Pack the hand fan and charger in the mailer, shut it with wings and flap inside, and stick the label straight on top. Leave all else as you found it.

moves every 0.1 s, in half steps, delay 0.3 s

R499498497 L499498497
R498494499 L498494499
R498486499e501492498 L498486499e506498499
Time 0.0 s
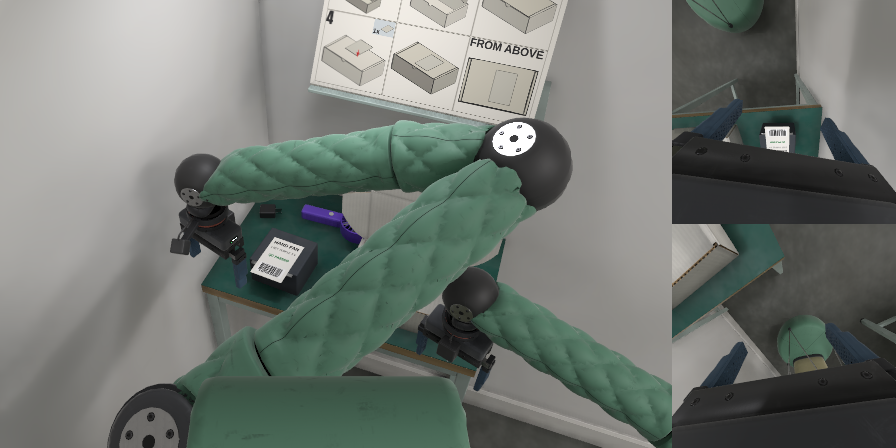C545 R558742398500600500579500438110e658716329 L451717434500600500421500562110e559616391

R498474499e499480497 L498474499e507486500
R499462497e500468496 L498464499e507474500
R498454496e501460498 L498454496e508470498
R498446499e501456498 L498444496e509464494
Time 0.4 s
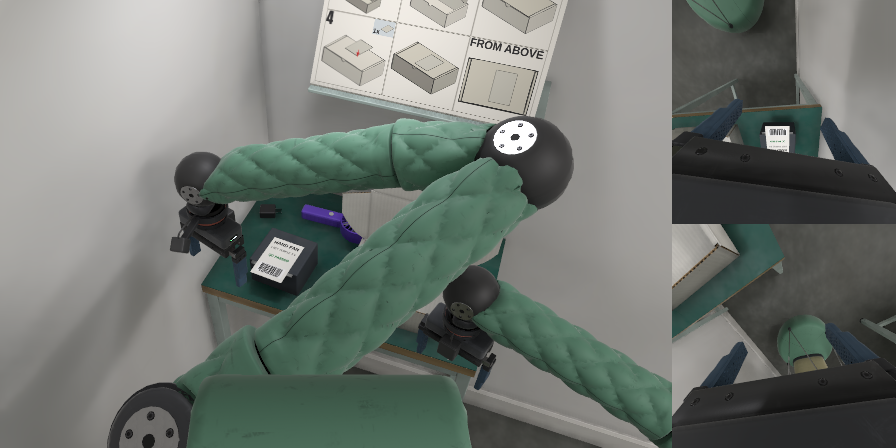C545 R558741398500600500579500438110e658715329 L451715435500600500421500562110e558616391

R498444499e500454500 L498442499e509462494
R498448499e501456498 L500450500e507464497
R498452499e501458498 L498454499e507466497
R498456499e502462497 L498456499e507470497
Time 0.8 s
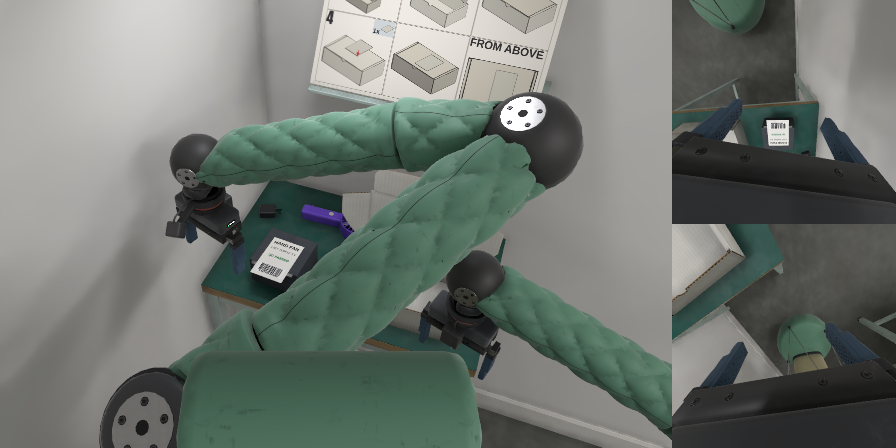C545 R558729398500600500579500438110e658704329 L450703434500600500421500561110e559604391

R499458497e502464497 L498458499e507472500
R499456497e500462496 L499458497e507470500
R498454499e500458496 L498454496e507466500
R498454499e500458496 L498452496e507466500
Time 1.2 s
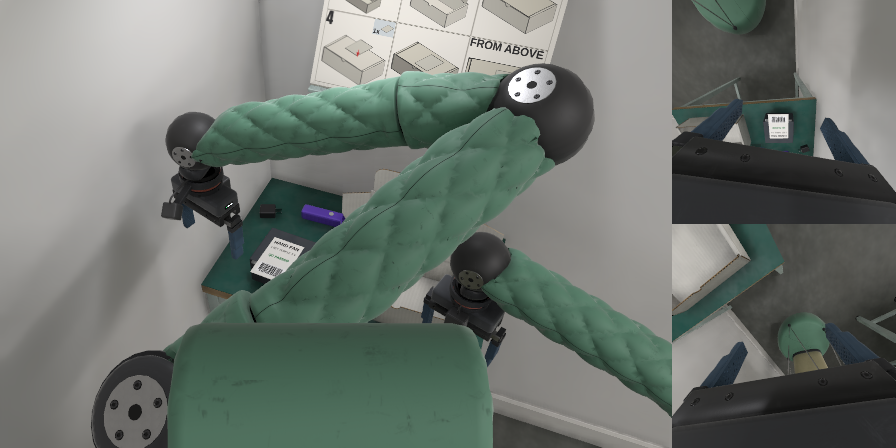C545 R558721398500600500579500438110e658695329 L451695435500600500421500562110e559596390

R499454497e500458496 L497454498e507466500
R499452497e502458497 L498452499e507466497
R498454499e501460498 L498454499e507468497
R498456499e499464497 L498458499e508470498
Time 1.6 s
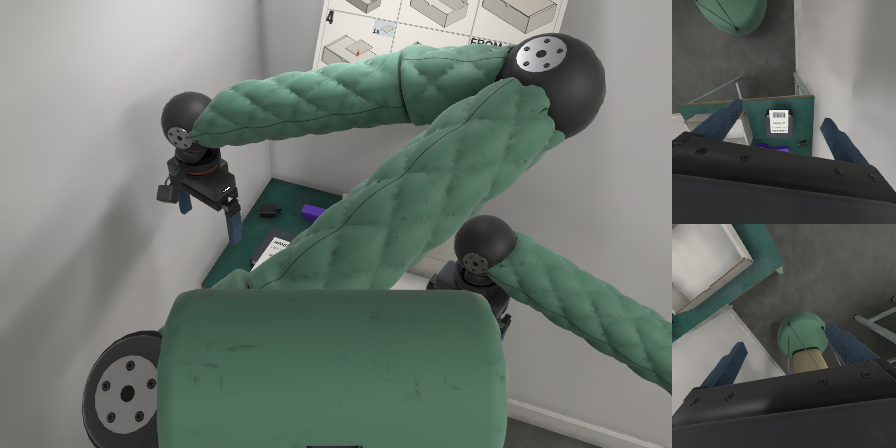C545 R558712398500600500579500438110e658688329 L451686434500600500421500562110e559588391

R498458499e500464496 L499460497e507470500
R498456496e500460496 L499456497e508468498
R498456496e502460497 L497454498e507468500
R499462497e500464496 L497460498e508472502
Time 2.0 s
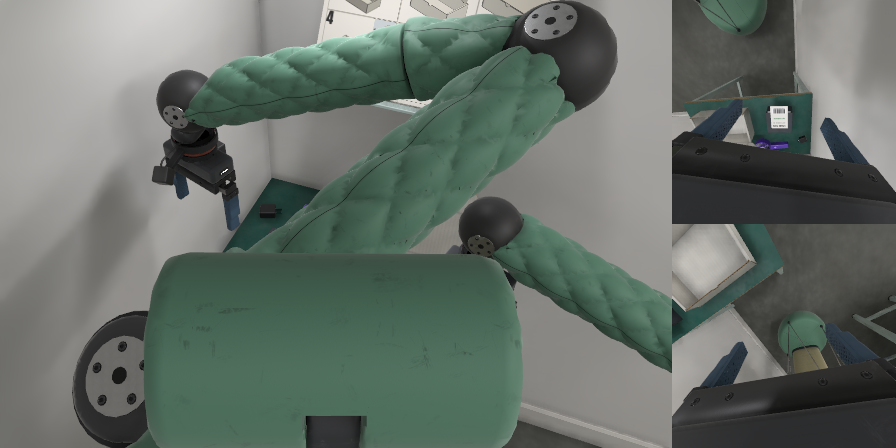C545 R558702398500600500579500438110e658677329 L451677434500600500421500562110e558577391

R498470499e501470494 L498470499e507478504
R498482499 L499484497e508492502
hold
hold
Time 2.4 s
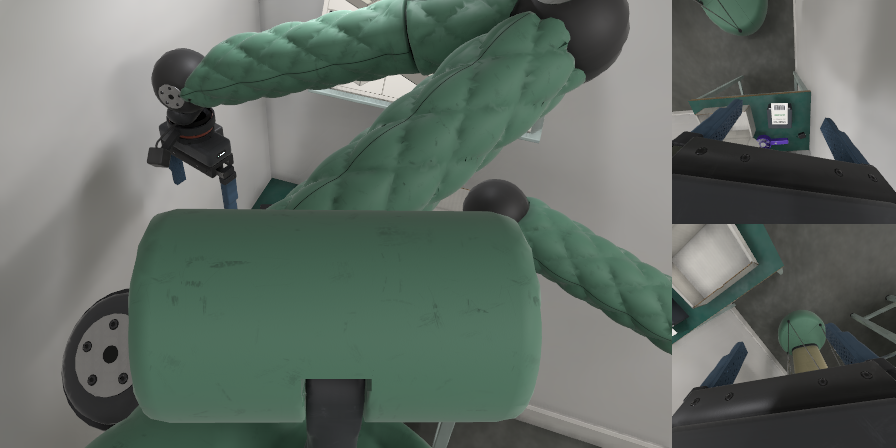C545 R558695398500600500579500438110e658668329 L451669434500600500421500562110e558569391

hold
hold
hold
L497496498 B501498502
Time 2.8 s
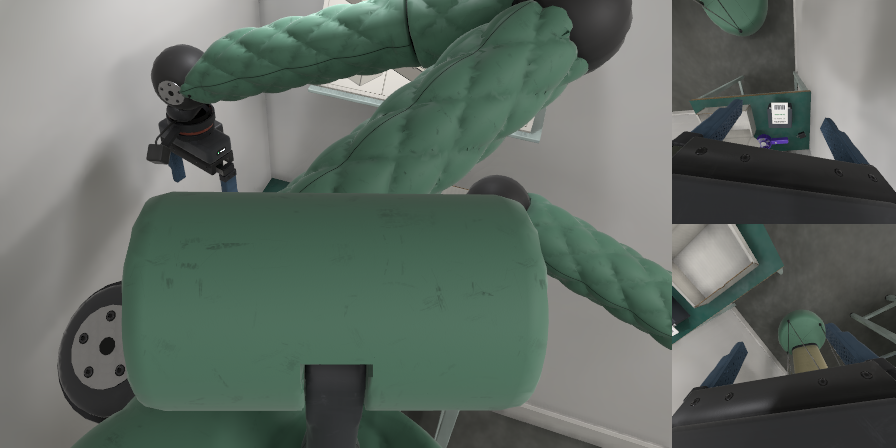C545 R558695398500600500579500438110e658668329 L451669434500600500421500562110e559568392

B502492507
B504484515
B507476524
B510468532
B512460538
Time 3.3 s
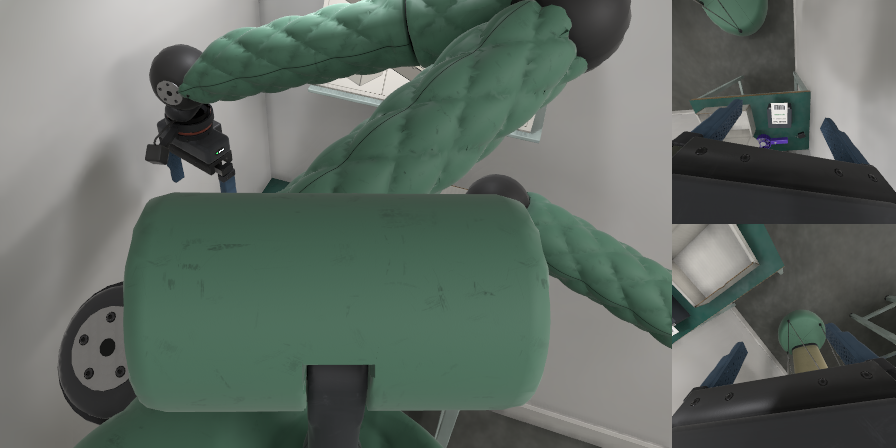C545 R558694398500600500579500439110e659667330 L450669434500600500421500561110e559568392

B513454544
B515449549
B518444555
B519442557
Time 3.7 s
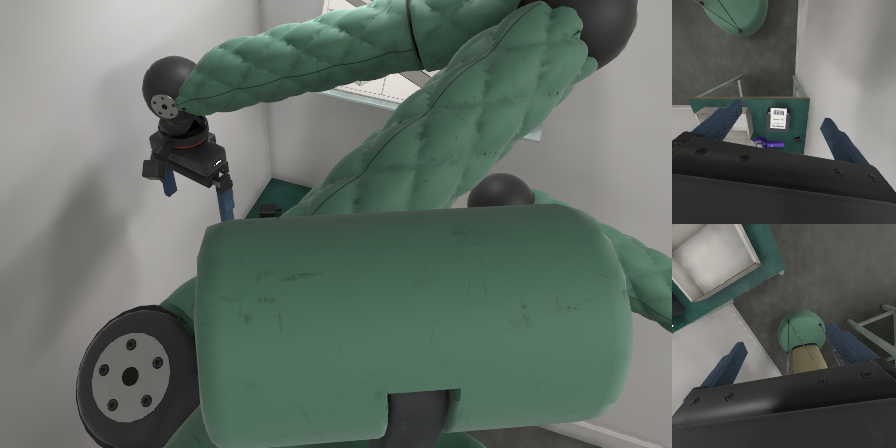C545 R561694398500600500585500447110e669668342 L450669423500600500415500553110e563568392

B519441557
B519439559
B519441557
B518442556
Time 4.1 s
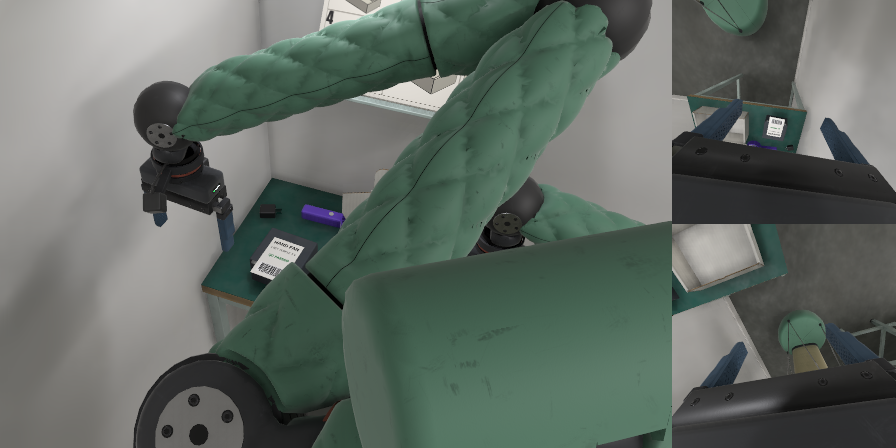C545 R564694400500600500592500461110e680668363 L451669407500600500408500538110e567568395

B516447551
B515451548
B514457542
B511464534
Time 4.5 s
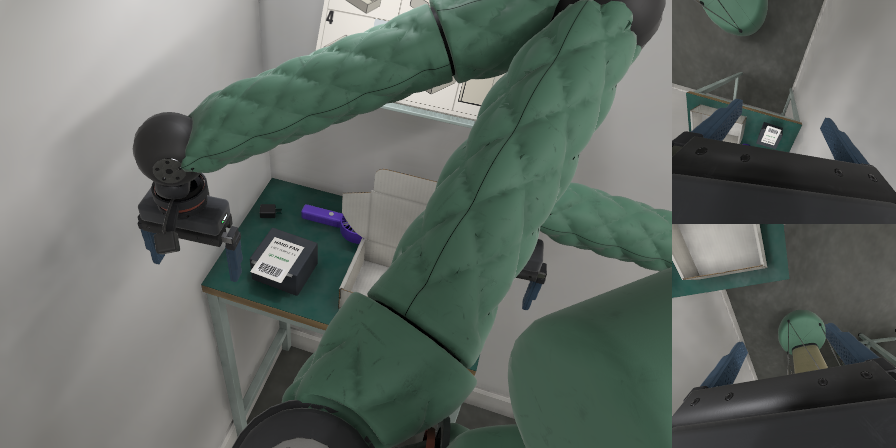C545 R568694402500600500597500477110e688667384 L455668391500600500403500523110e571568397

B508471527
B506479520
B503489511
hold
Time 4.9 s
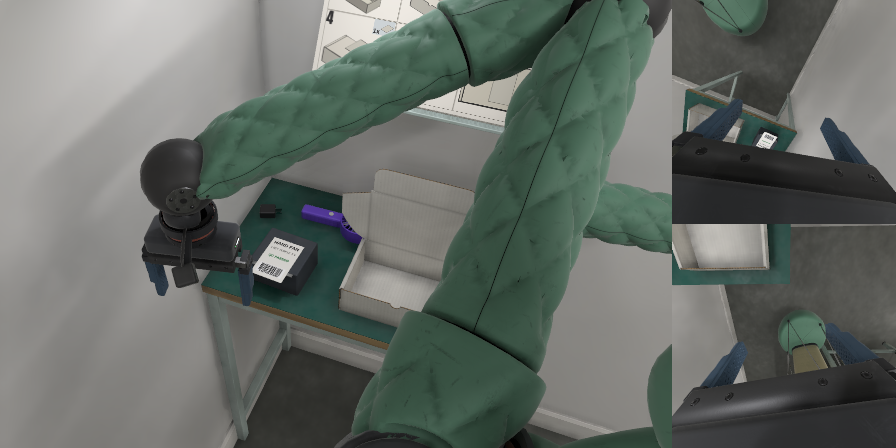C545 R570694404500600500599500488110e691667399 L459668380500600500401500511110e573568400

hold
hold
hold
hold
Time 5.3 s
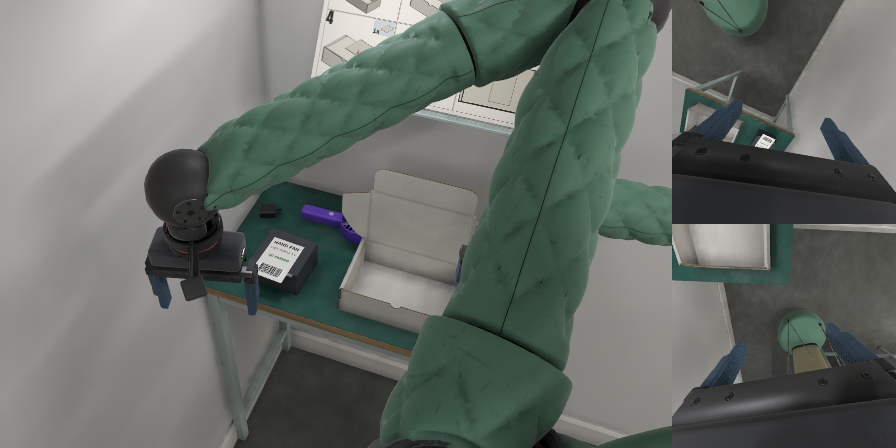C545 R571694405500600500600500491110e691667401 L460668377500600500400500509110e573568400

hold
hold
hold
hold
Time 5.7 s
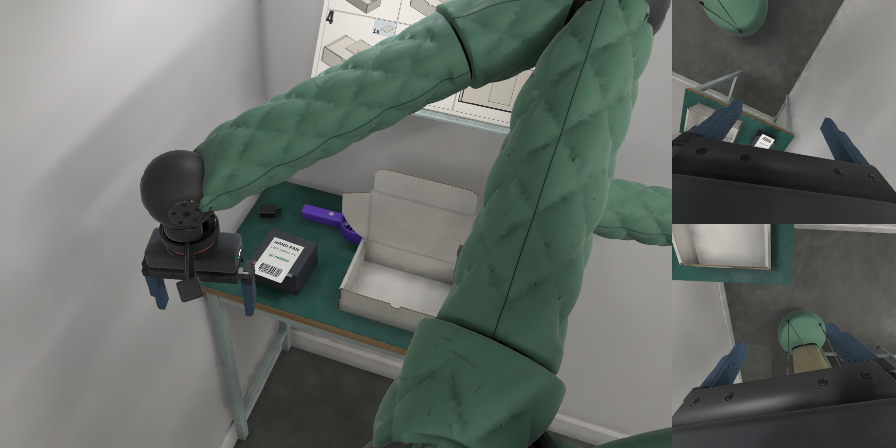C545 R570694405500600500600500491110e691667401 L460669377500600500400500509110e574568400

hold
L499498494
R501498498 L498494487497498498500
L495488474491496495500
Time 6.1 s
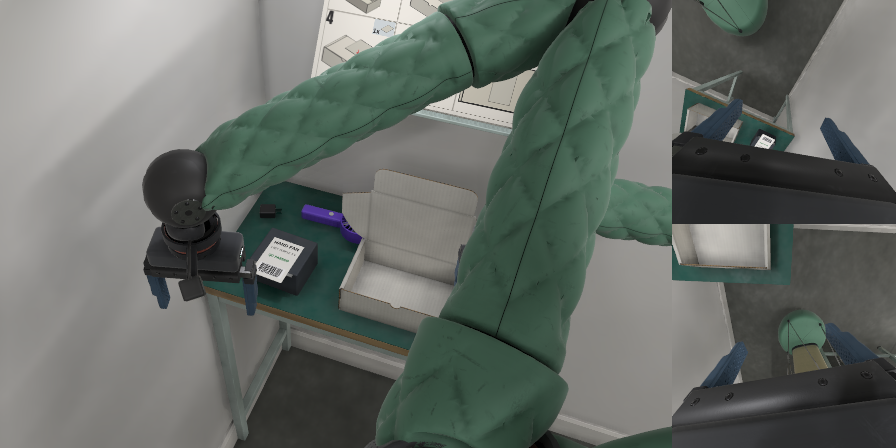C545 R570694405500600500600500491110e691667401 L460668377500600500400500509110e574568400

L493482458487492490500e481518519
L490476444482490487500e471522524
L487470429479486485500e463524529
L489460418476482483500e456522529
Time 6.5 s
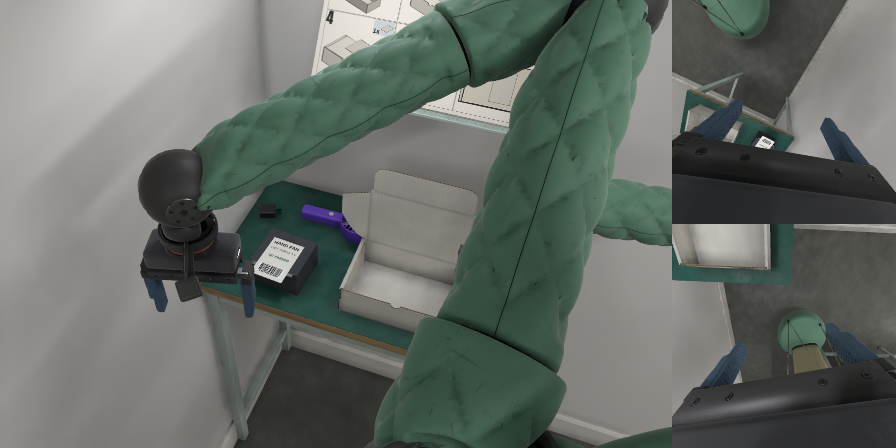C545 R570694405500600500600500491110e691667401 L460668375502600497400502507110e572568400

L493450409470478479500e450526532
L496438399465474476500e445530536
L503430396463470477500e441532534
L510416393461466476500e437534534
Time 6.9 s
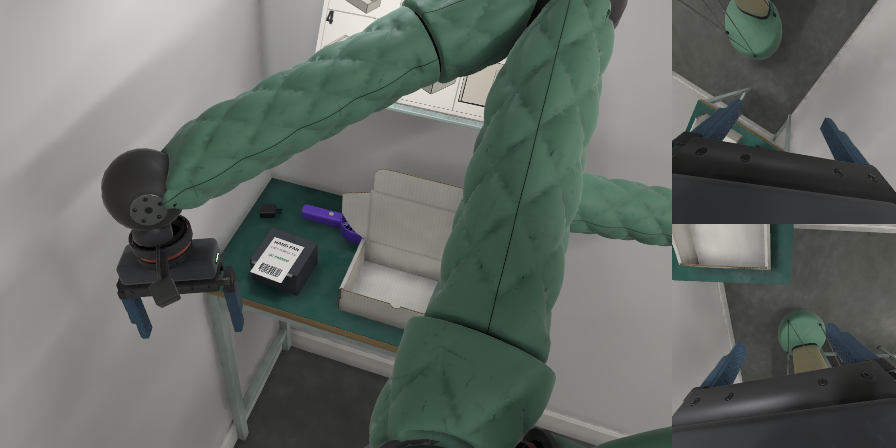C545 R570694405500600500600500491110e692667401 L457660359516597482401515494110e560570407

L517410400458464477500
L524400404456462475500
L528396416458460477500
L531394427459458479500
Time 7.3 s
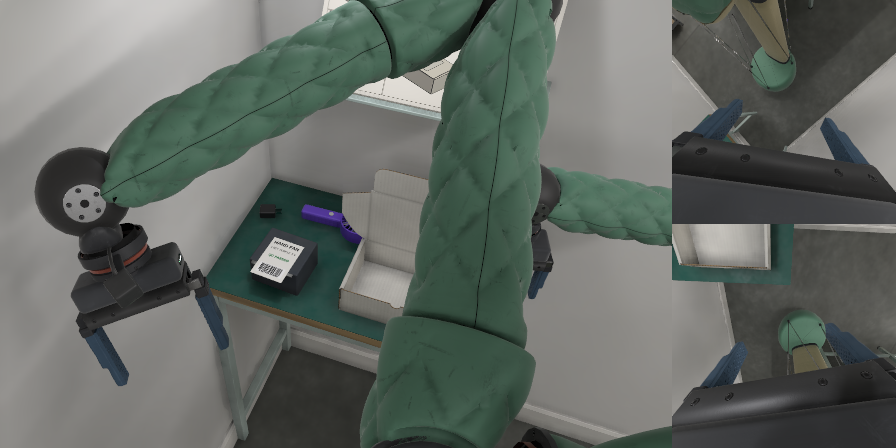C545 R570694405500600500600500491110e692667401 L458648341534588466407525471110e549573412

L534398441460460480500
L536402454462462481500
L533408466466464483500
L529420476469468486500
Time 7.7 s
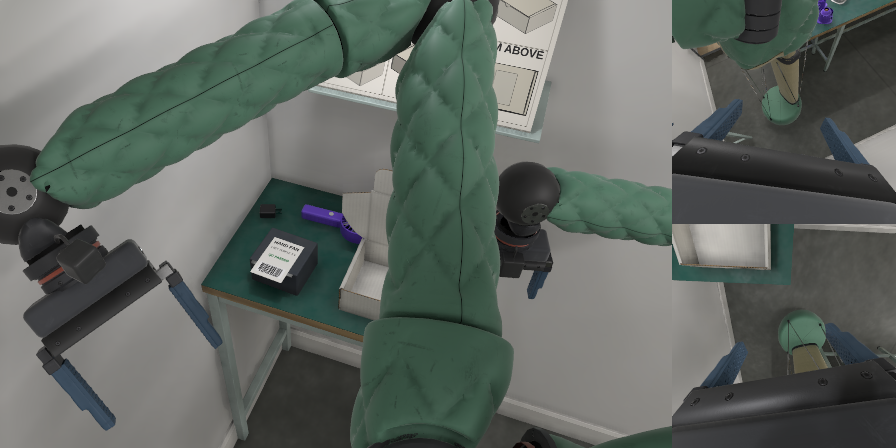C545 R570694405500600500600500491110e692667401 L464625323560566456427524436110e530578417

L524438484477476488500
L519452488482482491500
L514468492487488494500
L509482494493492496500
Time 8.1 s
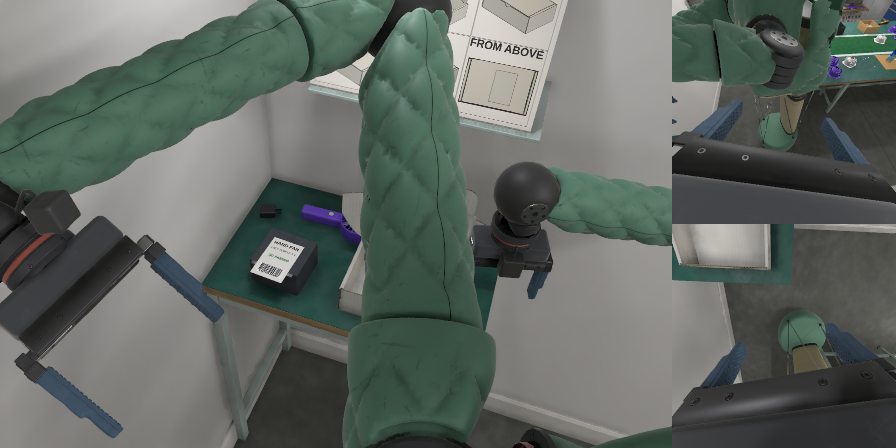C545 R570694405500600500600500491110e692668401 L470607317577550460447514416110e520583419

L505492496
L502496497
hold
hold
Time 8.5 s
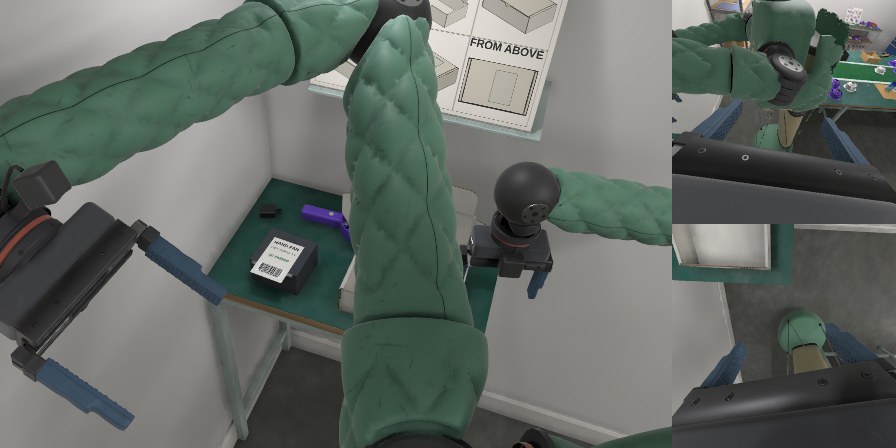C545 R570694405500600500600500491110e692668401 L472602316582544463455509411110e517584420

hold
hold
L504496493
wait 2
L503496495
hold
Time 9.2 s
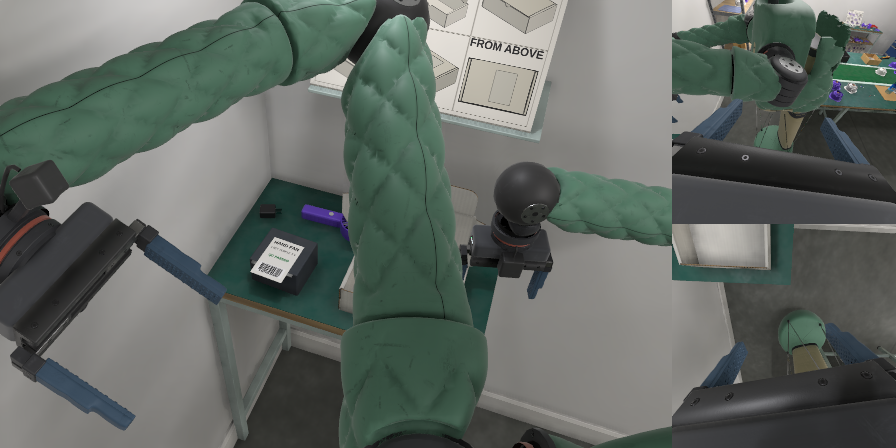C545 R570694405500600500600500491110e692668401 L472602316582544463455509411110e517584420

R501498498500500500484 L504496498
R509498515502490504500e523474498 L509502512496500491500e531530510
R522500540509478508460e549452493 L518512532489500477493e545554518
R535504557512470512500e561464481 L526518546485498467500e552570523
R538514561512468512473 L527520552483498466487e556574520
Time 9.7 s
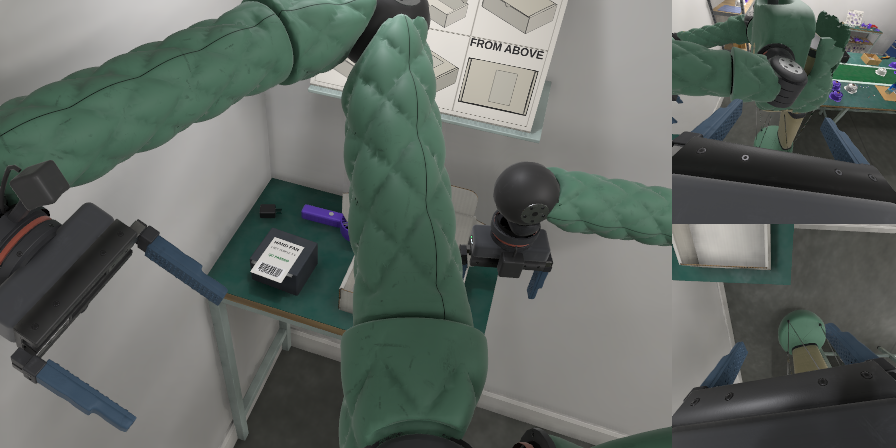C545 R570695406499600500600501494096e693666401 L472602317583541462455509411110e518585420

R532516550510472511500 L522518544486498473500e547584519
R522512533509480508500 L515514528489498479500e529606522
R513506520506488506500 L508510517492498486500e513642525
R510506518504490505500 L504510517493500489500e509676520
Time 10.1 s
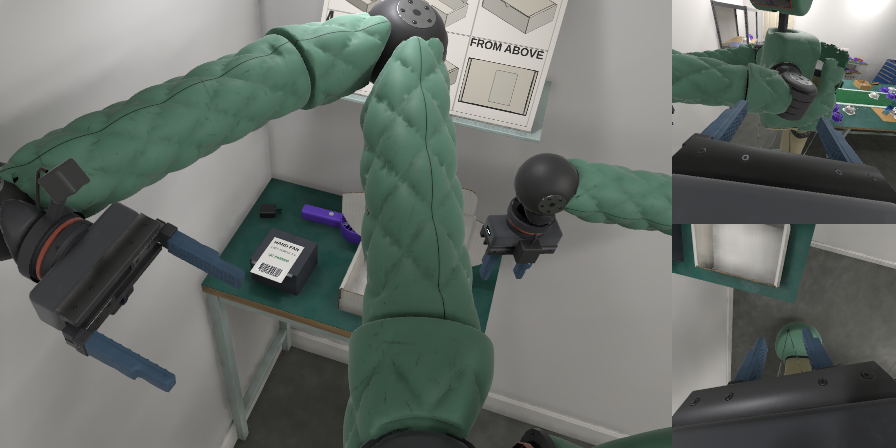C545 R576697417492599506599507513048e702661398 L476606326589519460457509410097e524594423

R512508519504488505500e508508491 L505510519495500490500e513672510
R513508520506488506482e518508485 L508510521494500487493e519656500
R517510522506486506500 L514514527492500486500e526666488
R520512524507484507500 L518518532491500485500e527684475
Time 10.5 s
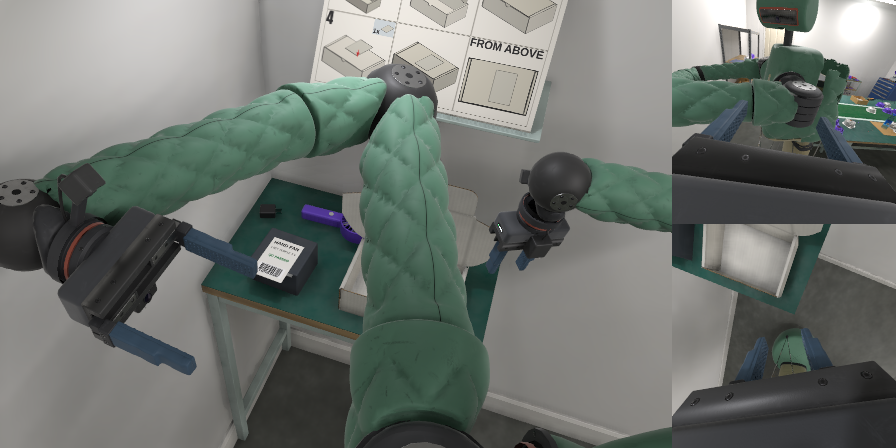C545 R579699423486599509596511524048e709662394 L478609332591507459459508409097e524628427

R519514526507484507500 L516522536492500483500e534676464
R518514528507486507500 L513522536489500484493e537664455
R517512529507484507500 L513524541490500486500e536664442
R518516528507482507500 L513528543491500488500e531664430
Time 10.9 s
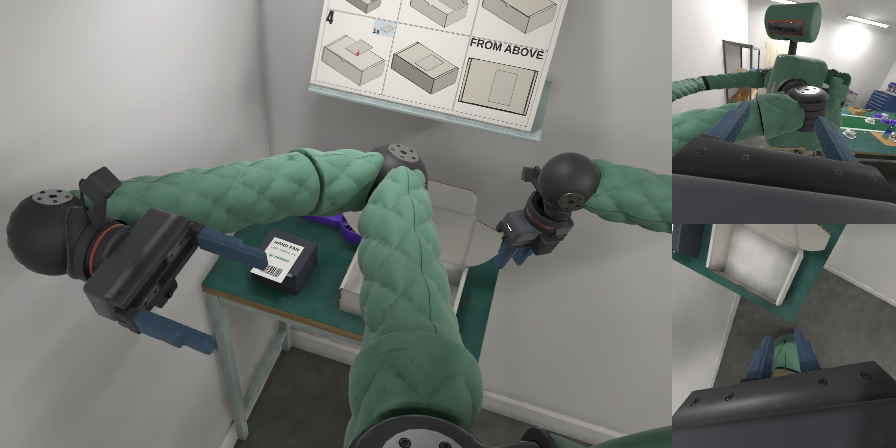C545 R583703428481597512592514535030e714664390 L481613339591494459459507409090e527662423

R520516529509482508500 L514532546492500490494e529658422
R517516529509484508500 L512532545493500493500e518646414
R519516530509484508500 L512534545493500496500e500644404
R518518532509482508500 L511536547494500499500e487640396
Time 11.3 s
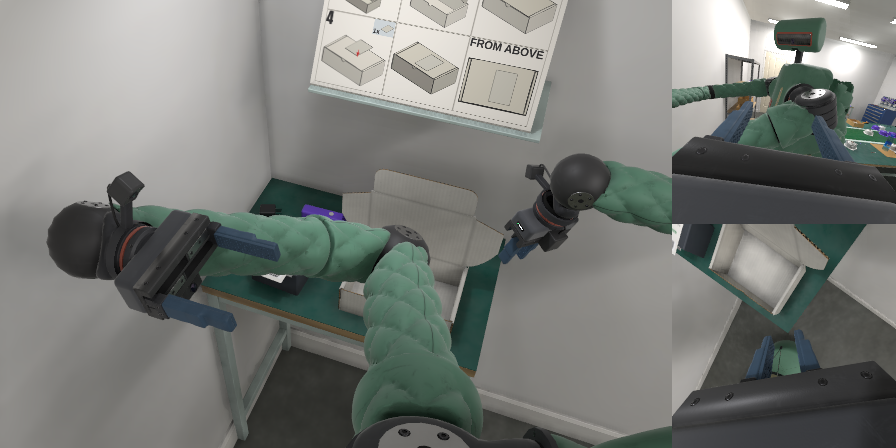C545 R586706434475596514587516546030e718665387 L483618347590484459460505409077e530687414

R516516531510482506500 L511536547496500500494e474626394
R516516531510482506500 L512538550498500503500e449620384
R516518531512482507500 L512540550499498509500e426612377
R516518531511482509500 L511542551498498511491e410596376
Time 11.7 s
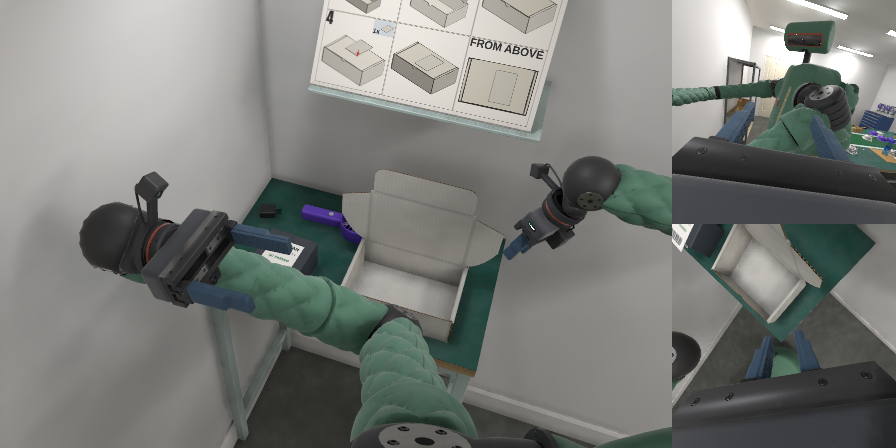C545 R590710441468593516580518557030e722667383 L486626357589481459459502409071e528717395

R515518533511480509500 L510546553499498513500e387580371
R515518533514480508500 L511550558501500517500e362562370
R516518536515480509500 L511552563504498521500e344538376
R512520533516478508500 L510558567504498524500e332512387
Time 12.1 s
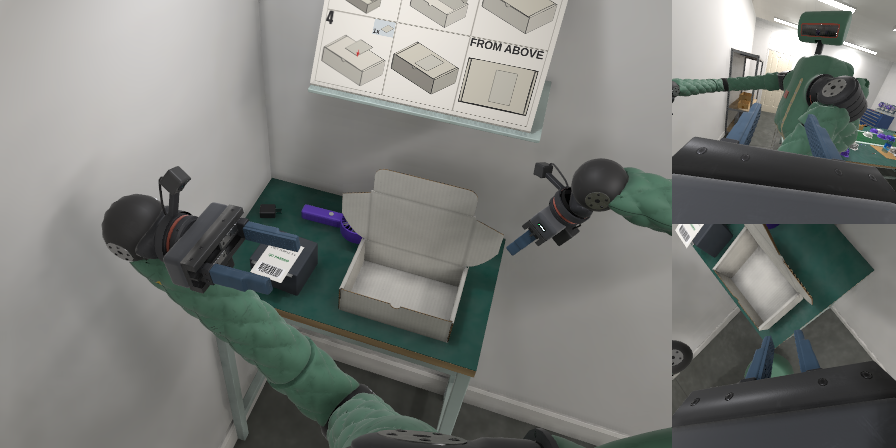C545 R593714448459590518569517570030e726670378 L489636370590487459459498409062e507744364

R511520532516476508500 L511562570505498526500e329486404
R507518530518474509500 L510564575507498530500e336462427
R504518531520474510500 L509570581507496535500e344442448
R499518528521472511500 L509574585508496536500e358430471
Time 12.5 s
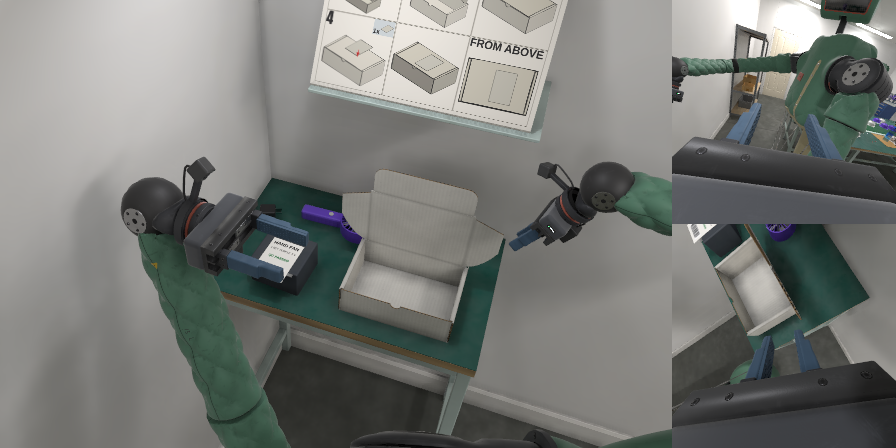C545 R596718455452586521558513581030e728672376 L491647382591500458458494409062e482749344

R494518522521474508500 L509574585508496536500e380426492
R495510516515482507500 L506572589510496537500e380410504
R497502505507492504500 L503568586510496534500e382398509
L499568589511496532500e384384517
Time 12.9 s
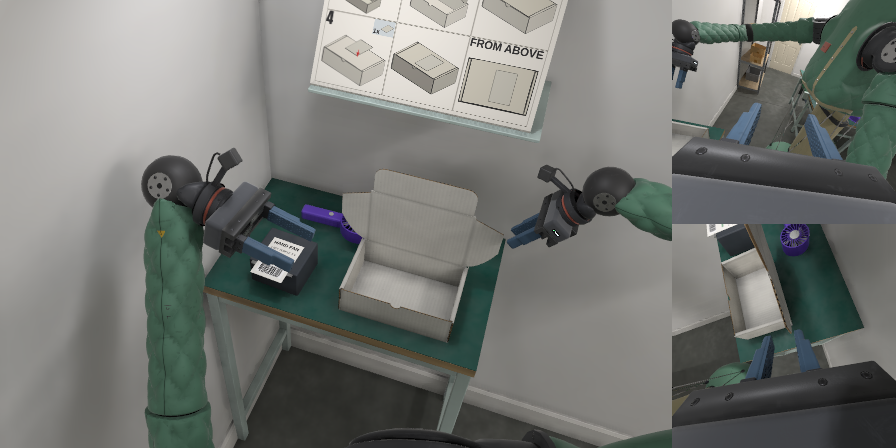C545 R596723462442579522540504592030e728676373 L493663399588523459461490409062e450739331

L500568587510496530500e402382529
L498568591510494530500e416380540
L495566591508494529500e437388553
L493564592509496527500e458400561
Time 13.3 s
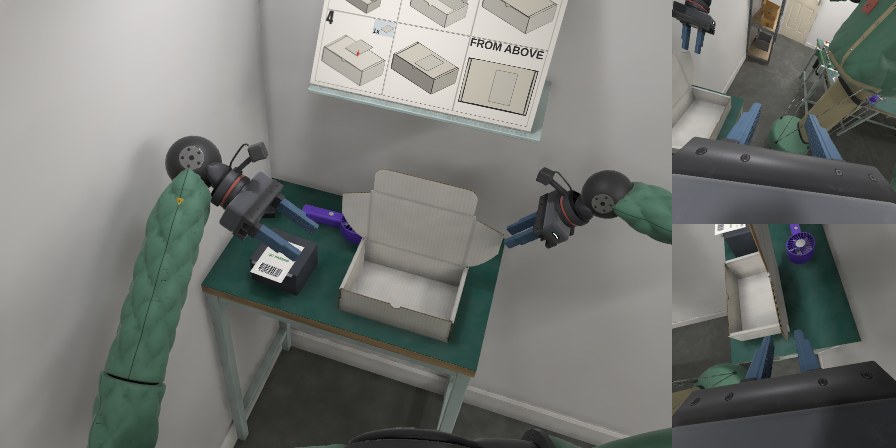C545 R595724463439577522534500594030e728678373 L493679417581544462464486408062e426720331

L492564594509496527500e482420571
L490562592509494527500e513462574
L489562594509494527500e537496577
L489560594509496527500e538488580
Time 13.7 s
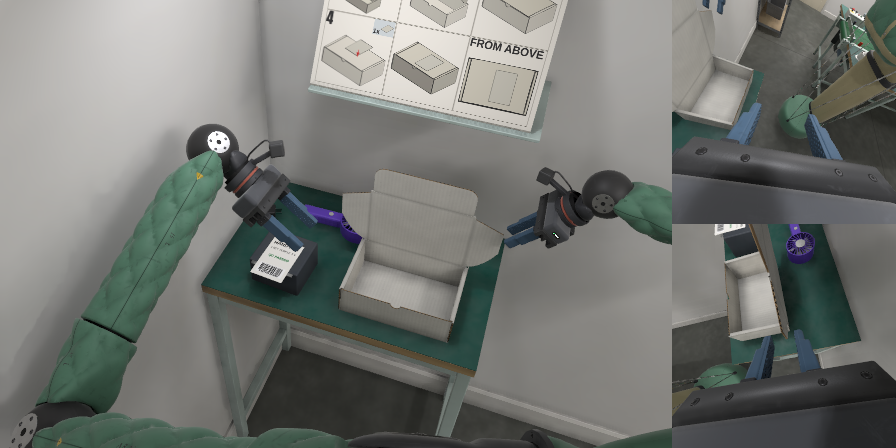C545 R595724463440577522534500594030e728678373 L492695436572560465468484407062e412697339

L488558596511496528500e535478580
L483556596513496529500
L483556596512496531500
L481554596511496532500
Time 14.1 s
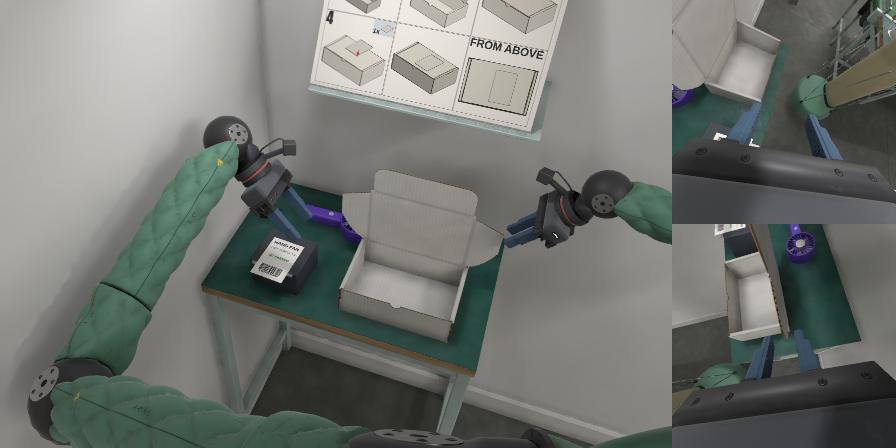C545 R595724463440577522534500594030e728678373 L489711458558576471473484405062e416690355

L480552598512496533500
L476550596513496536500
L473548596514496539500
L472546595514494539500
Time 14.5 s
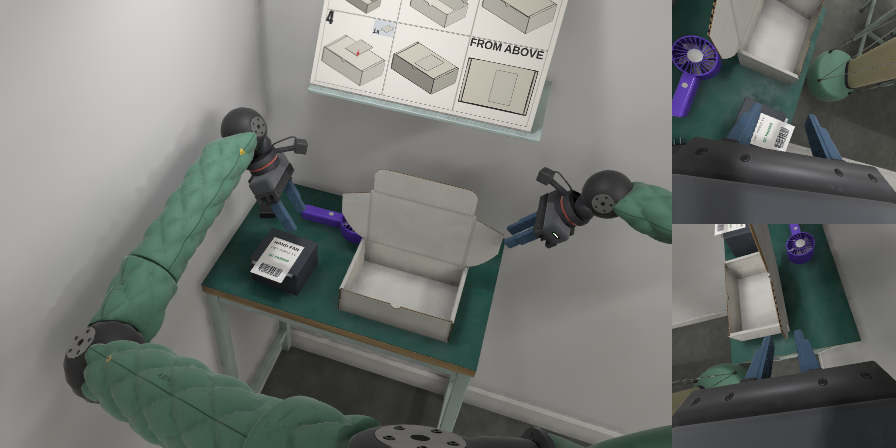C545 R595724463439577522534500594030e728678373 L485725477541588476478484404062e425689369

L472542591514494539500
L473538586515496540500
L470534583515496540500
L468532582516494538500
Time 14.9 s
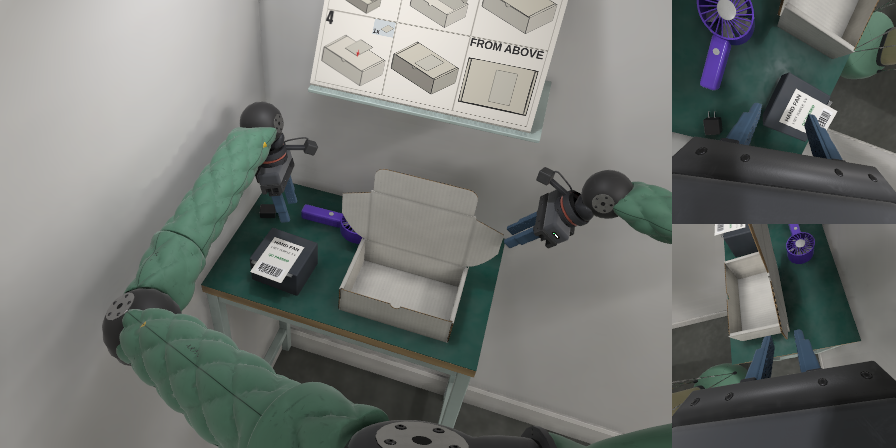C545 R595724463440577522534500594030e728678373 L480736494520596483484486402062e433687379

L468530579515494537500
L468528574515496537500
L468528572515496540500
L468528560515496537500
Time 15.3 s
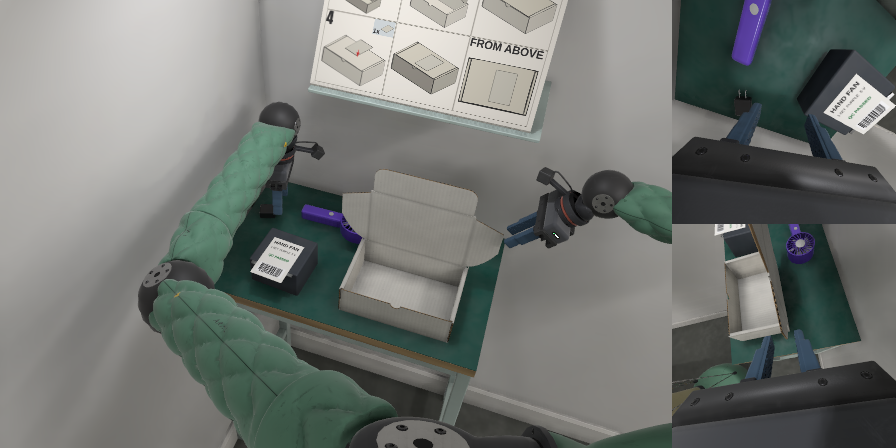C545 R595724463440577522534500594030e728677373 L472748513491599492490491401062e447683393

L469526547513496532500
L478516529510496522500
hold
L498486503505500503500
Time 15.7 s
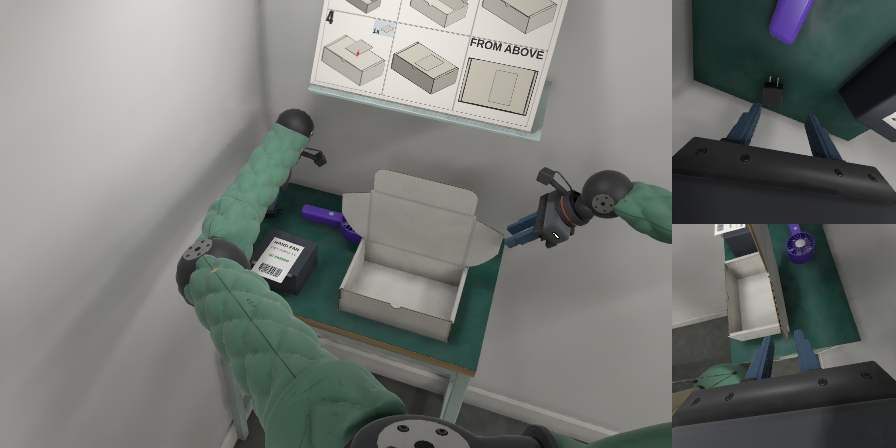C545 R595724463439577522534501594030e728677373 L465757525467594499494497400062e459682401

hold
hold
L503494499
hold
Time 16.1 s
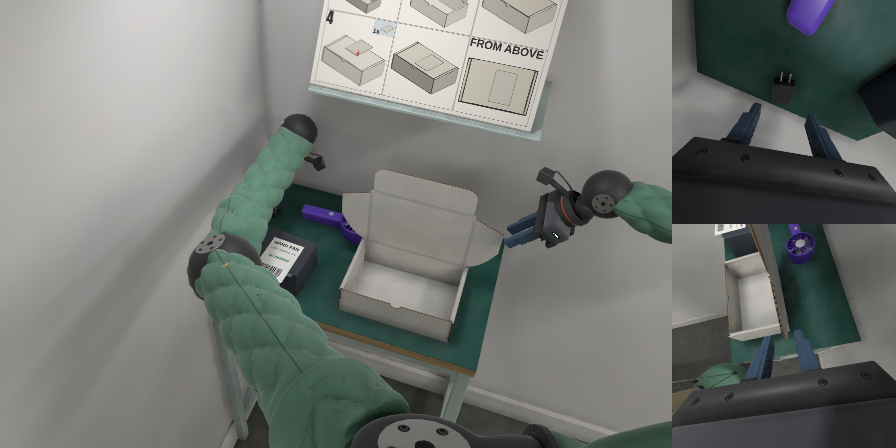C545 R595724463439577522534500594030e728677373 L464757527462593502494499400062e460682402

R502496497
hold
R503494495
hold
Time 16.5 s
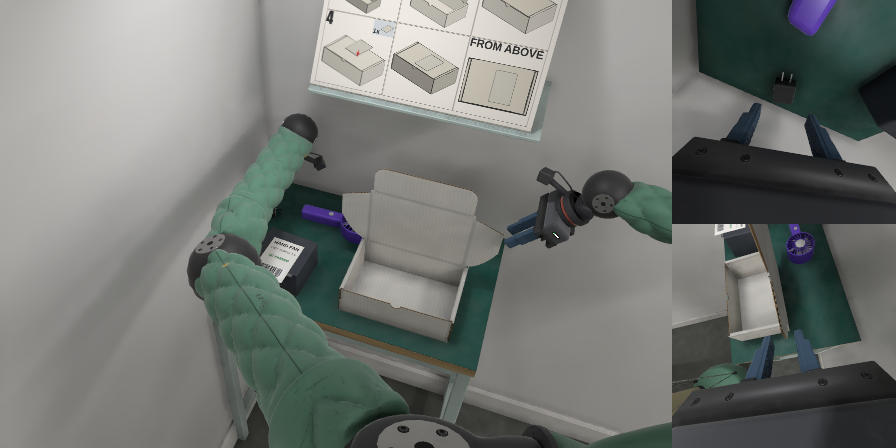C545 R595724463439577522534501594030e728677373 L464757527462593502494499400062e461682402

hold
R501498498
L501500498500496500500
L500512500500490500500
L500528500501486498500
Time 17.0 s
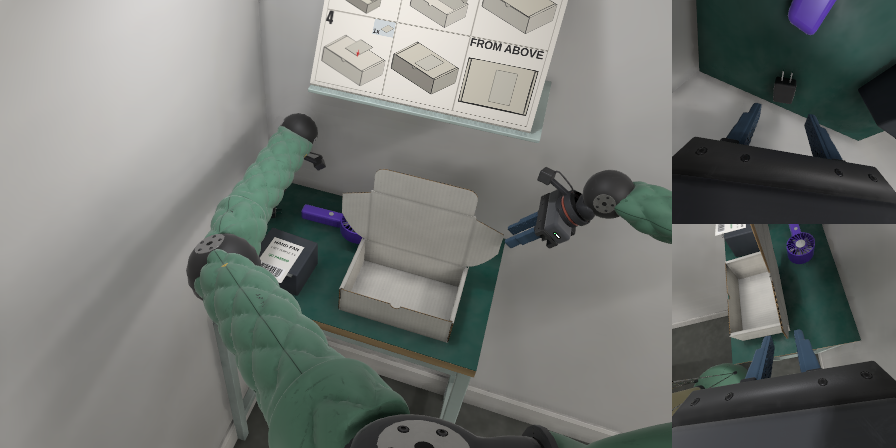C545 R595724463439577522534500594030e728677373 L464757527462593502494500400062e461681402

L499544497501490498500
L500552496e575522527
L500546496
L503530495
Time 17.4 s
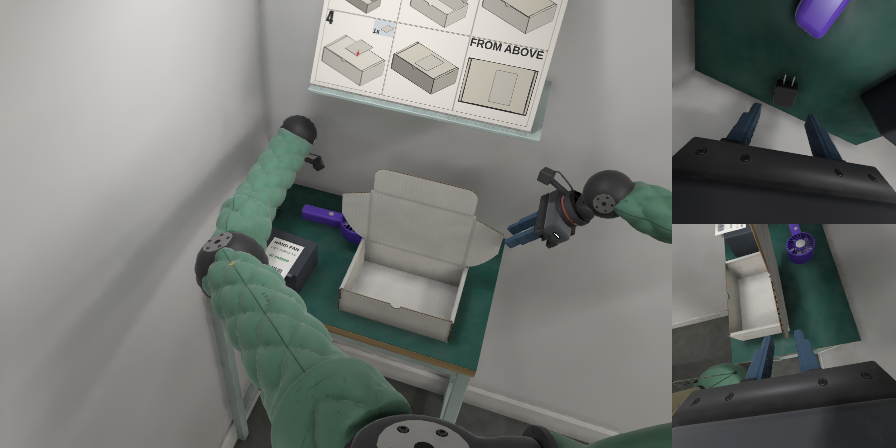C545 R595724463439577522534500594030e728677373 L464762528463593499502500400062e466683404

L500510496
hold
hold
L502494497500498500460
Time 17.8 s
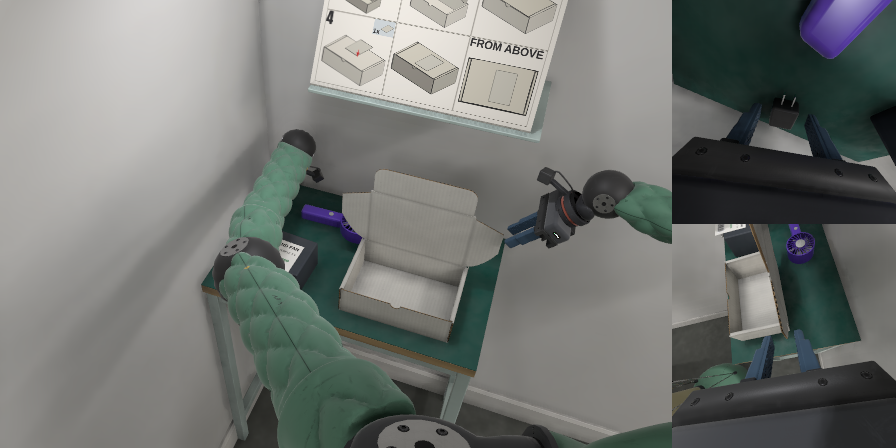C545 R595724463439577522534501594030e728677373 L464771528463593499502500400062e470686405

L502496497500498500460
L502496497500500500460
L500496496500500500481
hold
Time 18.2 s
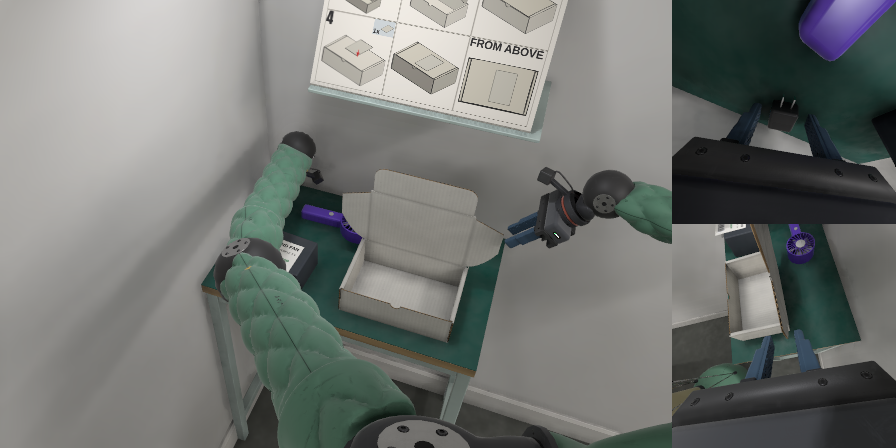C545 R595724463439577522534500594030e728677373 L464771528463593499502500400061e471686405

hold
L500488496502502501500
L501466494503506499500
L501446487505510496500
L500434469507520493500
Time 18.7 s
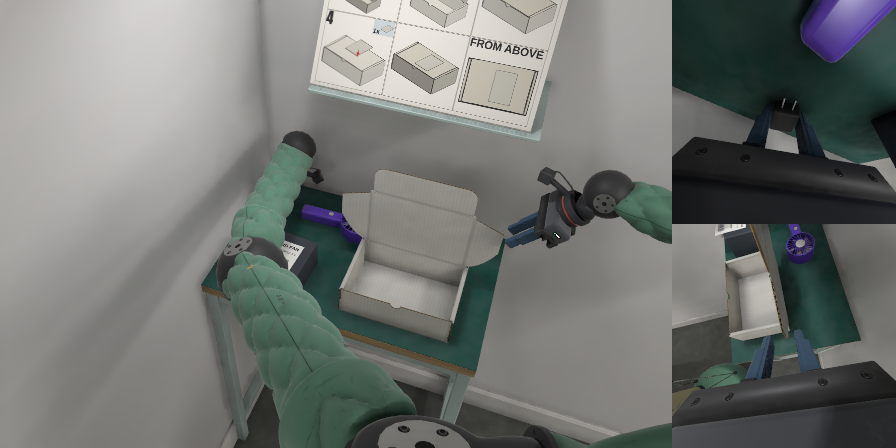C545 R595724463439577522534500594030e728677373 L464771528463593499503500400033e470686405

L503434450508528491500
L509438433508530491500
L516442421508530491500e411504431
L526448412507526493500
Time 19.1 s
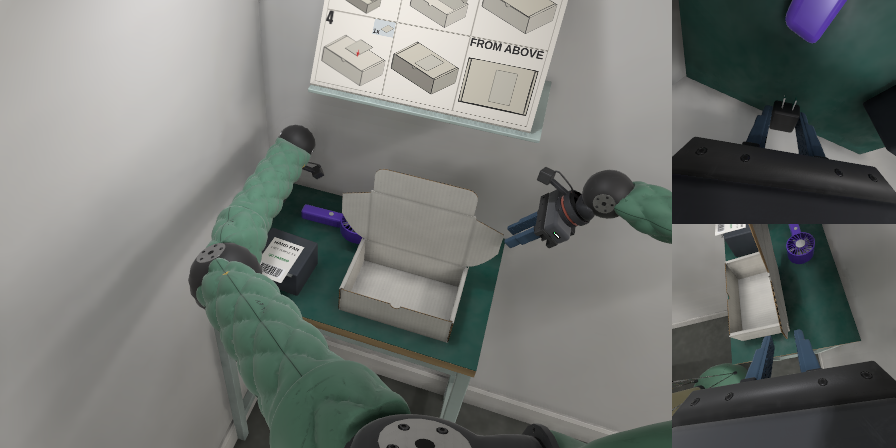C545 R595724463439577522534501594030e729677373 L464761524466594507491504400033e451685395

L533454412506522494500
L543460411502518497500
L553466410501514498500
L564476415500510500500
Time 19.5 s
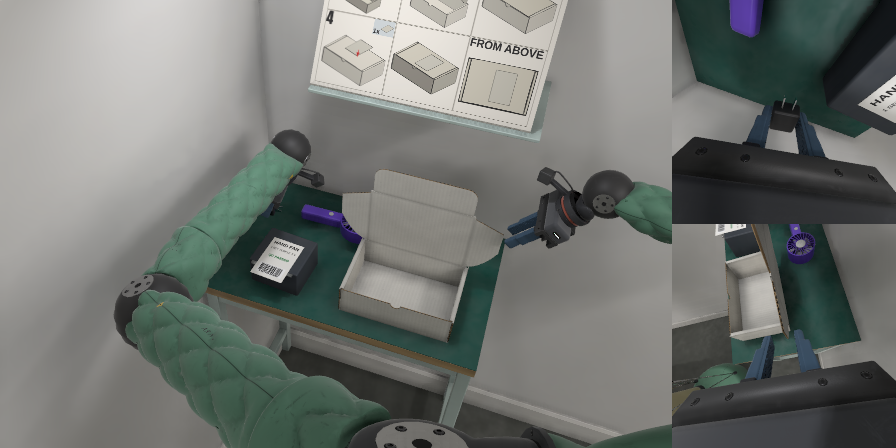C545 R595724463440577522534500594030e729678372 L468750508473594519472511405033e431684379

L572484422499506502500
L579492429496504502500
L585496435495502504500
L592500439495500504500
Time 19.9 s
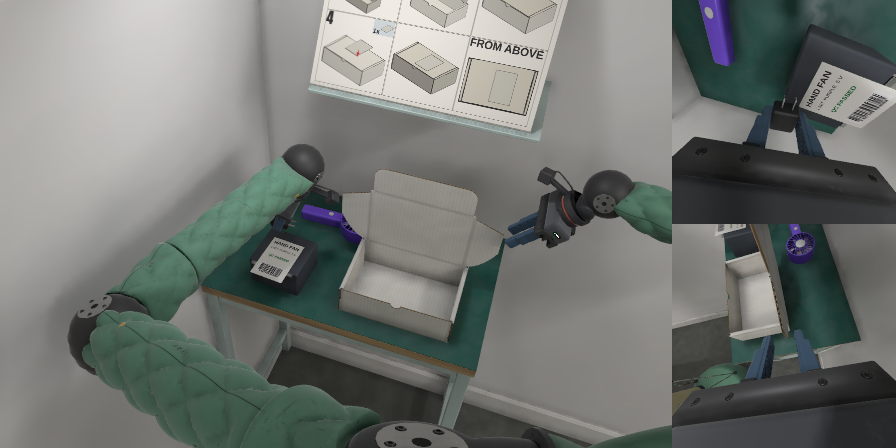C545 R595724463439577522534500594030e729678373 L477744492475594523464513408033e423682372

L593502445495500504500
L594504447494498506500e552538530
L592506451493496507500
L590508450493496507500
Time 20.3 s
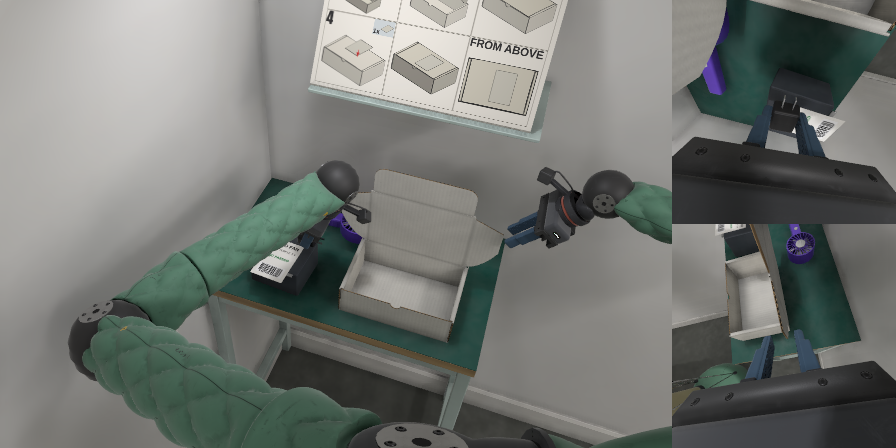C545 R595724463439577522534501594030e728678373 L494744479473594521462510408033e425685372

L582506452495496509500
L565500456496496507500e542508535
L546498463495496504500e528490534
L525496478e518488525
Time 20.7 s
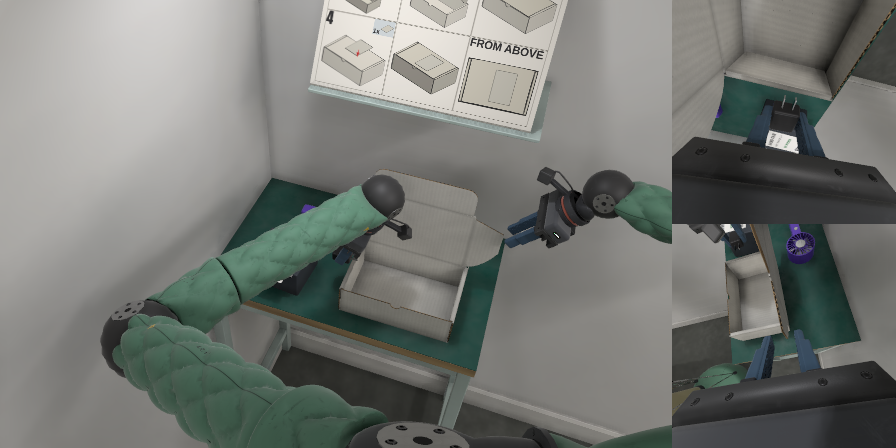C545 R595724463439577522534500594030e728677373 L512746468469594516464504407033e434691377

Le513498513
hold
hold
hold
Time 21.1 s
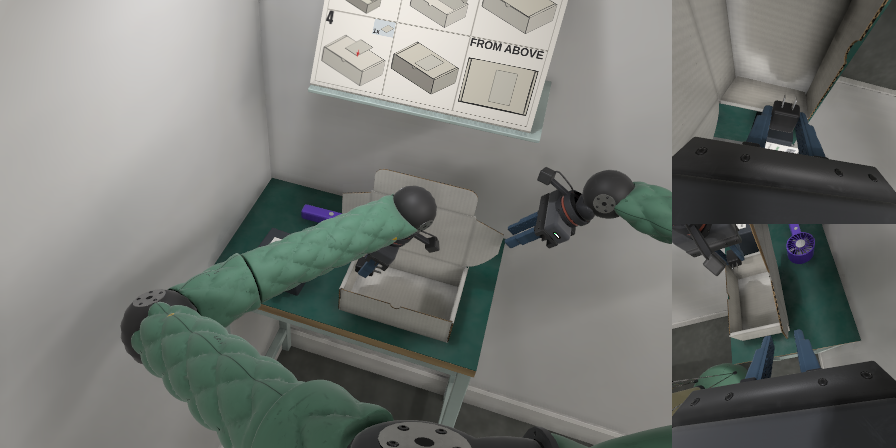C545 R595724463439577522534500594030e728677373 L523747461465593513466500406033e438690382

hold
hold
L498496499
hold
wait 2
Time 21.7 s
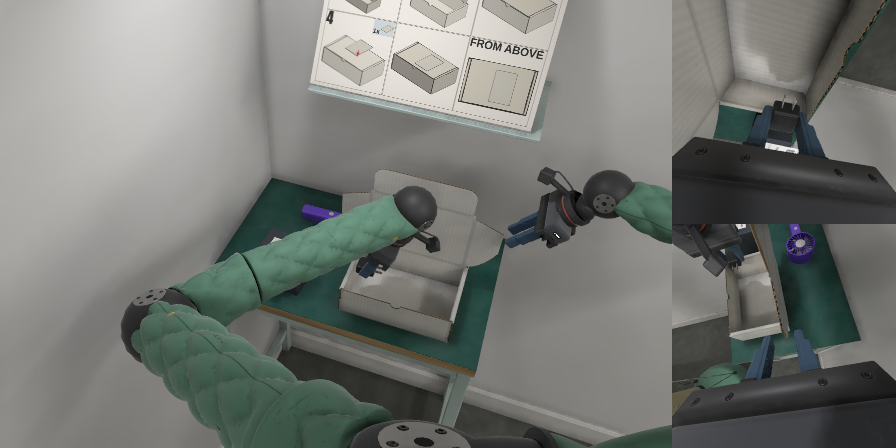C545 R595724463439577522534501594030e728677373 L523747461465593513466500406033e438690382

L502522497
L503550495501500503500
L501570494
L500570496
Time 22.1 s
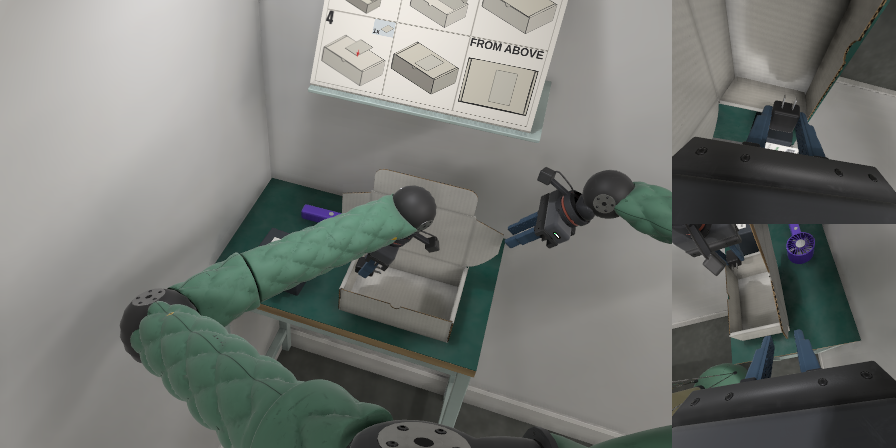C545 R595724463439577522534500594030e728677373 L522747461465593513466500406033e438690381

L499566497
L501552498
L502540497
L502530497500500500515
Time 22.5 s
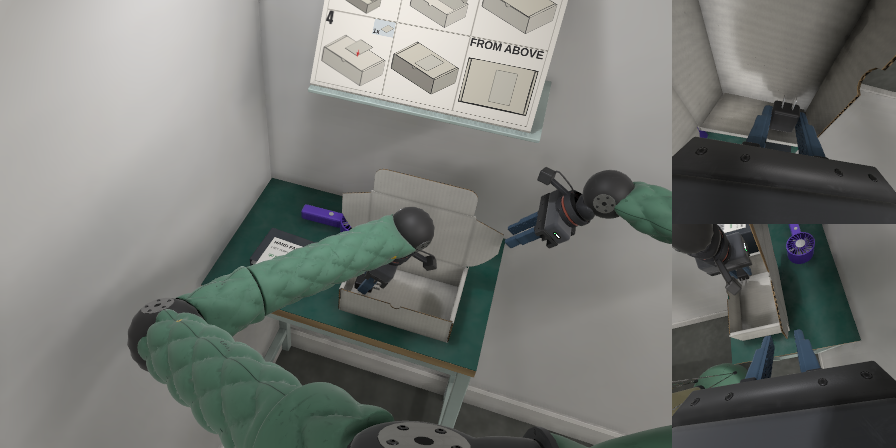C545 R595724463439577522534501594030e728677373 L523763461464592513466500406033e441696380

L501514498501500498511
hold
L498496499
hold
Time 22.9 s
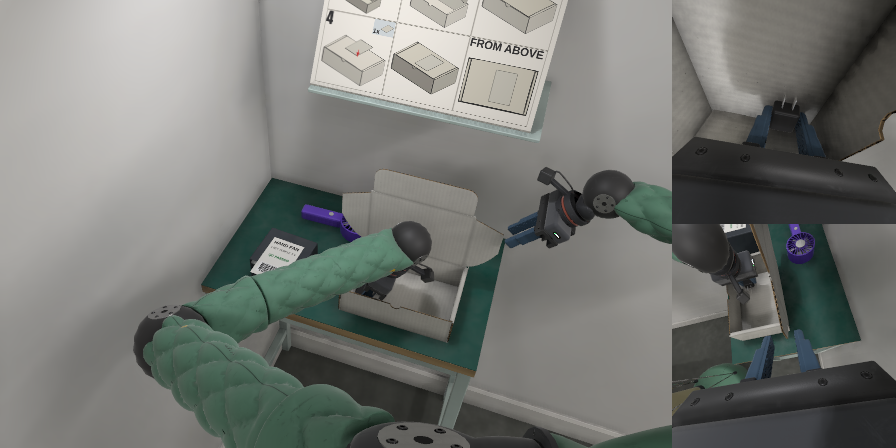C545 R595724463439577522534500594030e728677373 L523770461465593513466500406046e442698379

hold
L501490498
L501458498
L498420499e495482511
L487400502499498490500e477474500
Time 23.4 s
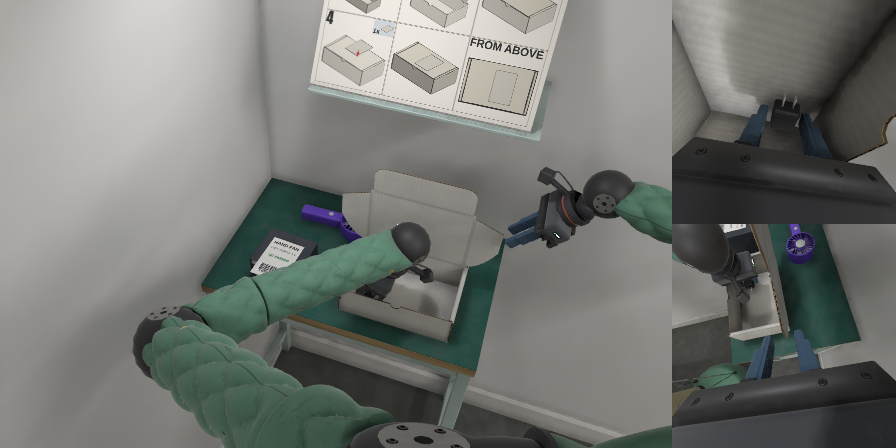C545 R595724463439577522534500594030e728677373 L523770461465593513466500406044e442698379

L471404505498496477508
L445420518498496468500
L429442531499496464518
L426460548498496461500
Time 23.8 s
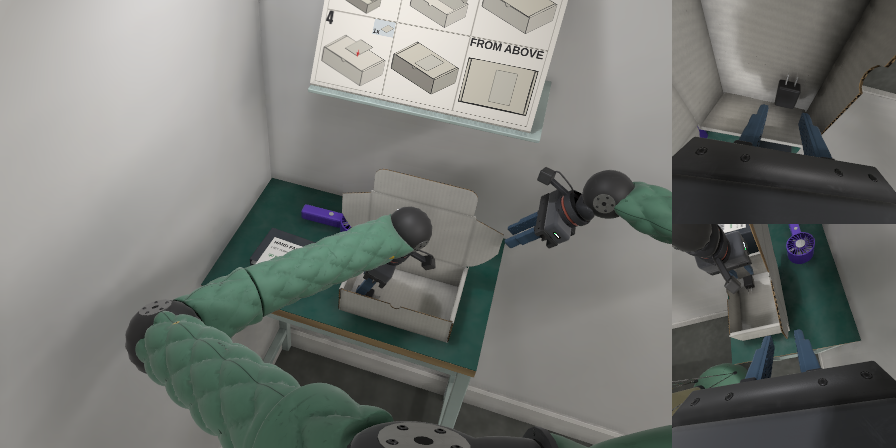C545 R595724463439577522534501594030e728678373 L522757461467594513466501406044e438694379

L429470566497496458500
L444484583496498460500
L462496596497500467500
L480508605495502474500
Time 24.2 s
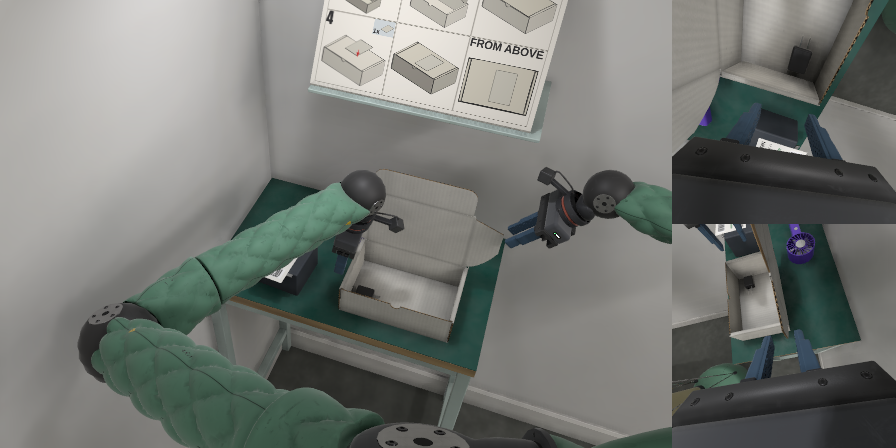C545 R595724463440577522534500594030e728678373 L507744470495599510471508405062e423685370

L496516606494504480500
L510524602494504487500
L520530601491506495500
L527536594490508501500
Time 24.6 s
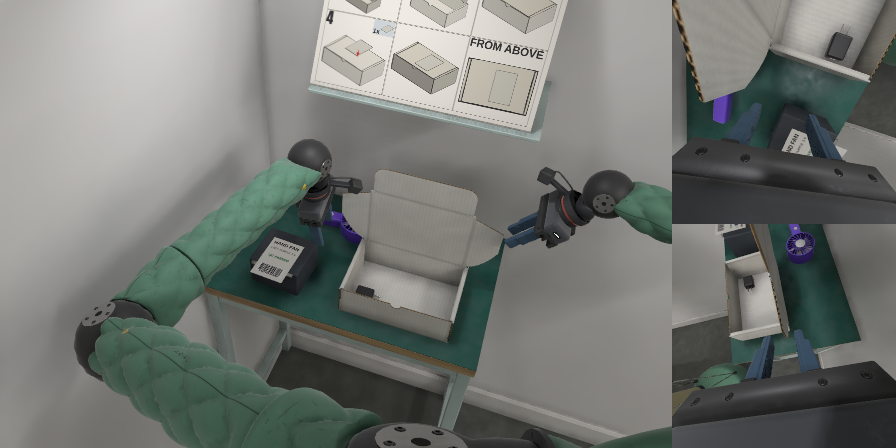C545 R595724463440577522535501594030e728678373 L499744490517598506473511404062e431687377

L529536586490508505500
L527534566492506509500
L523530547495504509500
L513516525
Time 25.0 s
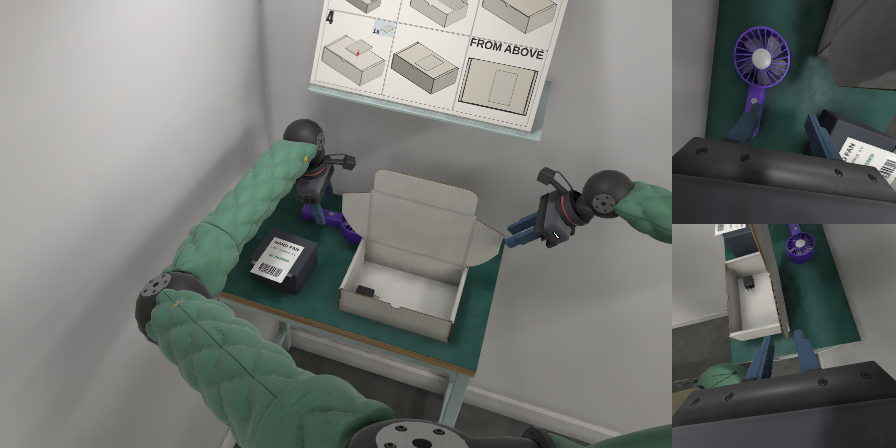C545 R595724463439577522534501594030e728678373 L502752512522597498469505405062e452687394

L504504505500500504500
L499496497
L502496497
L501500498
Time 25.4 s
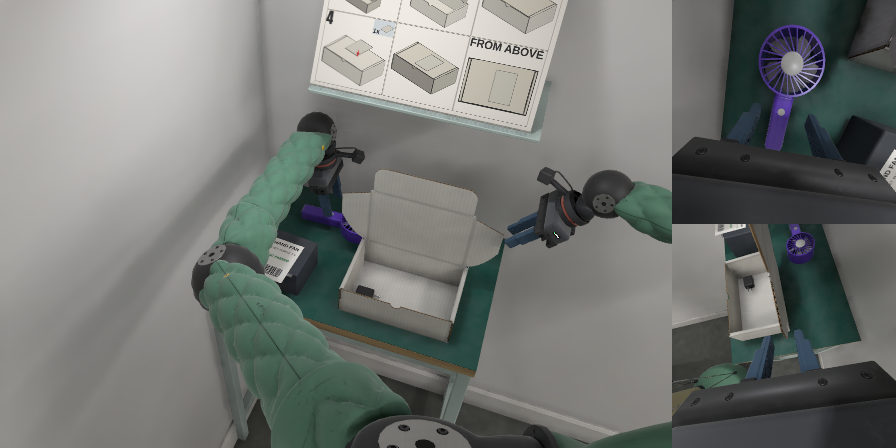C545 R595724463439577522534501594030e728677373 L506757521519598494466500406062e462686401

L500520500500498500500
L496540502
L497548501500498500500
L498544499
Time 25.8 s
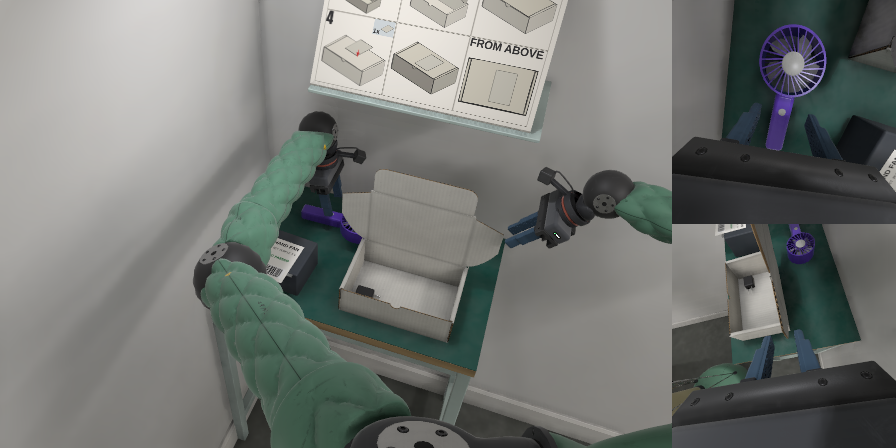C545 R595724463439577522534500594030e728677373 L506758521518598494467500406062e464686402

L502536497
L502528497
L500514496
hold
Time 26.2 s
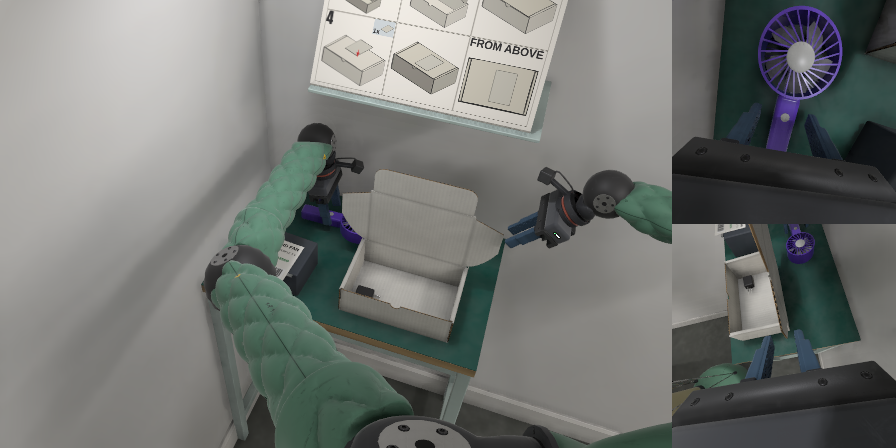C545 R595724463439577522534501594030e728678373 L505767521518598493468500405062e467688402

hold
L499494497500500500460
L499496497500500500460
L501496498500500500466
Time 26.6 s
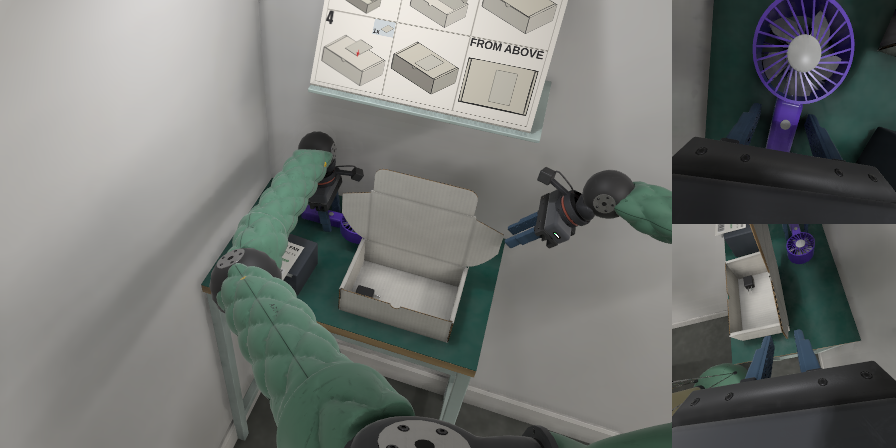C545 R595724463439577522534500594030e728677373 L505772521518598494468500405062e468690402

hold
L501492498
L494470499502500501500
L480444497501500503500e505484508
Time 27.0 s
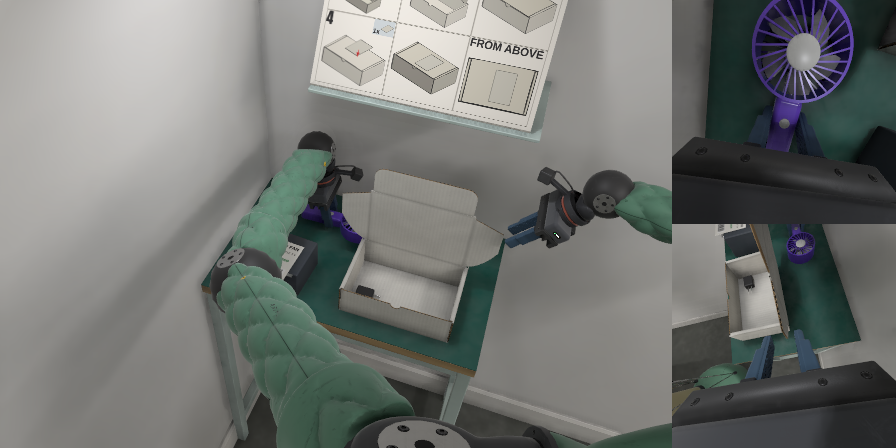C545 R595724463439577522534500594030e728677373 L505771521518598493468500405032e469690402

L450428493500500507500e488478504
L425428484499502509500
L406430473500502512500
L409438460498502511500
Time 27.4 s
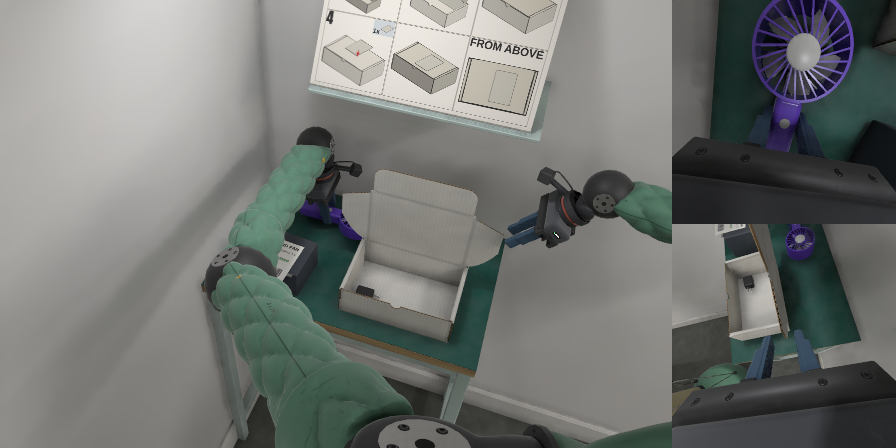C545 R595724463439577522534501594030e728677373 L503766521517598494468500405032e466688402

L421444445499500509500
L431446429499500509500
L456452412499502506500
L485460399498502503500
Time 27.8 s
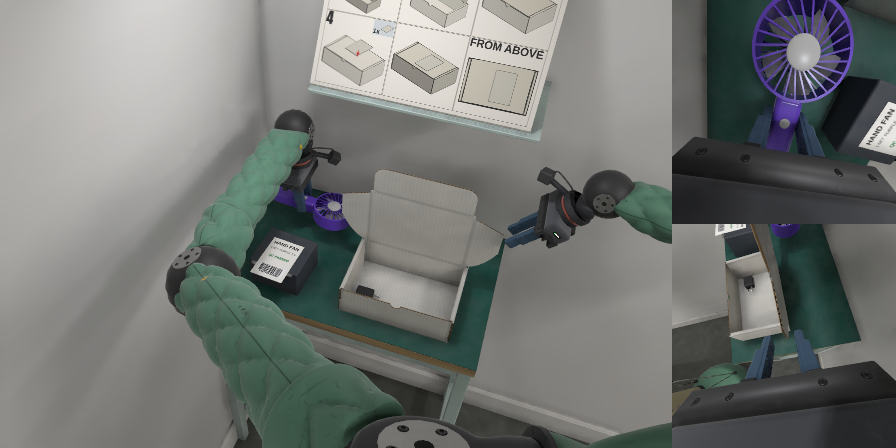C545 R595724463439577522534500594030e729677373 L486753517509599494466497406032e451683396

L516472395
L544482398
L567490410
L583496419e499524483
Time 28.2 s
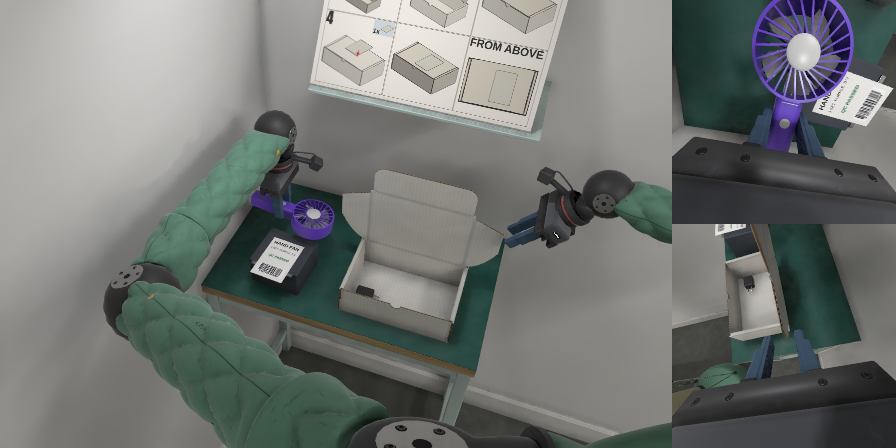C545 R595724463439577522534500594030e729678372 L476744500503600494466495406032e432679383

L596500432499500494500
L603504439498500492500
L607504448499500490500
L613506454499500490500
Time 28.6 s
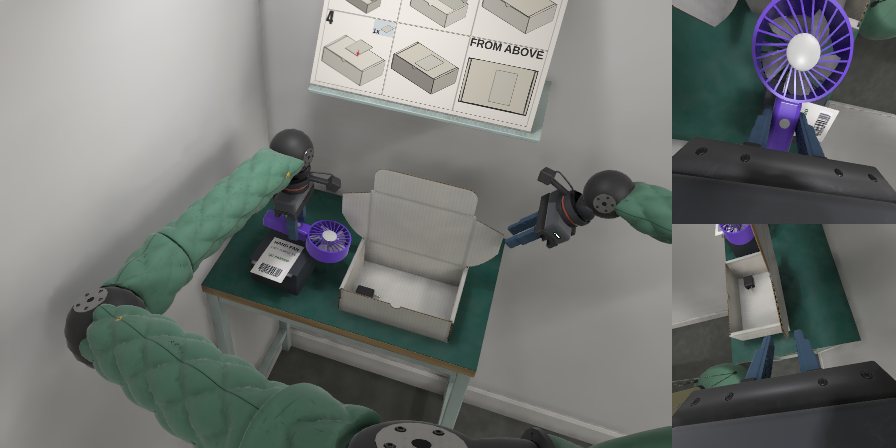C545 R595724463439577522534500594030e729678372 L487742481503600494466495406032e423680373

L614506464501500491500
L611506472501500491500
L612506478499500490500
L605506485499500490500
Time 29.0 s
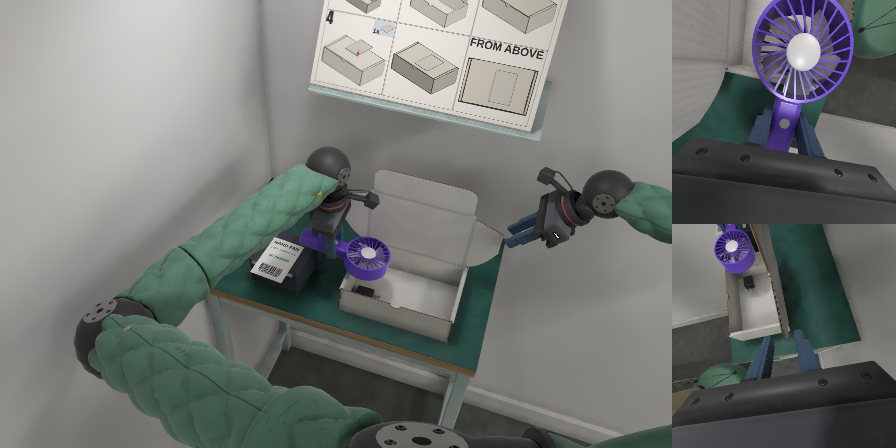C545 R595724463439577522534500594030e728678373 L512744469509599493466497406032e428687374

L591504493501500491500
L570502496501500494500
L540498499
hold
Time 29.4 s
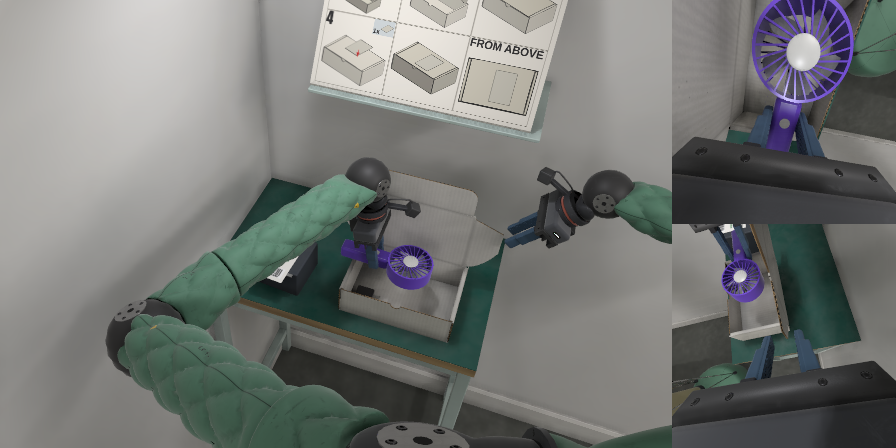C545 R595724463439577522534500594030e728678373 L534746465516599493466499406032e437693379

L502496497
hold
hold
hold
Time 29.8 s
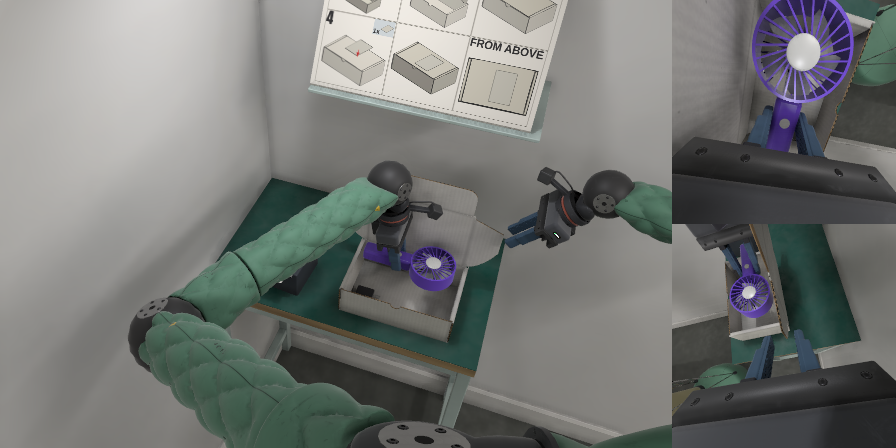C545 R595724463439577522534501594030e728677373 L541747466517598494466500406032e440695380

L500524500
L498552499499500497500
L499570497
L499568497e525534494
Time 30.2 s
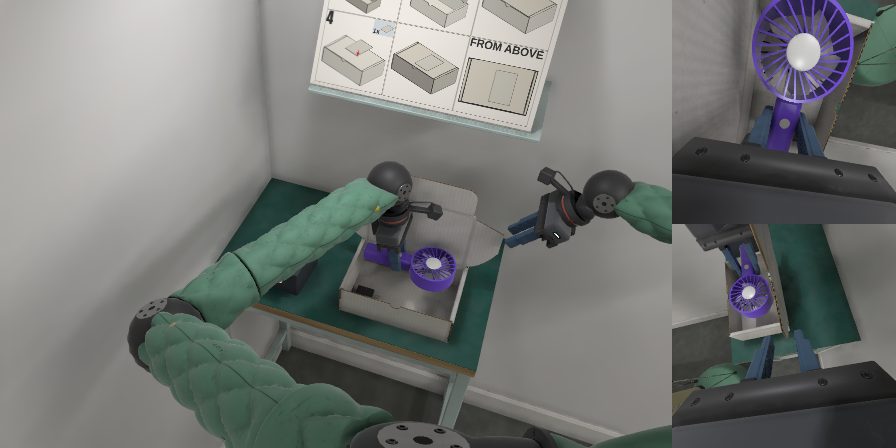C545 R595724463439577522534500594030e728677373 L541748466517598494466500406032e440695380

L502564497
L499554497
L501542498
L501530498502500501516
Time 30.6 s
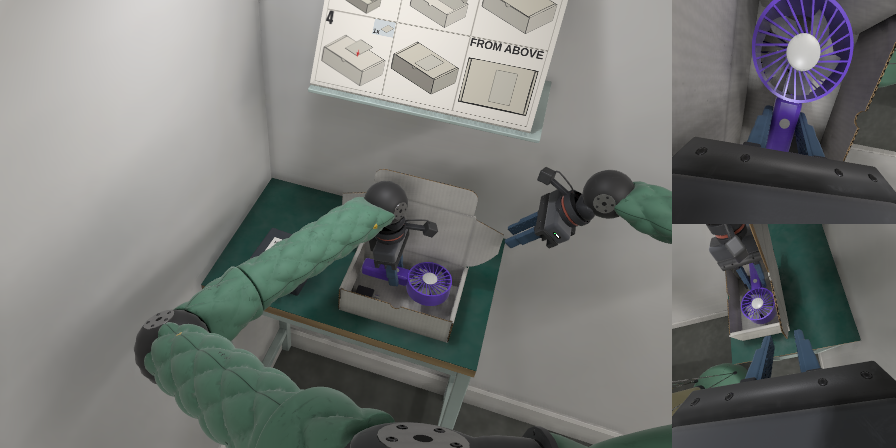C545 R595724463439577522534500594030e728677373 L541763466519598493466500406032e443701378

L501514498
L501500498500500500500
hold
L501490498
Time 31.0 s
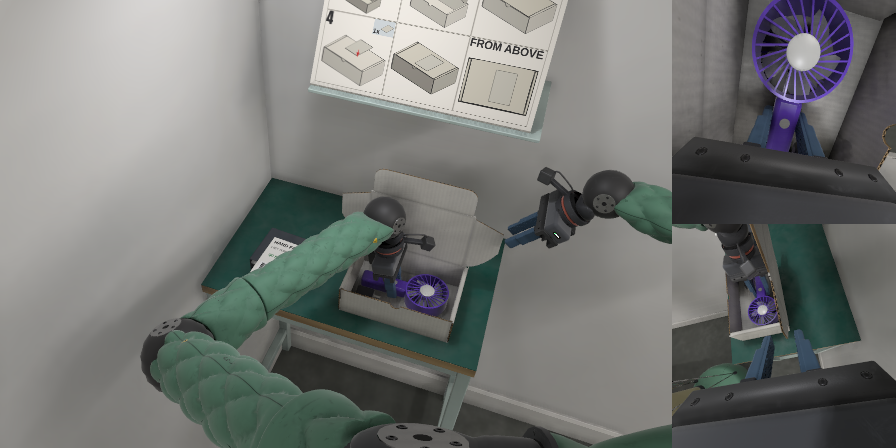C545 R595724463439577522534500594030e728677373 L541771465518598494466500406044e444703377

L499460497
L497424498500500500496
L482408496501500494500
L463410496503498488491
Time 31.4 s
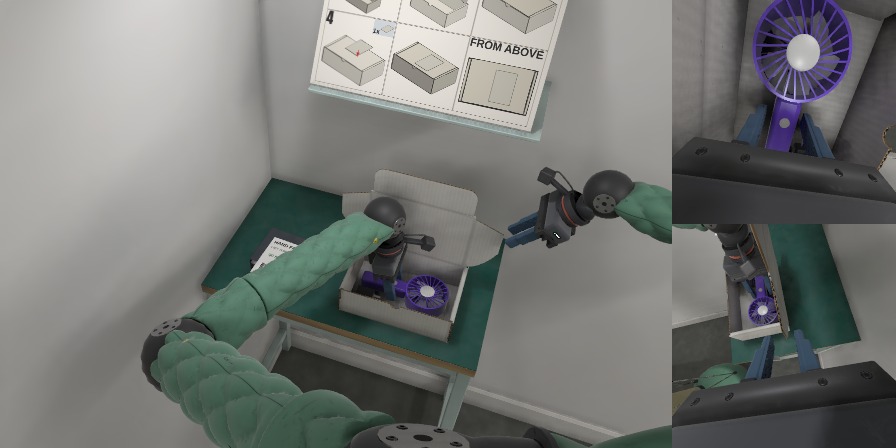C545 R595724463439577522534501594030e728677373 L541768465518598493466500406048e443702377

L436426501503496483500
L420438512504498479494
L412450525502498478500
L411450537500498477500
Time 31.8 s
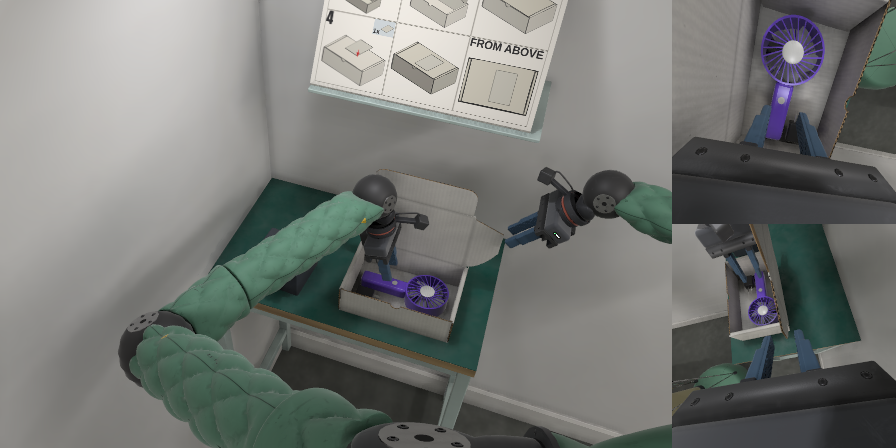C545 R595724463439576522534500594030e728677373 L533750466525597496467504406037e434695374

L419450544496500476500
L426450551493502477500
L434446561490504478500
L445444567488504478500
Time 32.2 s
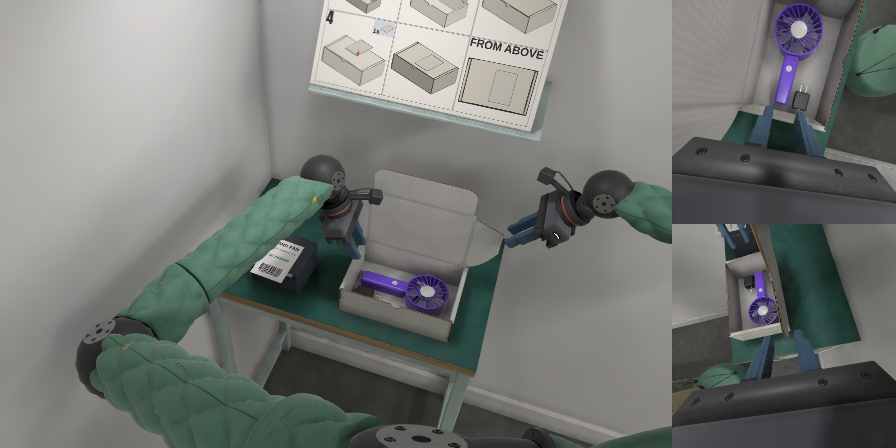C545 R595724463440577522535500594030e728677373 L517742471539592496469509405031e426691368

L470444568484504481500
L493446569483506482500
L521458553485504486500
L537470535489504491500
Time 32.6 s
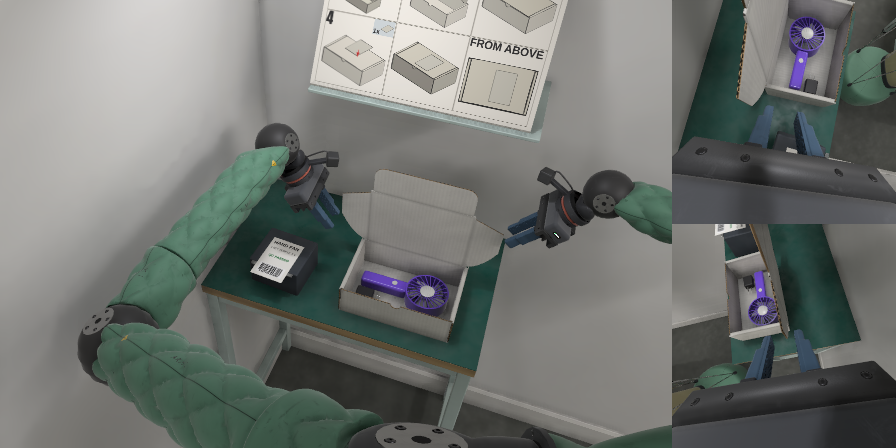C545 R595724463440577522535500594030e728677373 L504731485553584488468507406031e426687372

L530484512493502496500
hold
hold
hold
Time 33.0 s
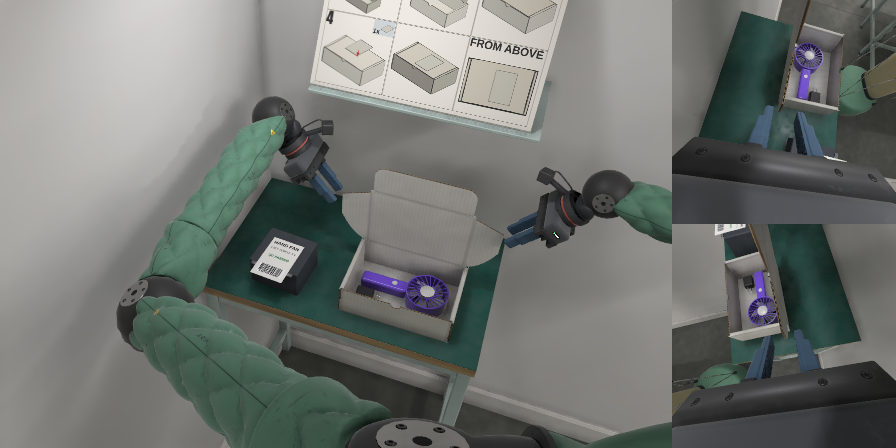C545 R595724463439577522534501594030e728677373 L508724495560577478465500406031e437686384

hold
hold
L506498499
hold
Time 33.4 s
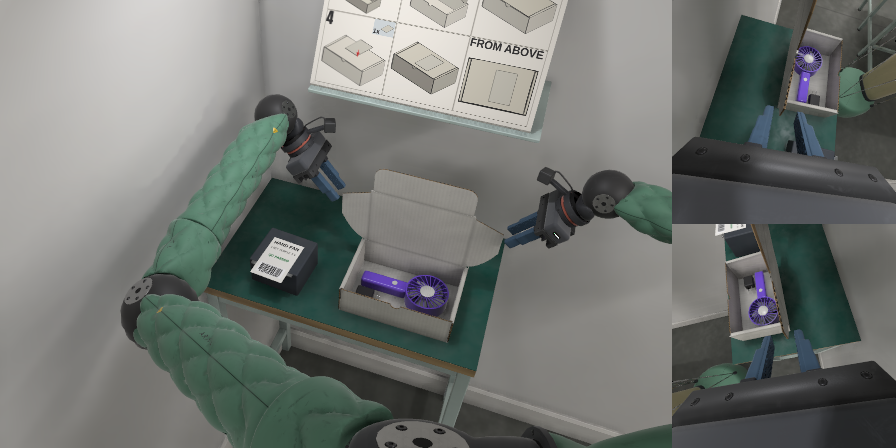C545 R595724463440577522534500594030e728677373 L508724495561576477465500406031e439686385

hold
hold
R486514503 L515514491502500501500
R472532511 L530532486502498501500e526528507
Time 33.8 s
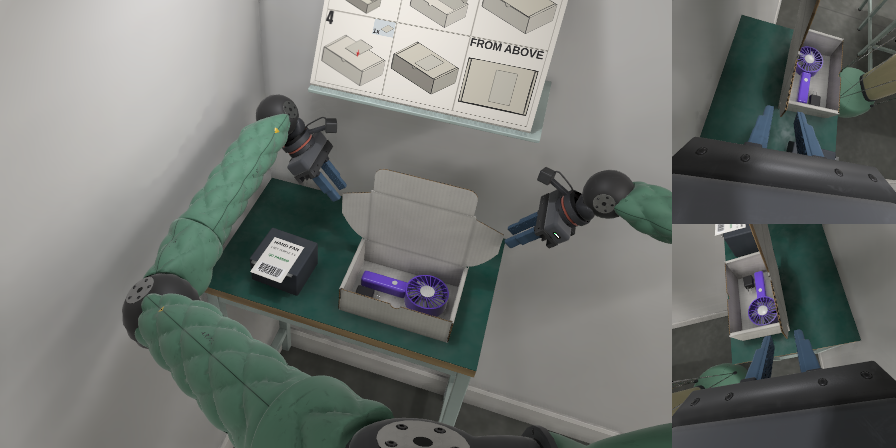C545 R595724463439577522534501594030e728677373 L509724495561576477465500406031e439686385

R467542512501500498500 L536542484
R471538513 L532538487
R476530509 L526528488
R482522503 L521522489
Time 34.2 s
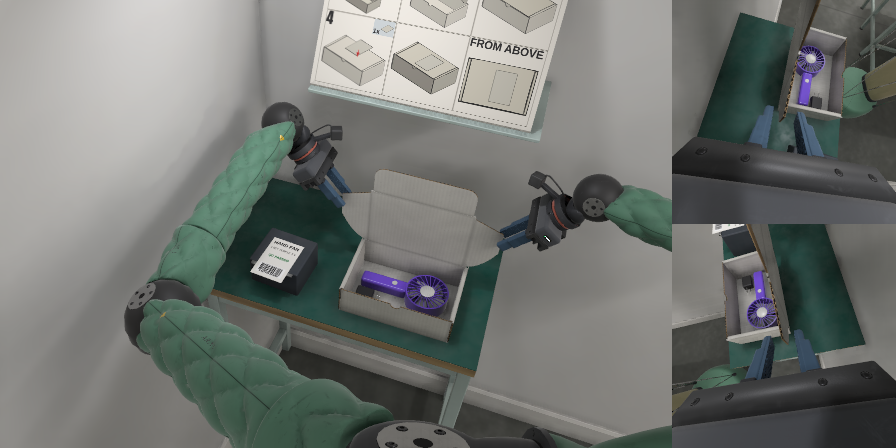C545 R590730465440577522534500594030e724681375 L513730493560577478466500406031e440690384

R491510499 L512508491
hold
hold
R502498497500500500470 L501496498500500500470
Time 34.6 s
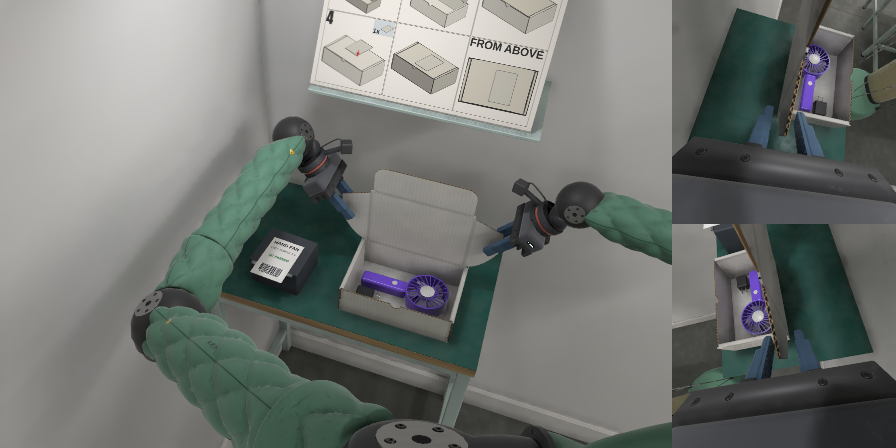C545 R586735467440577522534500594030e720683377 L517735492561577478466500406031e441692383

R501498498
hold
hold
hold
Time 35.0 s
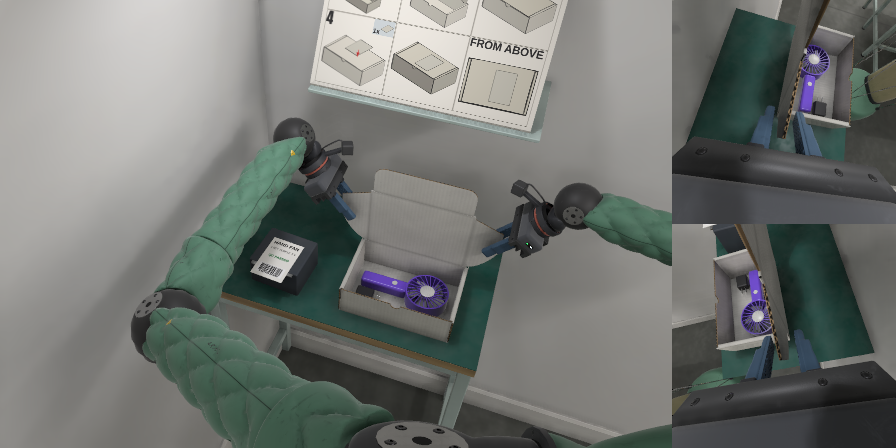C545 R586735467440577522534500594029e720684377 L517735492561577478466500406005e441693383

hold
R502496497502502501500 L502496497500498500500
R500498493502514501500 L501496494500486500500
R497498489500528500500 L499496490500472500500
R495498485500536500500 L498496485500464500500
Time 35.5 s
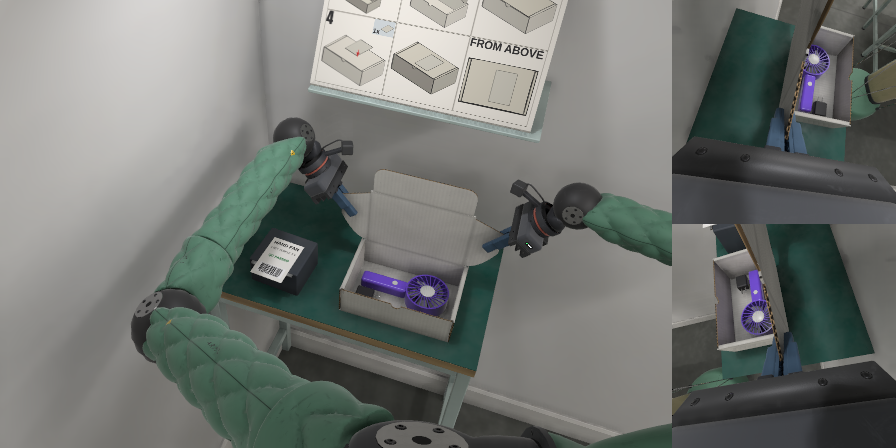C545 R586735467440577522534500594003e719684377 L517735492561577478466500406003e441693383

R495498485499536502500 L498496485499462502500
R494498487500538500500e485524498 L501498487499462502500
R495498490500536500500 L502498489499464502500
R494498491500536500500 L501498487500464500500
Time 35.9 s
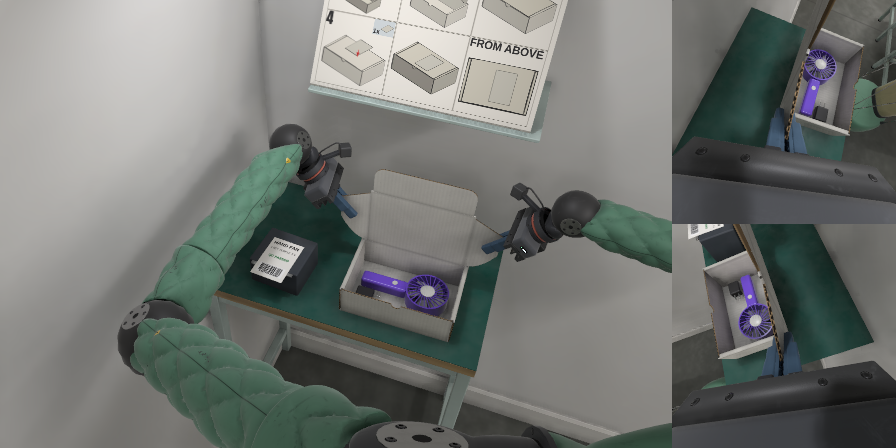C545 R586735465445577532549499587003e720686375 L517735490563577489482501402003e436694377

R494498491500536500500 L501496487501462503500
R492498490500538500500 L502496485499462502500
R490498489500538500500 L504498486499462502500
R491496492500538500500 L506496487500464500500
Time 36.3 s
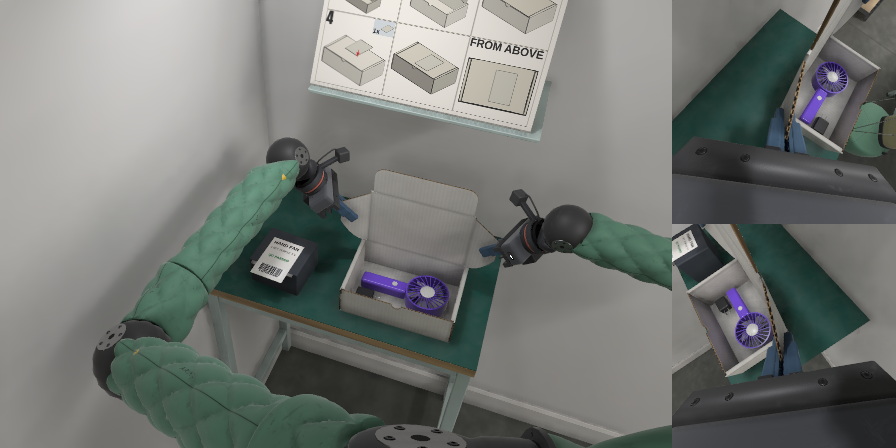C545 R584735463456577547573499568003e717693373 L517735488564576508512501401003e427695367

R490498494500536500500e459530510 L506496487500464500500
R490498494500536500500 L507496488500464500500
R490498494500536500500 L507498488500464500500
R490498494500538500500 L509498489499464502500
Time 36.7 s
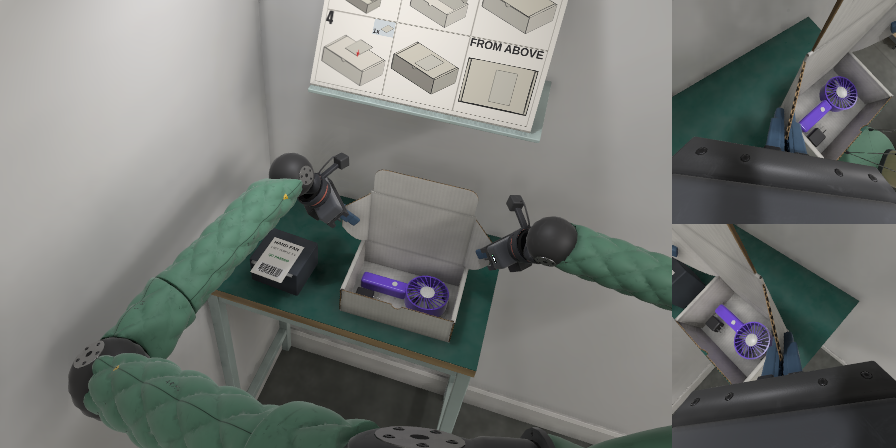C545 R582735462471577557589500546003e710701373 L517735486559576525538500408003e422695360

R489498495500536500500 L507496488499464502500
R490498496500536500500 L510496487500464500500
R490498496500536500500e440522517 L510498487500464500500
R489498498500536500500e442518518 L511498490499466502500
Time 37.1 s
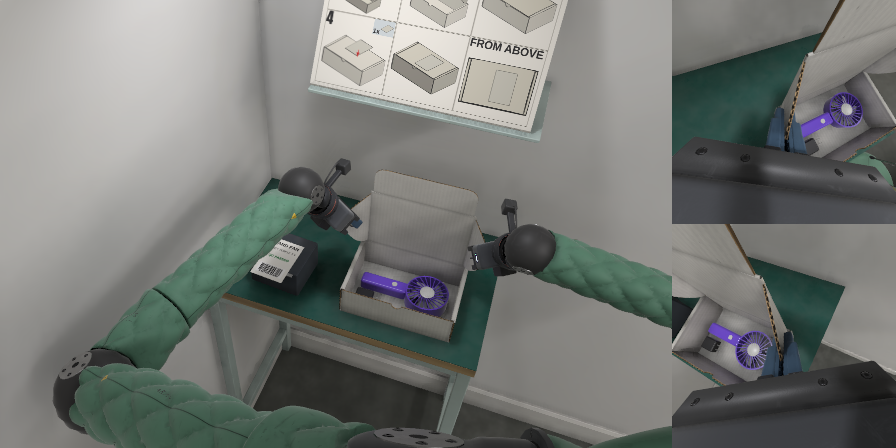C545 R580735461485577562597500524003e703706375 L518735484552577538559500419003e420695357

R489498498500536500500e437518518 L512498491499464502500
R491498499500536500500e437520515 L512498491500464500500
R490498501500536500500e435518514 L512498491500466500500
R490498501500536500500e432516515 L512498491497466501500
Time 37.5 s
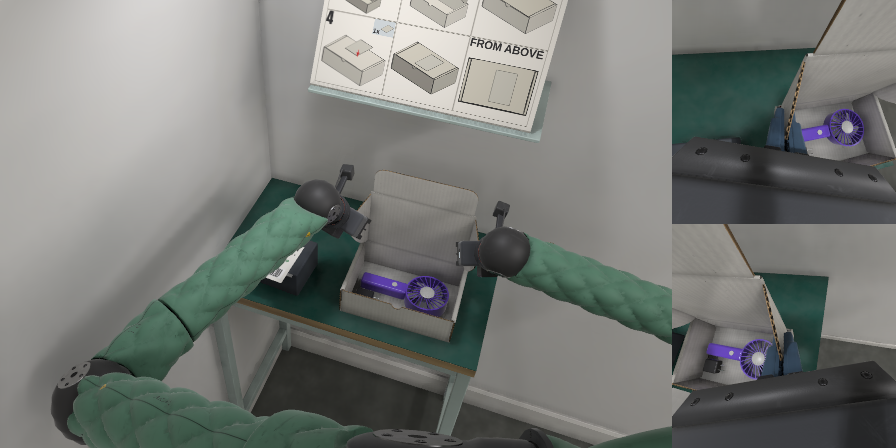C545 R578735461502576564600500498003e692711377 L520735482540577550578500438003e420697354

R489498498500534500500e436514512 L512498491500466500500
R491502492512520496500e461510506 L507502488512478496500
R492506483524508491500e484508499 L500506481524492491500
R493510477530500490500e498506496 L496510476530500490500
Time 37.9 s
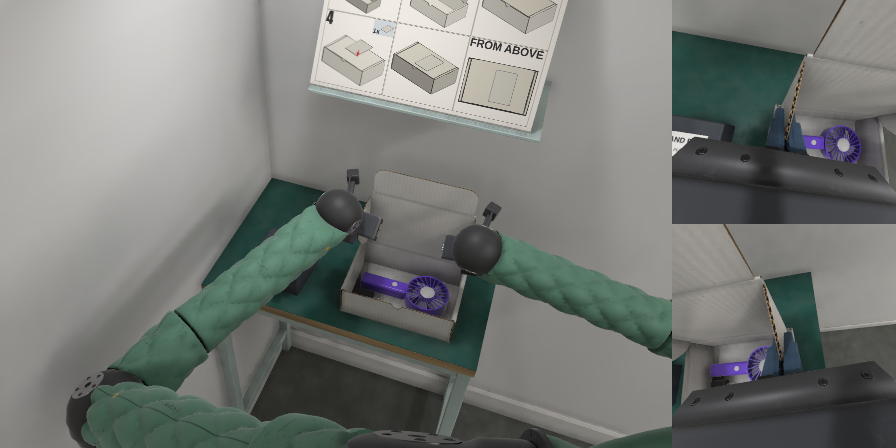C545 R576735461519576562596500471003e680714379 L522735481525577559592500460003e424703354

R493512477531500488500 L496512476530502490500
R495514481531500488500 L496514479531500488500
R495514481529500487500 L500514481530500490500e520560433
R498512485522500490500 L507510485524502491500e563602421
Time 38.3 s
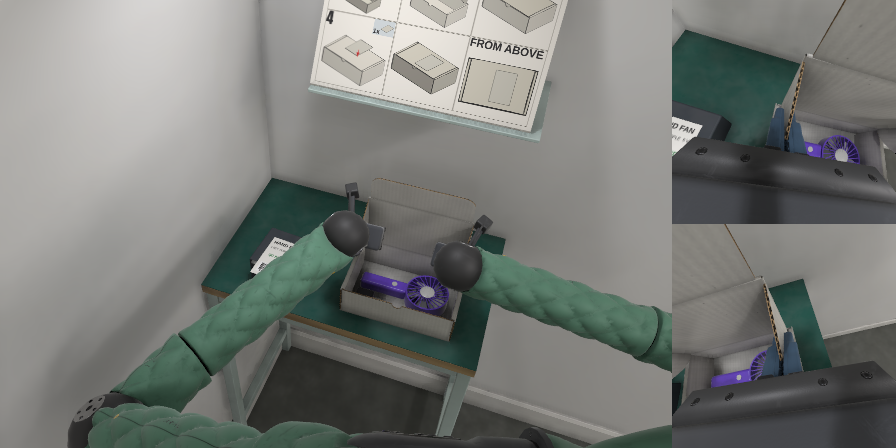C545 R574737458528564572593501463003e677717379 L522737478524564573595499470003e423710342

R497510489519500493500 L501510487520502494500e599630408
R497510489518500494500 L498510487518500494500e605618414
R497510489519498493500 L497512486519500493500e592590427
R496514488522500490500 L497516486524500491500e592578427
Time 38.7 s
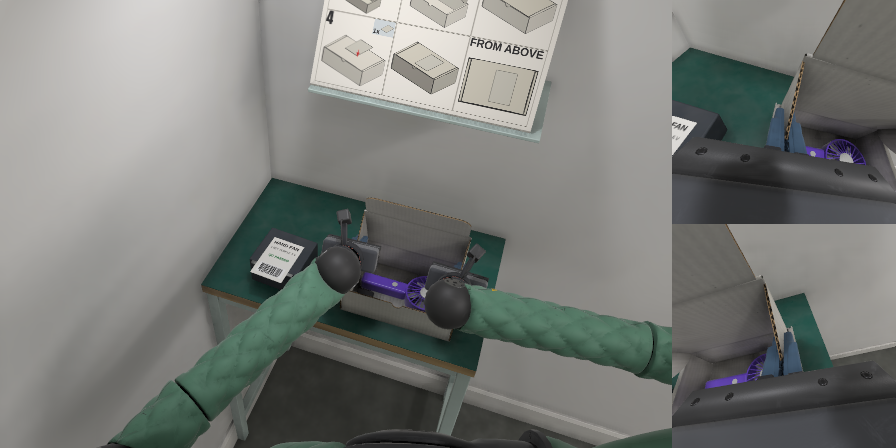C545 R573739456532548581593501462003e677718378 L521739475528548583595499469003e428722331

R494518487529500487500 L497520486530500490500e589570428
R495520485531500488500 L498520485531500488500e577554437
R497516489525500490514 L497518486525500490500e559538454
R500508493513500494511 L499510490515500495500
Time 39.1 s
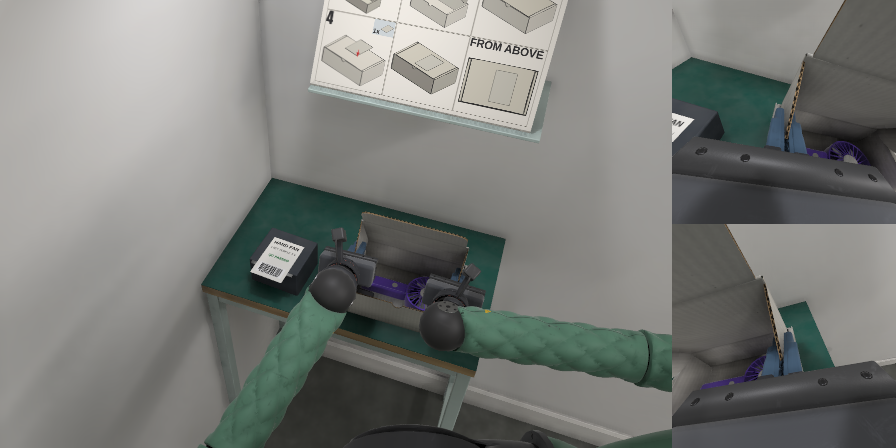C545 R572743453535531588593502463003e675719377 L520742473530531590595498469003e452746308

R501500498504500498500
R501498498
R495496485
R484490453498498499500
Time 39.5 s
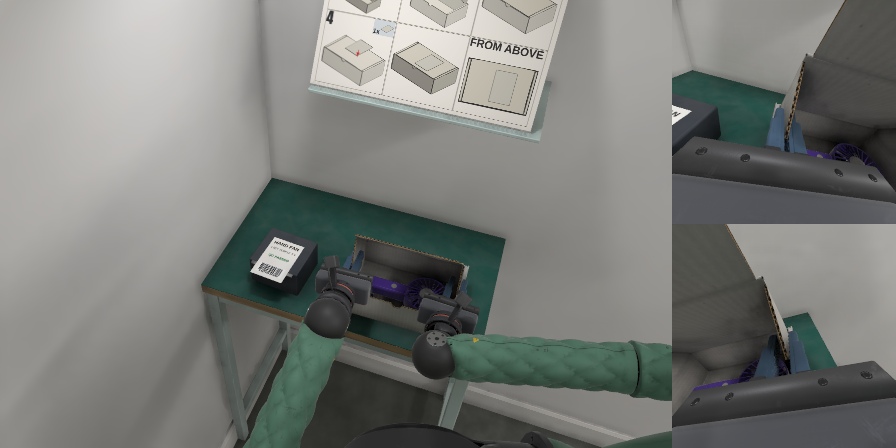C545 R571746452536516592593502463014e674719377 L519745471531516594595498469003e459751301

R473486429493494496500e487530475
R469482425484488488500e493528472
R472478436477482484511e500510488
R473468445474480482500e505490508
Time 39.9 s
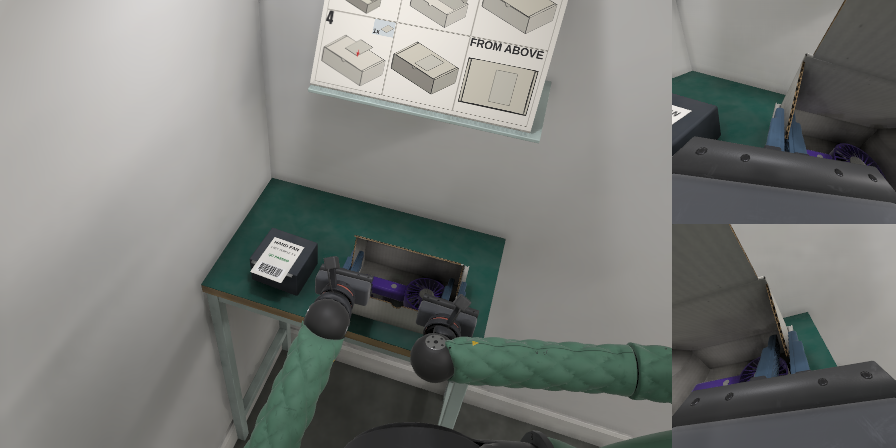C545 R569745446535517592593501464014e673722375 L519746471532516594595498468003e459751301

R473462455473478483523e502482520
R474454463473478483500e500474526
R477450472473478483512
R478446482474478482500
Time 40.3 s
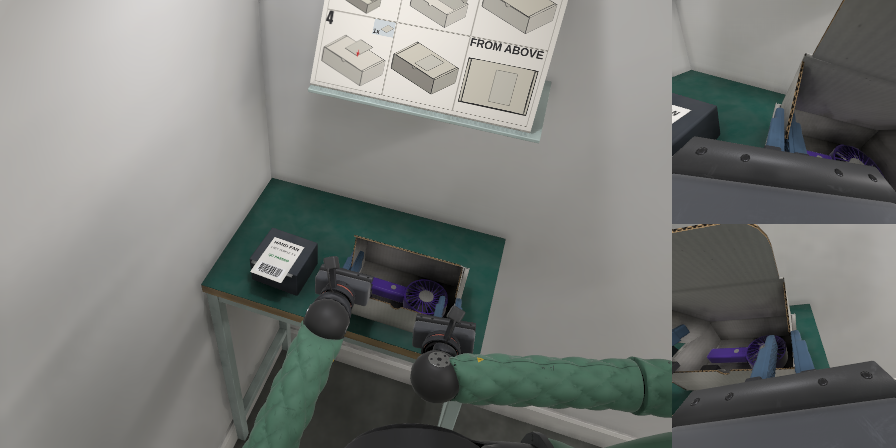C545 R563741435527527592596487475025e674723374 L519746470532516593595497468003e459750301

R479442489472478480506
R480442495473478483500e491460537
R482442503473478483500e492456540
R483444508473478483500e493454538
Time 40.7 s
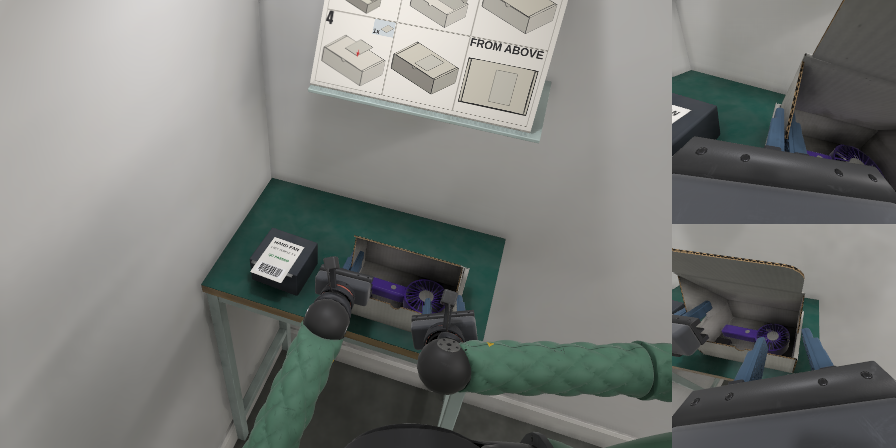C545 R557730428516544589595470498055e674716381 L519746470532516593595497468003e459750301

R486446515473478483500
R487448518473476483500
R489452521474476482500
R490454527476476483500
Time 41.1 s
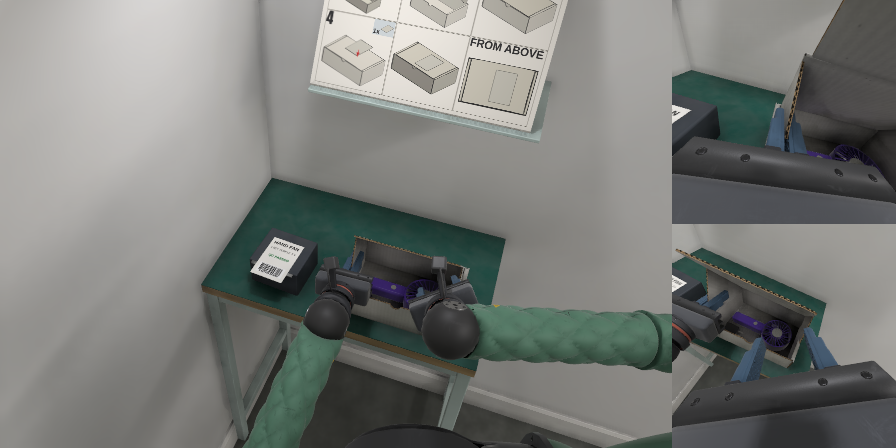C545 R553719430508559580590460520055e672706388 L519746470532516593595497468003e459750301

R493460531474476484500
R493466534474476484500
R496468537474476482500
R496476540474476482500
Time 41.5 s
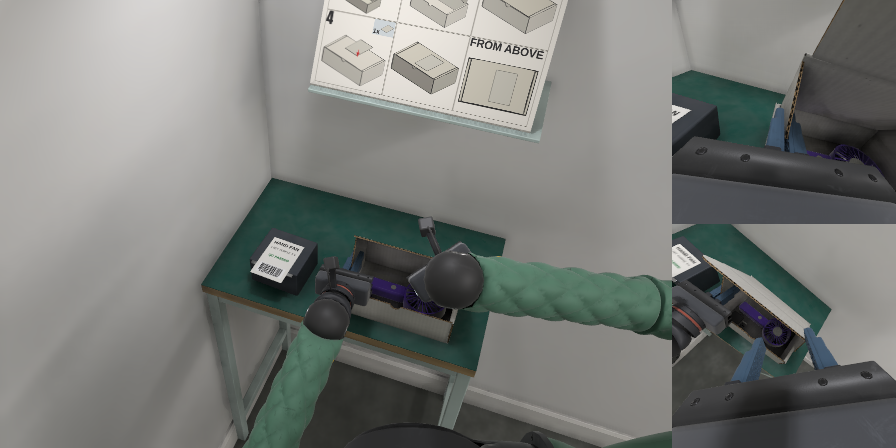C545 R551710435504572569579455543055e671697395 L519746470532516593595497468003e459750301

R500482542476476483500e488452528
R502492543476476483500
R504500543476476483500
R505510541476476483500
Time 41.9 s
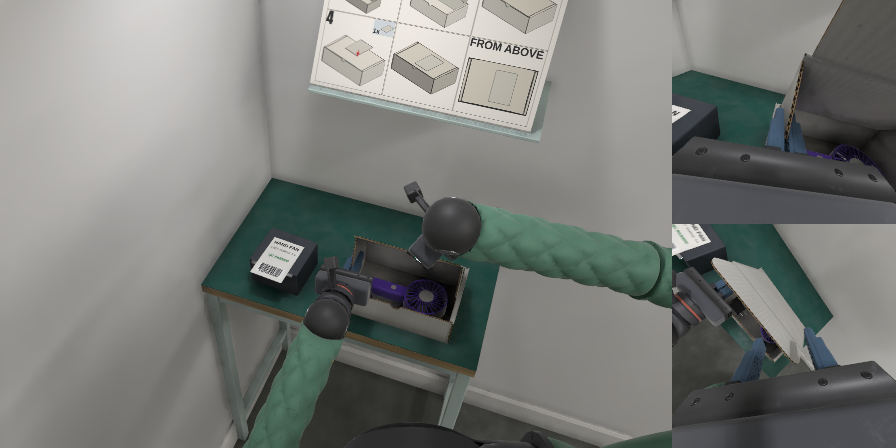C545 R549705444503584554563456564055e668688401 L519746470532516593595497468003e459750301

R508520536476476483500
R508530529476476483500
R507532519479480485500
R506518506
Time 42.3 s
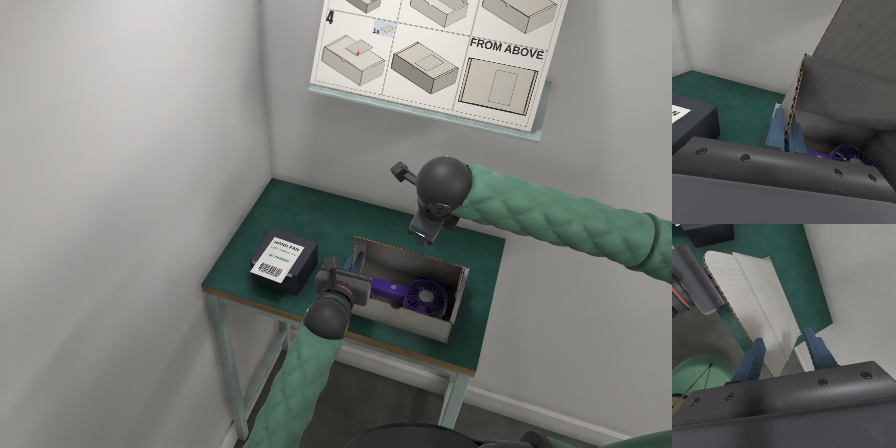C545 R550706452506591541547461579055e667682404 L519746470532516593595497468003e459750301

R504502500497496498500
hold
R502496497
hold
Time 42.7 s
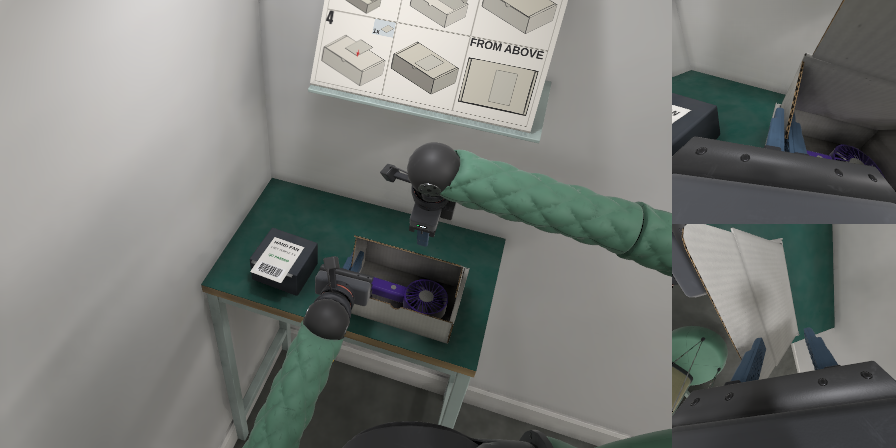C545 R551712456511595529533469589055e664680405 L519746470532516593595497468003e459750301

hold
hold
hold
R499506486500502500500
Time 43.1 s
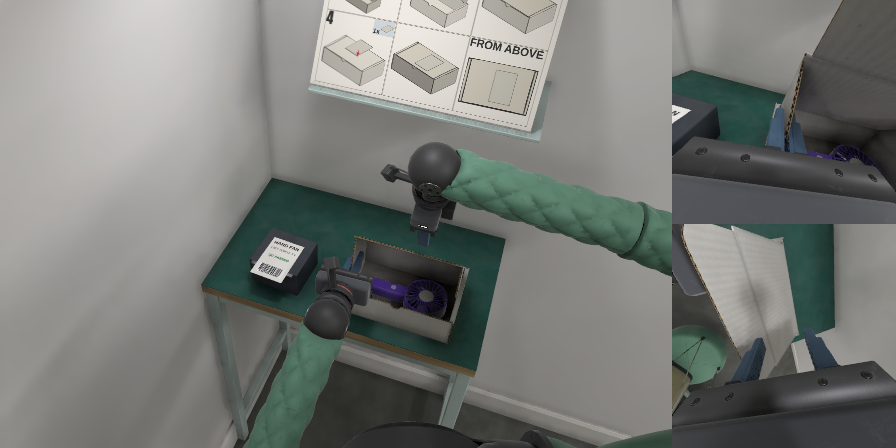C545 R551711456511595529532469590055e664680405 L519746470532516593595497468003e459750301

R496516476500504500500
R493522472
R494522475496500502500
R495524478493500503500
R495526481493500503500
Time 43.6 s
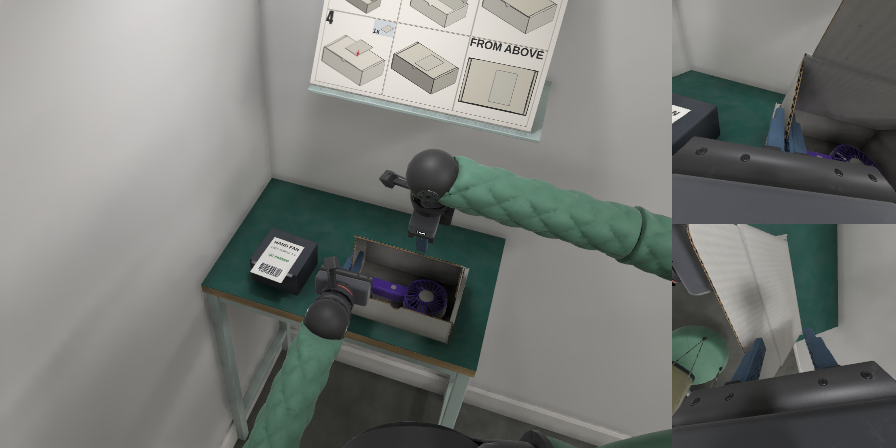C545 R550714453511595529534469589055e664682404 L519746470532516593595497468003e459750301

R498532485494500501500
R498536487494500501500
R501538494494500501500 L502496501
R503536499493500503500
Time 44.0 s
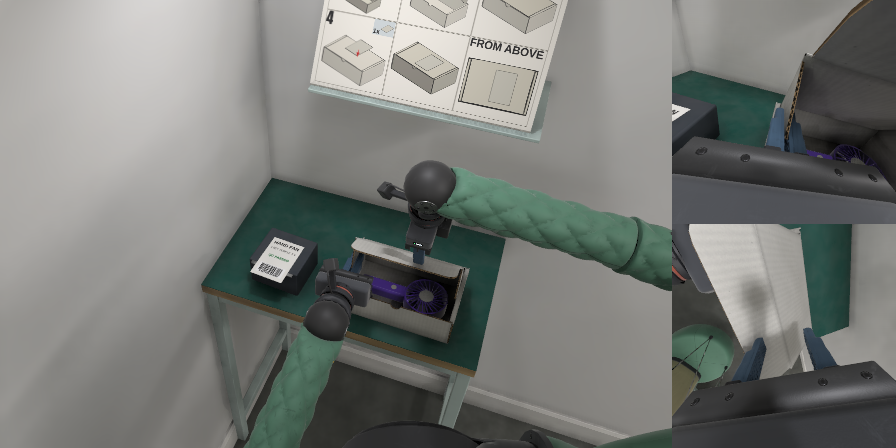C545 R549719450509596525534473590054e663685403 L519746470532515594595497468003e459751300

R505534503
R506530506496500502500
R508526510494500501500
R509526512494500501500
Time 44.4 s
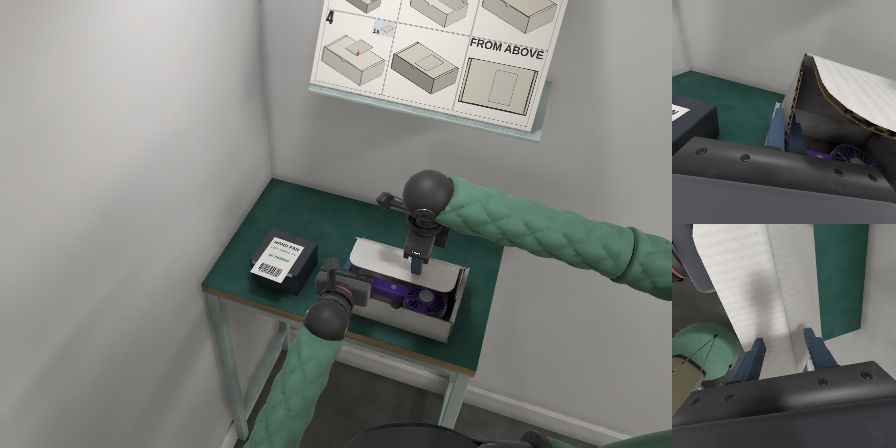C545 R548726449508598520535478591055e663689401 L519746471532515593595497468003e459750301

R509524515496500502500
R510524518496500502500e497500501
R514528523497500501500e497500501
R511524521497500501490
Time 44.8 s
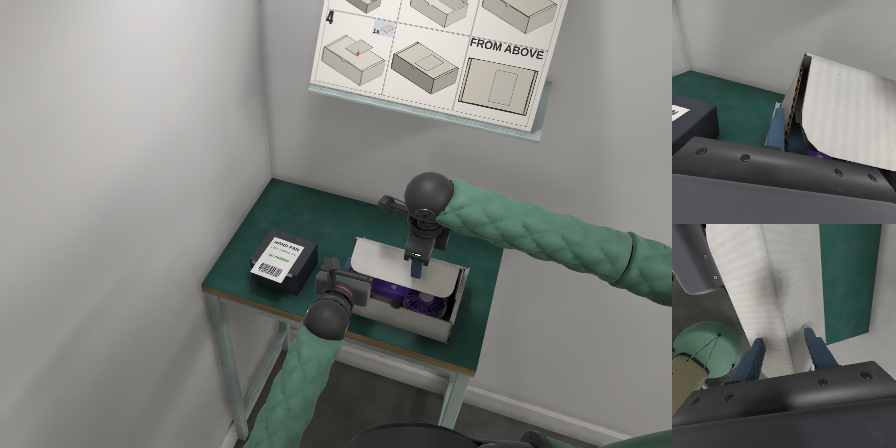C545 R549730451506598516535482592056e663692400 L519746471532515593595497468003e459750301

R506510509494500501500
R500500496493500503500 L500496496500500500514
R499498490 L503496495500500500507
hold
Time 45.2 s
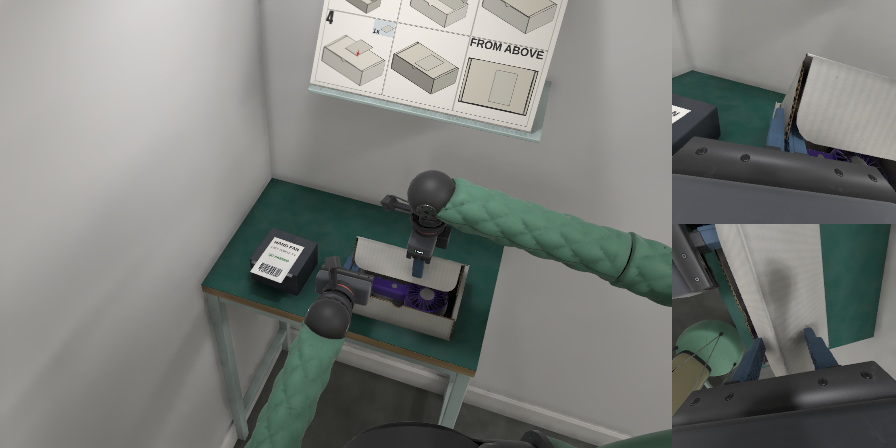C545 R551735455505599512535488593048e664692399 L519746471531516594595498469003e460751301

R500500493499500502496
hold
hold
L500494493
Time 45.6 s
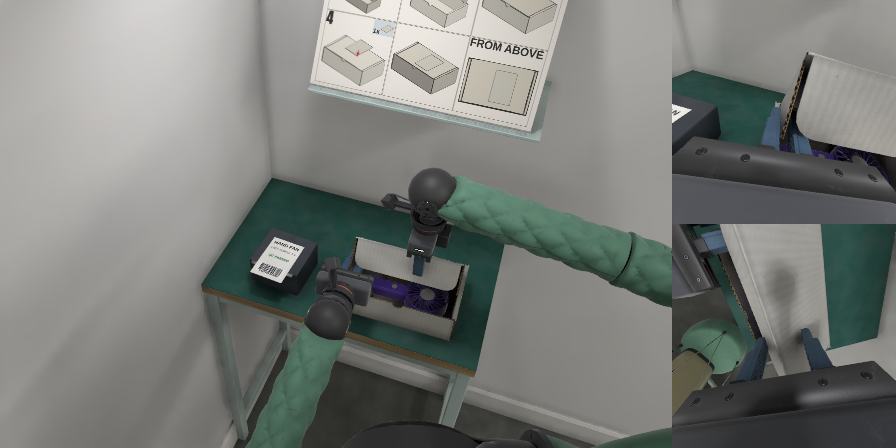C545 R550735455504599510535489593047e664692399 L519746471531516594595498469010e460751301

L487488459e503504469
L478484425499500497500e515510430
L475484419496498491500e525512421
R502504497503502499500 L479488438491496485500e537514440
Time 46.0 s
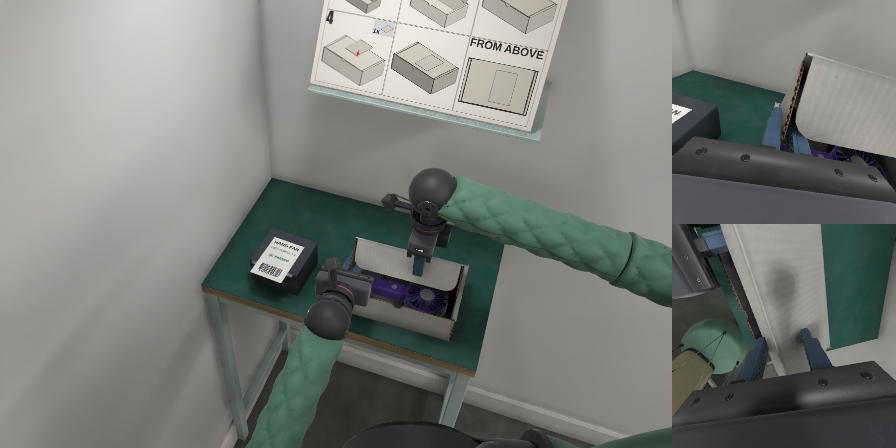C545 R550735454503599510534490593047e664692399 L519746470531516594595498469010e460751300

R501514491510502495500 L485496460484494476500e554520463
R498526485520502491500 L490498475483494471500e566526477
R497534482524502491496 L488500481481492470500e561524486
R496536483526500492509 L489496484481492470500
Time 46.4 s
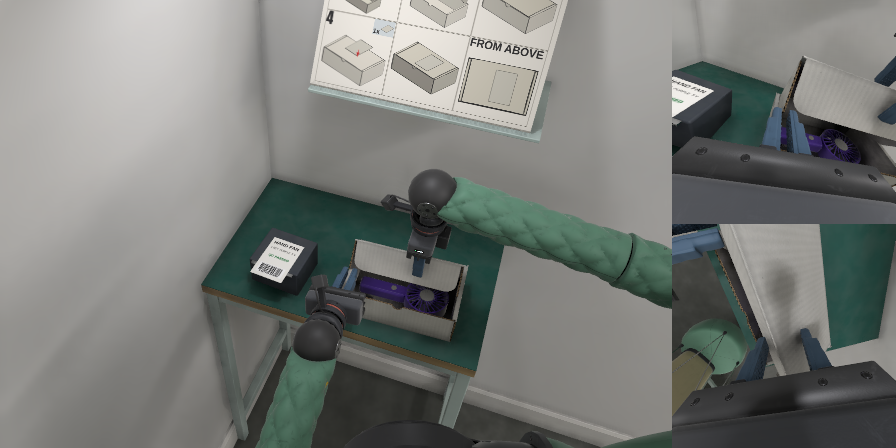C545 R550735453505599513534486593046e664693399 L514743455531519593595486471009e468754283

R498536485524500491500 L487492483481492470500
R497536486524500491500 L487492483481492470505
R497534489527500491500 L483490482481490470500
R497532489523500493515 L482488484481490470500
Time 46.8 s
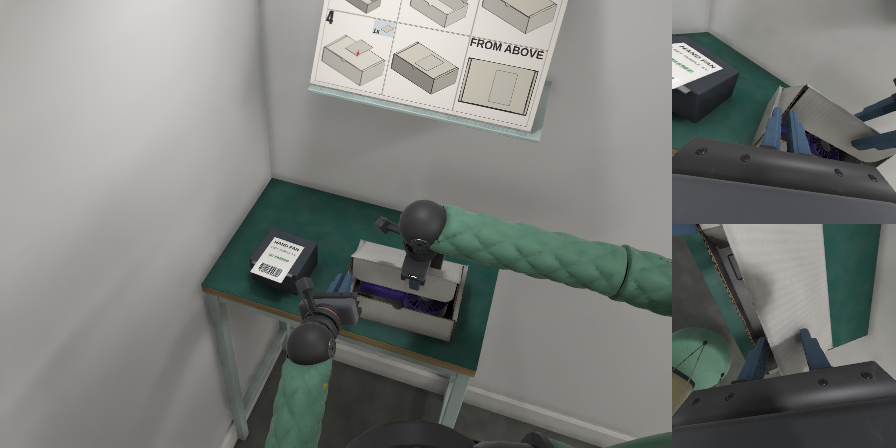C545 R549742450510595528533470589045e664694398 L511744452531524592591465479009e476758279

R497520486503502499500 L478488486481492470500
R497508482482502506516 L473486490481492470511
R495500478472500511500 L466484493481492470500e512504519
R493500477471500513504 L463484496481490470500e507504523
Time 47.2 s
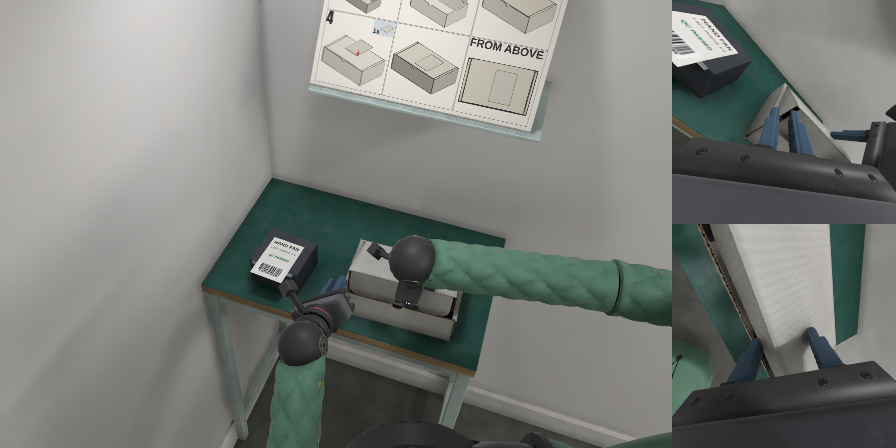C545 R548749448516589542531455584063e662697397 L507742448531530590580441492014e486760278

R495508478479500508500 L456486499481490470500
R495518481488500504500 L448490501481490470500
R495522485 L439492504483492471500
R497526489 L431492509483490471500
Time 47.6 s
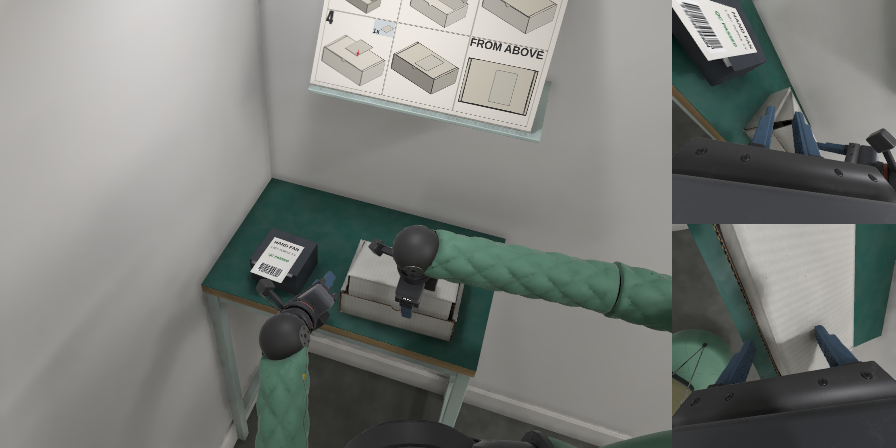C545 R547750444510596525534473590083e662700395 L499740448533535588565424507025e488761280

R500524493 L430494511483490471500
R500522493 L430496511481490470500
R499516490 L430494511484488469500
R498510487e496502500 L430492511484488469500
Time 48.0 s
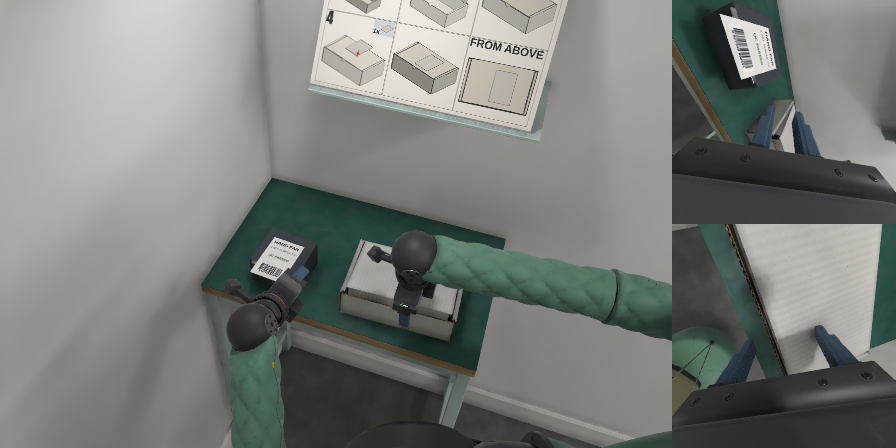C545 R546755442509597523534475591083e662703394 L484739450535539585546414521025e485761286

R500504488 L434492511485490472500
L446490511489490477500
L469494504494494487500
hold
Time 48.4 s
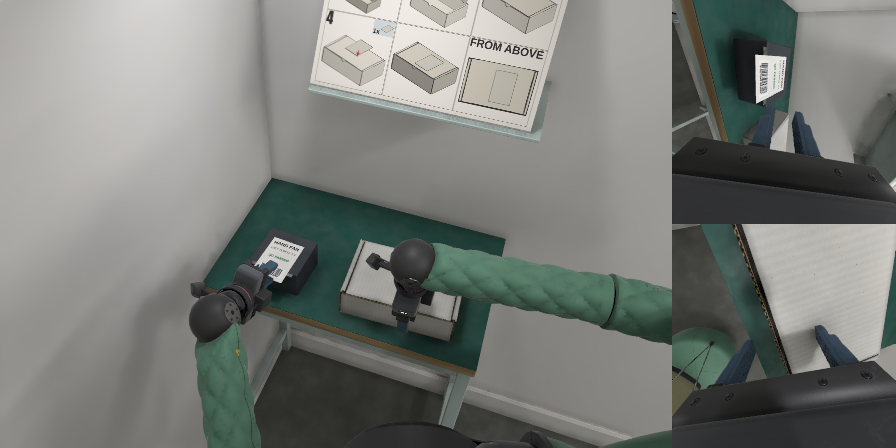C545 R545757441509597524534475590083e662703393 L471738452537541583526409533025e483760291

L501496498500500500500
hold
L501500498503498499500
R502494497 L503520502513498494500
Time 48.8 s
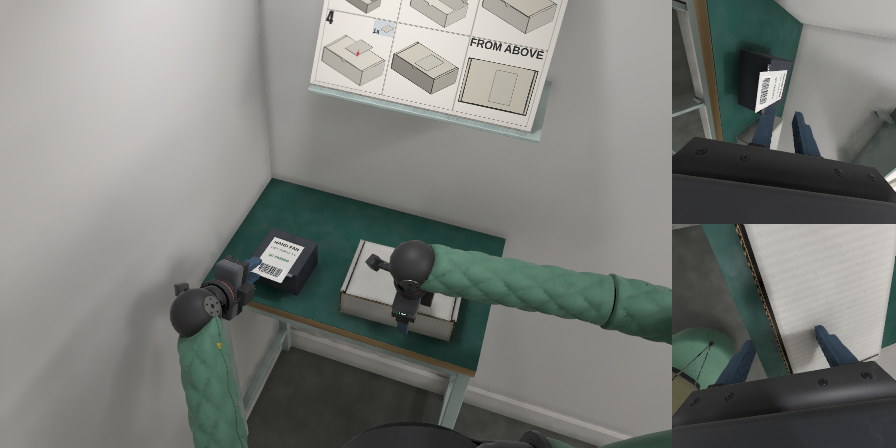C545 R545758441509597524534474590083e662703393 L465738454538541583517409537025e481760295

R501482498497500501494 L506542506526500488500
R509452505 L506554509536500484500
R521426515496500502477 L506552509536498484500e571514504
R542428531493498503500 L512544519530498486500
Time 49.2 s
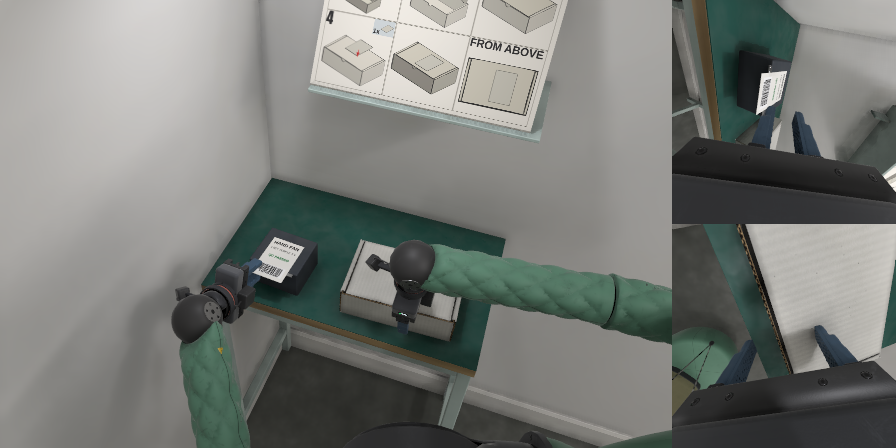C545 R545757440509597523534475591082e662703393 L466742454539532586513405529025e486761293

R560444547492496502482 L518536532523498489500
R573464557491496504500 L518522539515498495500
R572480559491496504489 L518508535506500499475
R564492549492496502500 L512498522
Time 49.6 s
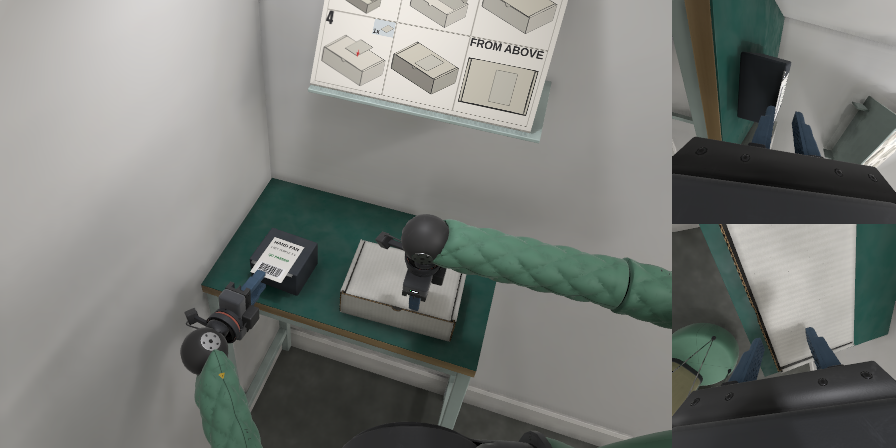C545 R553744447508598520533479592042e668697396 L468752459541508591502400507025e499763295

R550494538494498501470 L504494505
R526498518 L498470492
R511496505499500502500 L498446485e492498502
L515424476500498500500e499500494
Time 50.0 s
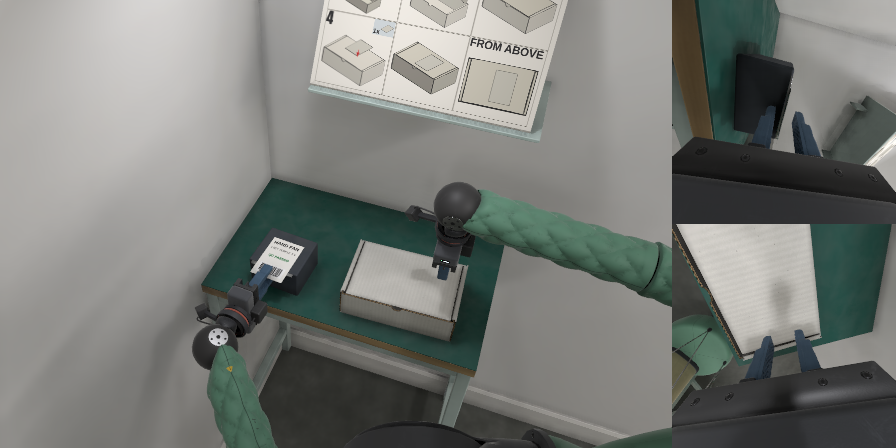C545 R565742457505599514531485594021e675694396 L470754464541505591502400505015e501764300

R502496497 L538428472497498501500e510502487
L572448479494498501500e529506487
L596474486493496500500e553506490
L609490487494496499500e571506487
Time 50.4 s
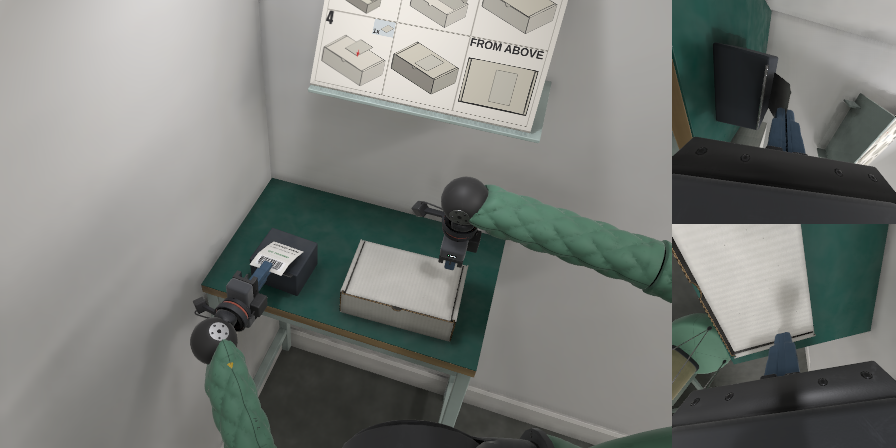C545 R567741458504599513531486594000e678693395 L472744461540506591502400506000e500763298

L612492487496496500500e578504487
L608494485e580504488
L609494483499496502500
L607494483500496500500
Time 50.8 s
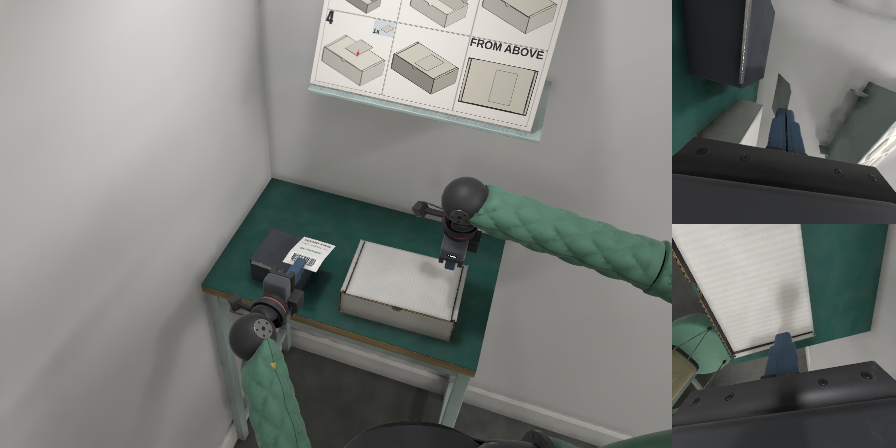C545 R567742459504599513531486594000e677693395 L494739458537511592502401511000e514765292

L609496483503496499500e583492480
L610498481503496499500e548494468
L609498480504496500500e517496461
L601498480506496501500e503498464
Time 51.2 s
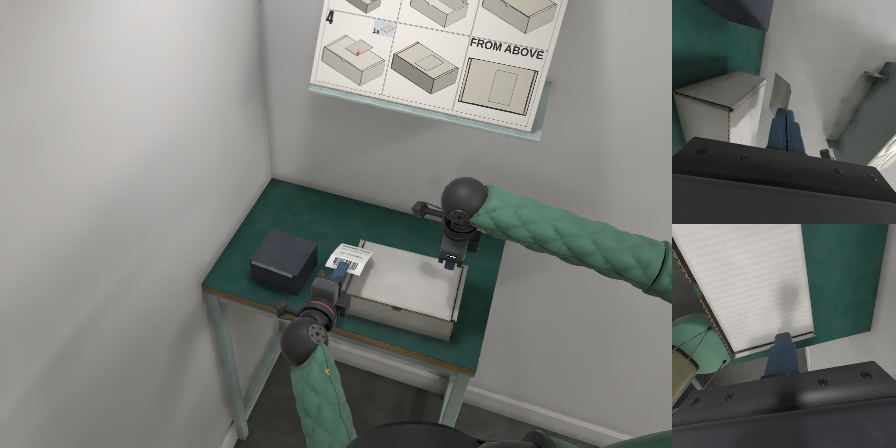C545 R567741458504599513531486594000e677693395 L516738455534511593502401511000e532764286

L597500480507496500500e497498467
L582500482506498499500e493498477
L565500486506498499500e501498487
L536498492e506498499
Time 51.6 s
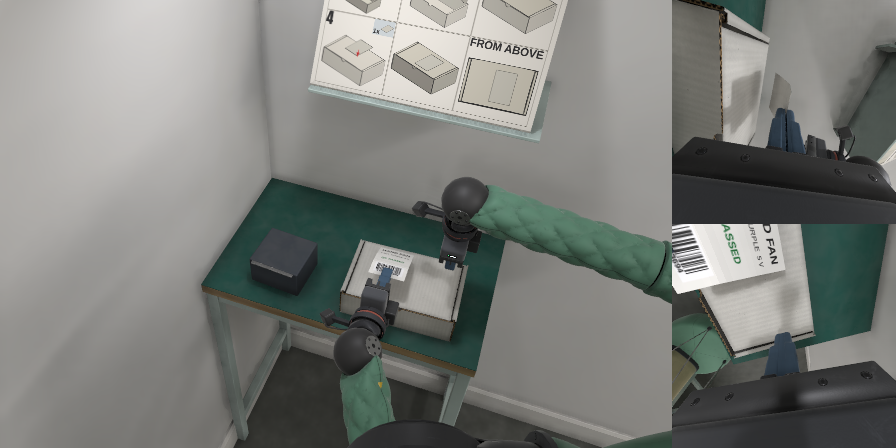C545 R567741458504599513531486594000e677693395 L536738452531509595502400508000e535764279

Le501500506
hold
hold
L499498497
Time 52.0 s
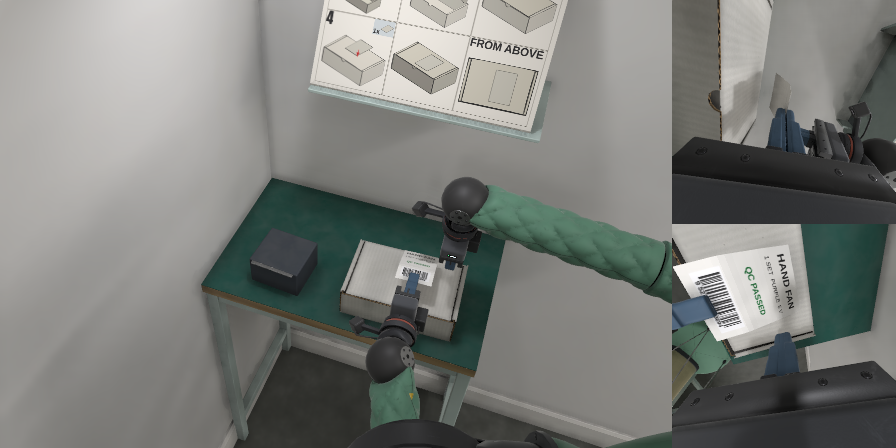C545 R567741458504599513531486594000e677693395 L547739449530506595501400506000e536763274

hold
L499498497
R500496500 L497498498
hold
hold
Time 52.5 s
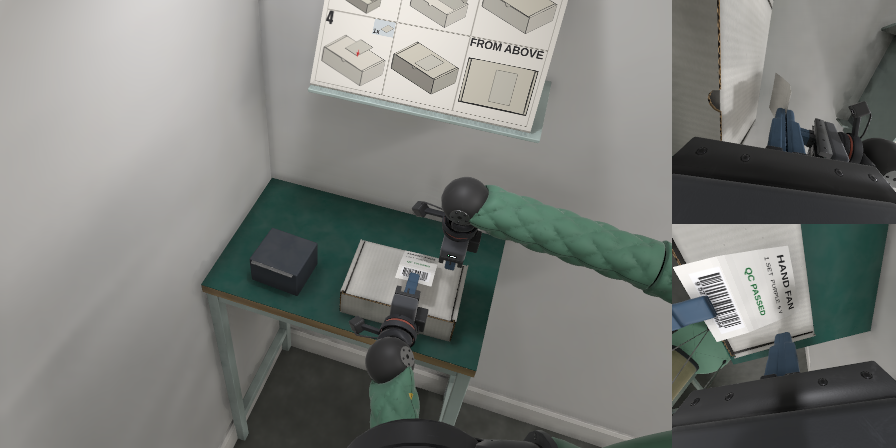C545 R567742458504599513531486594000e677693395 L547739449530506595501400506000e535763273

hold
R480500509 L501514503496500502500
R460506522500498500500 L503532507493500503500
R446512530 L503540507493500503500
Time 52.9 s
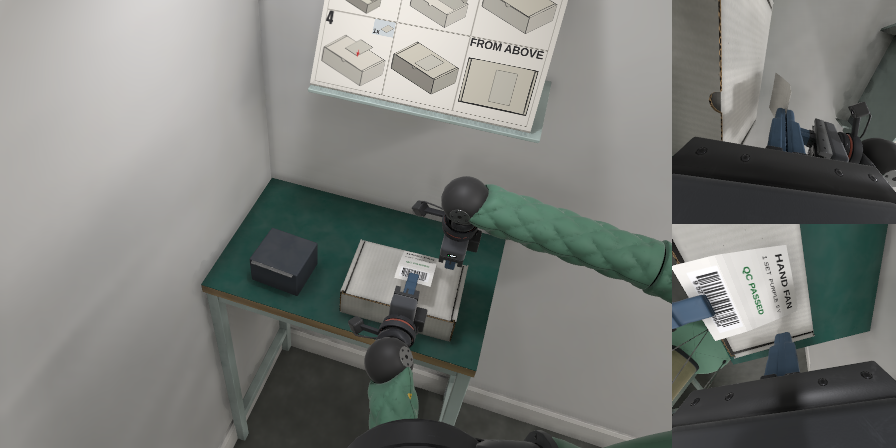C545 R567741459504599513531486594000e677693395 L546739449530506595501400506000e535763273

R448520534 L501536503
R456526529e445498513 L498526499
R469532521503498499500 L499518497
R483534513 L501508498
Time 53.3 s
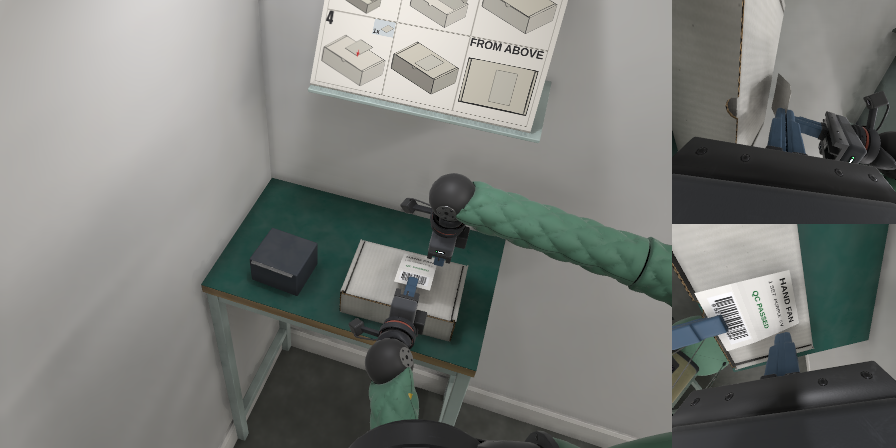C545 R559744464504599513530487594000e666693398 L547746451530510595503400509000e536763274

R491532506
R501526503
R500522500 L502498497
hold
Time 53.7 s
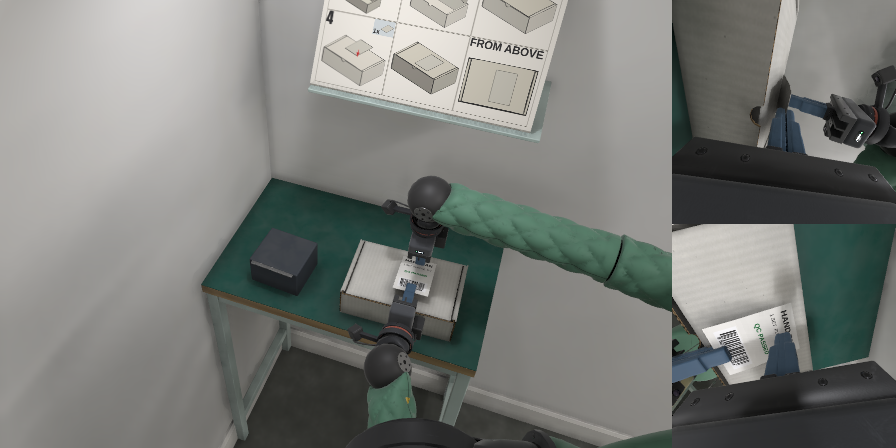C545 R553750468505599513529486594000e660693399 L547749451530510595503400509000e534763274

R501508498 L501498498500500500514
L501496498500500500508
hold
L501498498
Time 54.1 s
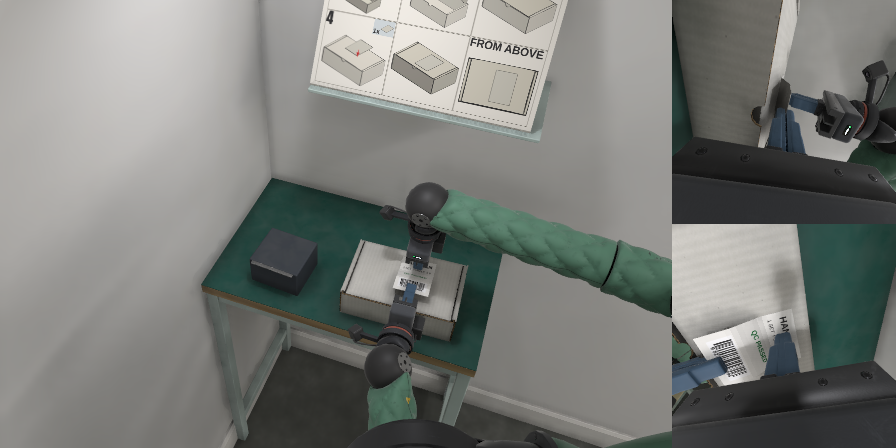C545 R553754469505599514529486594000e659695399 L547749451530510595503401510000e534763274

hold
hold
hold
Le478504510
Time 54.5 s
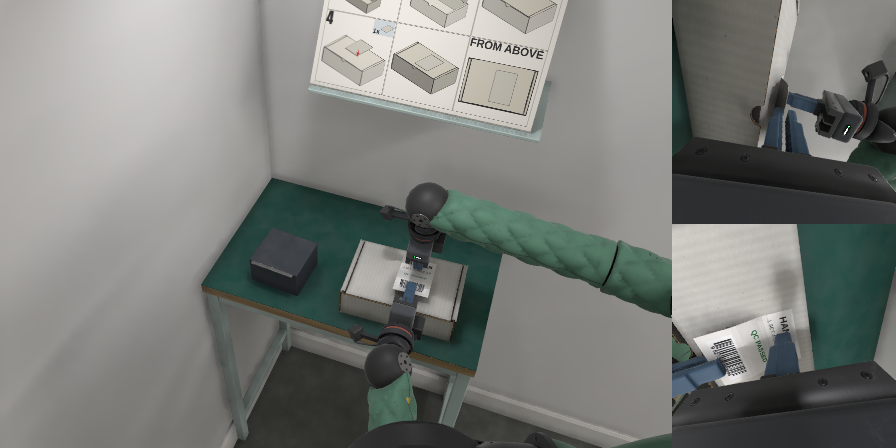C545 R553754469505599514529486594000e659695399 L547749451530510595503401510007e534763274

Le459506510
Le453506511
L499496494
L492494474
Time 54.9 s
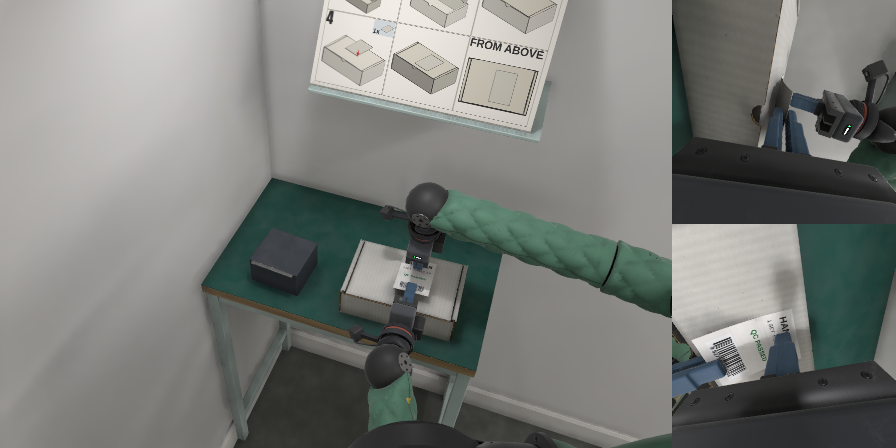C545 R553754469504599514530486594000e659695399 L547749451530510595503401510007e530764274

L484490453500502500506
L472484436
R500504496 L460474428500500500519
R498492492 L449464434
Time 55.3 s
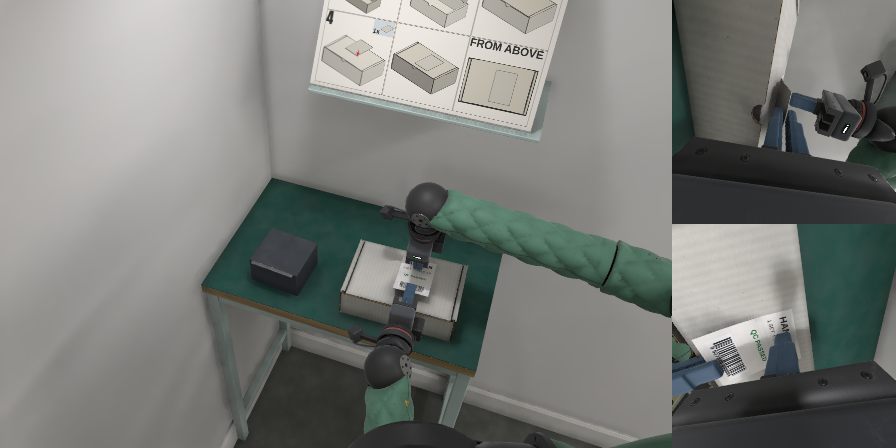C545 R553754469505599514530486594000e659695399 L546749449530510595503401510007e527764272

R495484481 L441456443502500501514e452488459
R489484458 L440452456e446492474
R485494444 L442452464500500500510e453494485
R488510455 L450458471e465496492
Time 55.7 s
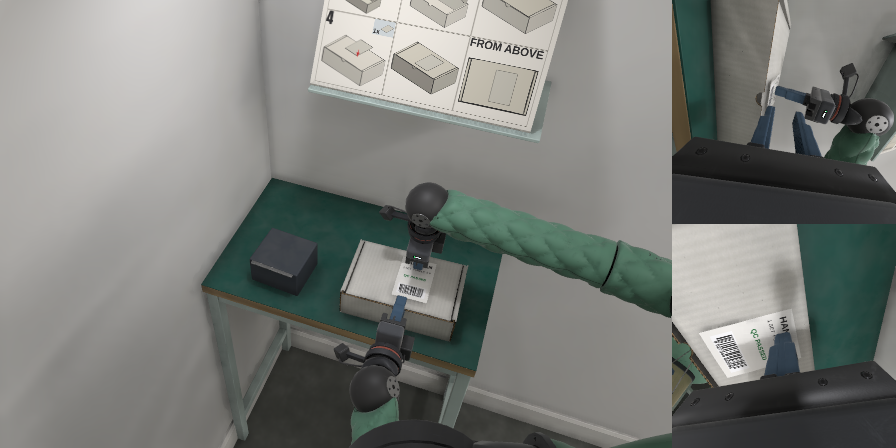C545 R552754468505599514529485594000e659695399 L538745435530511595503401510027e521761259

R496520479 L464468482e474496500
L482482491e485500505
R502502497 Le496502507
R501492491 L501498498
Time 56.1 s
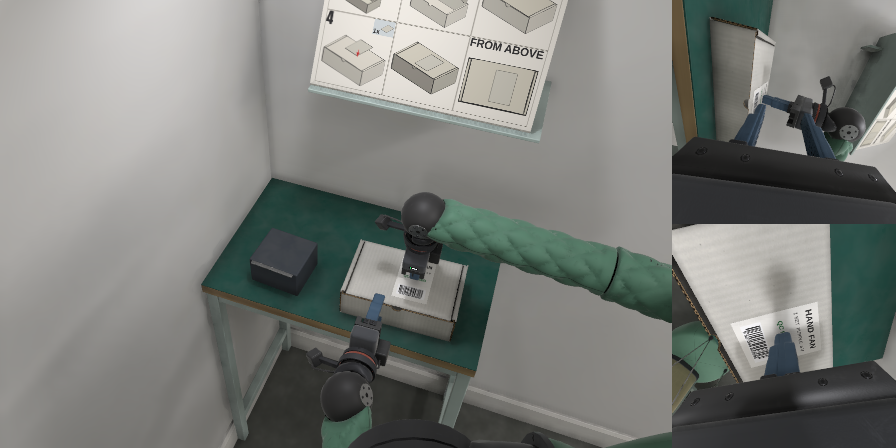C545 R549754460505599514530485594000e660698397 L525735427530511595504401510051e510759252

R498482480
R489482458
R485492444
R488510455
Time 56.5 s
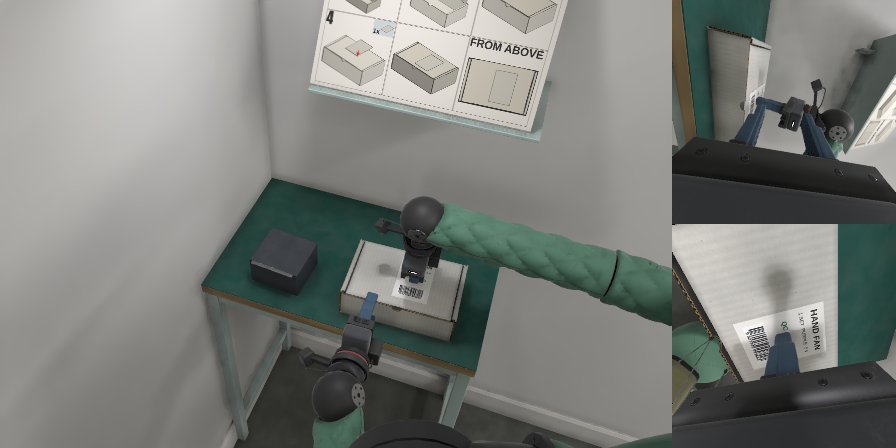C545 R549754459505599514530485594000e661698397 L523734427530511595503401510051e509759252

R496520479
hold
R501504498
R501504498
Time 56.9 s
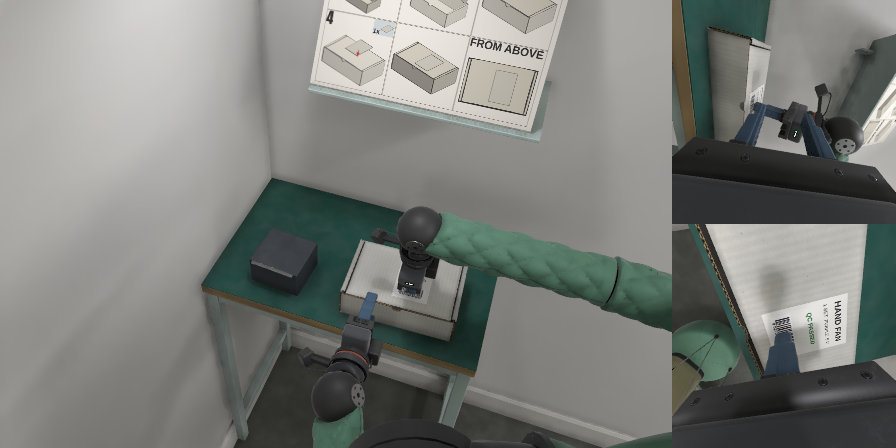C545 R547754450505599514530485594000e661700395 L523733427530511595503401510051e509759252

hold
R502496497
R505464496
R512430491500500500514e515472514
R530412478500500500513e535468512
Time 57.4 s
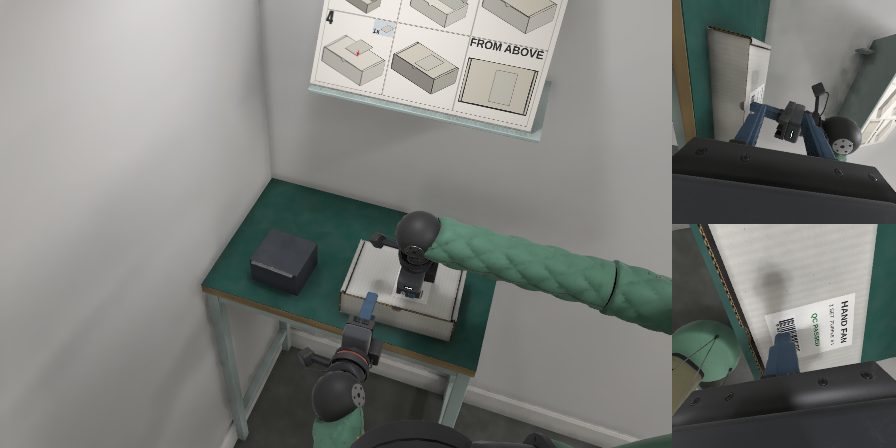C545 R546755450505599514530485594000e661701395 L523734427530511595503401510051e509759252

R549416462500500500527e552474504
R565428451e565484493
R570436447499500502528e571486487
R570446447
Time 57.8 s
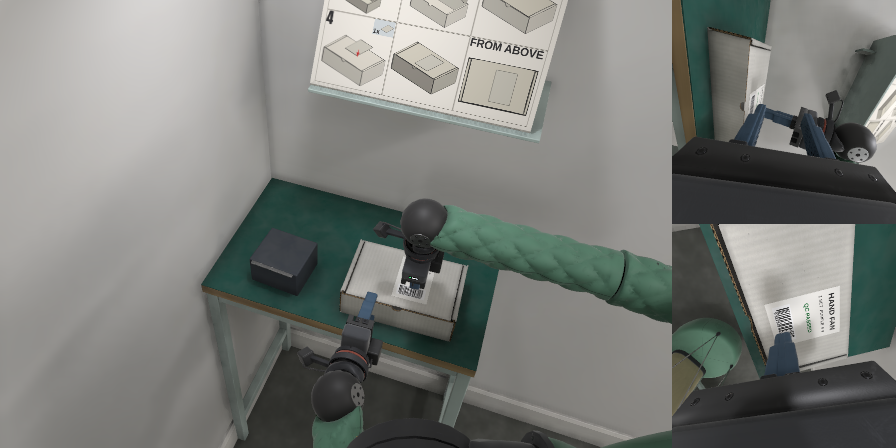C545 R550742447505599514530485594010e668695397 L523734427530511595503401510051e509759252

R568456450498500499509
R557468457
R544474466
R526486481
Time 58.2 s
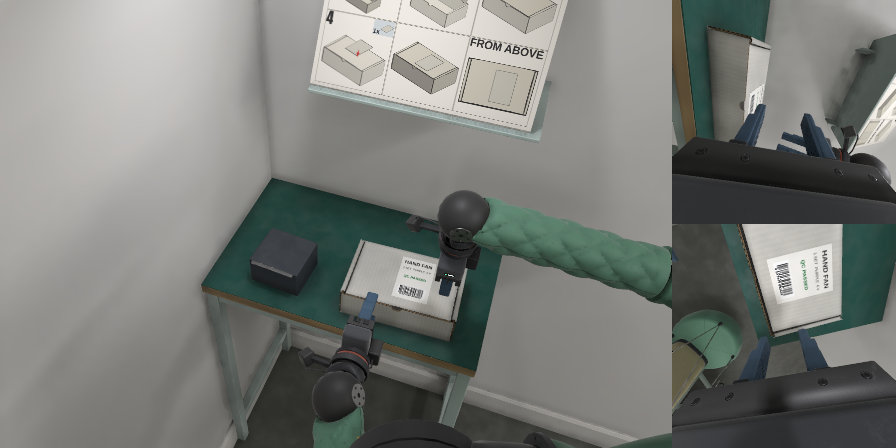C545 R564729437504599514530485594049e683693393 L523733427530511595503401510051e509759252

R508494491
hold
hold
R501498498
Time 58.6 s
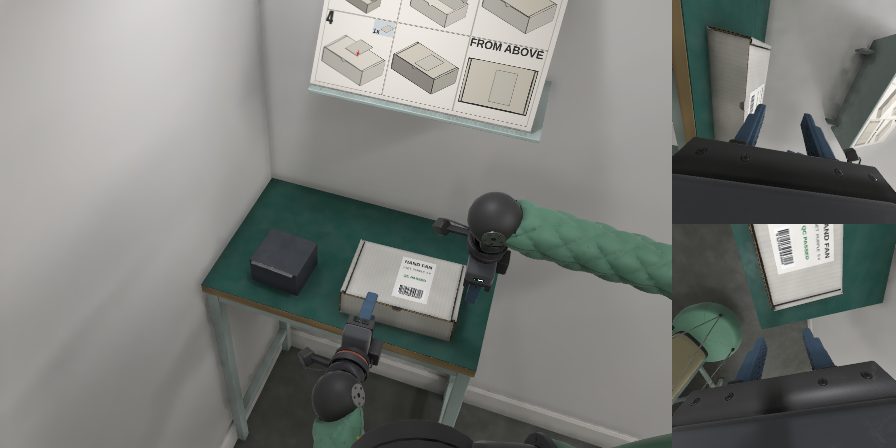C545 R572725431504599514529485594050e689692391 L523733427530511595504401510051e509759252

hold
hold
hold
hold
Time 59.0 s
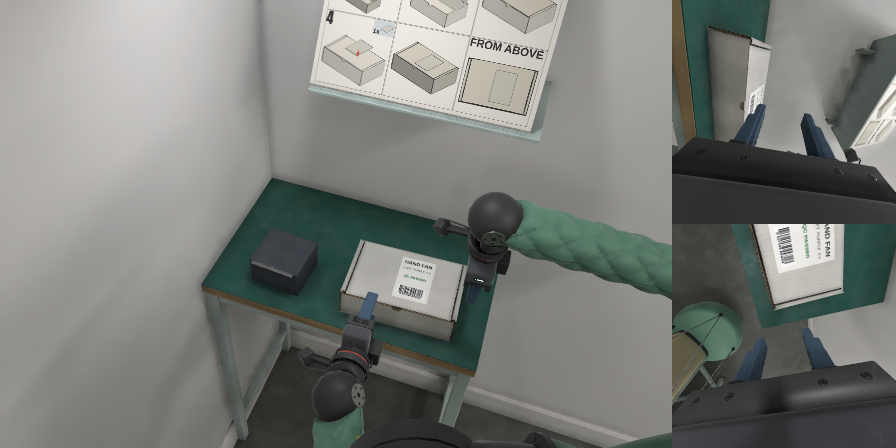C545 R572725431505599513530486594050e689692391 L523734427530511595503401510051e509759252

hold
hold
hold
hold
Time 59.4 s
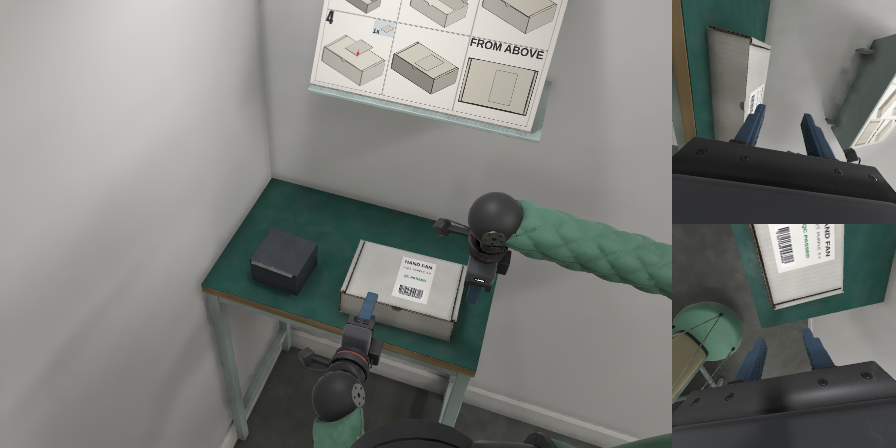C545 R572725431505599513530486594050e689692391 L523734427530511595503401510051e509759252

hold
hold
hold
hold
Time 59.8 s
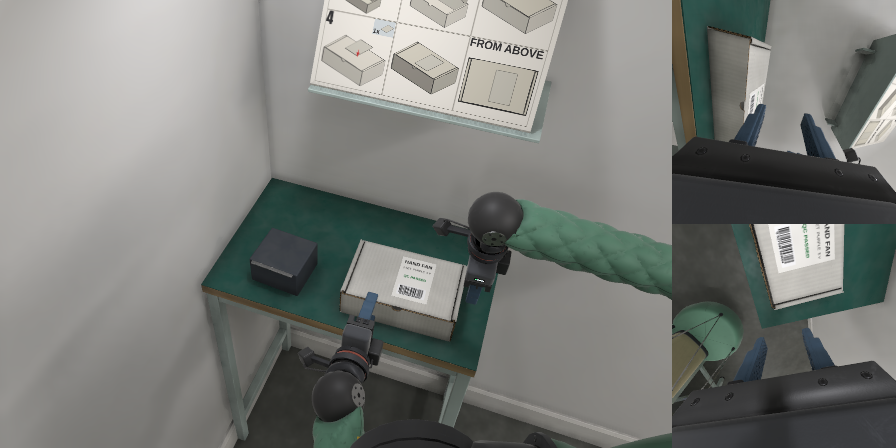C545 R572725431505599513530486594050e689692391 L523734427530511595503401510051e509759252

done
